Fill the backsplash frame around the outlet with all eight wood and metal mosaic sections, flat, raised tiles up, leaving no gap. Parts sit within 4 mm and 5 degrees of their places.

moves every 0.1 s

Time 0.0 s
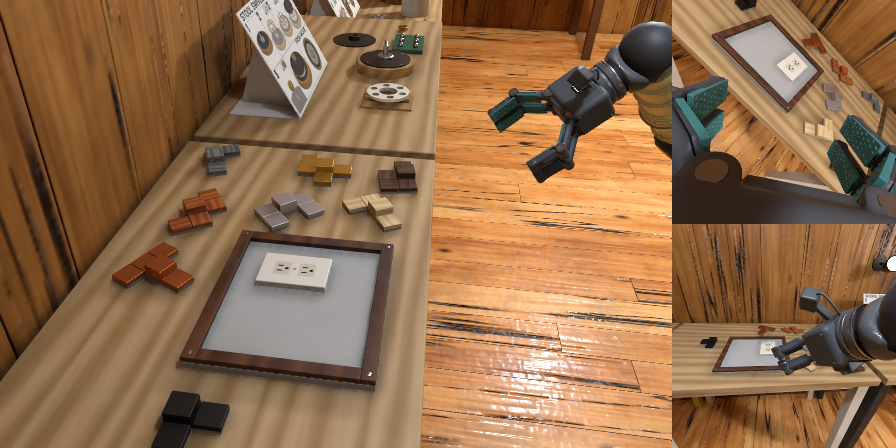C534 R570609463421560489470478593112e684641541

R500500499
B504500497
B514500489
B528499479
R498501501 B541499469
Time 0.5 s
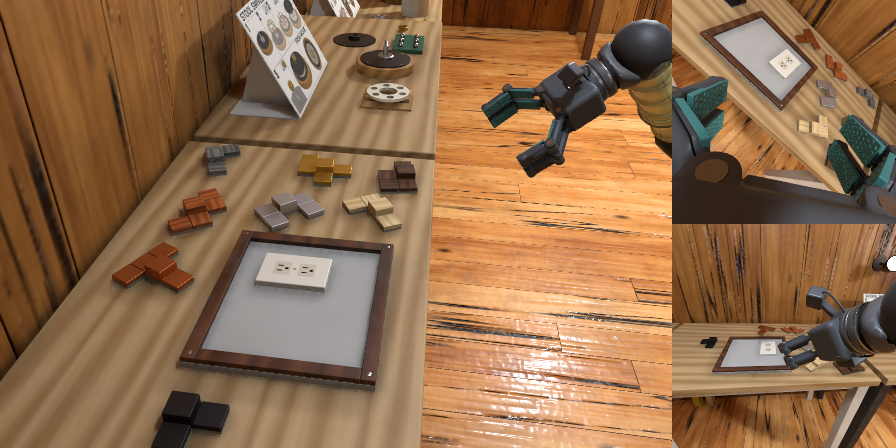C534 R567609469421560493475478594112e684641542

B551498463
R500500500 B558498457
B562498455
B561498455
B556498458
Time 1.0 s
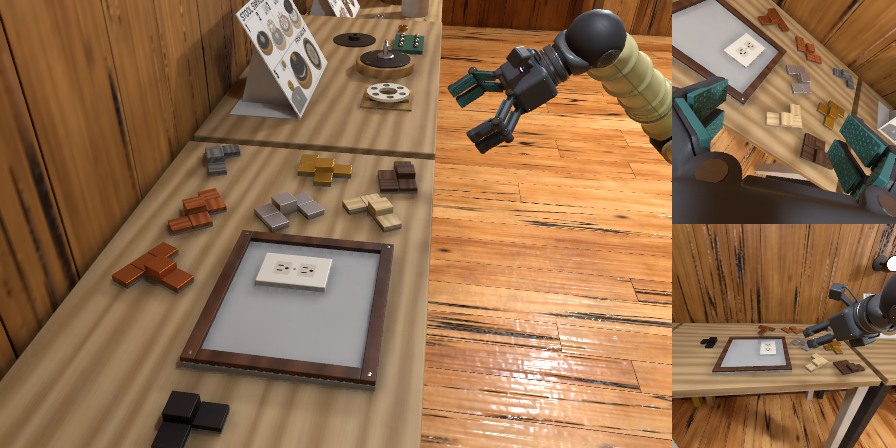C534 R555609490421561505490478597112e683642543

B549498464
B538499473
R500499499 B524499484
R500498498
hold
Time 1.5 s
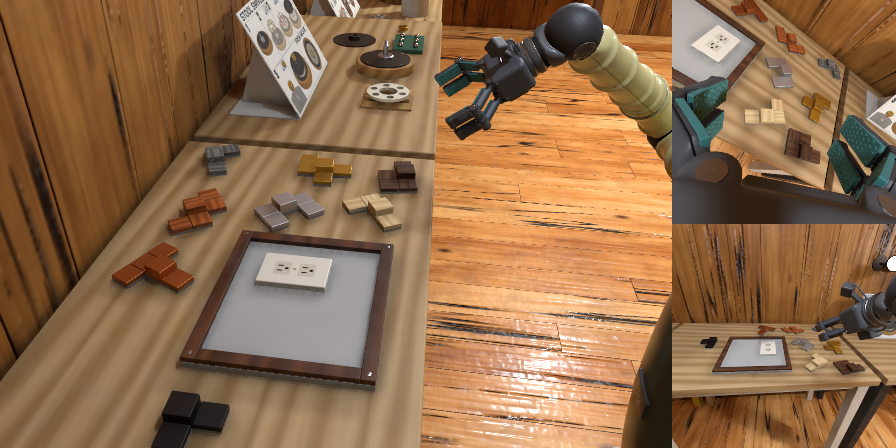C534 R551609500421560511497478597112e682641544

R501499498
hold
hold
hold
hold
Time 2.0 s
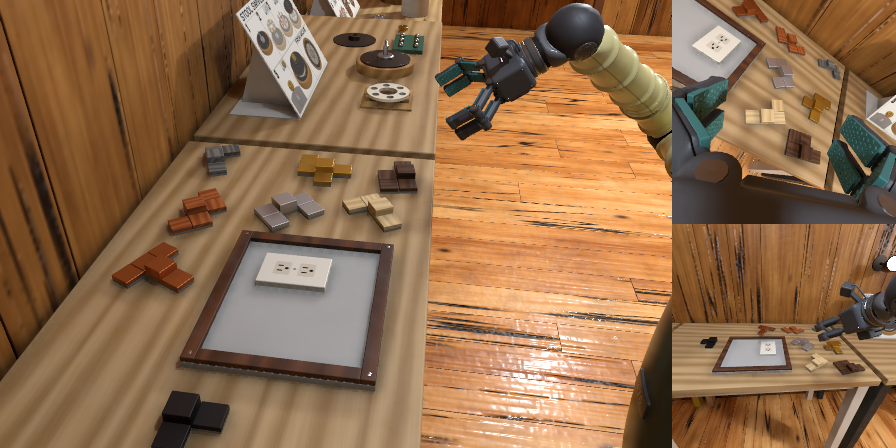C534 R551609500421560511497478597112e682641544

hold
R500500501500500499460
R498503506498500497460
R496507513496500493460
R495515521495501490472
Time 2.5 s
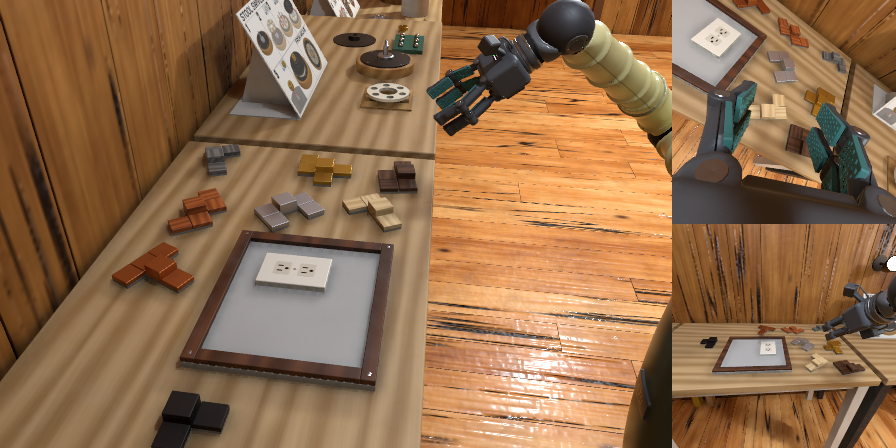C534 R550611504426566509495482598065e682640544

R493521528495501489500
R492527533495501488500
R492532535495502487500
R491535536496502488500
R491538535497502488500
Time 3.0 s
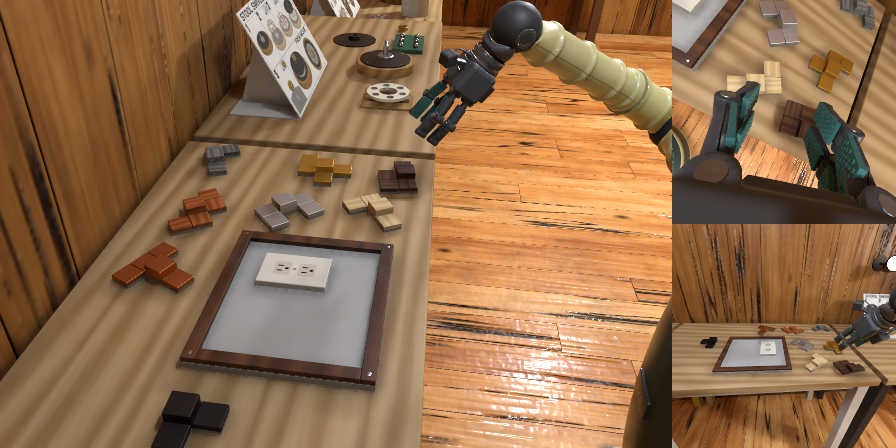C534 R546628522442581503495493600062e682638545

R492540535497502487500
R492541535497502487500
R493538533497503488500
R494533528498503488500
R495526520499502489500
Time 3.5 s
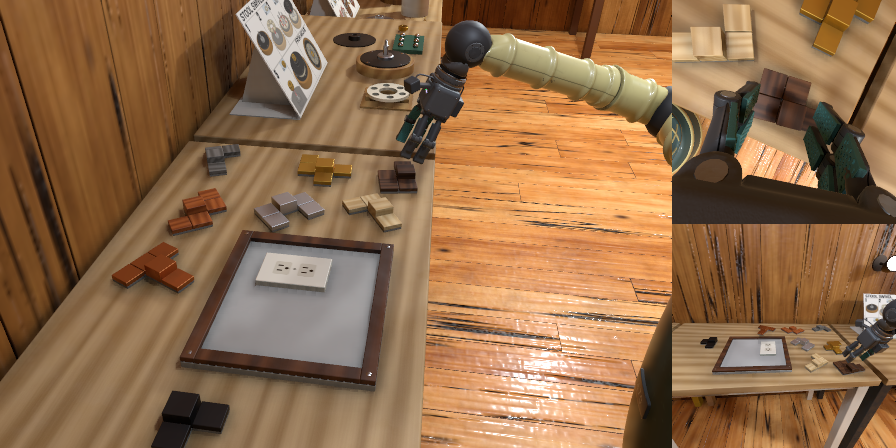C534 R542649540463593499497500600062e678632547

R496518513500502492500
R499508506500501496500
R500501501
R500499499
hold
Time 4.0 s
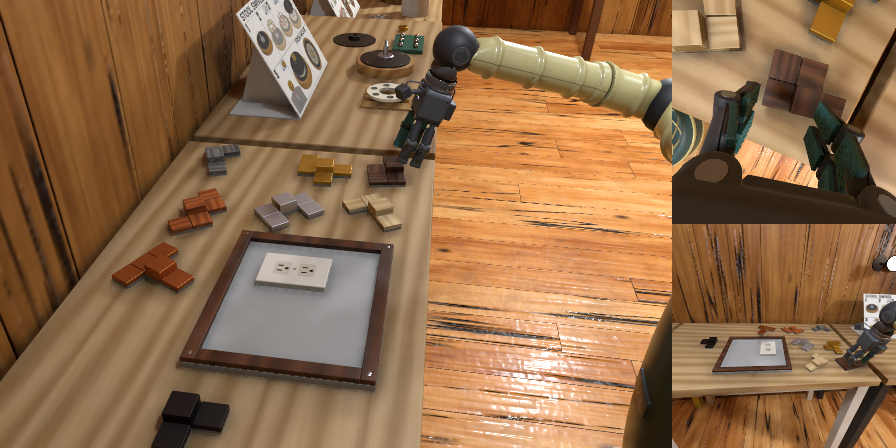C534 R541652542468595499498500600062e675629548

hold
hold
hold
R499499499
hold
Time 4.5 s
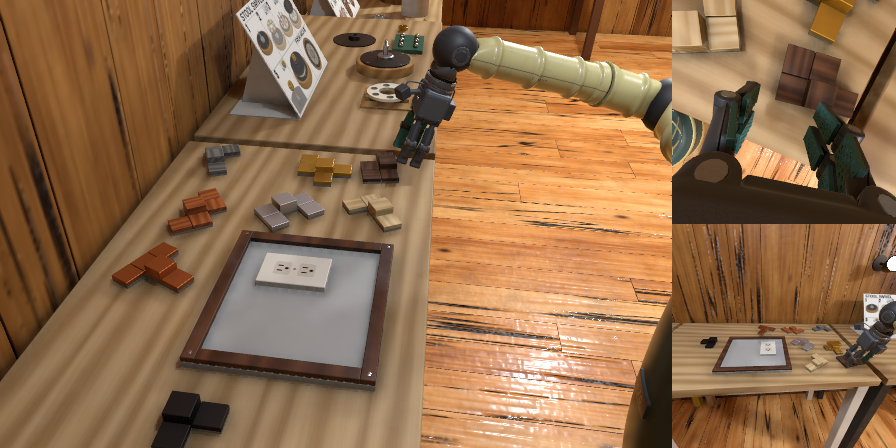C534 R541652542468595499498500600062e675629548

hold
hold
R491498511
R481496524500498500500
R478496527
R482497523501498501500
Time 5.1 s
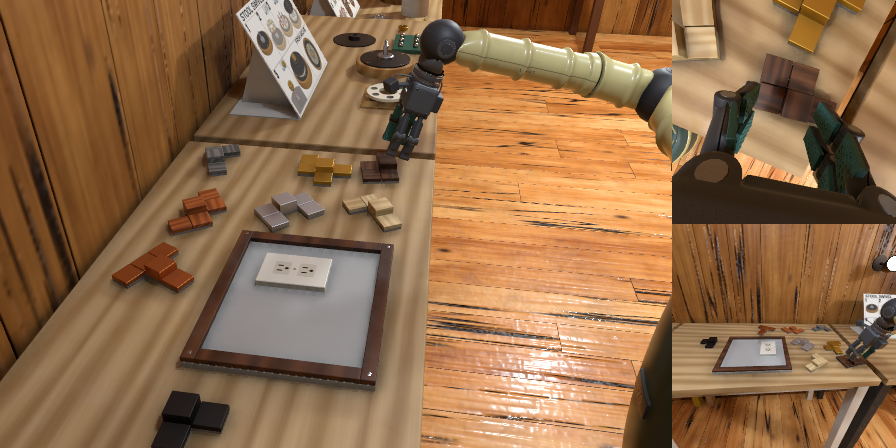C534 R535651550468595498497501600062e670623549

R490497512
R496498503
hold
hold
hold
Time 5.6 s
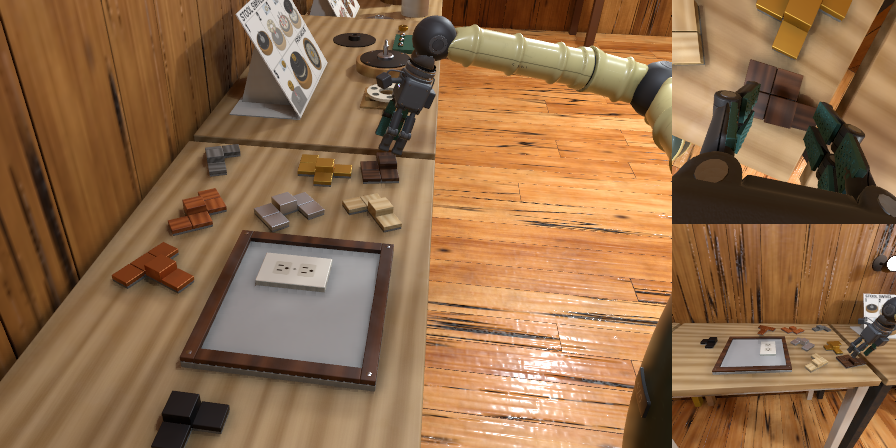C534 R532651554467594499496500600062e668621550

hold
hold
R500499498
hold
hold
hold
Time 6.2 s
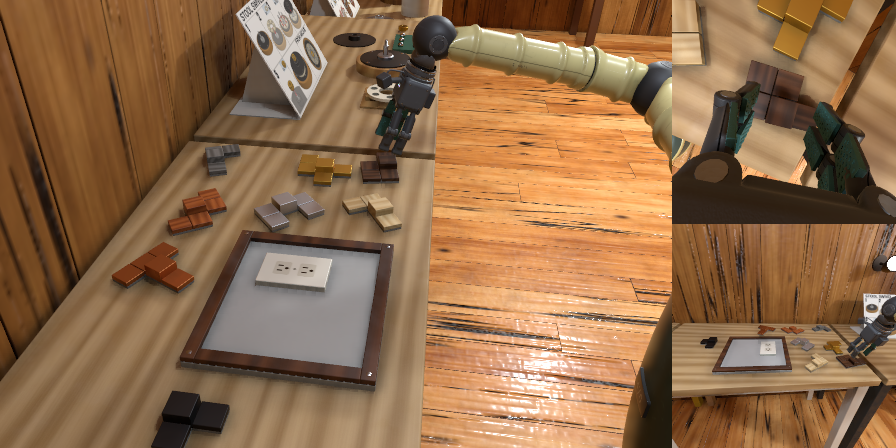C534 R532650553467594499496500600062e668621550

R498507500
R495514500
R493518500
R493518500
R496515500
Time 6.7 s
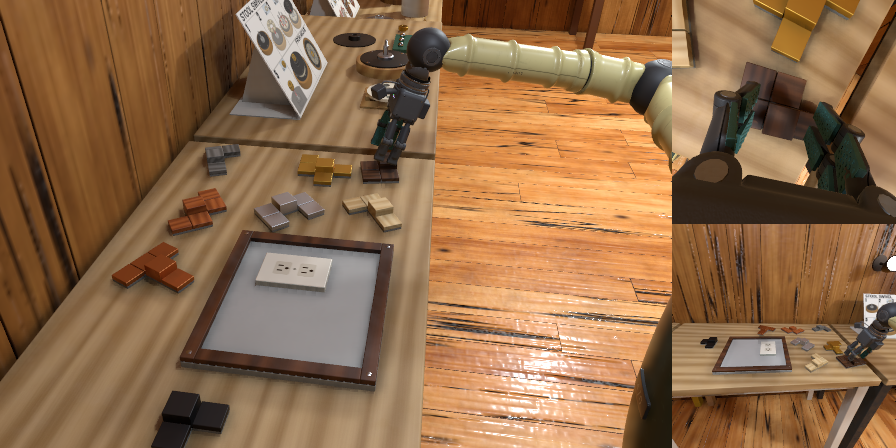C534 R530657553467594499496500600062e667620550

R498510499
R498504499
R499500499
hold
R500498498500499500467
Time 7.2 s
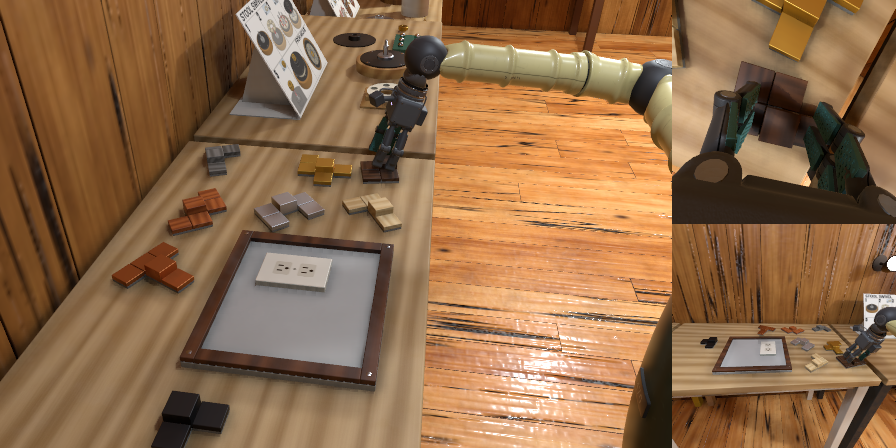C534 R529660554467594499496500600062e667620550

hold
R500499498500500500500
hold
hold
hold
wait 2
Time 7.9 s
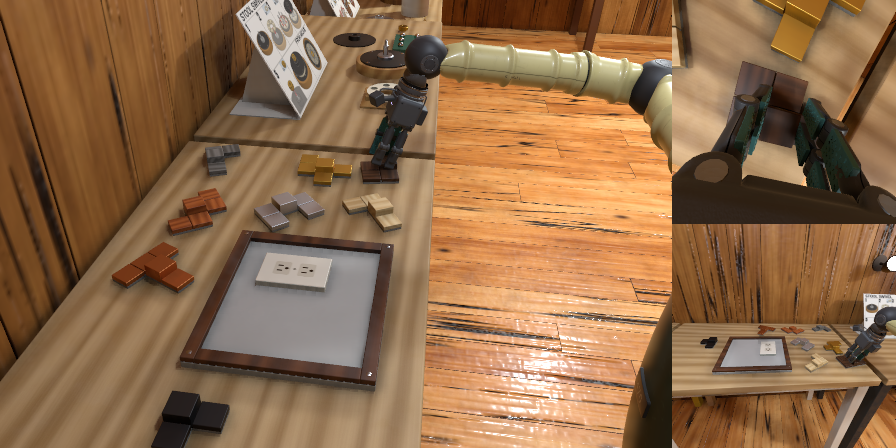C534 R529660553467594498495500600038e667620550

R500500500
R500500501
hold
hold
hold
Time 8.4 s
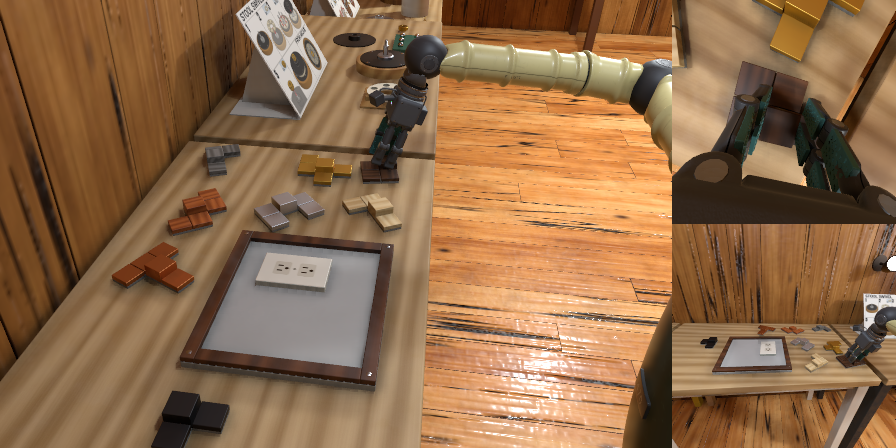C534 R529660554467594498495500600038e667620550

R500490500
R500480499
R497473492500501500500
R493472484
R487474474500501500500
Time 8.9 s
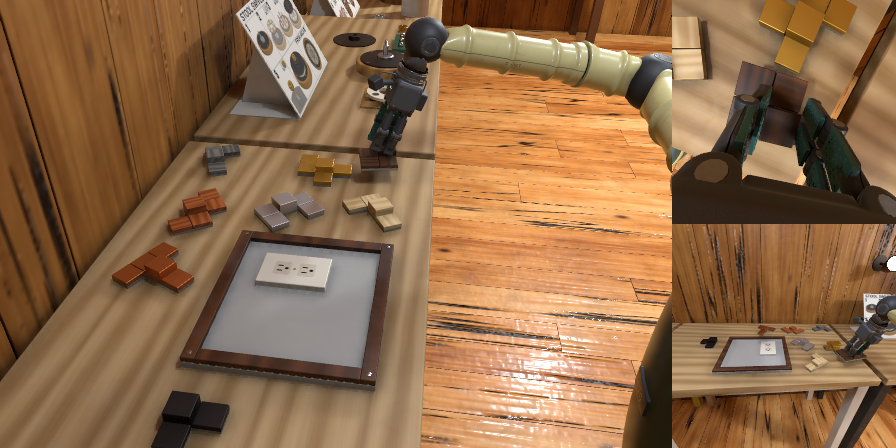C534 R527650550467594499496500600038e665617550

R483479464500502500500
R480485454500502500500
R477490449500502500500
R476495447500502500500
R476498447500502500500
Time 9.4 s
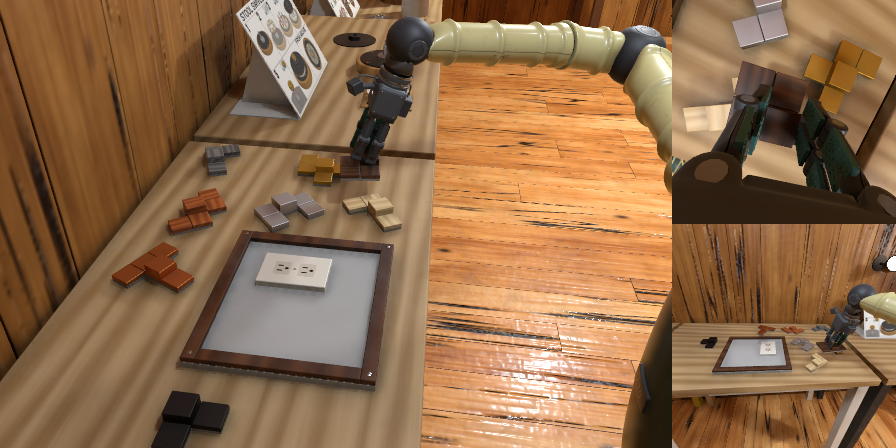C534 R516644526467594500501500600038e652603551

R476500449
R477501451500502501500
R478502453499502501500
R478502455499502500500e465478494
R478502455499502500500
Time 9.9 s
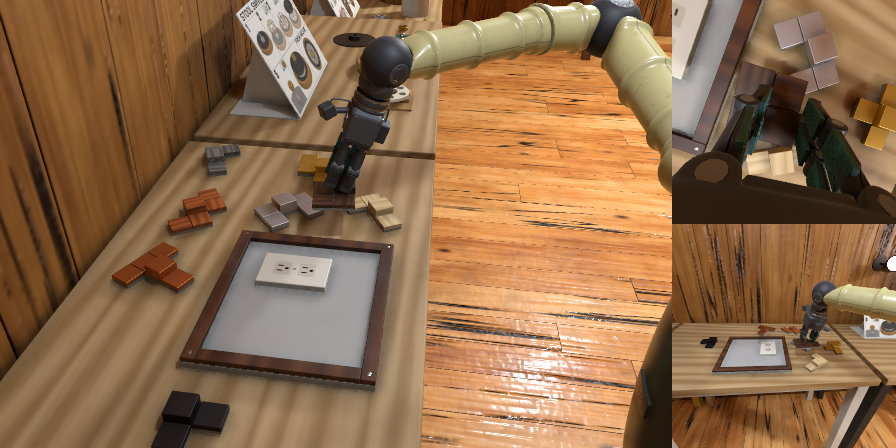C534 R503644500467595502504500600038e633588548

R476501451499502500500
R476498448500502501500
R477498449500502501500
R477499451
R477500452499502500500
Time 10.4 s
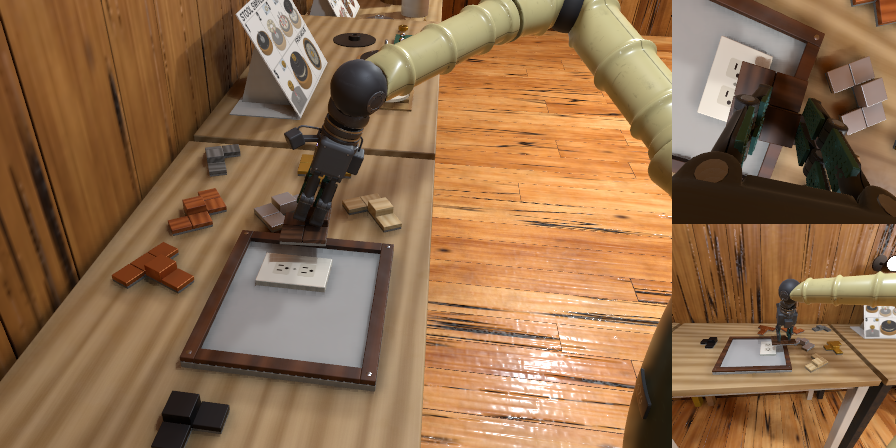C534 R491644473467594503508499600038e610574539

R476500451e455481477
R476499449500502501500e455483475
R477500450500502501500e455484472
R477500451
R476501451499502500500
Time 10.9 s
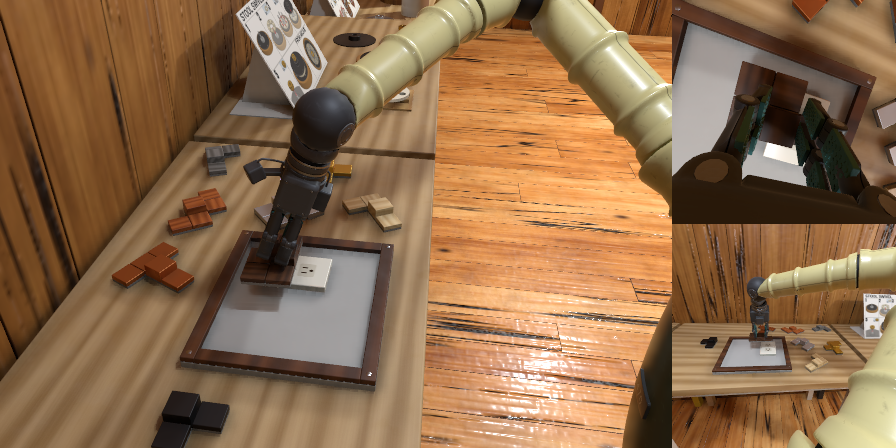C534 R478644446467594504512500599038e585564524

R477504451
R479505455500502501500
R482506461500502501500
R487505472
R491505481500501500500
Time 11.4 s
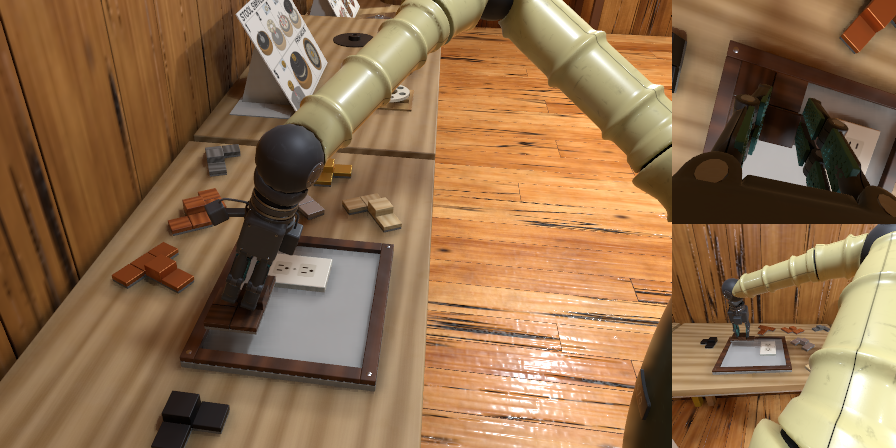C534 R468648426467594505515500599038e566559508

R495502491
hold
hold
R501500500
hold
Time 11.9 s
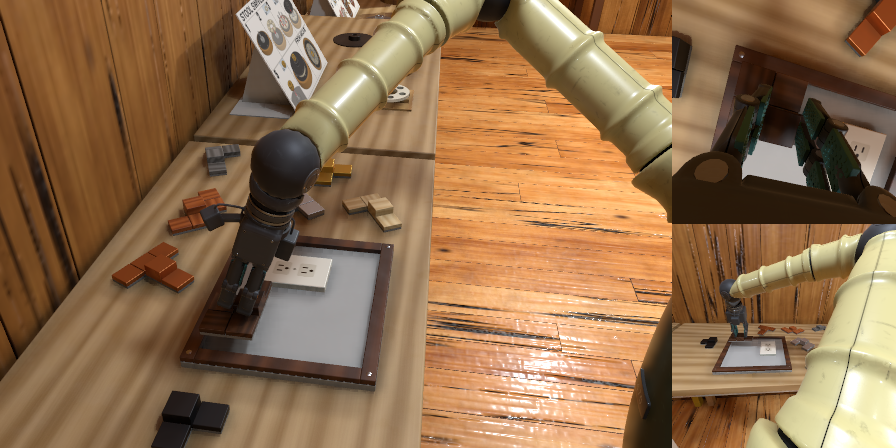C534 R467648424467594506516500599038e564559506

R499503500500500501500
R498506500499500501500
R499509500
R499511500e496508502
R500510500
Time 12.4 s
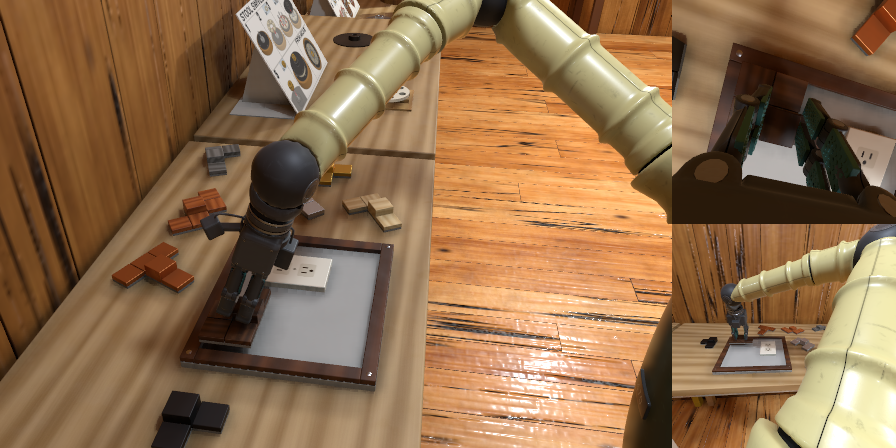C534 R467653424467594505516500599038e562561506

R500509500
R500508499
R500507499
R500506500
R500505500
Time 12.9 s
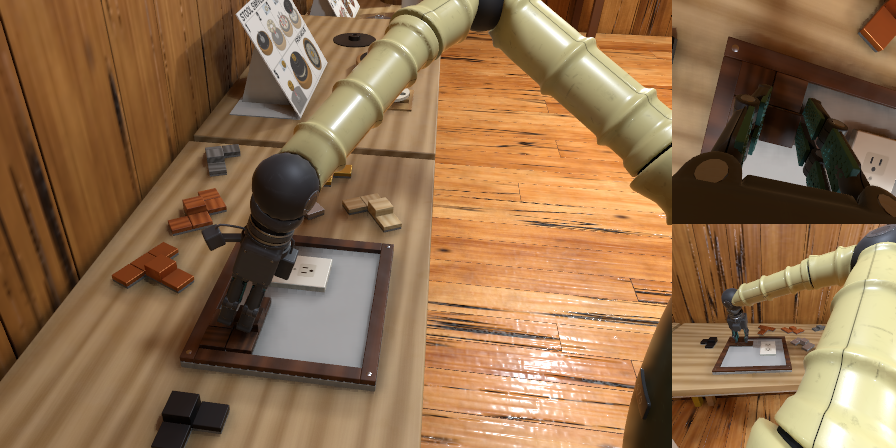C534 R467657424467594505516501599038e561563506

R500503500
hold
hold
R500501500500500500524
hold
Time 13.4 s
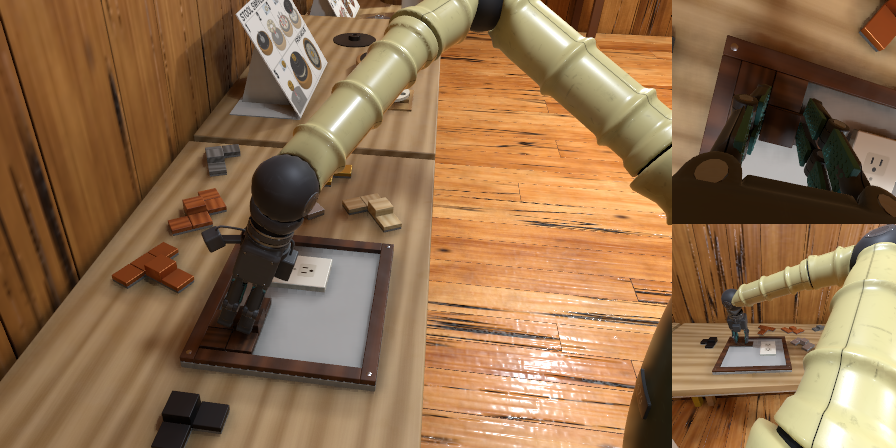C534 R467657424467594505515500599048e561563506

hold
hold
R501496499
R500489499
R498483502500501500500
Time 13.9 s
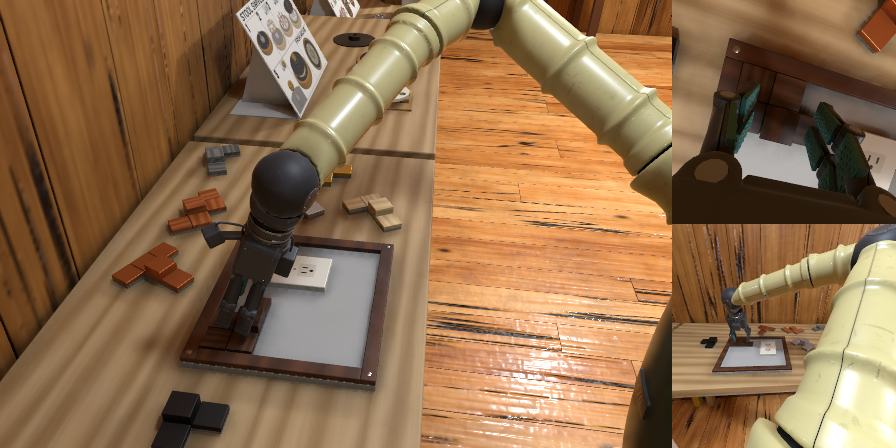C534 R466654424467594505516500599062e561562506

R494480506500504501500
R487481511500507501500
R479484518500508501500
R472488524500509501500
R468492528500510501500
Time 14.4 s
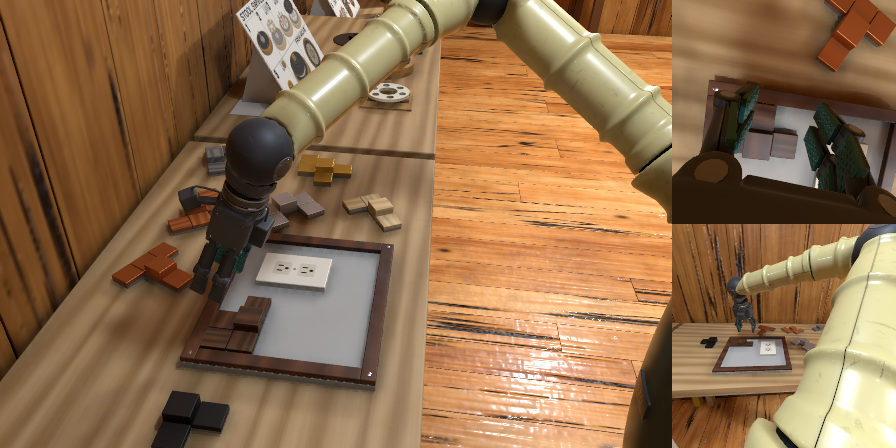C534 R456646434466594509529501596062e562560505

R466496530501510501500
R465499530501509501500
R465502530501509501500
R464504531501510501500
R466507530501510501500e485513493
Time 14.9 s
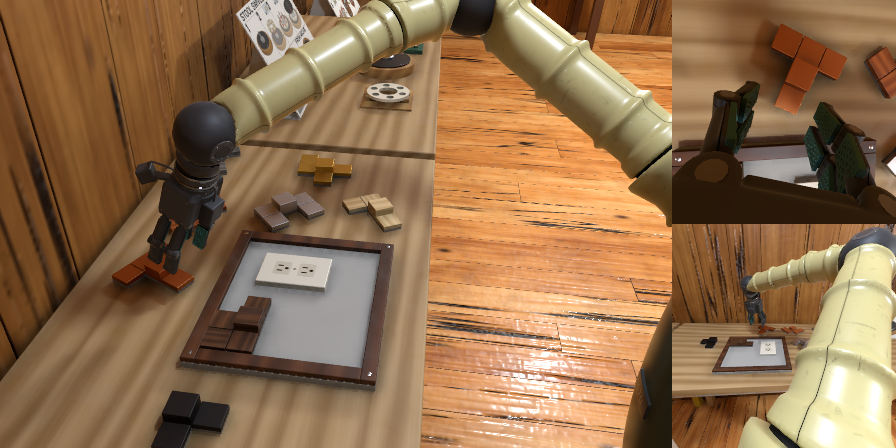C534 R438646450468593516546500589062e556563502

R470508526501509502500e486513493
R477509521501508502500e488510493
R483508515501507502500e490506493
R489506508501505501500e493505495
hold
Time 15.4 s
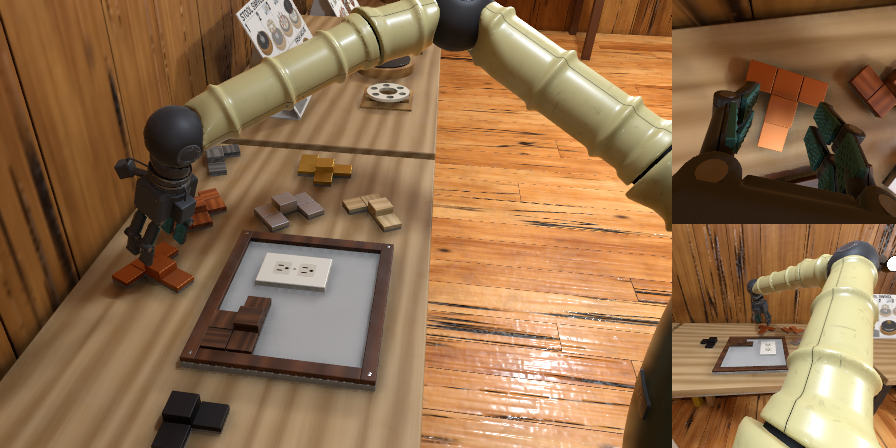C534 R428651459469593521556500583062e550569499

hold
hold
hold
R498506502
R496513503
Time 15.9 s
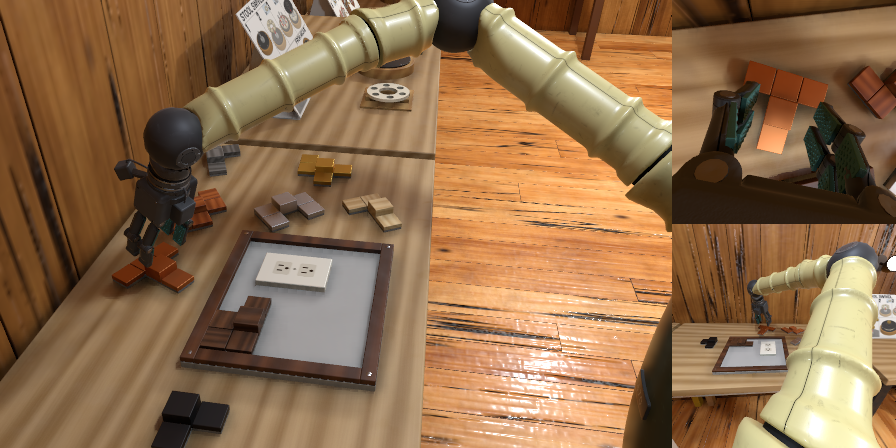C534 R427652460469593521556500583062e550569499

R494518504
R494518504
R496514503501500501500
R497508502
R499504500
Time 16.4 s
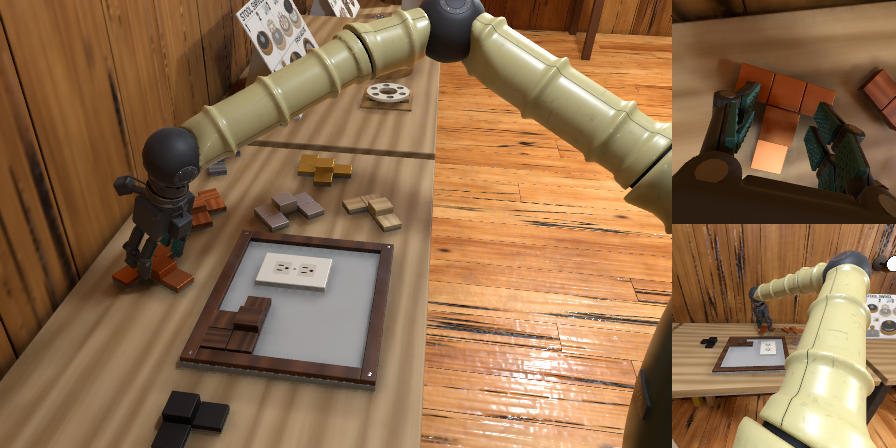C534 R425659461468592522556500583062e547573498

hold
hold
R500499500500500500466
hold
hold
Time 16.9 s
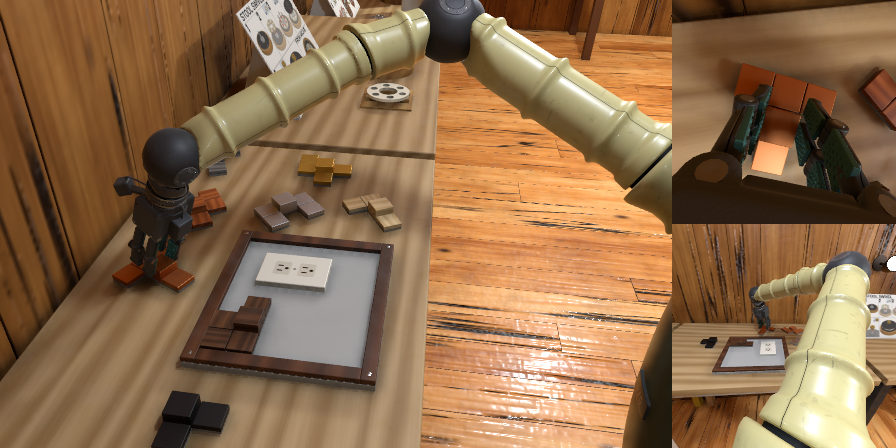C534 R425660461468592522556500583039e547573498

hold
hold
hold
R500491500
R501481499
R506473497500497500500
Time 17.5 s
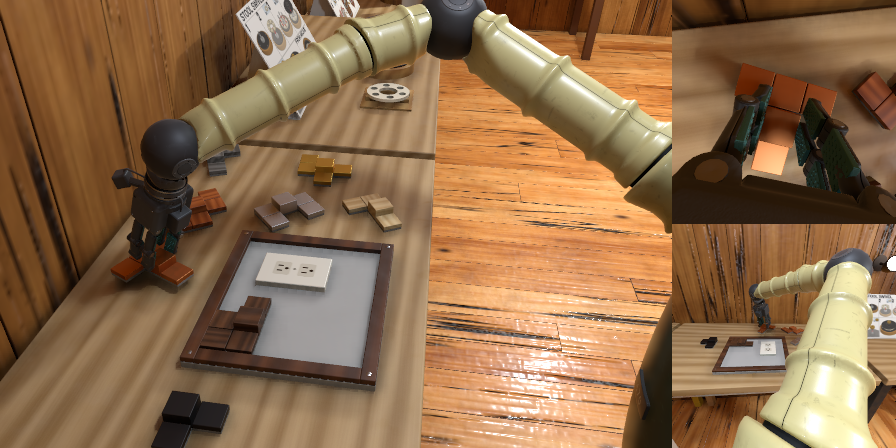C534 R425655461468592521556500583038e548572498

R514471494500494500500
R525474491500491500500
R535480487500490500500
R544487483500489499500
R549492481499489499500
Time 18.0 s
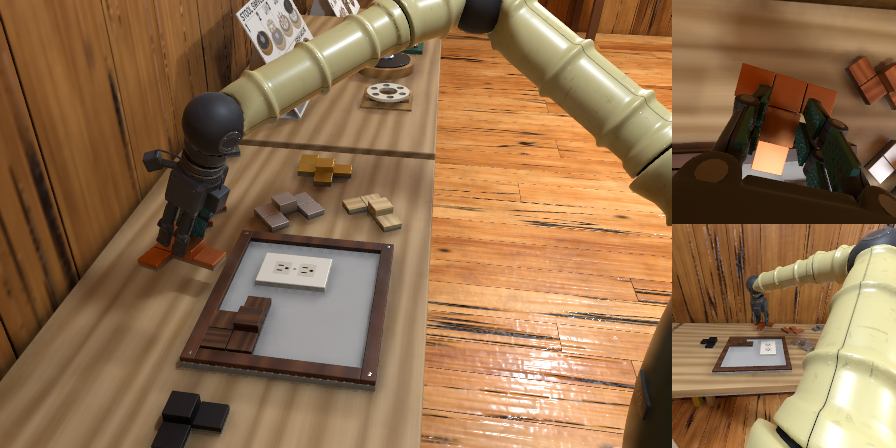C534 R442644455465592516540500592038e560564506

R551498480499489499500
R551503481500489499500
R546506482500488499500
R540507484500489499500e520504518
R530506488500491499500
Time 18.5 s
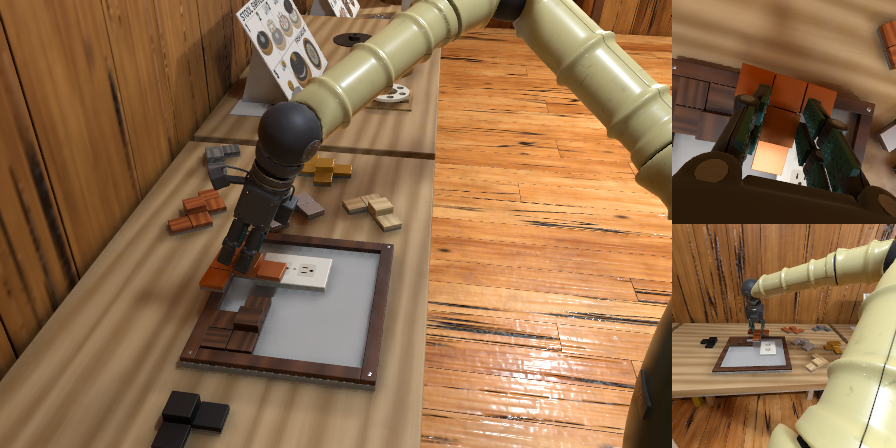C534 R466646446462592509521499598038e574562516

R521506492499493499500
R511504495499496499500
hold
hold
hold
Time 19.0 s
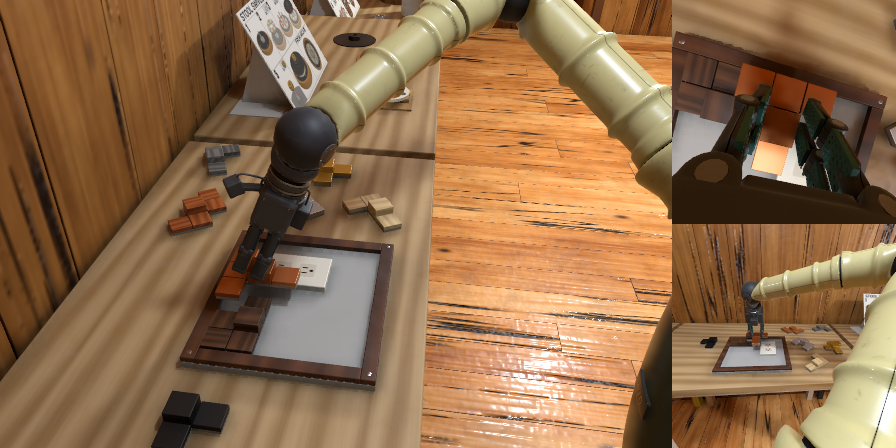C534 R470648444463593506516500599038e577563519

R500502500
R500505500500499500500
R500509500
R500510500
R500509500
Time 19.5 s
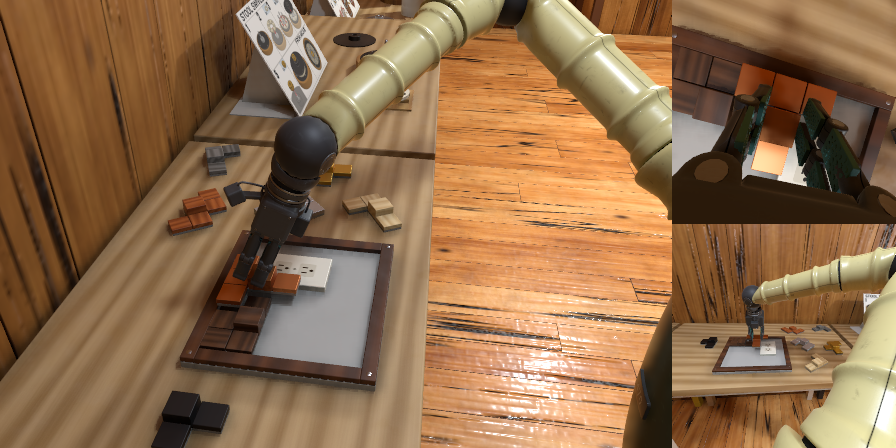C534 R470652444463593505515500599038e576564519

R500508499
R500508499
R500507499
R501506500
R501505500
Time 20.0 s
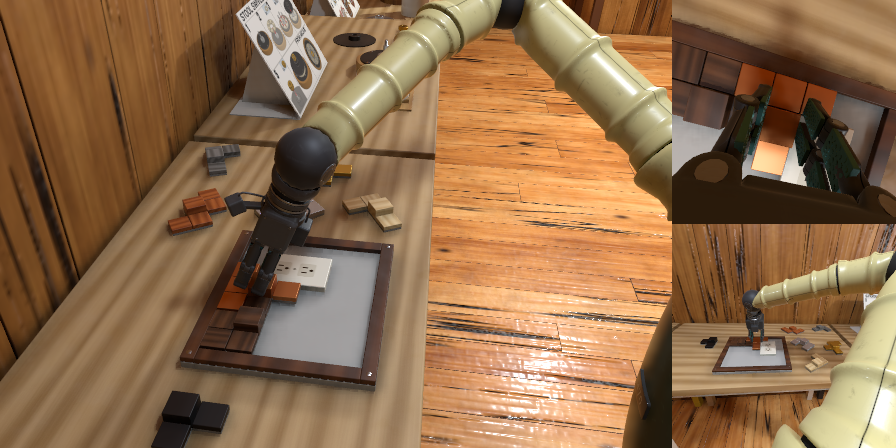C534 R470656444463593506515500599038e575566519

hold
R500501499
R500500499
hold
R500500500500500500523
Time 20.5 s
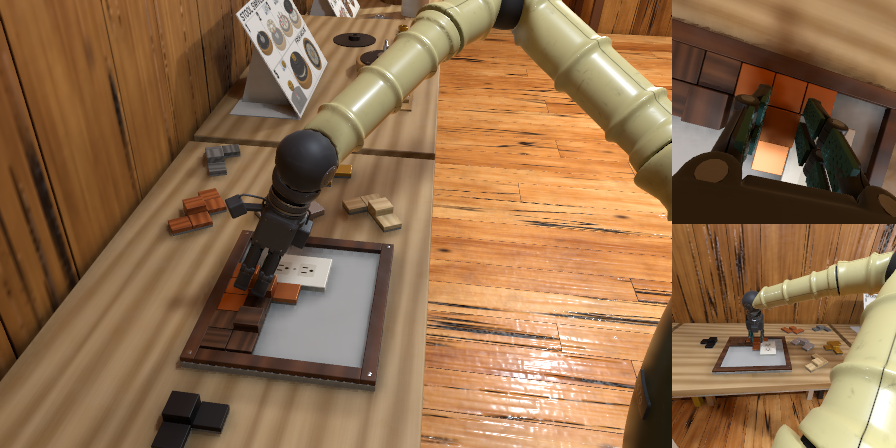C534 R470657444462592506515500599038e575566519

hold
hold
hold
R500499499
R500493499
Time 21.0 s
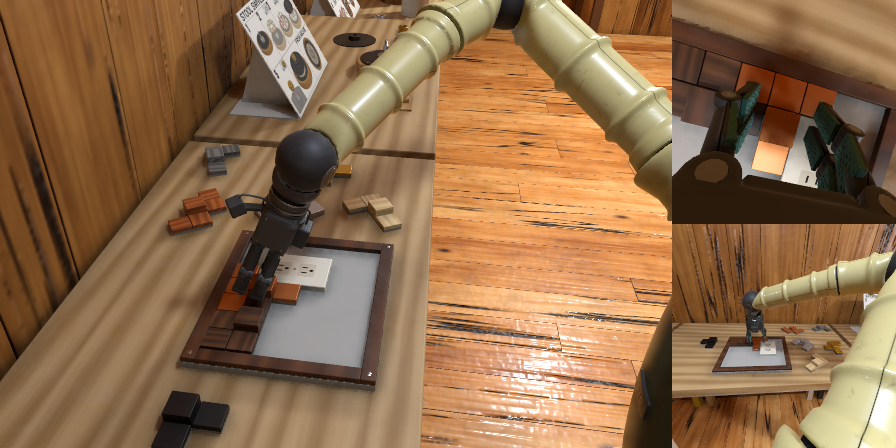C534 R470656444462592506515500599062e575566519

R500486501
R498481506500499500500
R496480514500497500500
R492482526500496500500
R489485537500496500500
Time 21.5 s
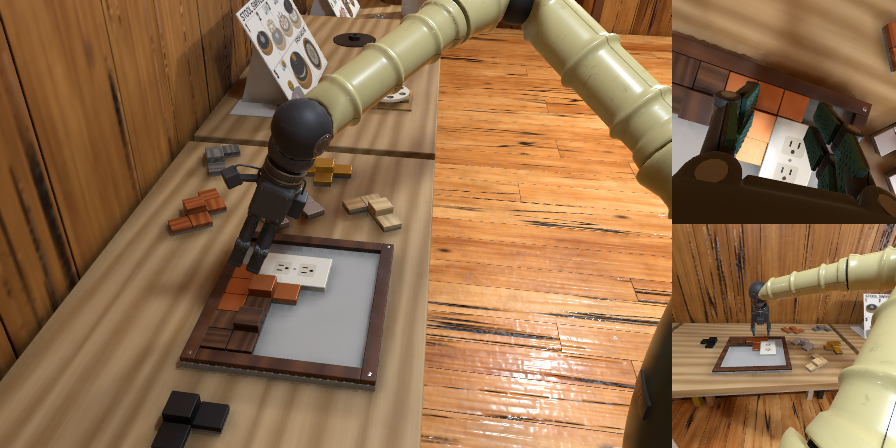C534 R468647452462592504511500599062e580565522

R487490545500495500500
R485494551500495500500
R484497553500495501500
R484498553501496501500
R484499553501496500500e510517513
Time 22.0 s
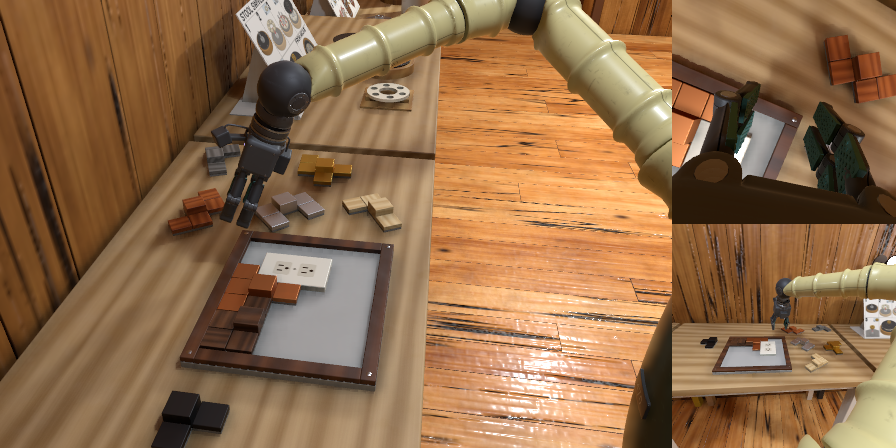C534 R460644480462592501502500600062e588572530

R484500553500495500500
R484500553500495501500
R485500553501496501500
R485499553501496501500
R484499552501495501500
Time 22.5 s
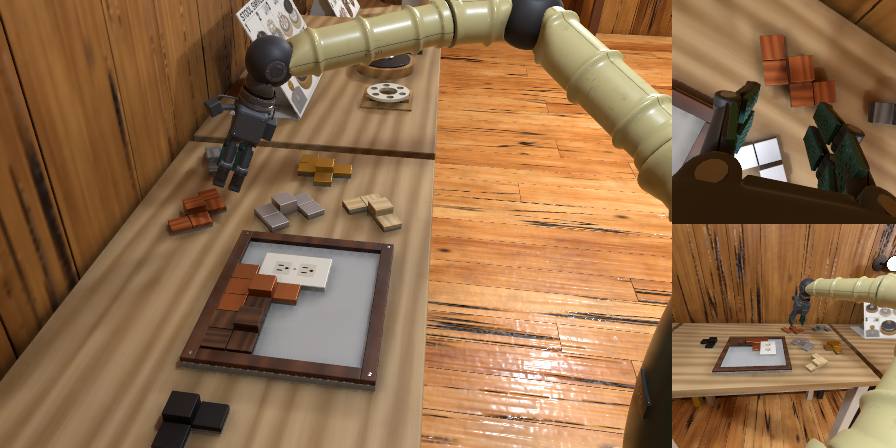C534 R451645509462592497493500600062e591580535

R484499552501495500500
R484499553500496500500
R484500553500496501500
R484501553501496501500
R484503553501495501500
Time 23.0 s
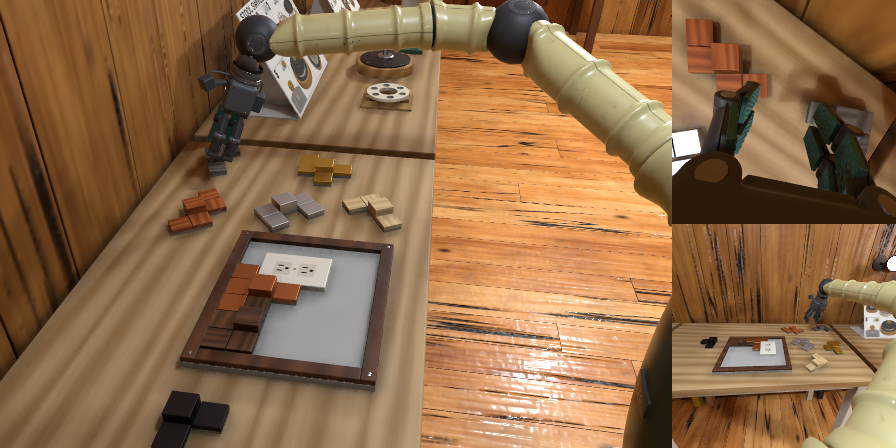C534 R443645538462592493484501599062e585587534

R484505551501495501500
R486508546501496501500
R487509540501496501500
R490509530501497501500
R493508520501497500500
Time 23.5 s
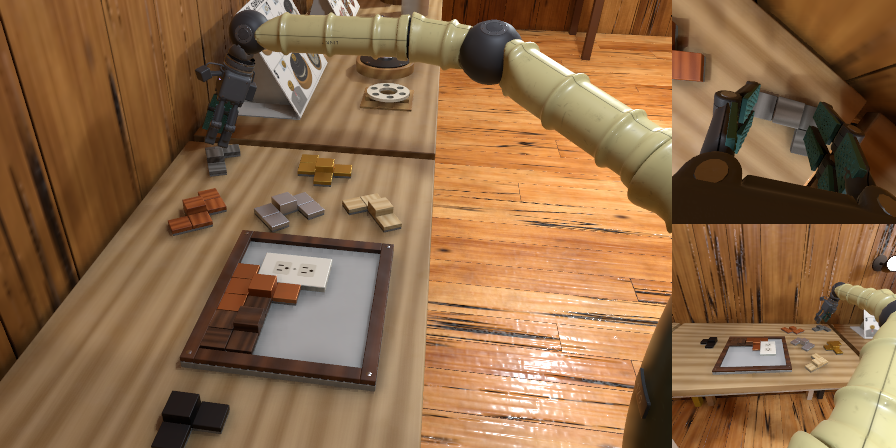C534 R437650560462592490476501597062e574595530

R496504510
hold
hold
hold
R497505498
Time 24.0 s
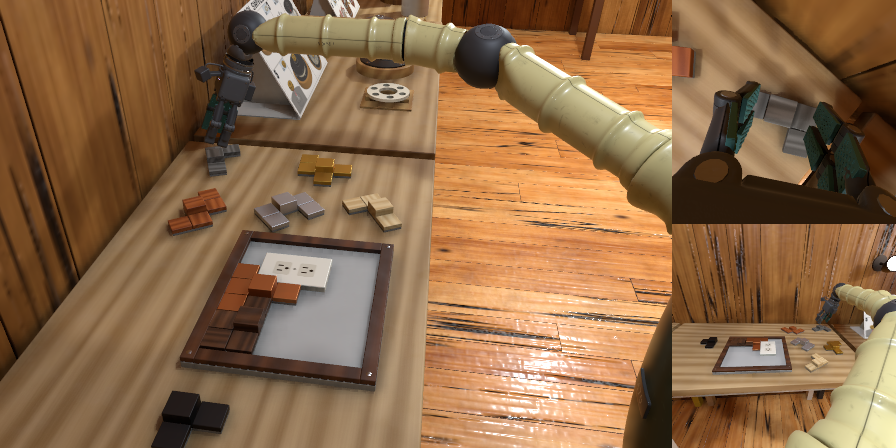C534 R436651562462592490475500597062e572596529

R494513497501501501500
R492518496
R493517497
R495513498
R496509499
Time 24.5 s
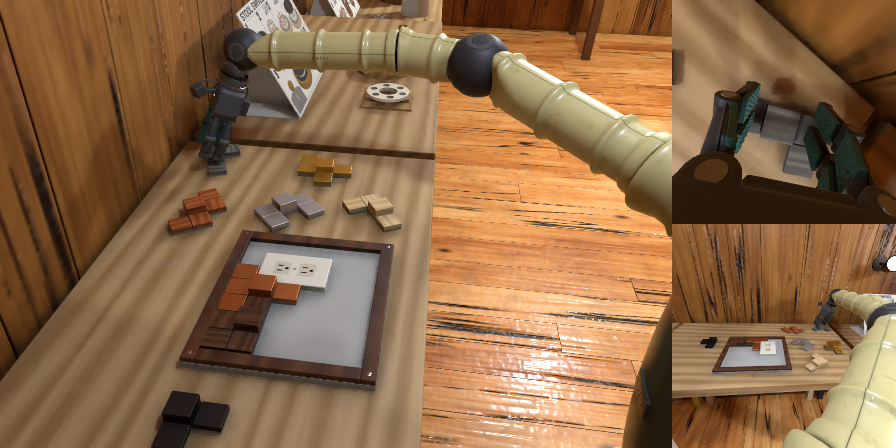C534 R432659561461592491475499597062e569600528

R498503499
hold
R500499499500500500467
hold
hold
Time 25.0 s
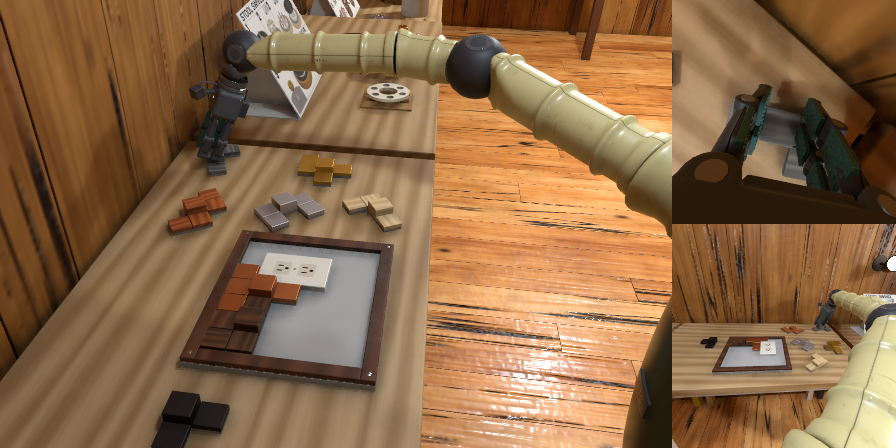C534 R432660561461592491475499597038e568601527

hold
hold
hold
R501490499
R501480498500501500500
R504472495500505500500
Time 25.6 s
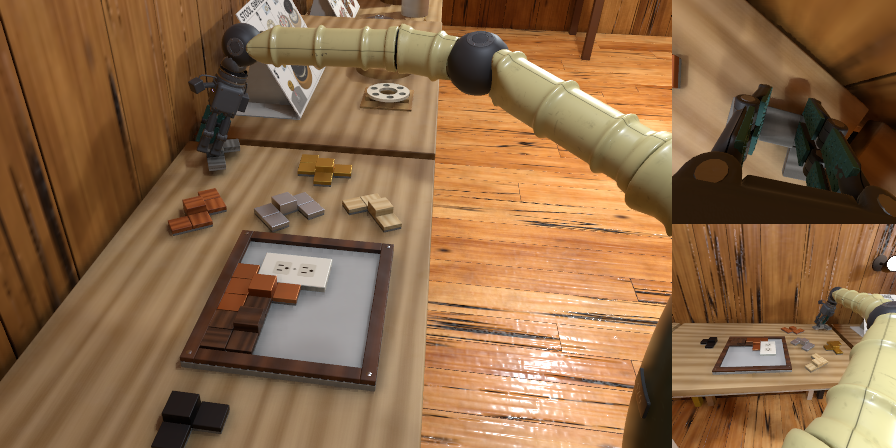C534 R432655560461592491477499597038e568599527

R507471490500510500500
R513474484500514500500
R519479479500517500500
R523485473500518500500
R526491469499518500500
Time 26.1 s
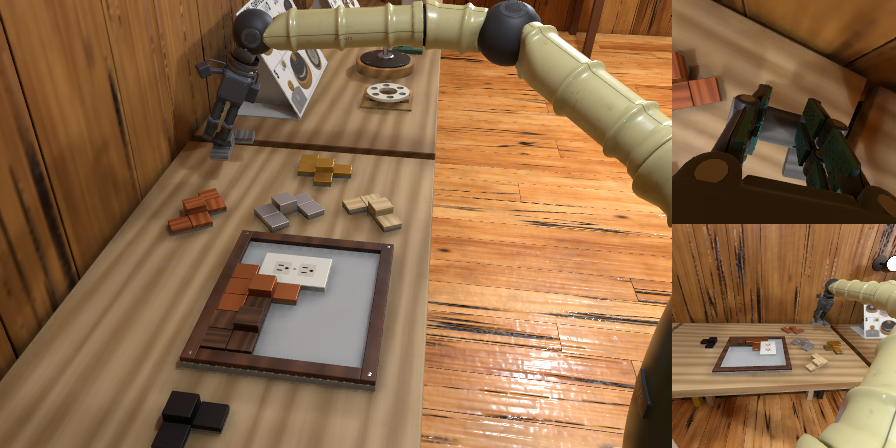C534 R441644550460591503506499600038e582587532

R527496468499518499500
R527498468499518499500
R526499468499518499500
R527499467499519499500
R527499468500519499500
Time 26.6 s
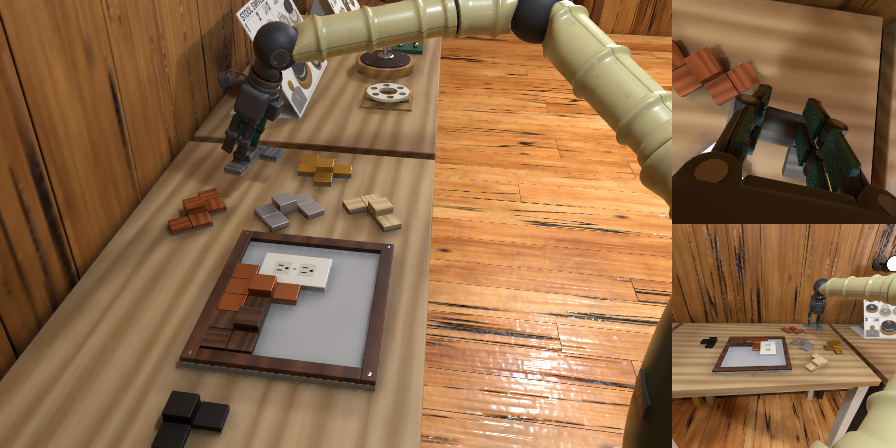C534 R455644533463591516539500592038e595577535

R526500468500518499500e511488499
R526500468499518499500e508489498
R526500468499519499500e506488497
R527498468500519499500
R527499467500519499500
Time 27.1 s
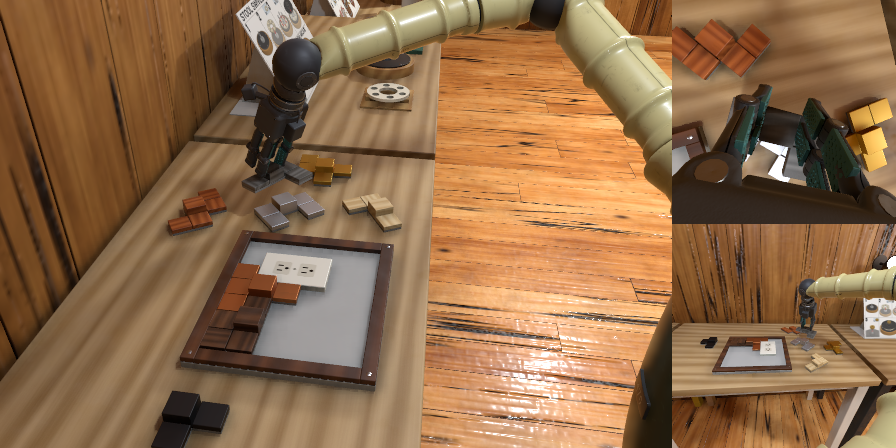C534 R470644516470591527568501573038e600570535

R526500467500518499500
R526500468500518499500
R526500468499519498500
R526499468499519499500
R526499468500519499500
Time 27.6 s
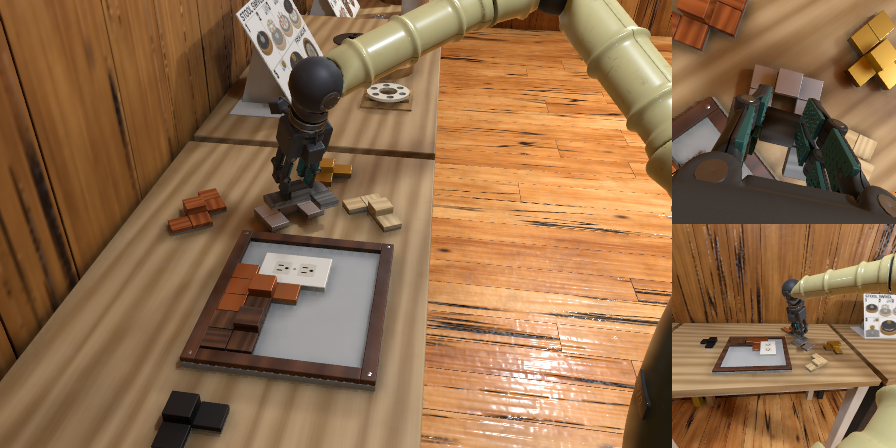C534 R484644499481592535589501546038e600563531

R527500468500519499500
R527500467499519499500e491489490
R526501467499519499500e490490490
R526502468500519499500e489490489
R526503468500519499500
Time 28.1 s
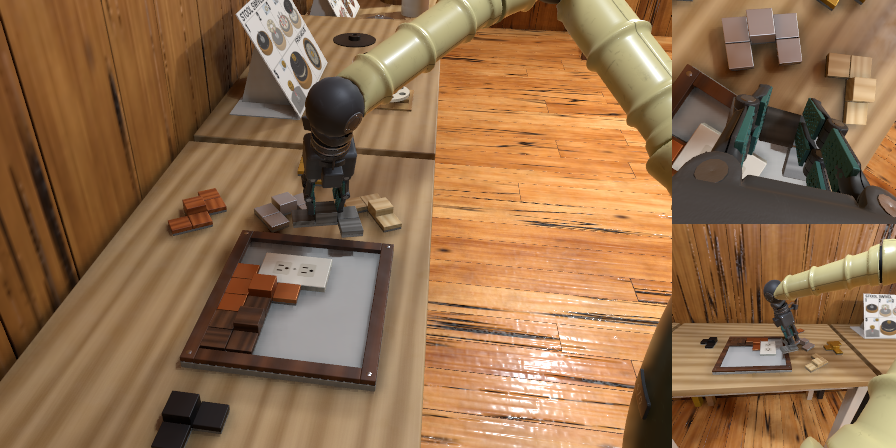C534 R499645482494592539599501513038e596557526

R524505470499519498500
R520506474499518499500
R514506480499516499500
R510505486500512499500
R505503492500507499500
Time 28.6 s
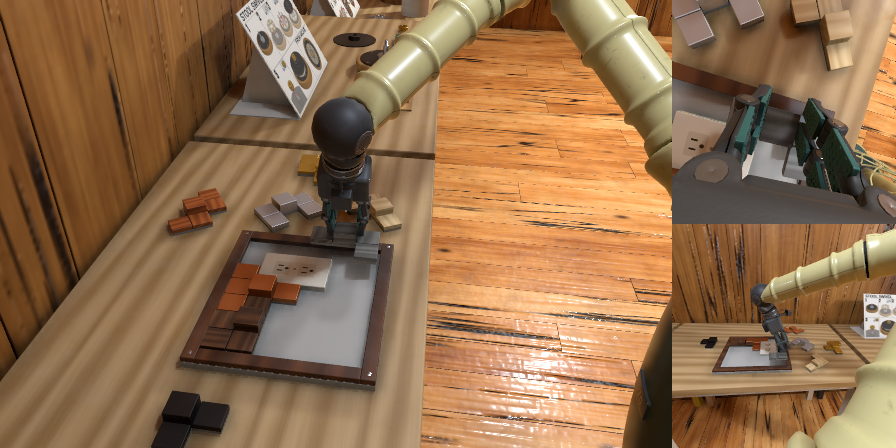C534 R507648471505592539599501485038e591553521

hold
hold
R500499500
hold
R500502500
R499505500
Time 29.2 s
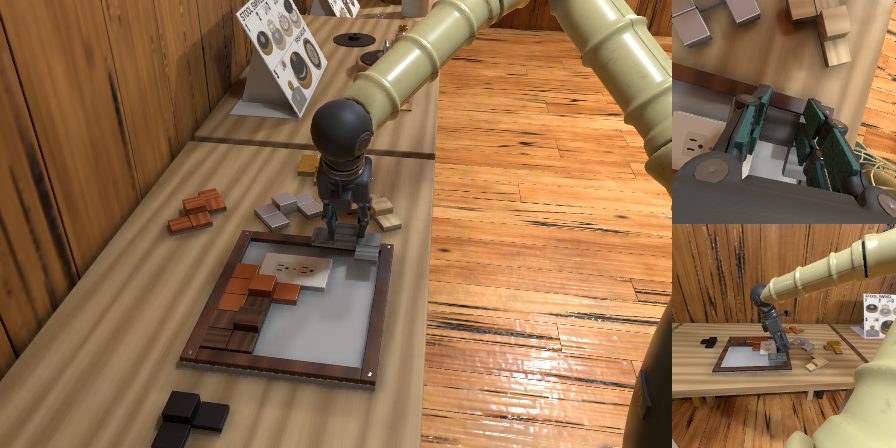C534 R507648471506592539599500484038e590553520

R499508500
R500510500499499500500
R500510499
R500509499
R500508499
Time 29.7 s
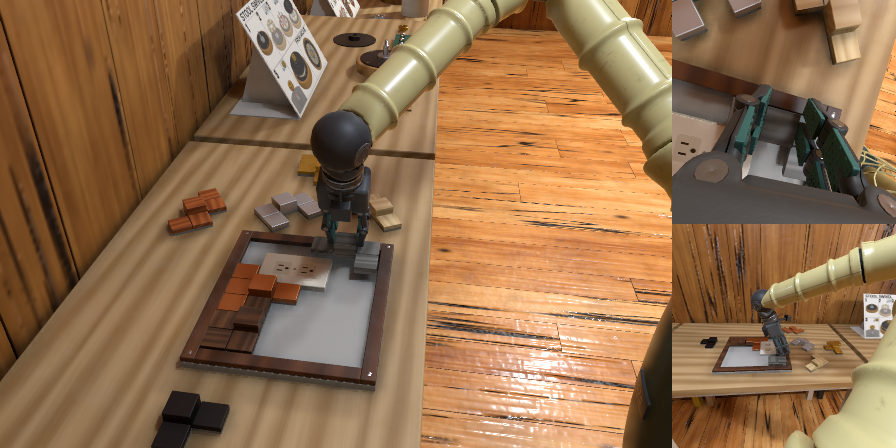C534 R507653471506592538599500485038e589555521

R500507500
R500506500
R500506500
hold
hold
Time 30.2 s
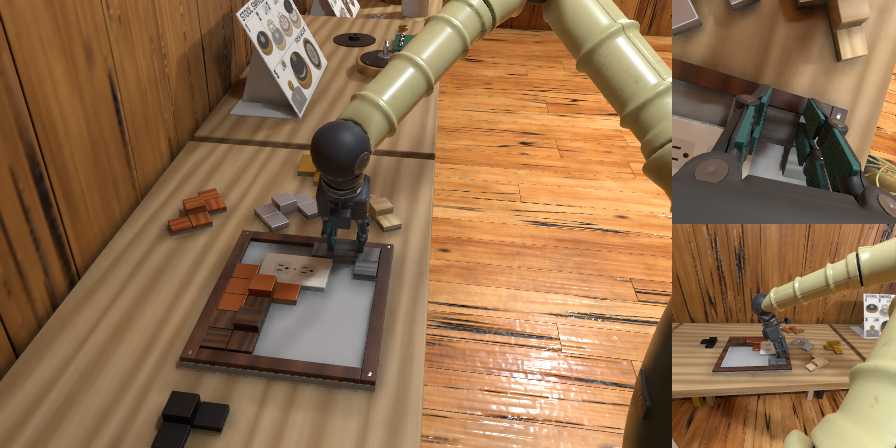C534 R507656471506592538599500485038e587556521

hold
R500501500500501500524
hold
hold
hold
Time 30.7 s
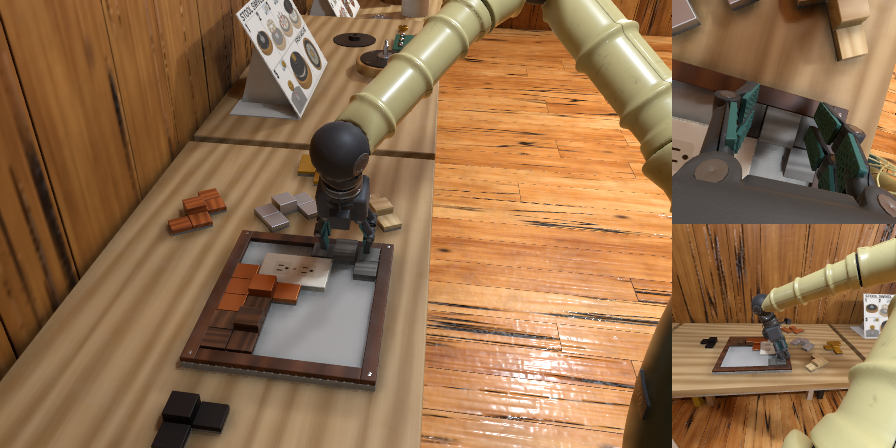C534 R507657471506592538599500484062e587556521

R501499499
hold
R500496499e502501502
R500489500e504499502
R499483504
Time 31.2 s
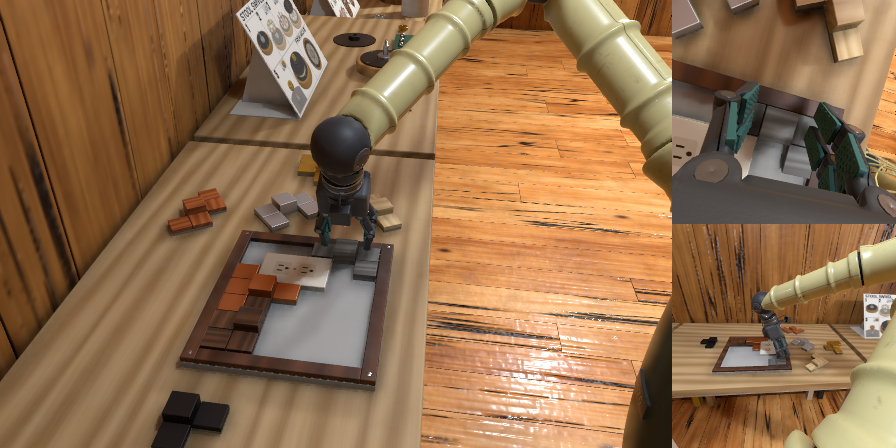C534 R507654471506592538599500484062e588556521

R499480509500499501500
R498480518
R496483529500499500500
R494488539
R493492546500499500500e522512517
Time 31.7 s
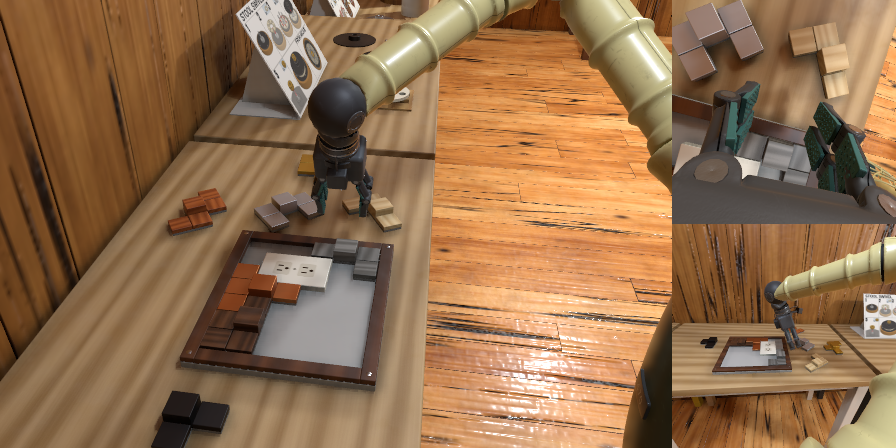C534 R506646483505592538599500486062e597555526

R494495549499499500500e522515518
R494498550e520515516
R493500550500499500500
R493500550
R493500550501499501500
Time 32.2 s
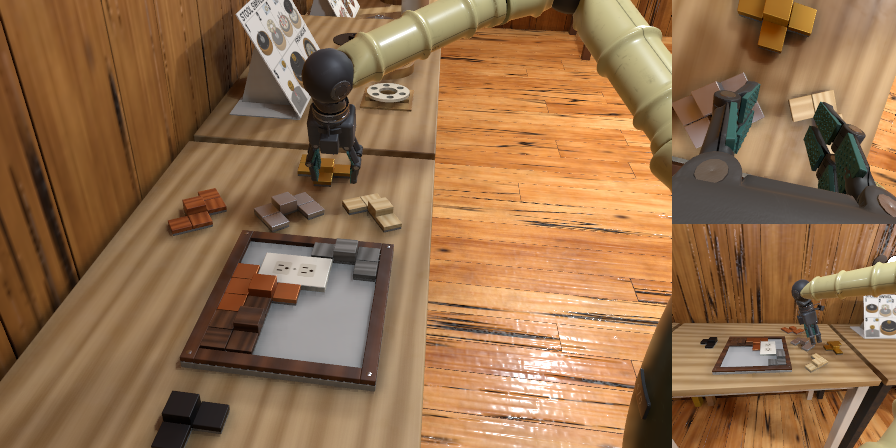C534 R502645513505593536599500487062e607563534

R493501550501499501500
R493503550500499500500
R493504550500499500500
R494506547500499500500
R495508542500499501500
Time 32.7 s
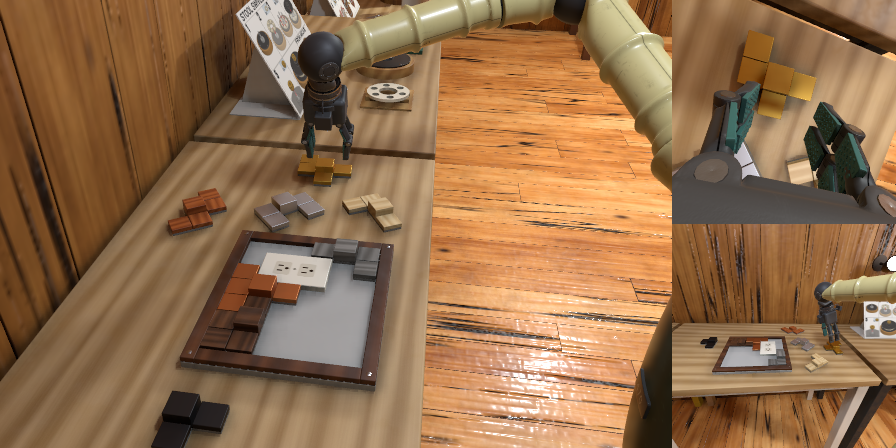C534 R498647540504594535599499489062e612569538

R495509534
R496509524501499501500e500510504
R497506514501499500500e500508503
R499503505
hold
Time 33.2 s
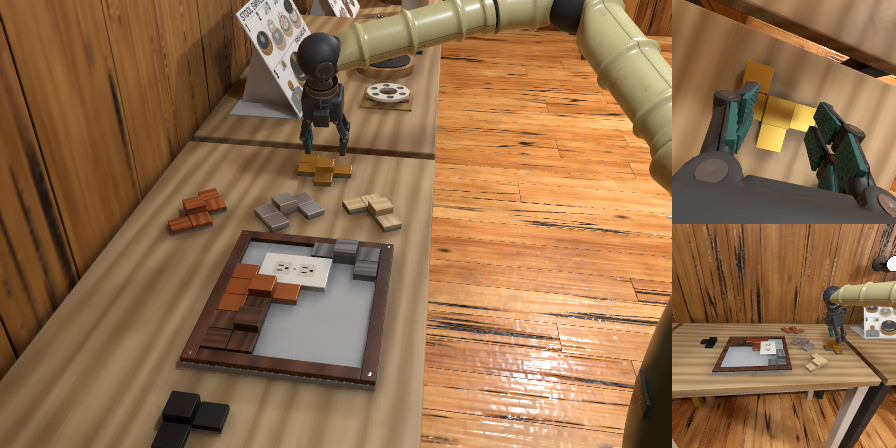C534 R497651549504594535600500490062e612574540

hold
hold
R499506501500499500500
R498512504
R499517506500499500500
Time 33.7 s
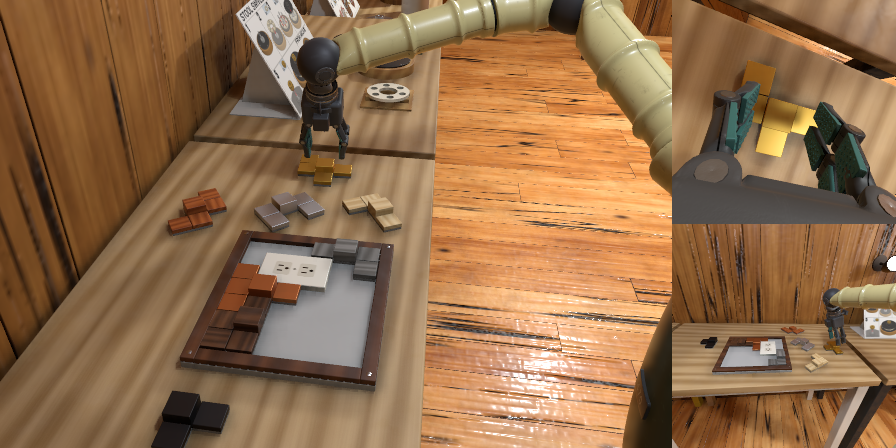C534 R497654551503594535600500491062e612574540

R500518506
R500514504
R500508502
R500504501
hold
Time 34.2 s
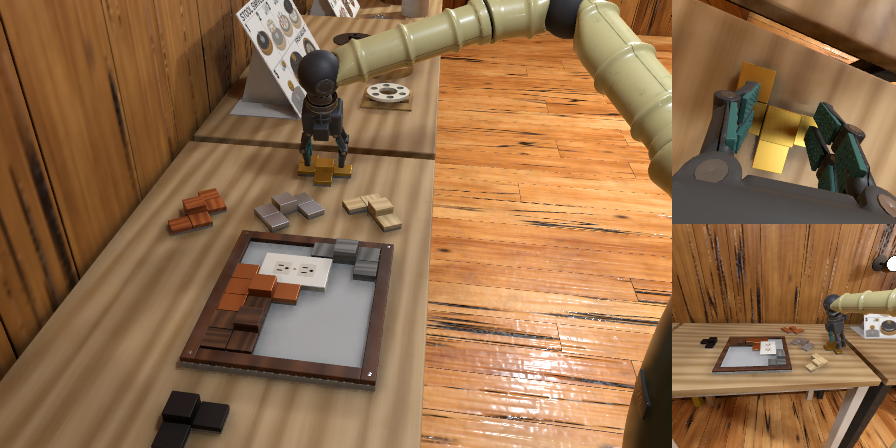C534 R497660553503594535600500492062e611577541

hold
R500499499500500500466
hold
hold
hold
hold
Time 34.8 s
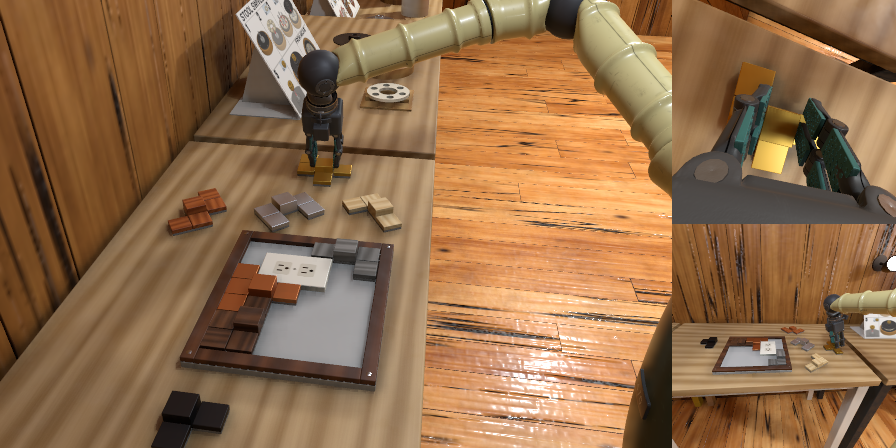C534 R497660553503594535600500492038e611577541

hold
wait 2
R500490499
R500480498500499500500
R501473492500495501500
R501471485501490500500
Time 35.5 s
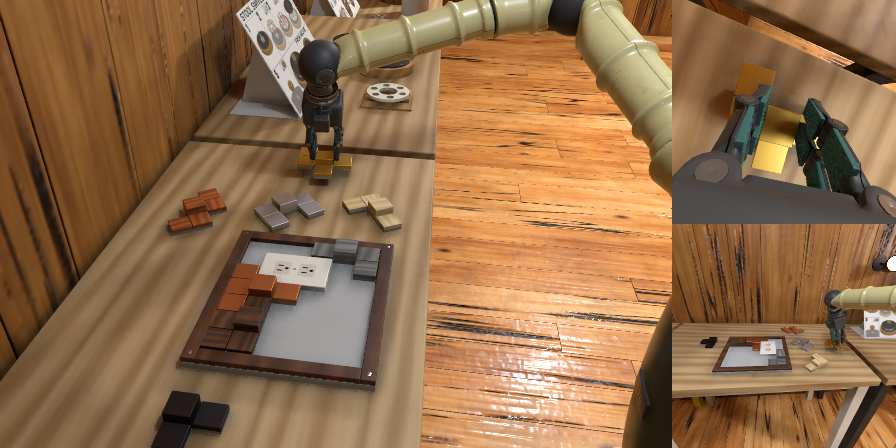C534 R497654551502594535600500495038e613575540

R501474474501485500500
R501479464500482500500
R502486455500481500500
R502491450500480500500
R502496447500480500500
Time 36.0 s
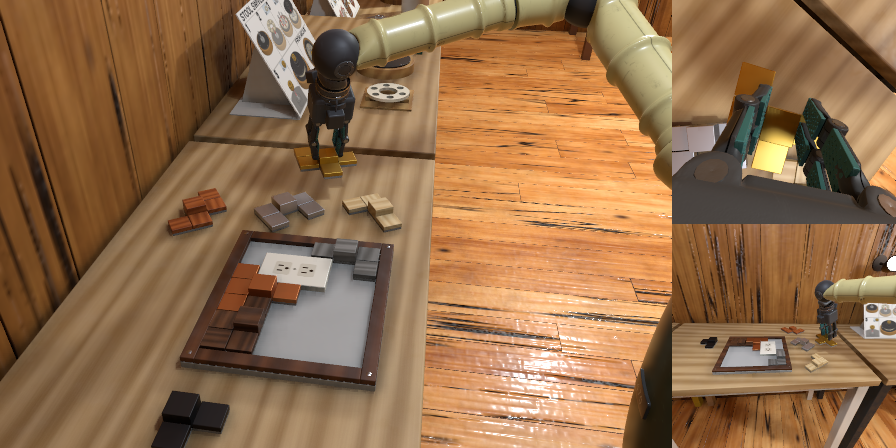C534 R497644532490593535596500527038e618571540

R503498447499481499500
R503499447499481499500e498499499
R502500446499480500500
R502500447499480500500
R502500447499480500500
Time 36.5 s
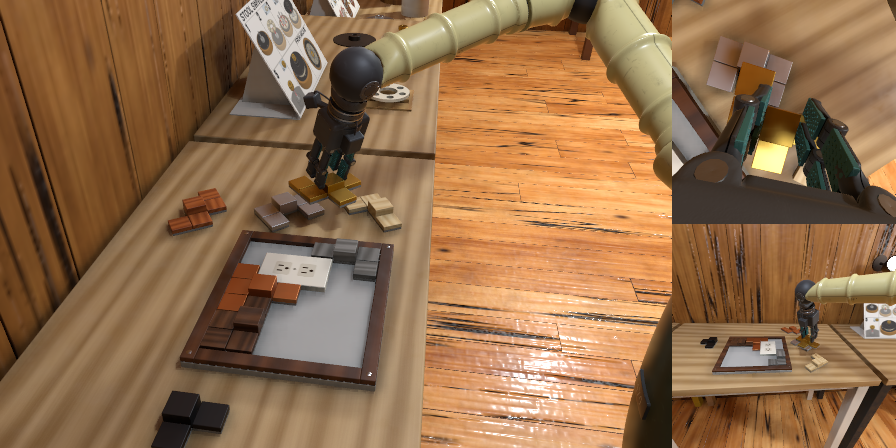C534 R499644504478593529580500560038e617569539

R502500446500480500500
R502500446500480500500
R503500447499481500500
R503501447499481500500
R502503447499480499500e482494492
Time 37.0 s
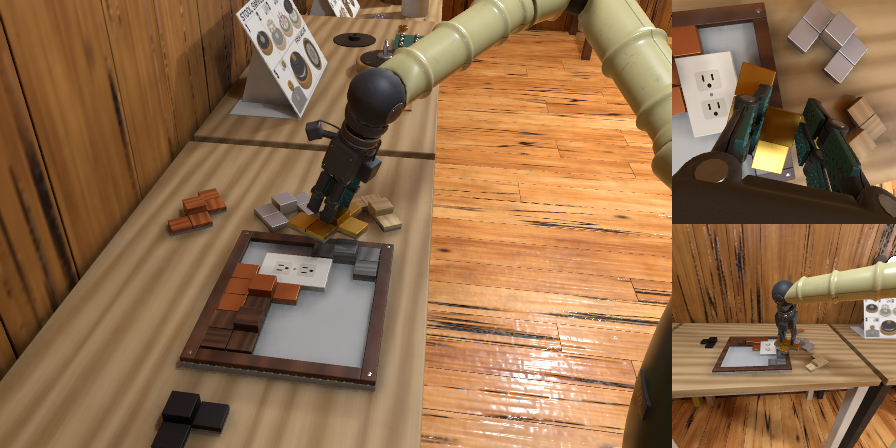C534 R500644476469593520554500584038e611564535

R502504447499480499500e480495492
R502505452499481500500e482497493
R502506458499481500500
R501507468499483500500
R500506478499487500500
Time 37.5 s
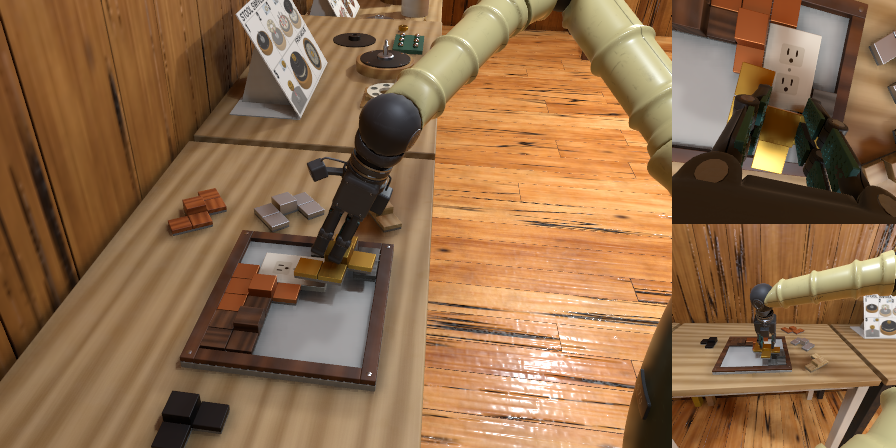C534 R501647452465593508522499598038e601562531

R500503488499493500500
hold
hold
R500500500500500500500
hold
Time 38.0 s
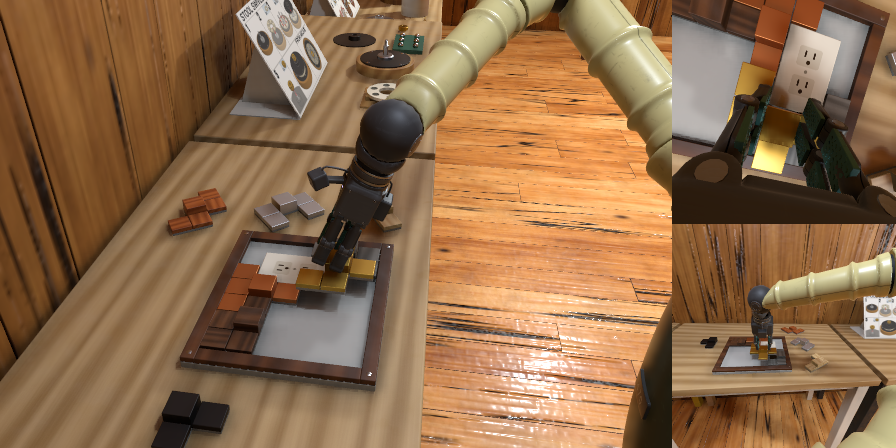C534 R501648449465593506516500599038e600562531

hold
R501502500
R502505500500499500500
R501509500
R500511500
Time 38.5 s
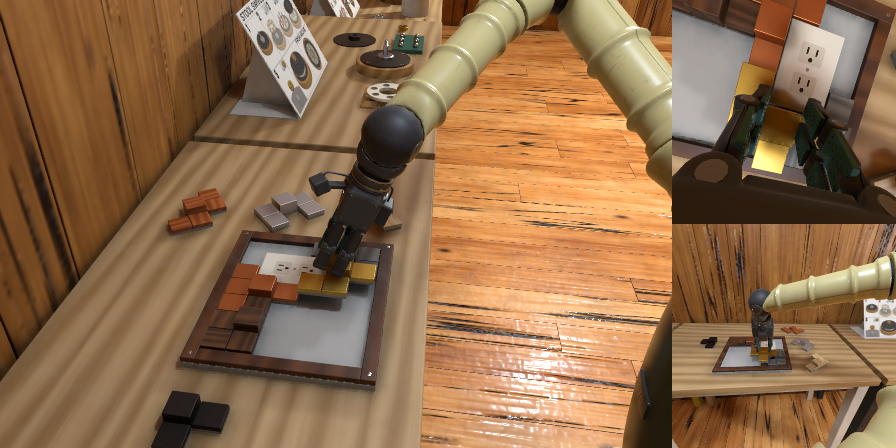C534 R501651449465593505515500599038e600563531

R500510500
R500508499
R501507499
R500507499
R500506500
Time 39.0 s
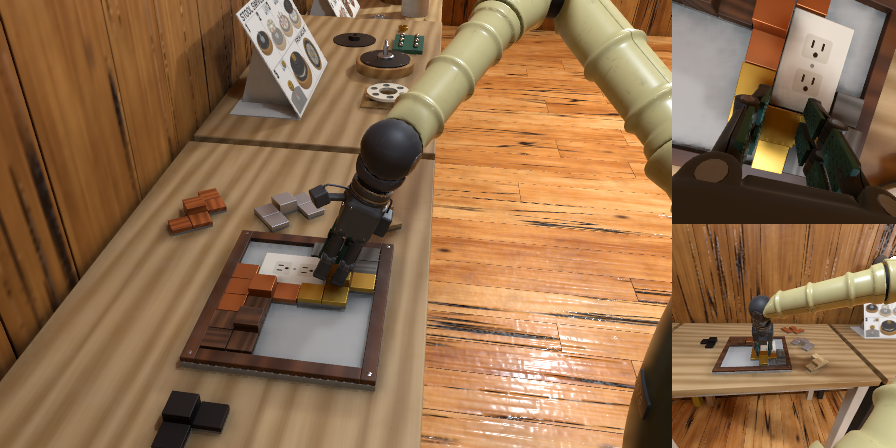C534 R501656449465593505515500599038e598565531

R500505500
hold
hold
hold
hold
R500501500500500500523
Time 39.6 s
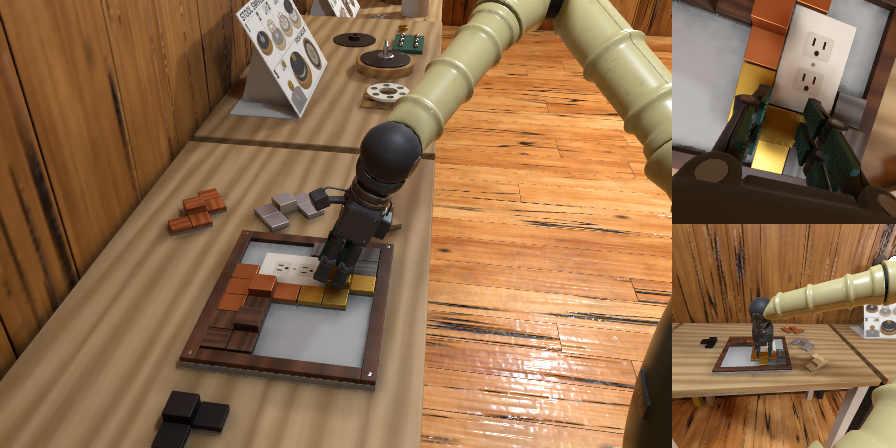C534 R501657449465593505515500599039e598565531

hold
hold
hold
R500499499
R500493499
R501486500500501500500
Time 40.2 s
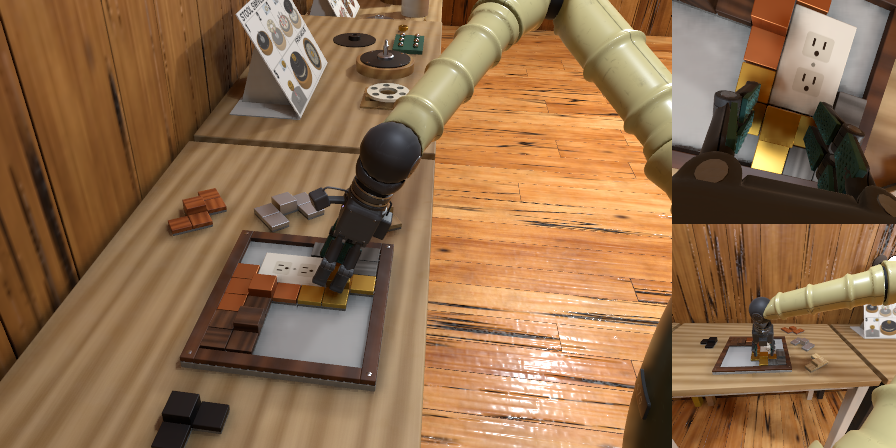C534 R501656449465593505515500599062e598565531

R503481505500505500500
R505479512500511499500
R508481521500515499500
R511485529500518499500
R515490537500520499500e527506512
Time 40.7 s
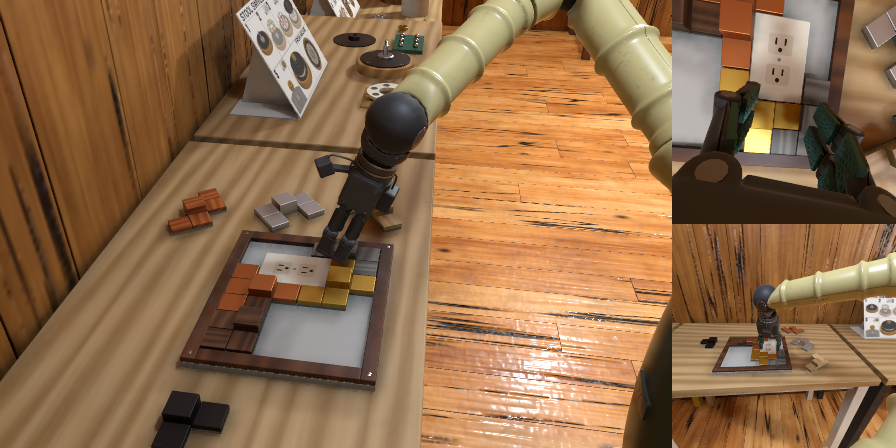C534 R505646458467594512535500594062e606562533

R516494542500520499500e529511514
R517498544500520499500e530513514
R517499544500520499500e529514513
R518501544501519499500
R518502544501519499500
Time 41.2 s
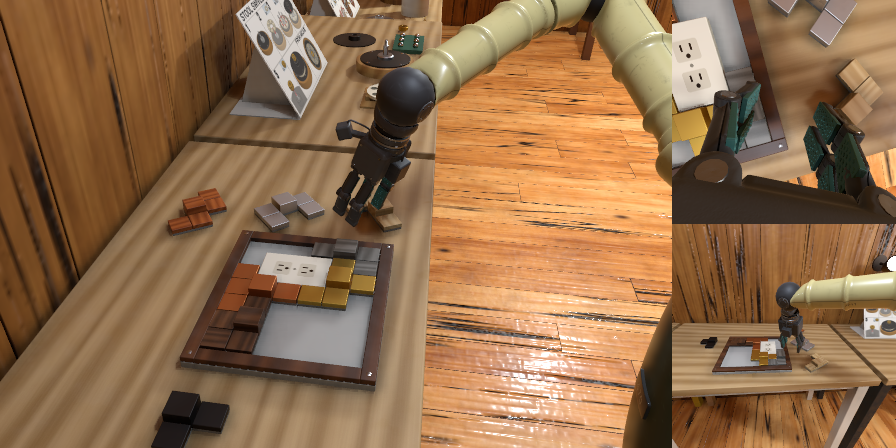C534 R514645481475594521566501575062e623570540

R518504543500520499500
R517505543500520499500
R516507540500520499500
R514509534500519499500
R510510525500517499500
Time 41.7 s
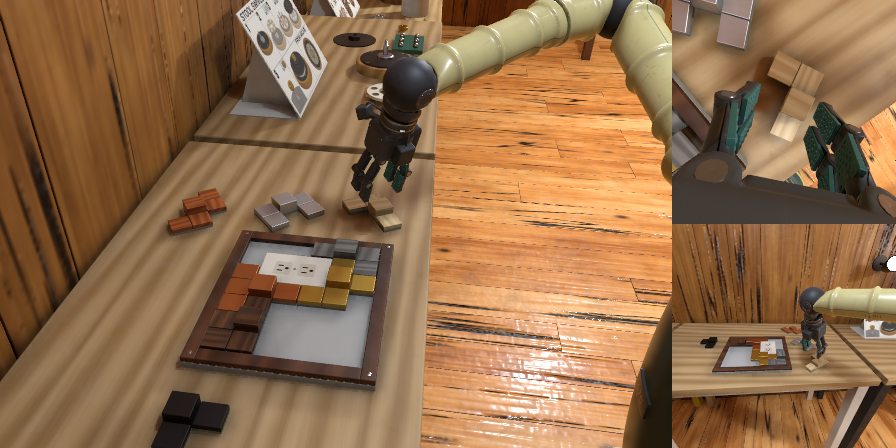C534 R523648503485595527588501547062e636579545

R507508517501513499500
R504504509501507499500
hold
hold
hold
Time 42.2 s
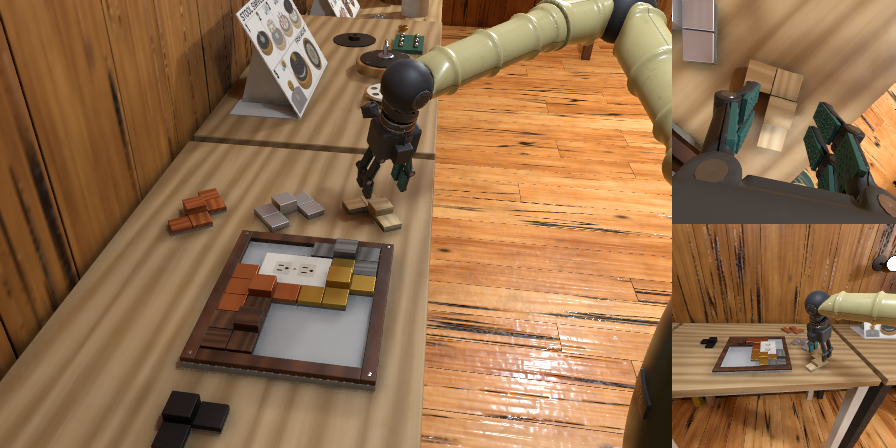C534 R525651508489595529593500536062e637581546

R499507501
R498514503
R498518504
R498518505e498510503
R499515504
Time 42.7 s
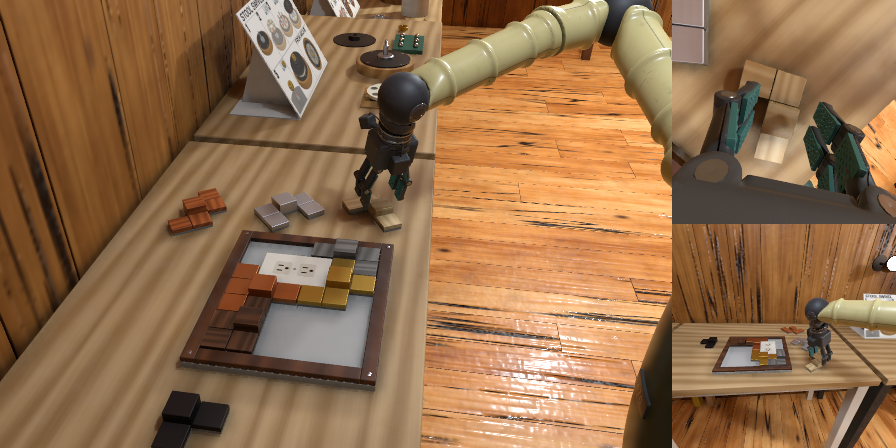C534 R524658510489595529593500536062e636583547

R499510503500501501500
R499504500
R500500499500500500500
hold
R500500500500500500467
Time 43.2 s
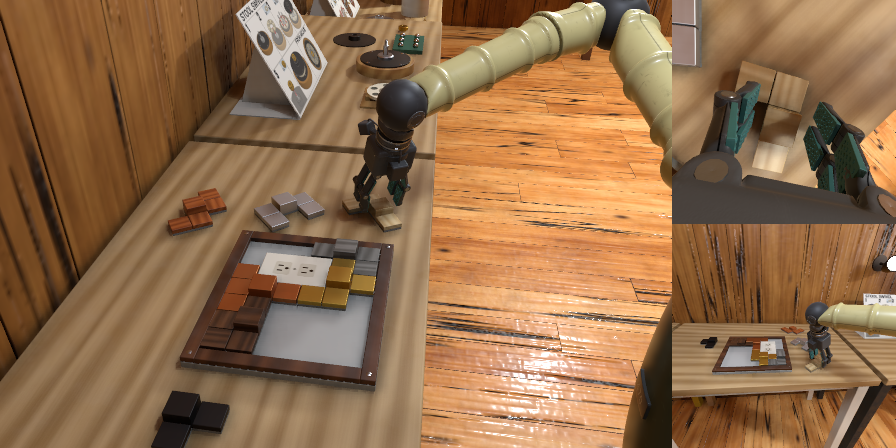C534 R524660510489595529594500535062e636584547

hold
hold
R500499499
hold
hold
R500490499
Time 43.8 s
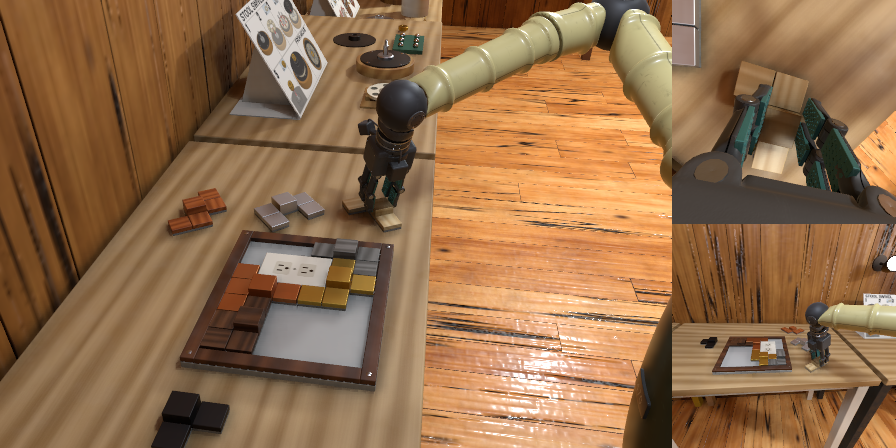C534 R524660510489595529594500535038e636584547

R499480499500499500500
R495473496500495500500
R490472492500490500500
R482475486501485500500
R475480480501482500500
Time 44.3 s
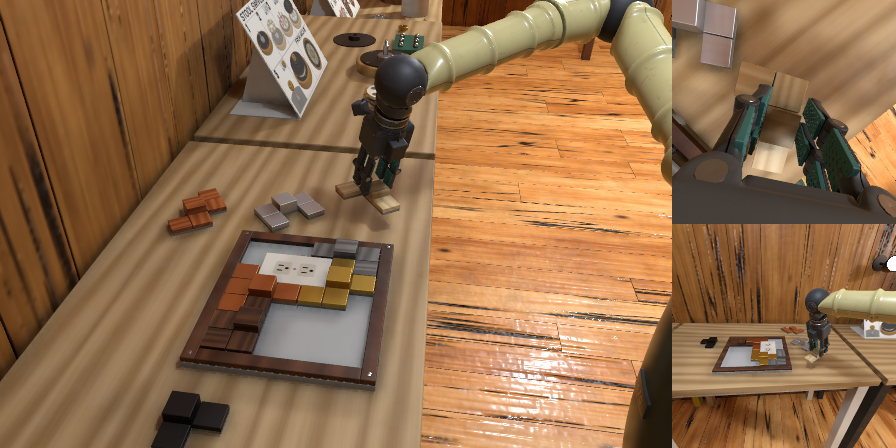C534 R519648508485595527588500548038e634579545

R468487475500480500500
R464492473500480500500
R463496472500481500500
R463499472499481501500
R463500472499480501500
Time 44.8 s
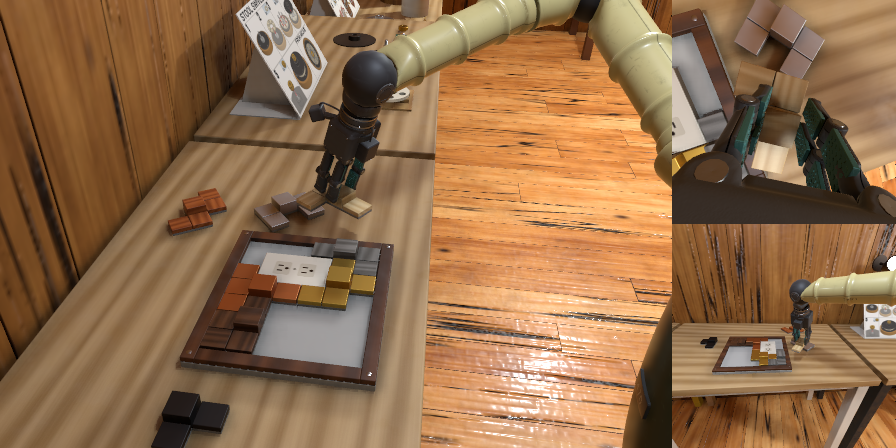C534 R501644493477595521565499576038e617568539

R463501472500480501500
R463502471500480501500
R463504472499480501500e467500489
R467505475499481501500e471504491
R472507479500481501500e475505493
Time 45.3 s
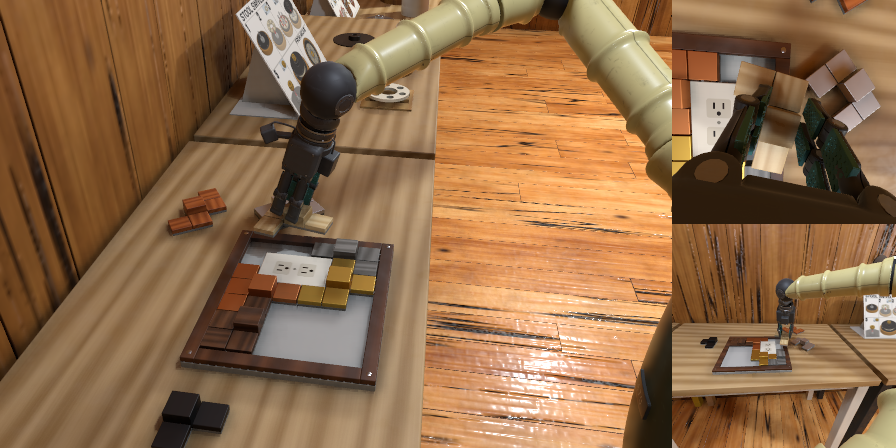C534 R481646479471595511534499594038e599566532

R479506484500484501500
R485505488500487500500
R492503494
R497501498499498501500
hold
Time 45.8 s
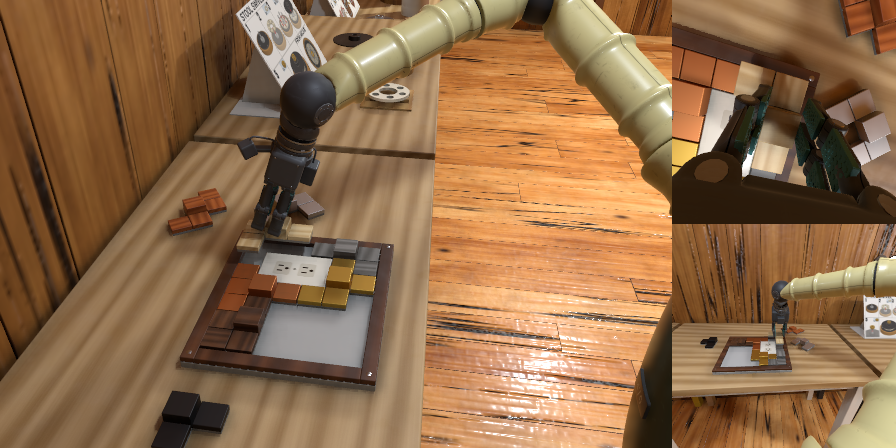C534 R474648474469595505516500599038e593567530

hold
R501504500
R501508500500499499500
R501510500
R501511500
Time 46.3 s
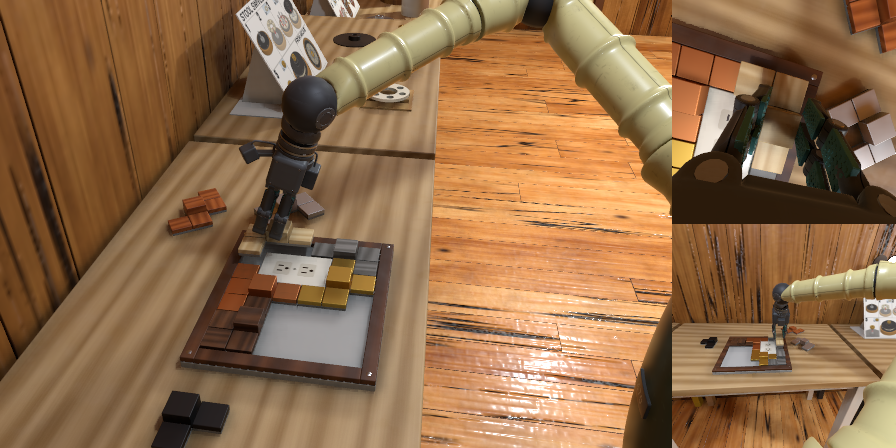C534 R474651474470595504515500599038e593569531

R501511499
R500509499
R500507499
R500507499
R500507500
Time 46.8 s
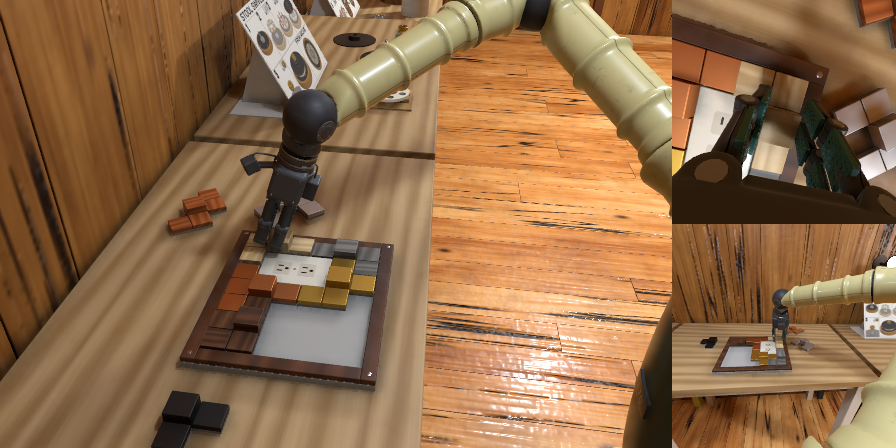C534 R475656474469595504515500599038e592570531

R500505500
hold
R501501499
hold
hold
R500501499500500500524
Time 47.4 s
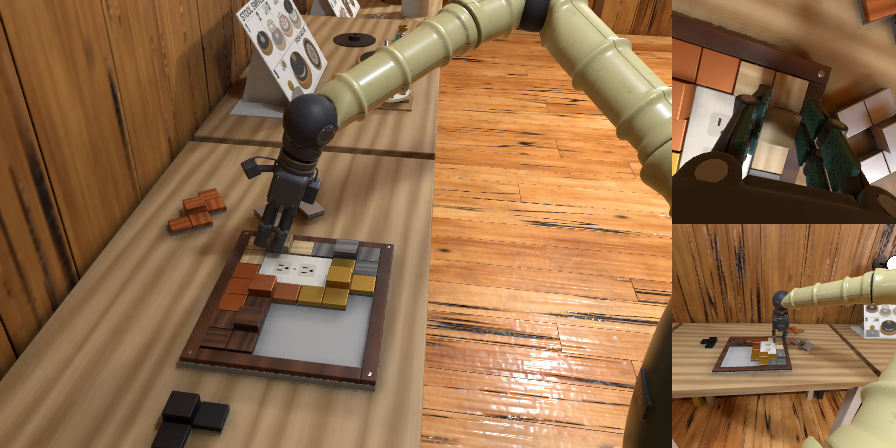C534 R475657474469595504515500599038e591571531

hold
hold
hold
hold
hold
R500496500
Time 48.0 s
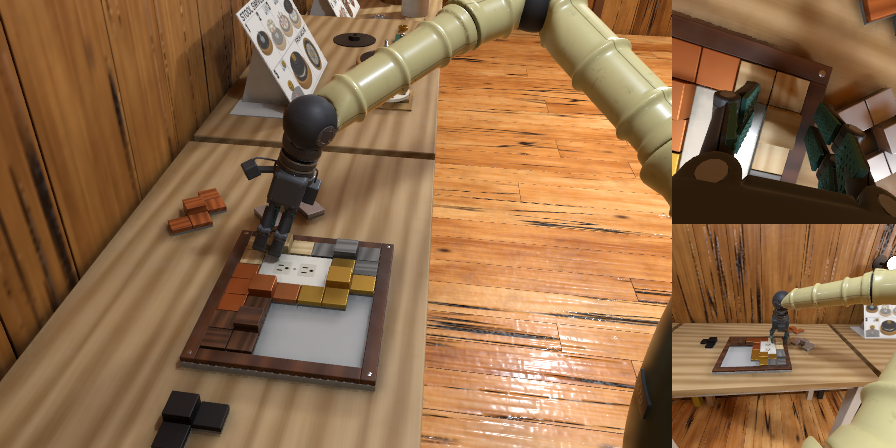C534 R475658474469595504515500599062e591571531

R500489500
R498482501500498500500
R494479505501495501500
R486480512501492501500
R478484518500489501500
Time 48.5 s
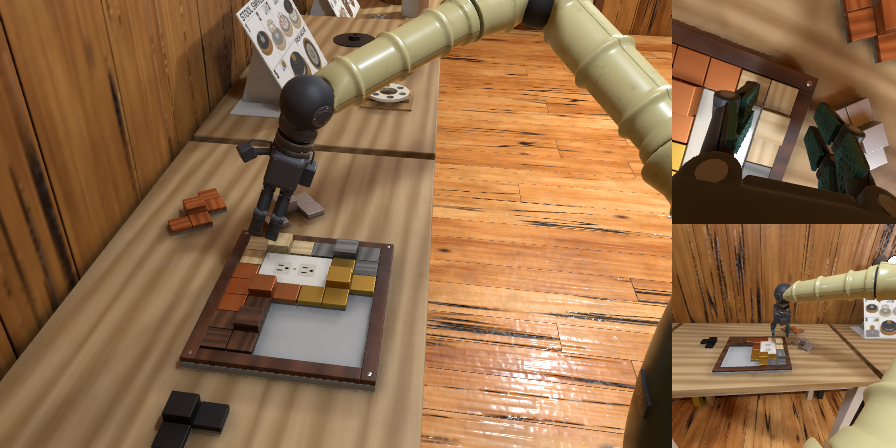C534 R472649477468595503508500600062e593569531

R471489524500488502500
R465492529500487502500
R463495531500487502500
R463499531500488502500
R463502531500488503500
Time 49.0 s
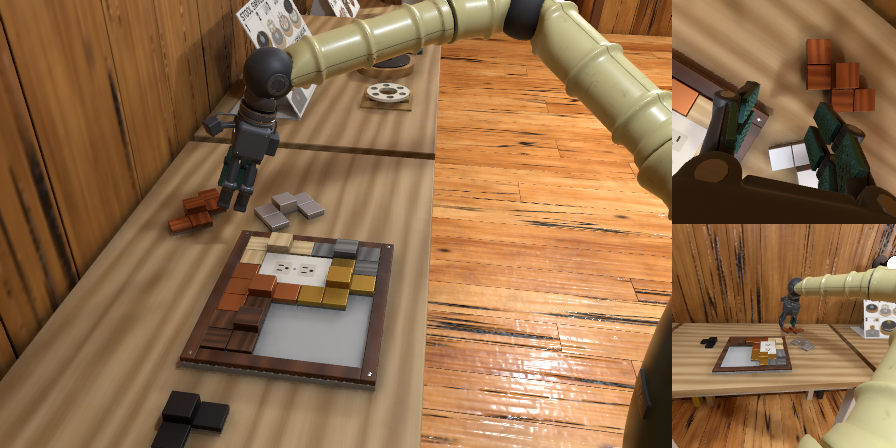C534 R454646492466594495485500599062e586575531

R463504532500487503500
R465506530500487502500
R468508526500488502500
R474508521500489503500
R482507515500491503500
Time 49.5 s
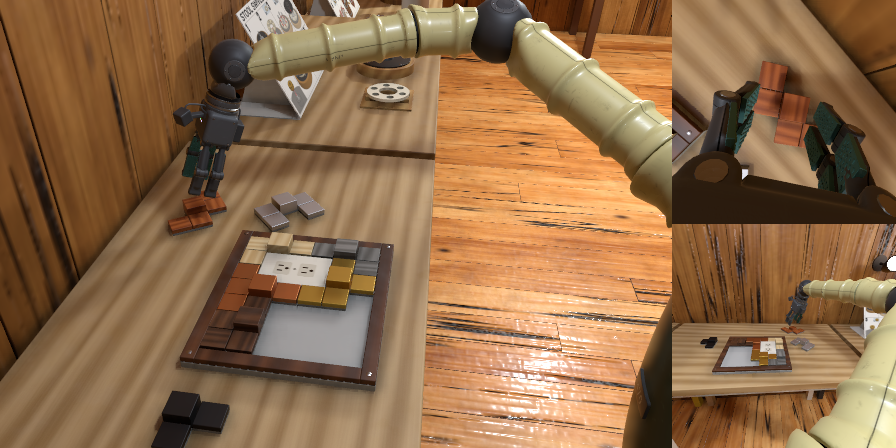C534 R436649507466593485462501593062e575585528

R489505509500494502500
R495502503
hold
hold
hold
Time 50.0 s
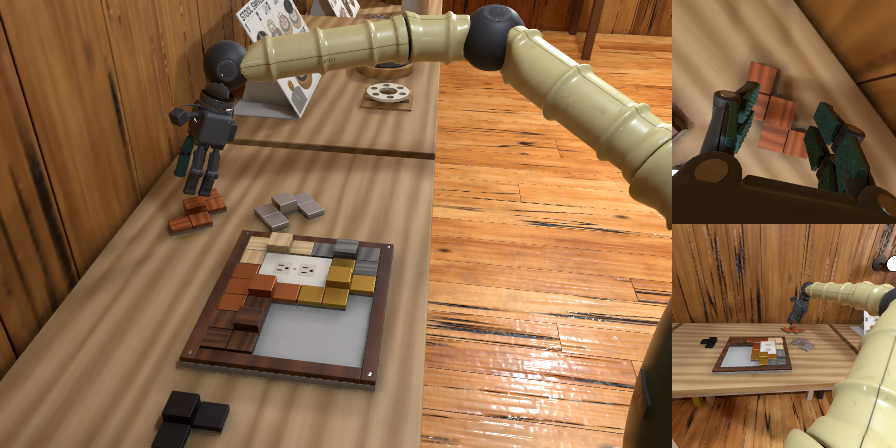C534 R433650509465592483457500590062e573587527

R498507499
R496513498
R494518497
R493517496
R495514496
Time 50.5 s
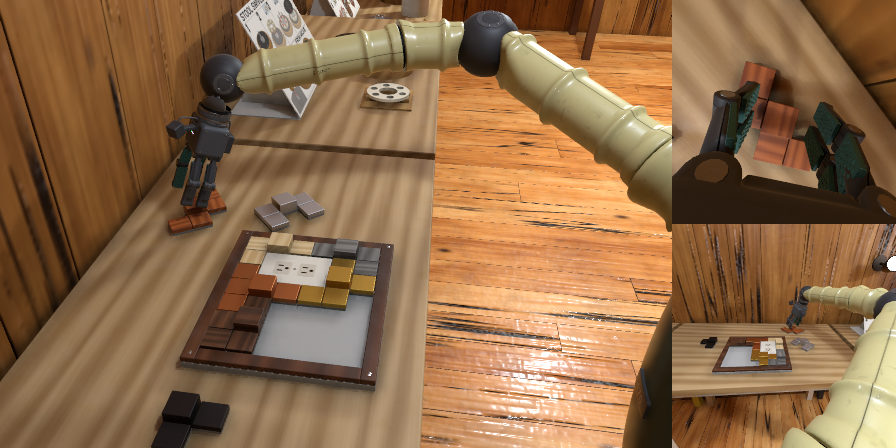C534 R431657509465592483457500590062e570590527

R496509497
R498504499
hold
hold
R501499499500500500466
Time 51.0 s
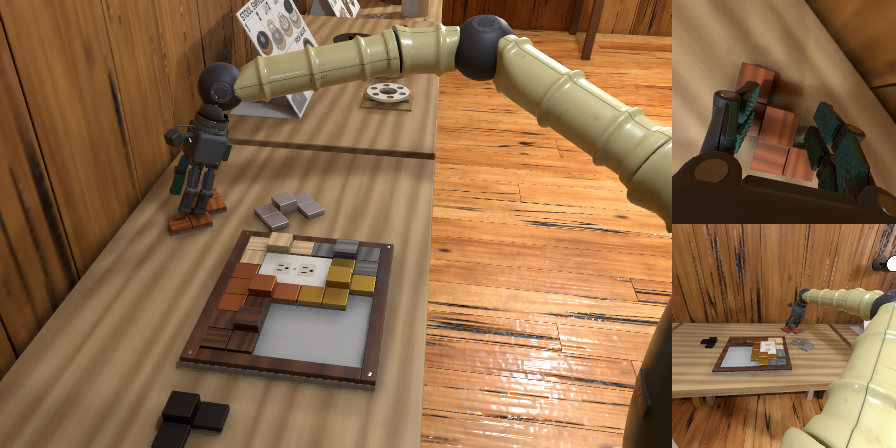C534 R430660508465592484458500591062e569592526

hold
hold
hold
hold
hold
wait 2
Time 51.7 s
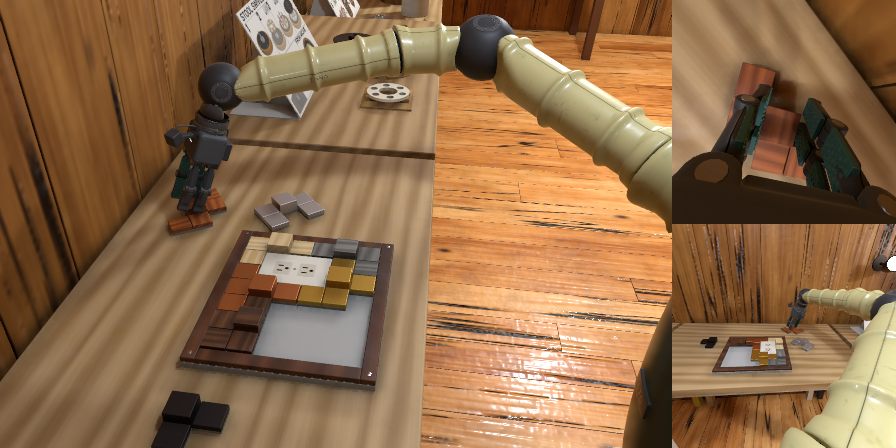C534 R430660508465592484457500591038e569591526

R500490499
R500480499
R504472494501502500500
R510471488501504500500
R517475480500506499500
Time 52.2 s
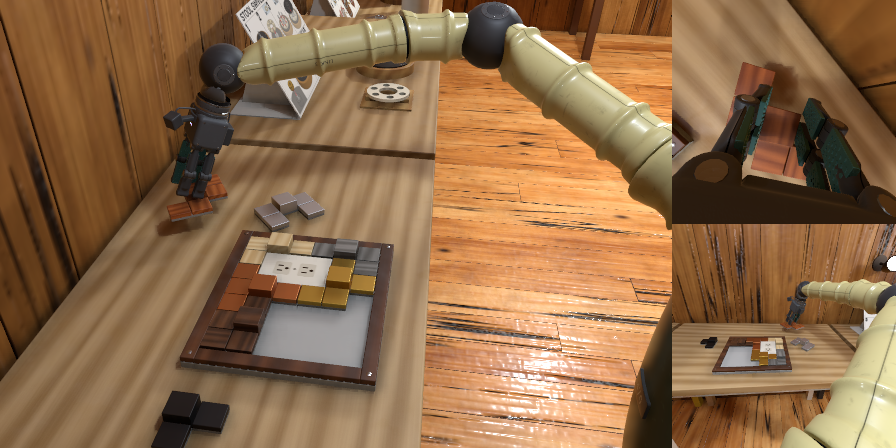C534 R433649505464592486461499592038e572586526

R524480473500507499500
R529486466500508500500
R534491462500508500500
R535495459499507499500e520487506
R535499460499507499500e518489505
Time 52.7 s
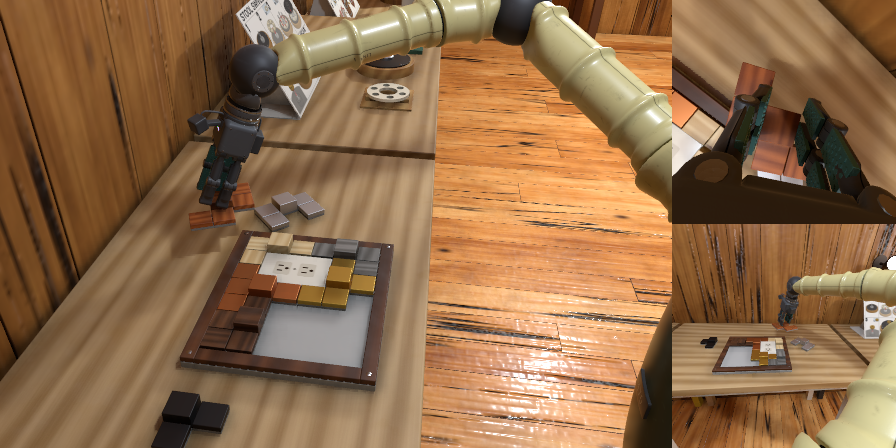C534 R449644486462592491475499597038e583576529

R535500460500507499500e515487502
R535499459500507499500
R535499459500508499500
R534500459499508499500
R534500460499507499500
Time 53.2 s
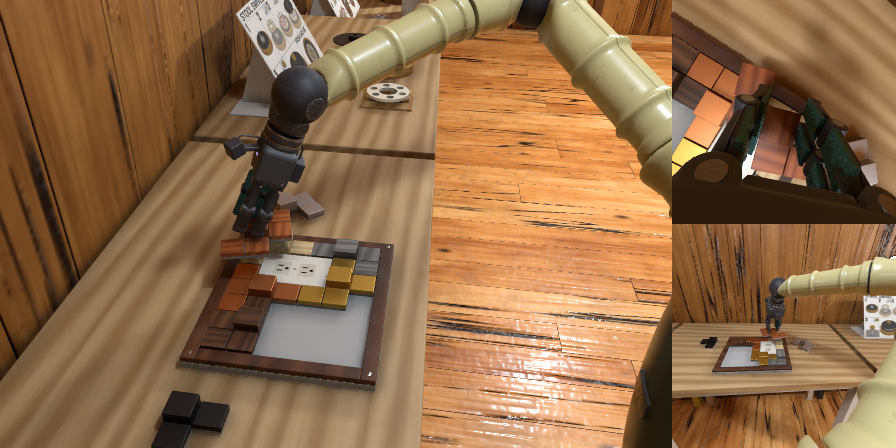C534 R468644464461592496490500599038e590568529

R535500460500507500500
R535500459500508500500
R535501459500508499500
R534503460500507499500e495486490
R534504461500507499500
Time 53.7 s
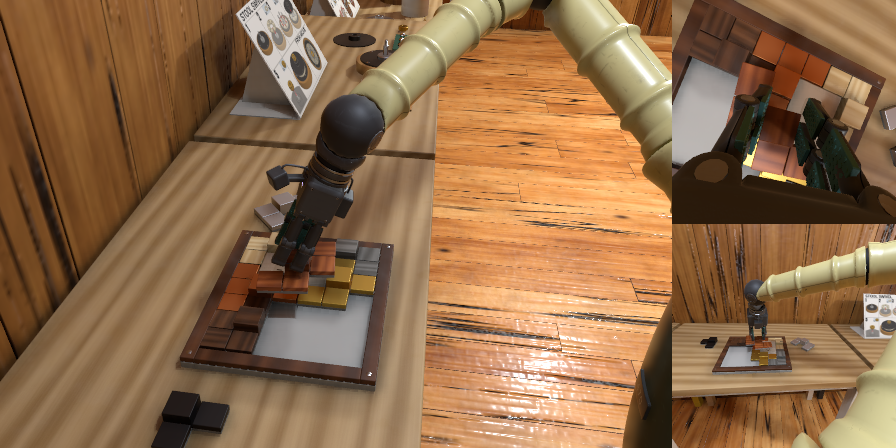C534 R487645443461592502504499600038e590559525

R531505465500508499500
R527506469499507499500
R520506476499506500500
R514506484500505500500
R507504491
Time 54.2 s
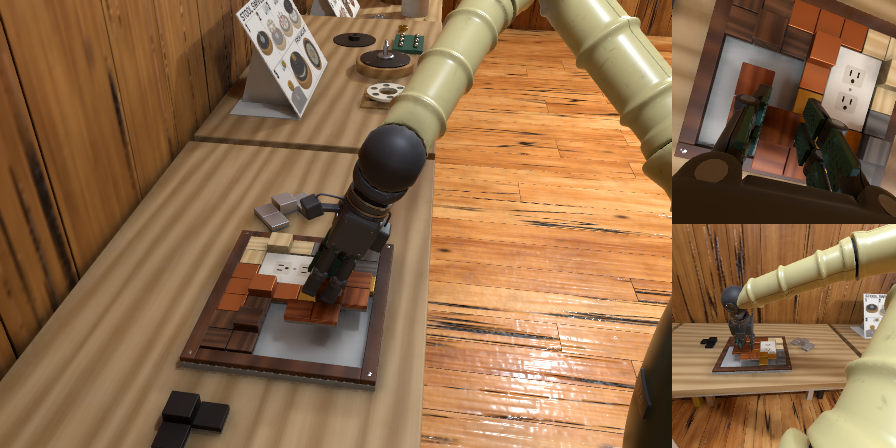C534 R498648430461592507515499599038e586553518

hold
hold
hold
R500499500
hold
R500502500499501499500
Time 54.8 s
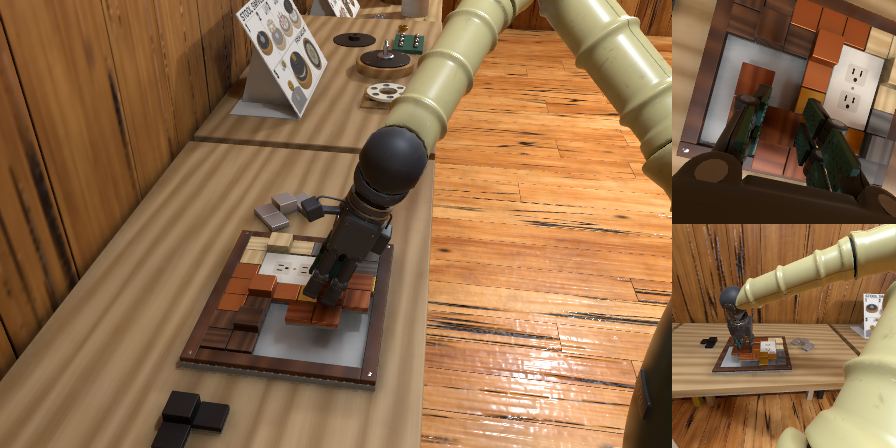C534 R498648430461592506515499599038e585552518

R500506499
R500509499
R501510499
R501510500
R500509500
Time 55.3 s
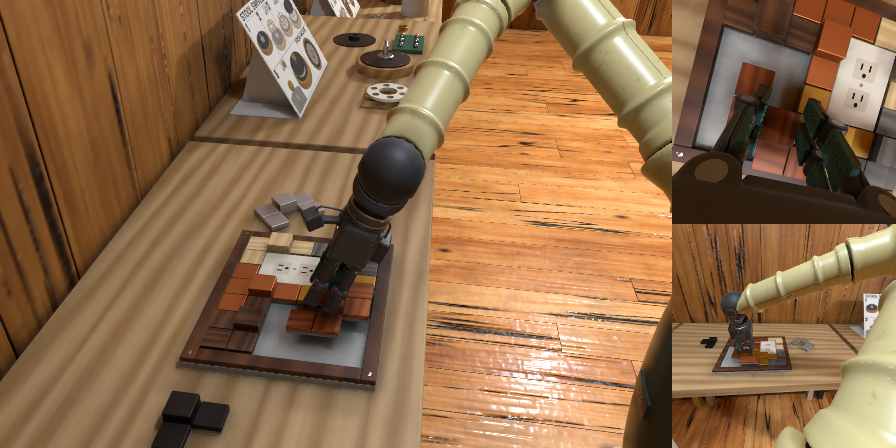C534 R498653430462592506516500599038e583554518

R500508500
R500507499
R501507499
R500506499
hold
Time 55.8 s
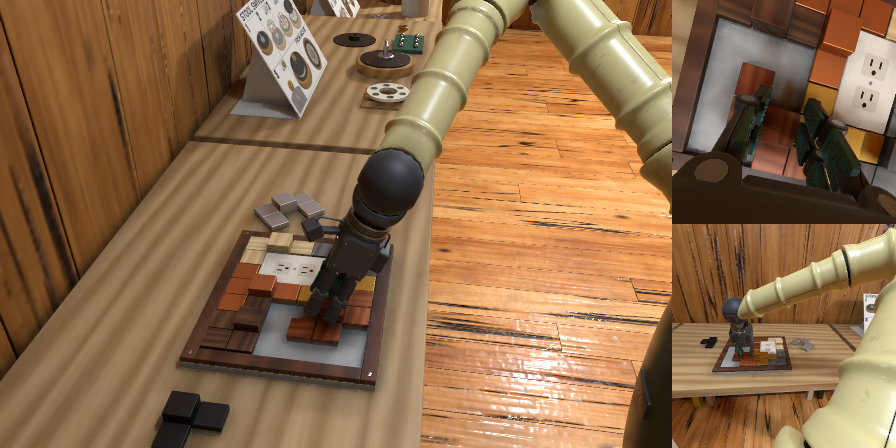C534 R498657429462592506516500599038e581555517

hold
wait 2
R501500500500500500524
hold
R500500500
hold
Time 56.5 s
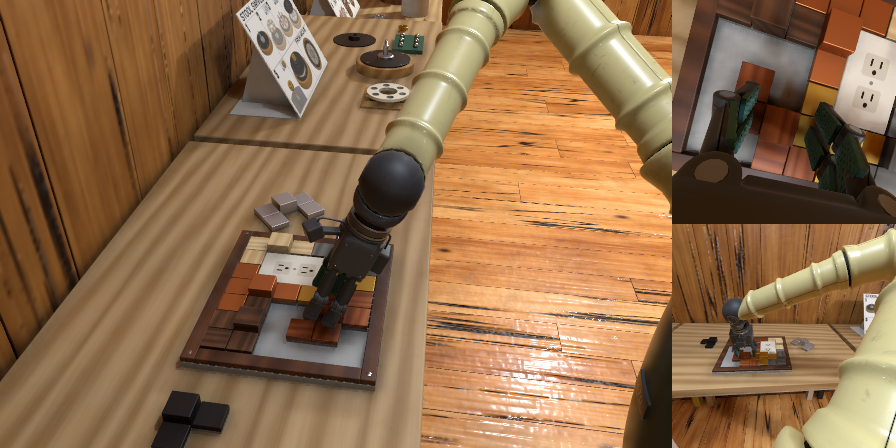C534 R498657430462592506516500599062e582556518

R500496499
R500489499
R499483503500502500500
R498480510500506500500e511496504
R495481520500509500500
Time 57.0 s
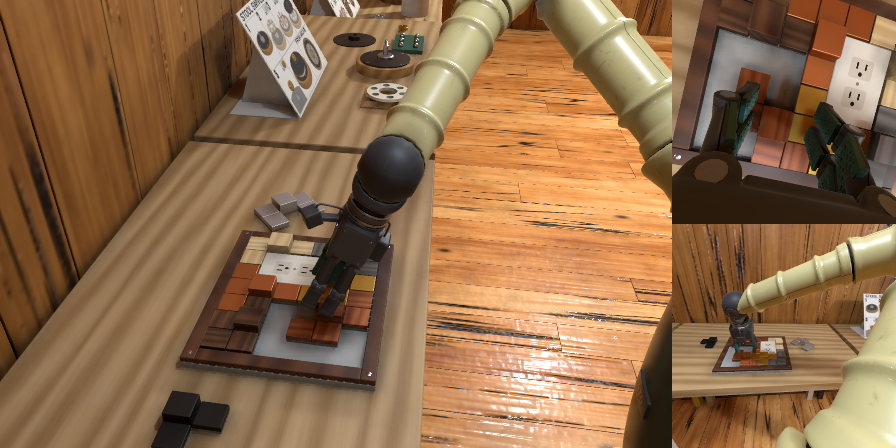C534 R498651431462592507520500598062e585554518

R491484531500512500500
R489488541501513500500
R487492548501514500500
R487495552501514501500
R487498552501514501500
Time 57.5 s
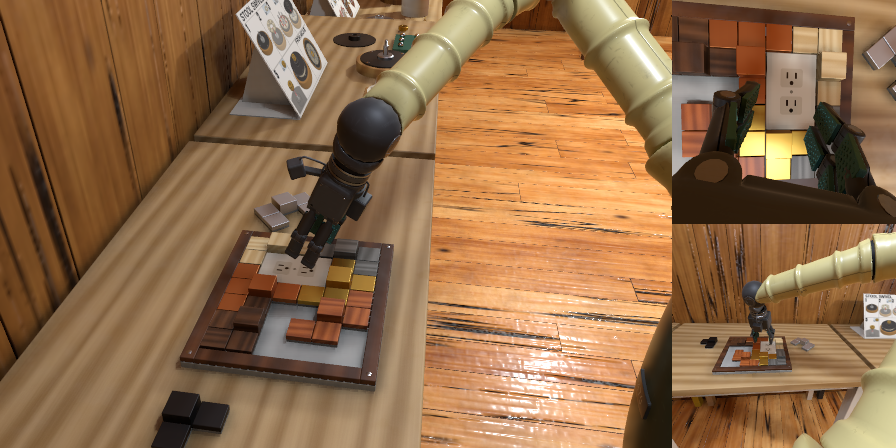C534 R492645454465592516542500591062e594555524

R486500552501514500500e513511513
R486500552501514500500
R486501553501514501500
R486501553501514501500
R486502553501514500500
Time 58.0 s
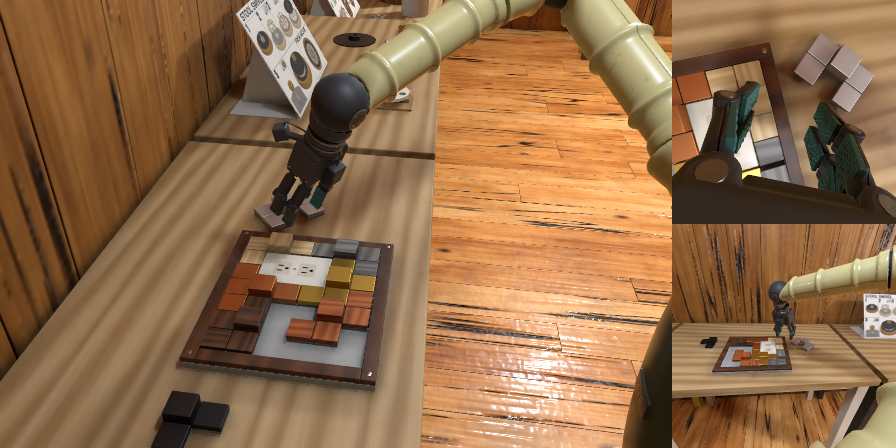C534 R485645482470592525564501577062e600561530

R486504553501514500500
R487506550501514501500
R489509544502514501500
R491509535502512501500
R493509526501510500500
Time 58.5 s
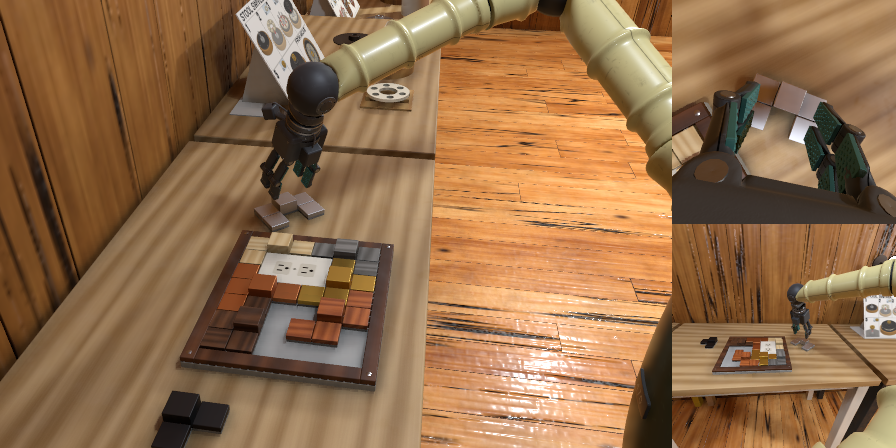C534 R479649507476592532581500559062e600564531

R496506516501507500500
R498503506
hold
hold
hold
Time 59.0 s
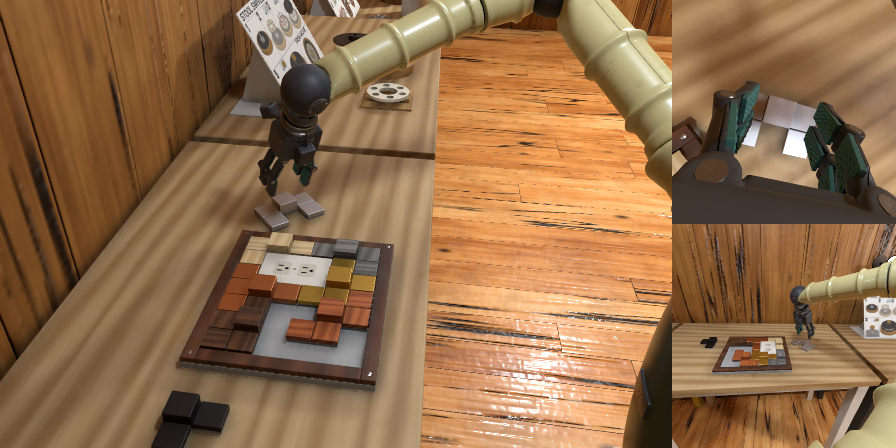C534 R478651511479591534584500554062e598564531

R498506502
R496513504
R495517506
R496517506e495511503
R497514504500500501500
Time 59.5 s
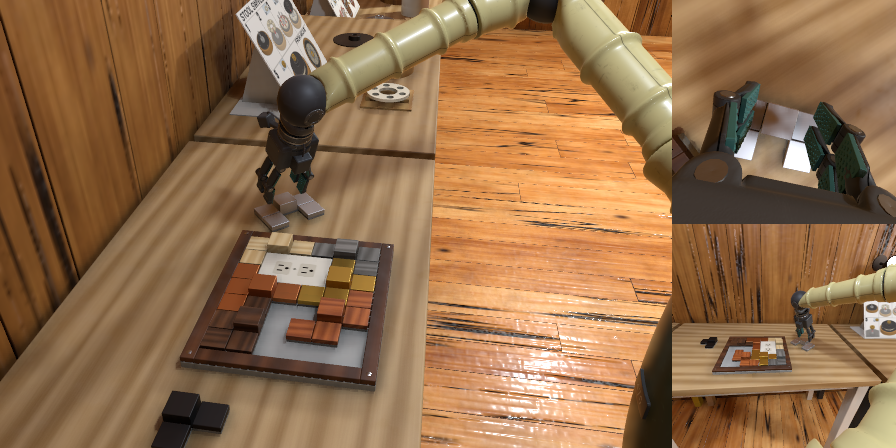C534 R476657514479591534584499554062e596568532

R498509503
R499504501
hold
hold
R500500500500500500466
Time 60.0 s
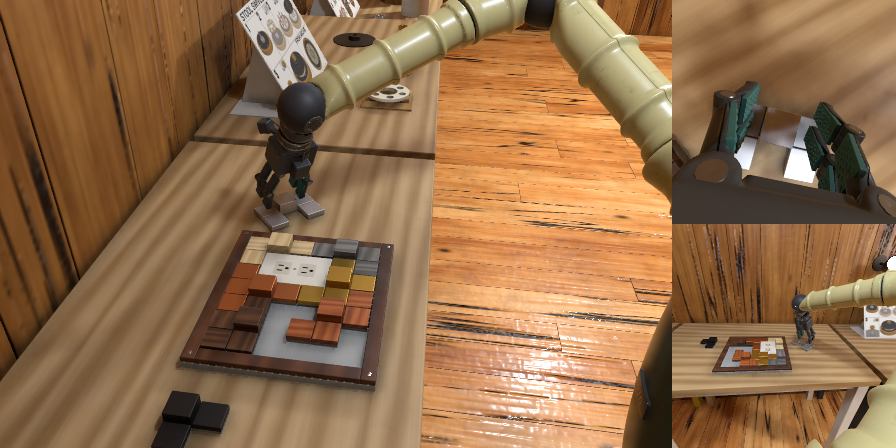C534 R475660515478591534584500554062e595569532

hold
hold
R500499499
hold
hold
R500490499
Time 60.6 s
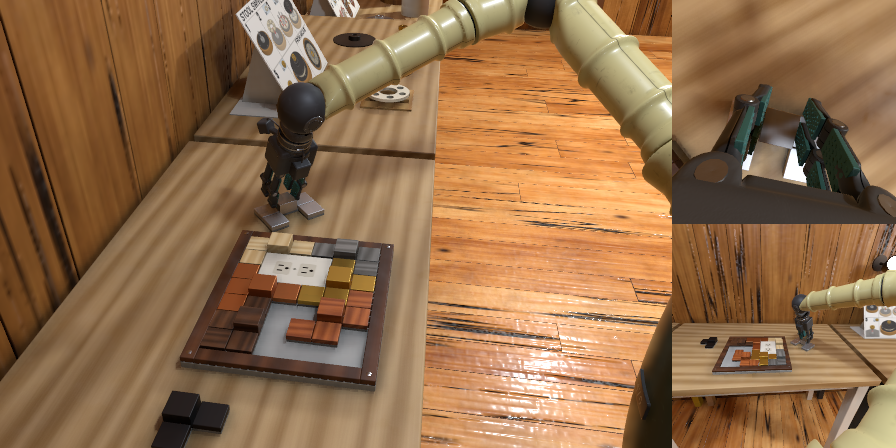C534 R475660515478591534584500553038e595569532

R500480498
R501472492500497500500
R501471485500493500500
R500474474500490500500
R500480464500489499500
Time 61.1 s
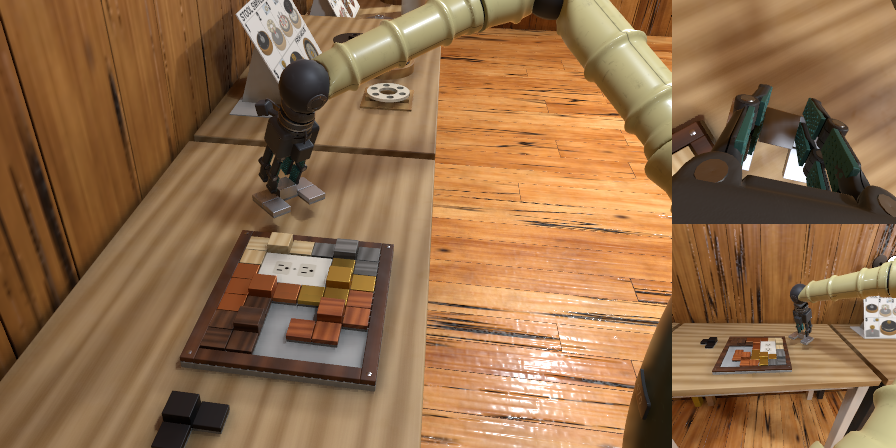C534 R475648508475591532579501561038e598565531

R501486455500488500500
R501491449500488500500
R501495447500488500500
R501498447500488500500
R501500447499487500500
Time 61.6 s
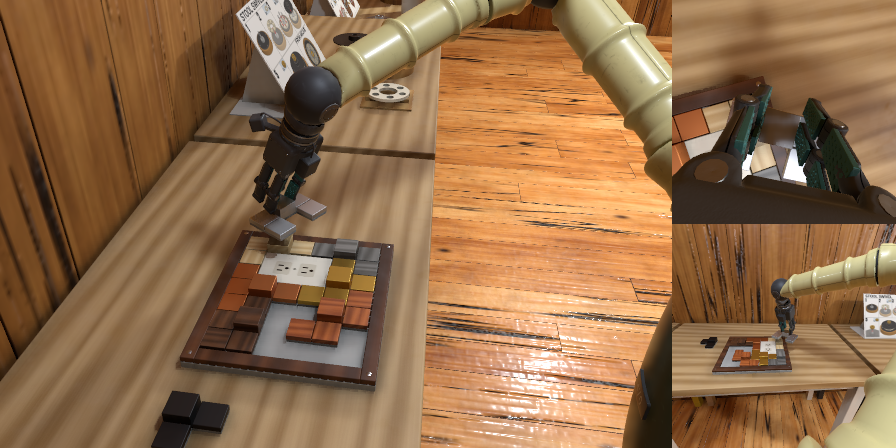C534 R476643482468591527564500577038e593558526

R502500447499487499500e484496490
R501500447499487499500
R501500448500488500500
R501500447500488500500
R501501447499488500500
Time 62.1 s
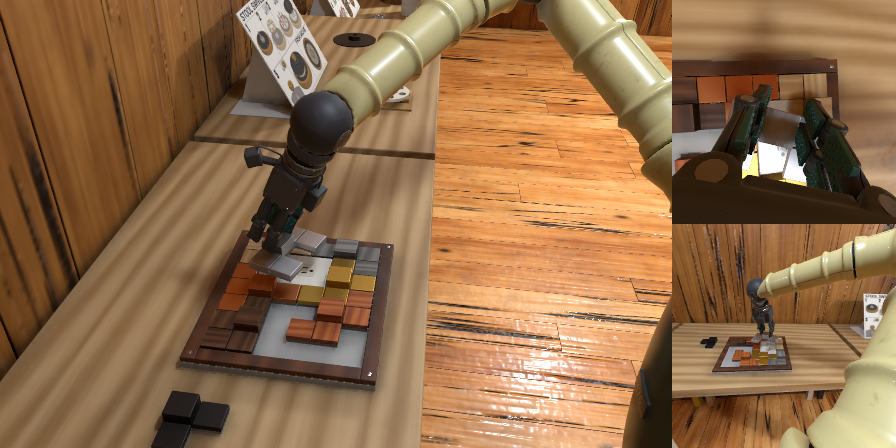C534 R476644454463591519545499589038e584554518

R501502447499487500500
R502503449500487500500
R502505453500488500500
R501506459499488500500
R500506469499489500500e486505493
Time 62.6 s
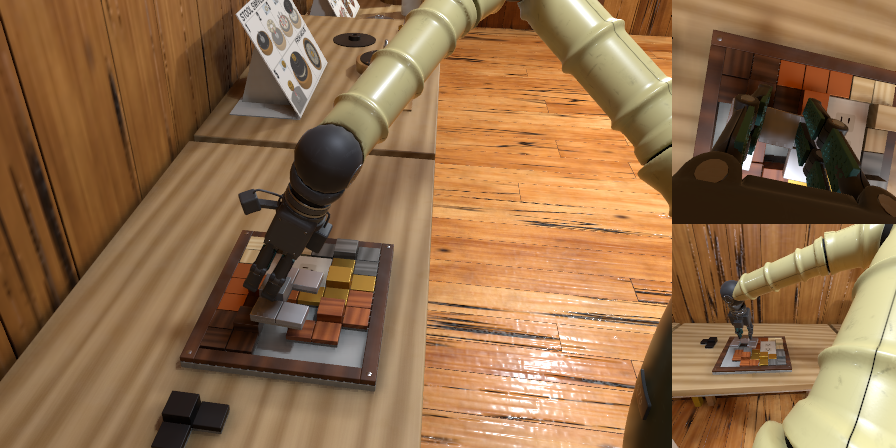C534 R477646428460591510523499597038e573552508

R500505479499492500500
R500504490
R500500496500499500500
hold
R500499500
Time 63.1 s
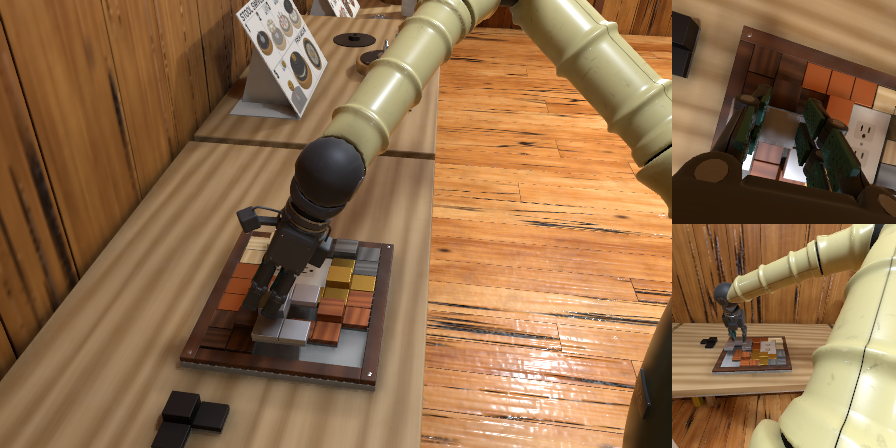C534 R477648423460591507516500599038e570553507

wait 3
R501499500
hold
R500500500
R500500500
hold
R500500500
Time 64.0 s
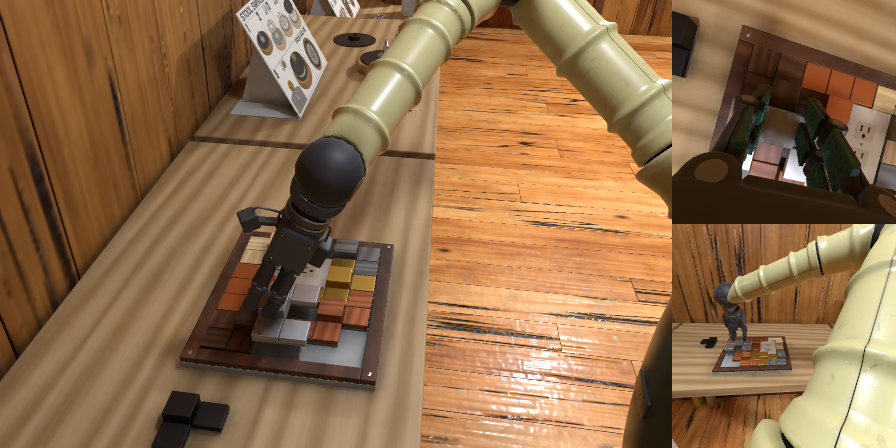C534 R477648423460591507516500599038e570553507

R499503500
R499507499499500500500
R500511499
R501511500
R501510500
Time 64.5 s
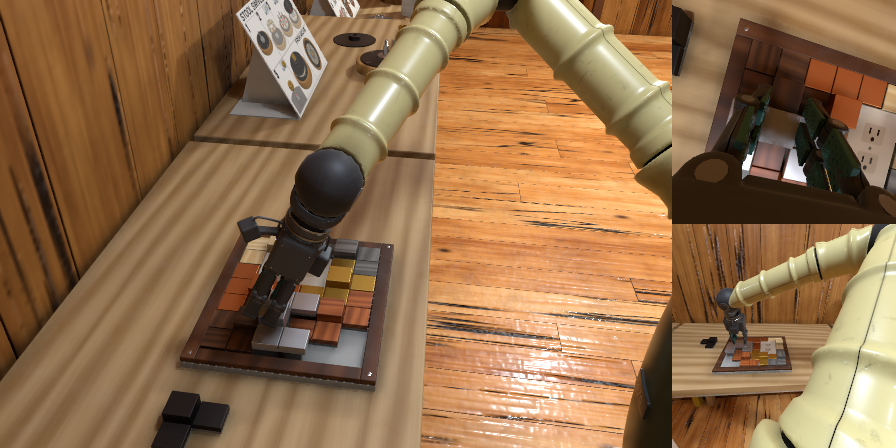C534 R477653423459591506516501599038e568555507

R500508499
R500507499
R500507500
R501506500
R501504499
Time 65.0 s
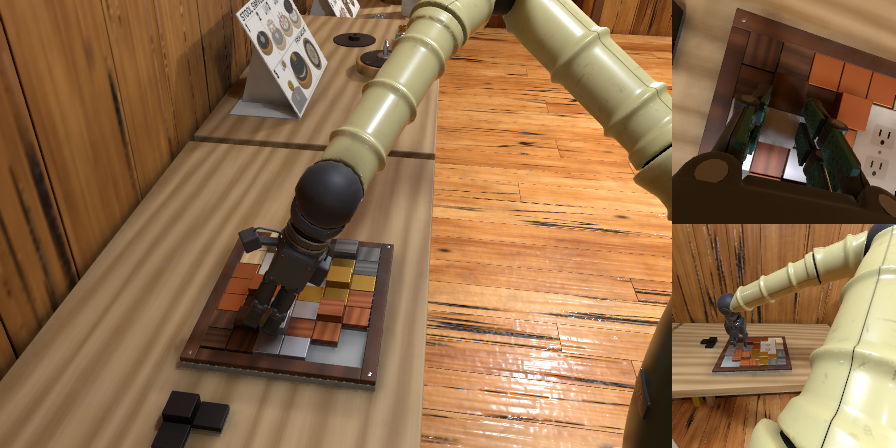C534 R477657423460591506516501599038e567556507

hold
hold
R500500500
hold
R500501500500499500523
hold
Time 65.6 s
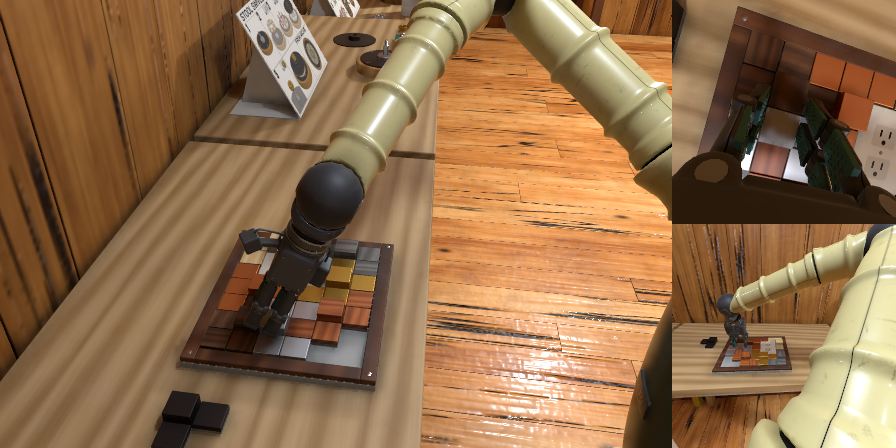C534 R477657423459591506515500599050e567557507

R500500500500500500500
hold
R500496499
R500489499
R498483497
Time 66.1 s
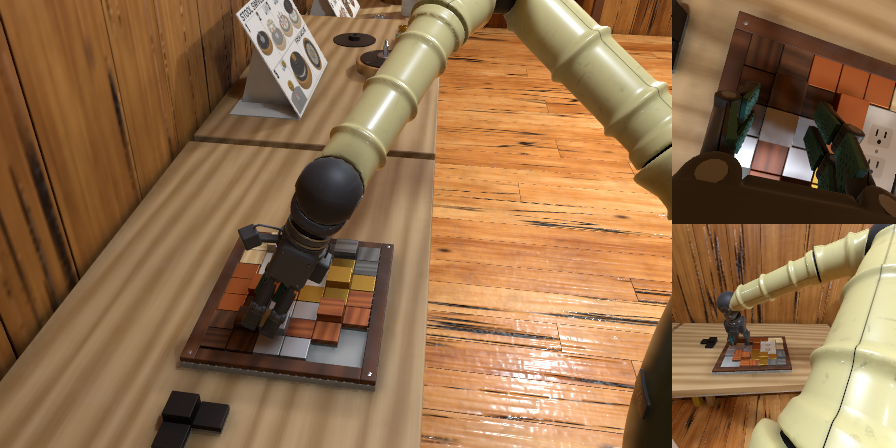C534 R477654423460591506516501599062e567556507

R495480492500500499500
R489481483500500498500
R483484474500500497500
R478489467500500497500
R474494462500500497500
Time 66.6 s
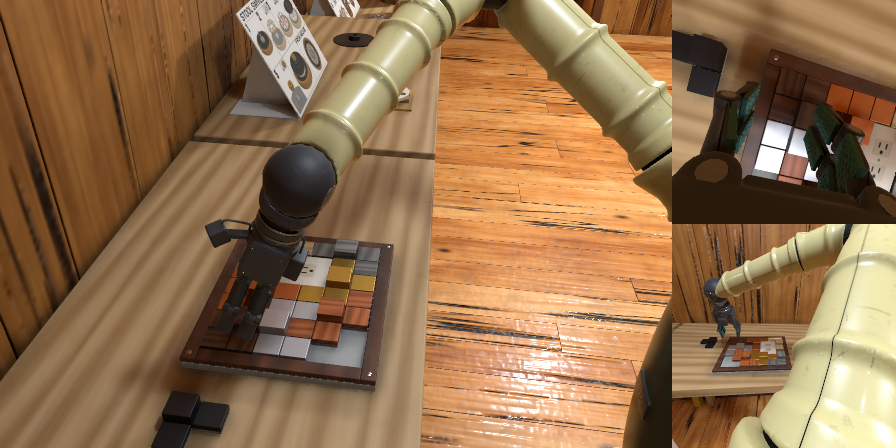C534 R468646411464593506516500599062e561552498

R472499458499500498500
R471503457499500498500
R474506459500500498500e468511464
R476508464500500498500e472512468
R481510471499500498500
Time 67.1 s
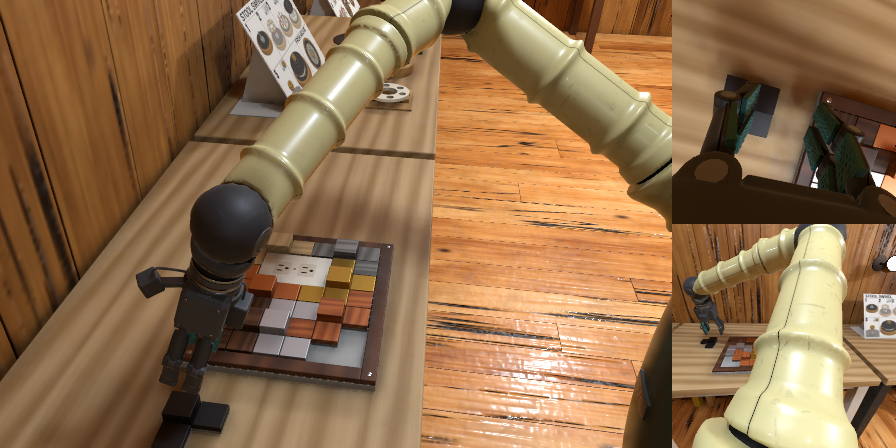C534 R454648390469595505516500599062e544555478

R486508479499499499500
R492506487500499499500
R497503495500500500500
hold
hold
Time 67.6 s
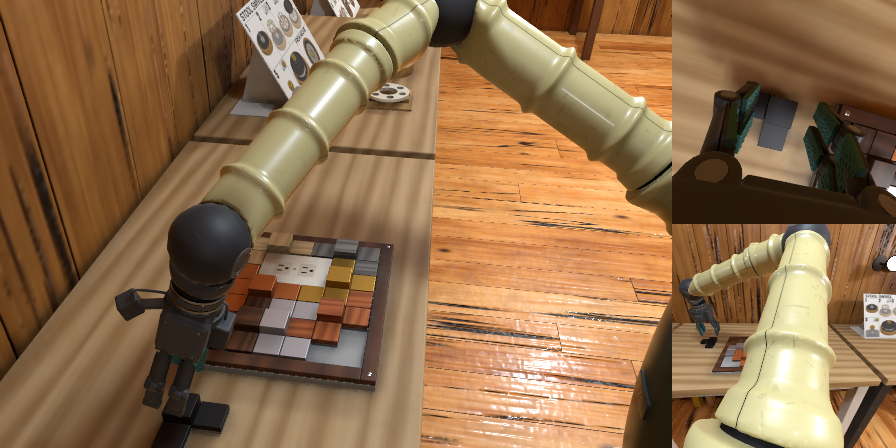C534 R451651385470595505515500599062e539558472

hold
R498506500
R495512501
R494517501
R494518501
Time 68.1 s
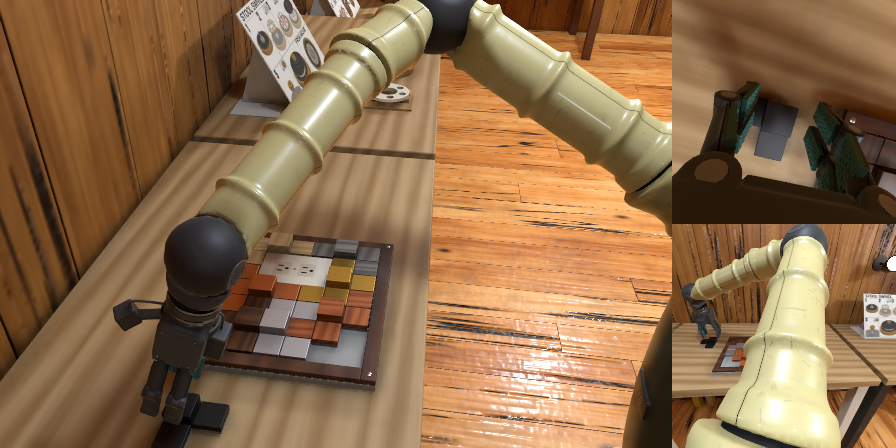C534 R449656385470595505515500599062e537560471

R495514500
R497510500
R499505500
hold
hold
R500499500500500500467
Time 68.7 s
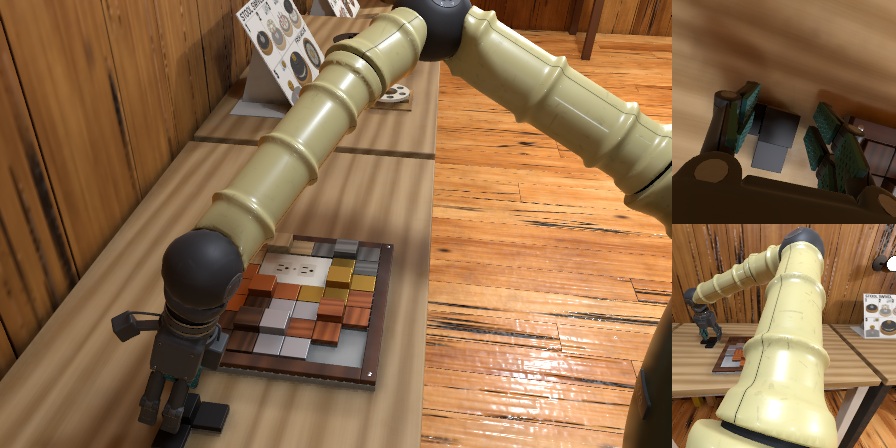C534 R448660385470595505515500599062e536563471

R500500500
hold
hold
hold
hold
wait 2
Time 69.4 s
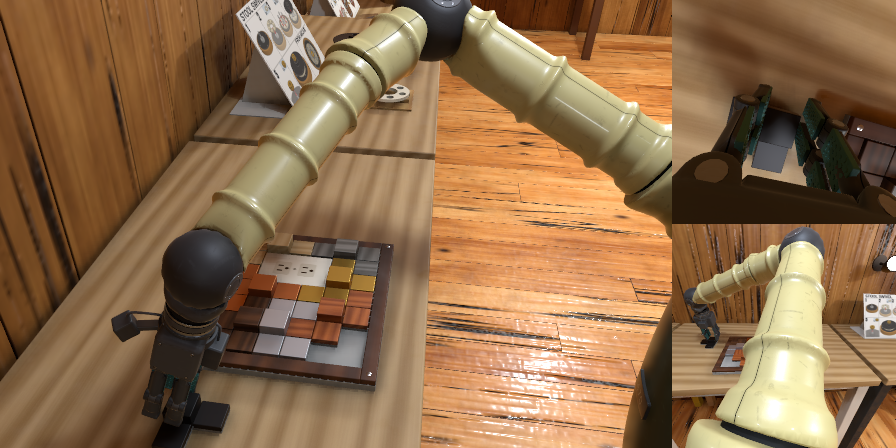C534 R448660386470595505515500599038e536563470

R500491500
R500481500499499500500
R502474500500494500500
R505473500500489500500
R507476502500485500500
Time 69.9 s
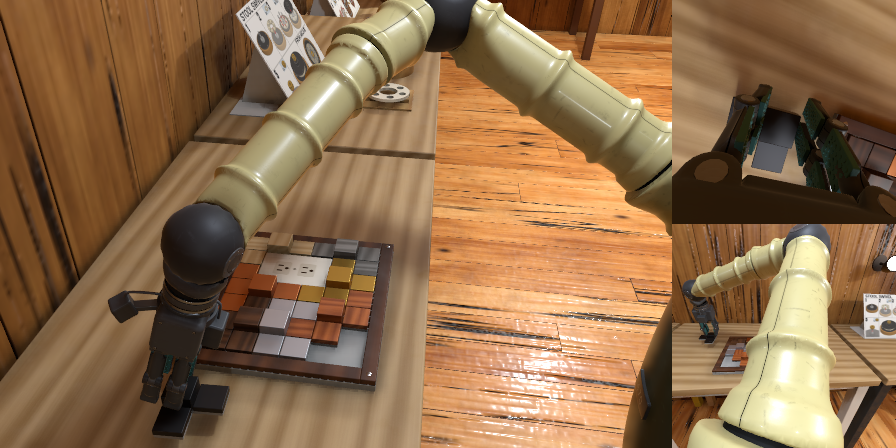C534 R449651386469595502507500600038e539560473

R509480504500482500500
R511486504500481500500
R513492504500480499500
R514497504500480499500
R514499504499481500500
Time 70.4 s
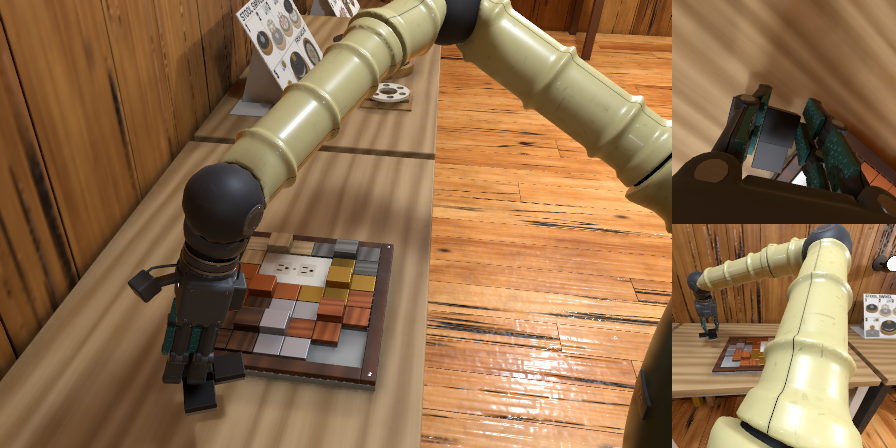C534 R455644388471595492472500596038e544562485

R514499504499481500500
R515499505500480500500
R514500505500480499500
R514500505500480499500
R514500505500480500500
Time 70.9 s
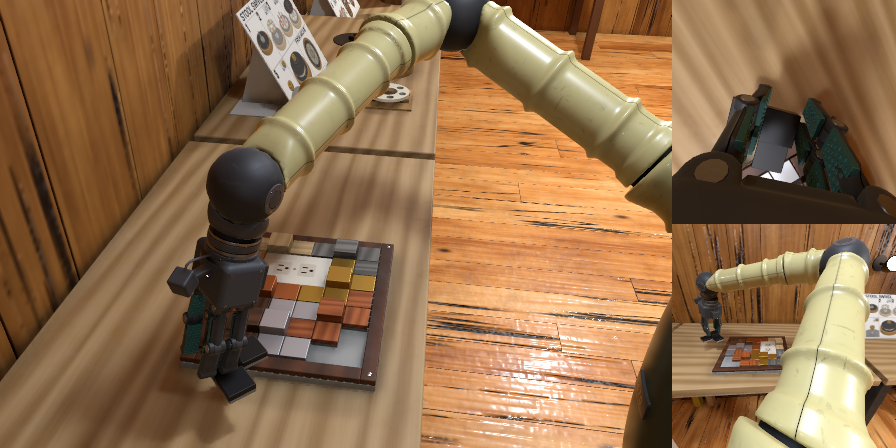C534 R463644390476595481439500579038e548568495

R514500504500481500500
R515499504500481499500
R515500504500480499500
R514500505500480500500
R514500505500481500500
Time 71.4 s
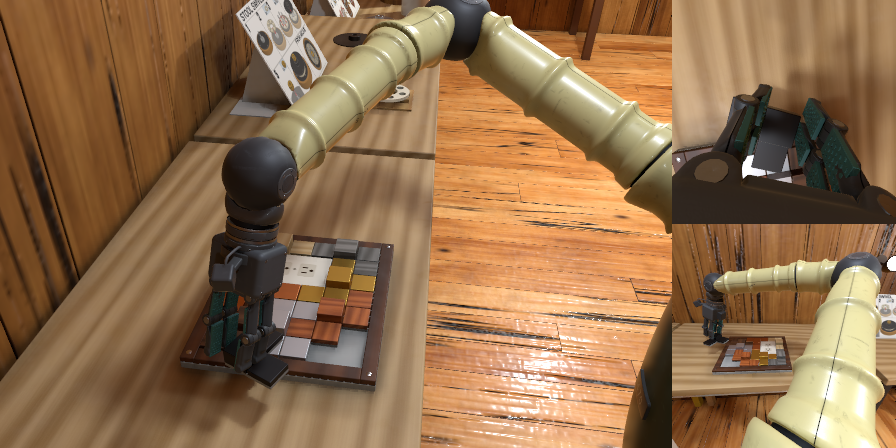C534 R471644393484595474415500552038e551574503

R514499504500481500500
R514500505500480499500
R515500505500480499500
R514500505500480500500
R515500504500480500500
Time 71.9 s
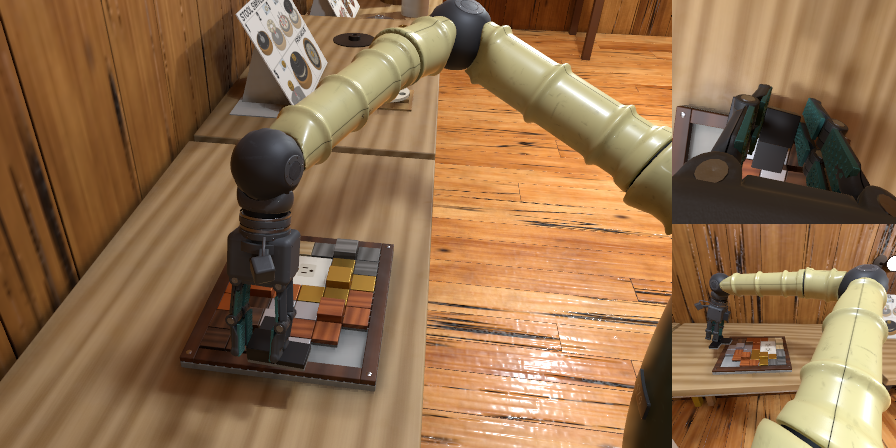C534 R478644396494595470402500518038e554581509

R514499504500481500500
R514499505500481499500
R514500505500480499500
R514500505500480500500
R514500505501481500500
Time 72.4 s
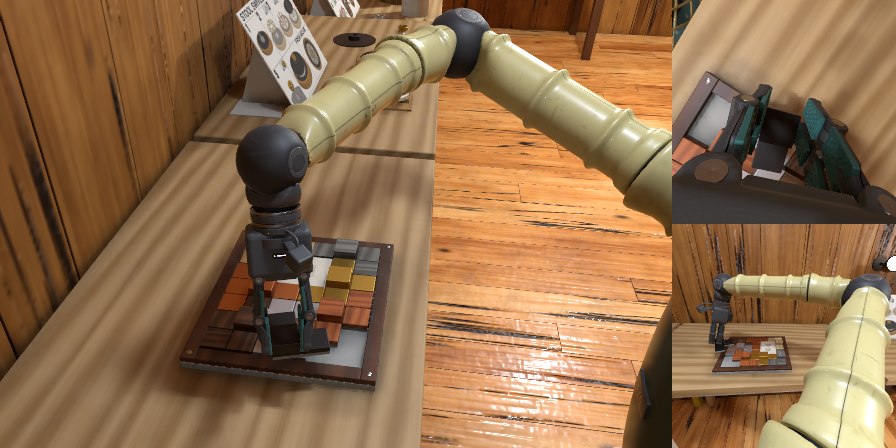C534 R486644399506595469402500481038e555585512

R515499505501481500500e499510503
R515499504500480500500e499511503
R514501505500480499500e500508503
R514500505500480499500
R514499505500480500500
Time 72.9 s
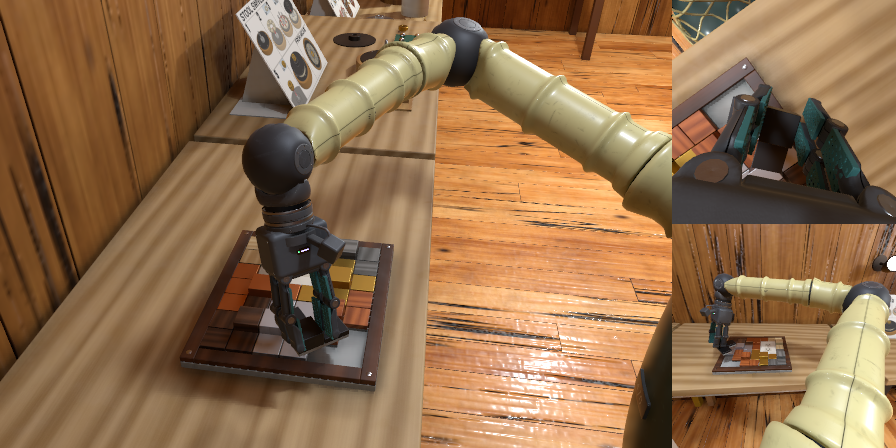C534 R494644401516595474415500447038e555590514

R514500505501481500500
R514500505501481500500
R514499505500480500500
R515500505500480499500
R515501505500480499500
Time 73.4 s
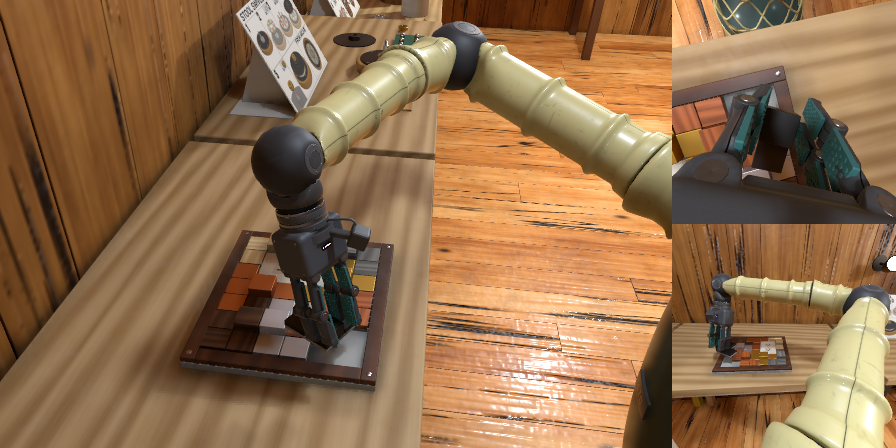C534 R502644404524595481440499420038e555592514

R514502505500480500500
R513503505501481500500
R513505505501481500500
R511506504500481500500
R508506503500483500500
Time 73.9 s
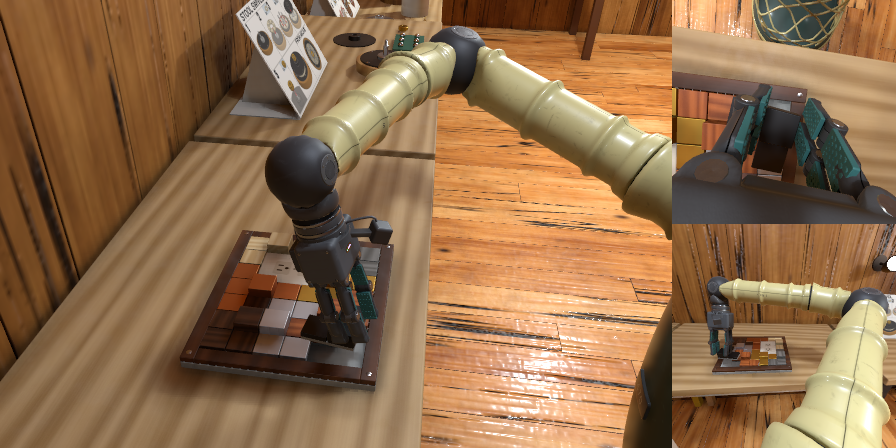C534 R509647407529595491473499404038e554594515

R506505502500487500500
R503503500500493500500
hold
hold
R501502500501500500500
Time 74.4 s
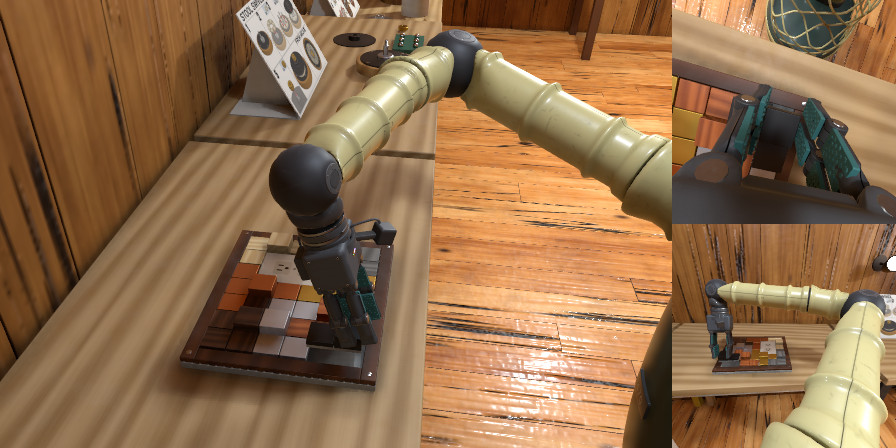C534 R510648408530595495485499401038e554595514

R501505499
R500509499501501500500
R500511499
R500510500500500500500e498509500
R500509500
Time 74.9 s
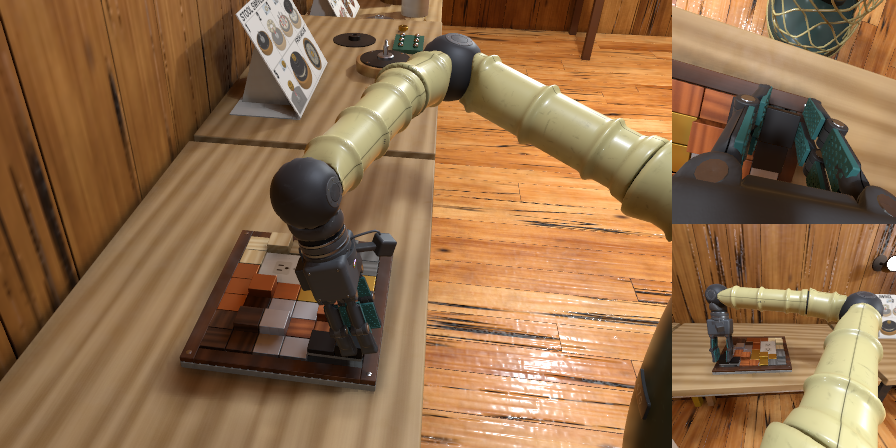C534 R510653408530595496484501401038e553597514

R500508500
R500507500
R500506500
R500506500
hold
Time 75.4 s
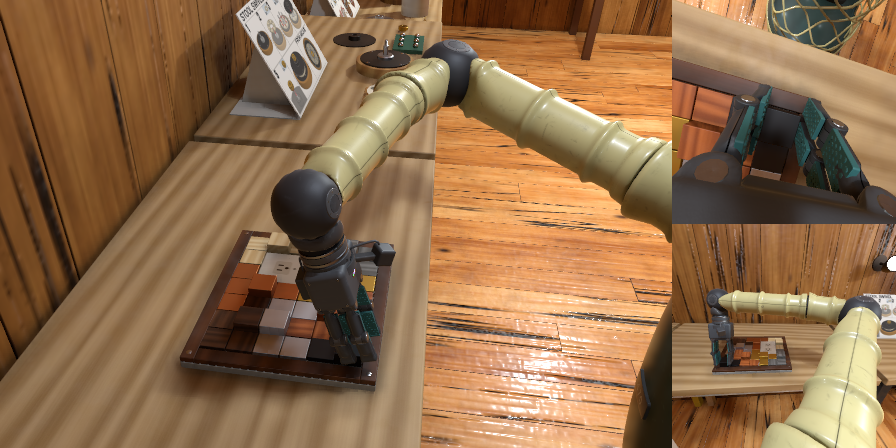C534 R510657408530595496484500401038e552599514

hold
hold
R500500499500500500524
hold
hold
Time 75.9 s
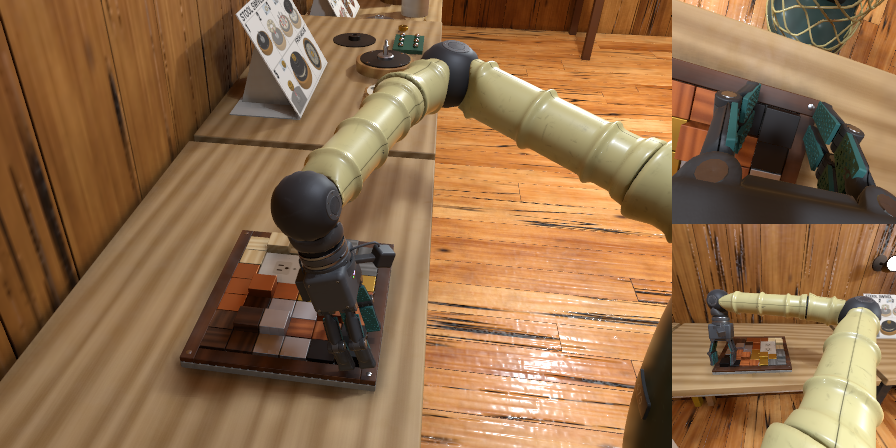C534 R510657408530595495484500401063e552600514

R500500500
R501495500
R501487500
R502477500498500501500
R504469499494501501500
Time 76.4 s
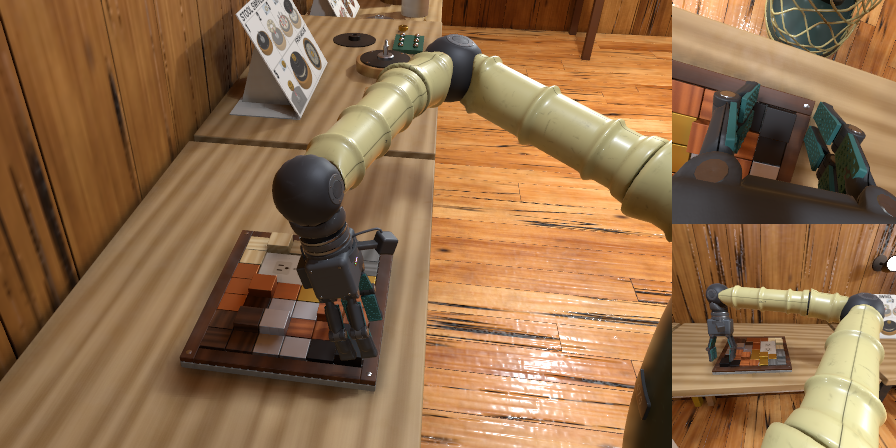C534 R511650408529595493484498401062e554597515

R509463500489502503500
R515460501486503506500
R520459501486503510500
R522460501488503512500
R522464501491502514500e536495524
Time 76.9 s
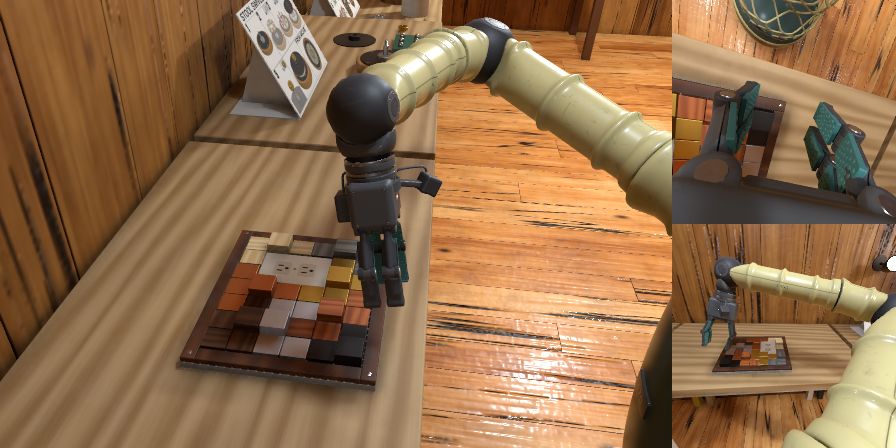C534 R520629408513595471482473405062e569593527

R521470501494502516500e533496520
R517477501496503516500
R512484501499502513500
R506490500500501508500
R502496499500501504500
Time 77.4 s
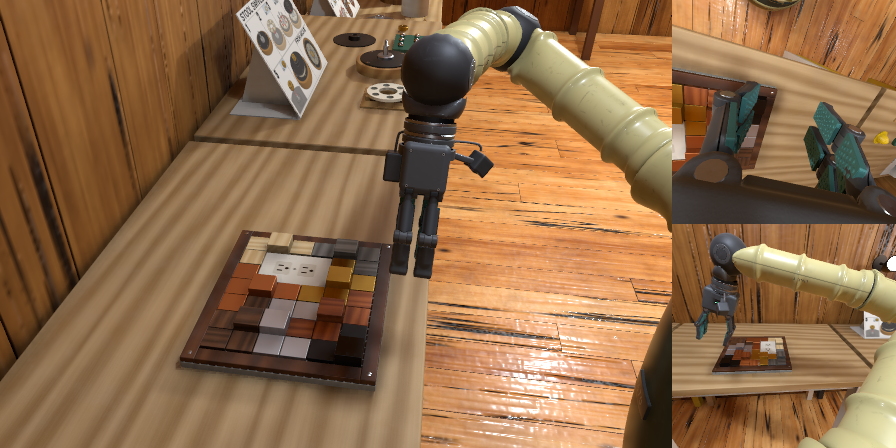C534 R527620409489594467486466407062e582590534

hold
hold
hold
hold
hold
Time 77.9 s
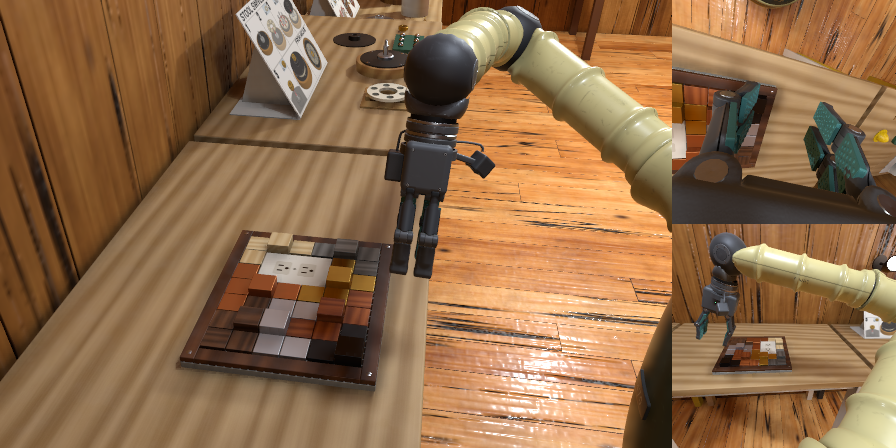C534 R527620409489594467486466407062e583590534

hold
hold
hold
hold
hold
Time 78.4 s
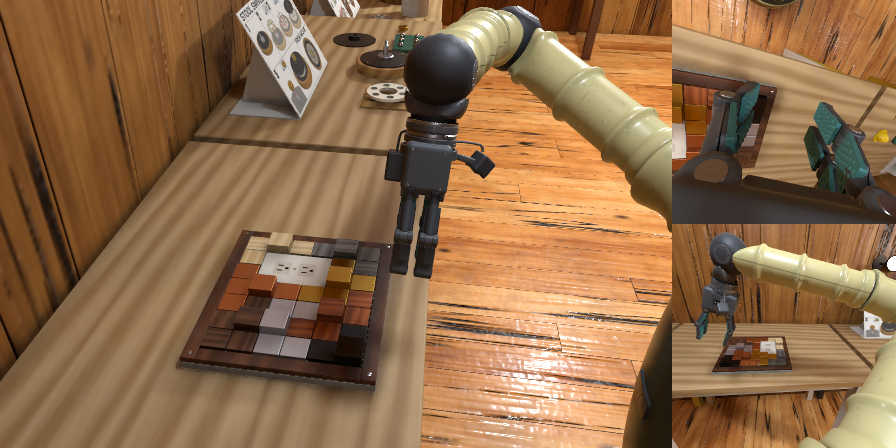C534 R527620409489594467486466407062e583590534

done
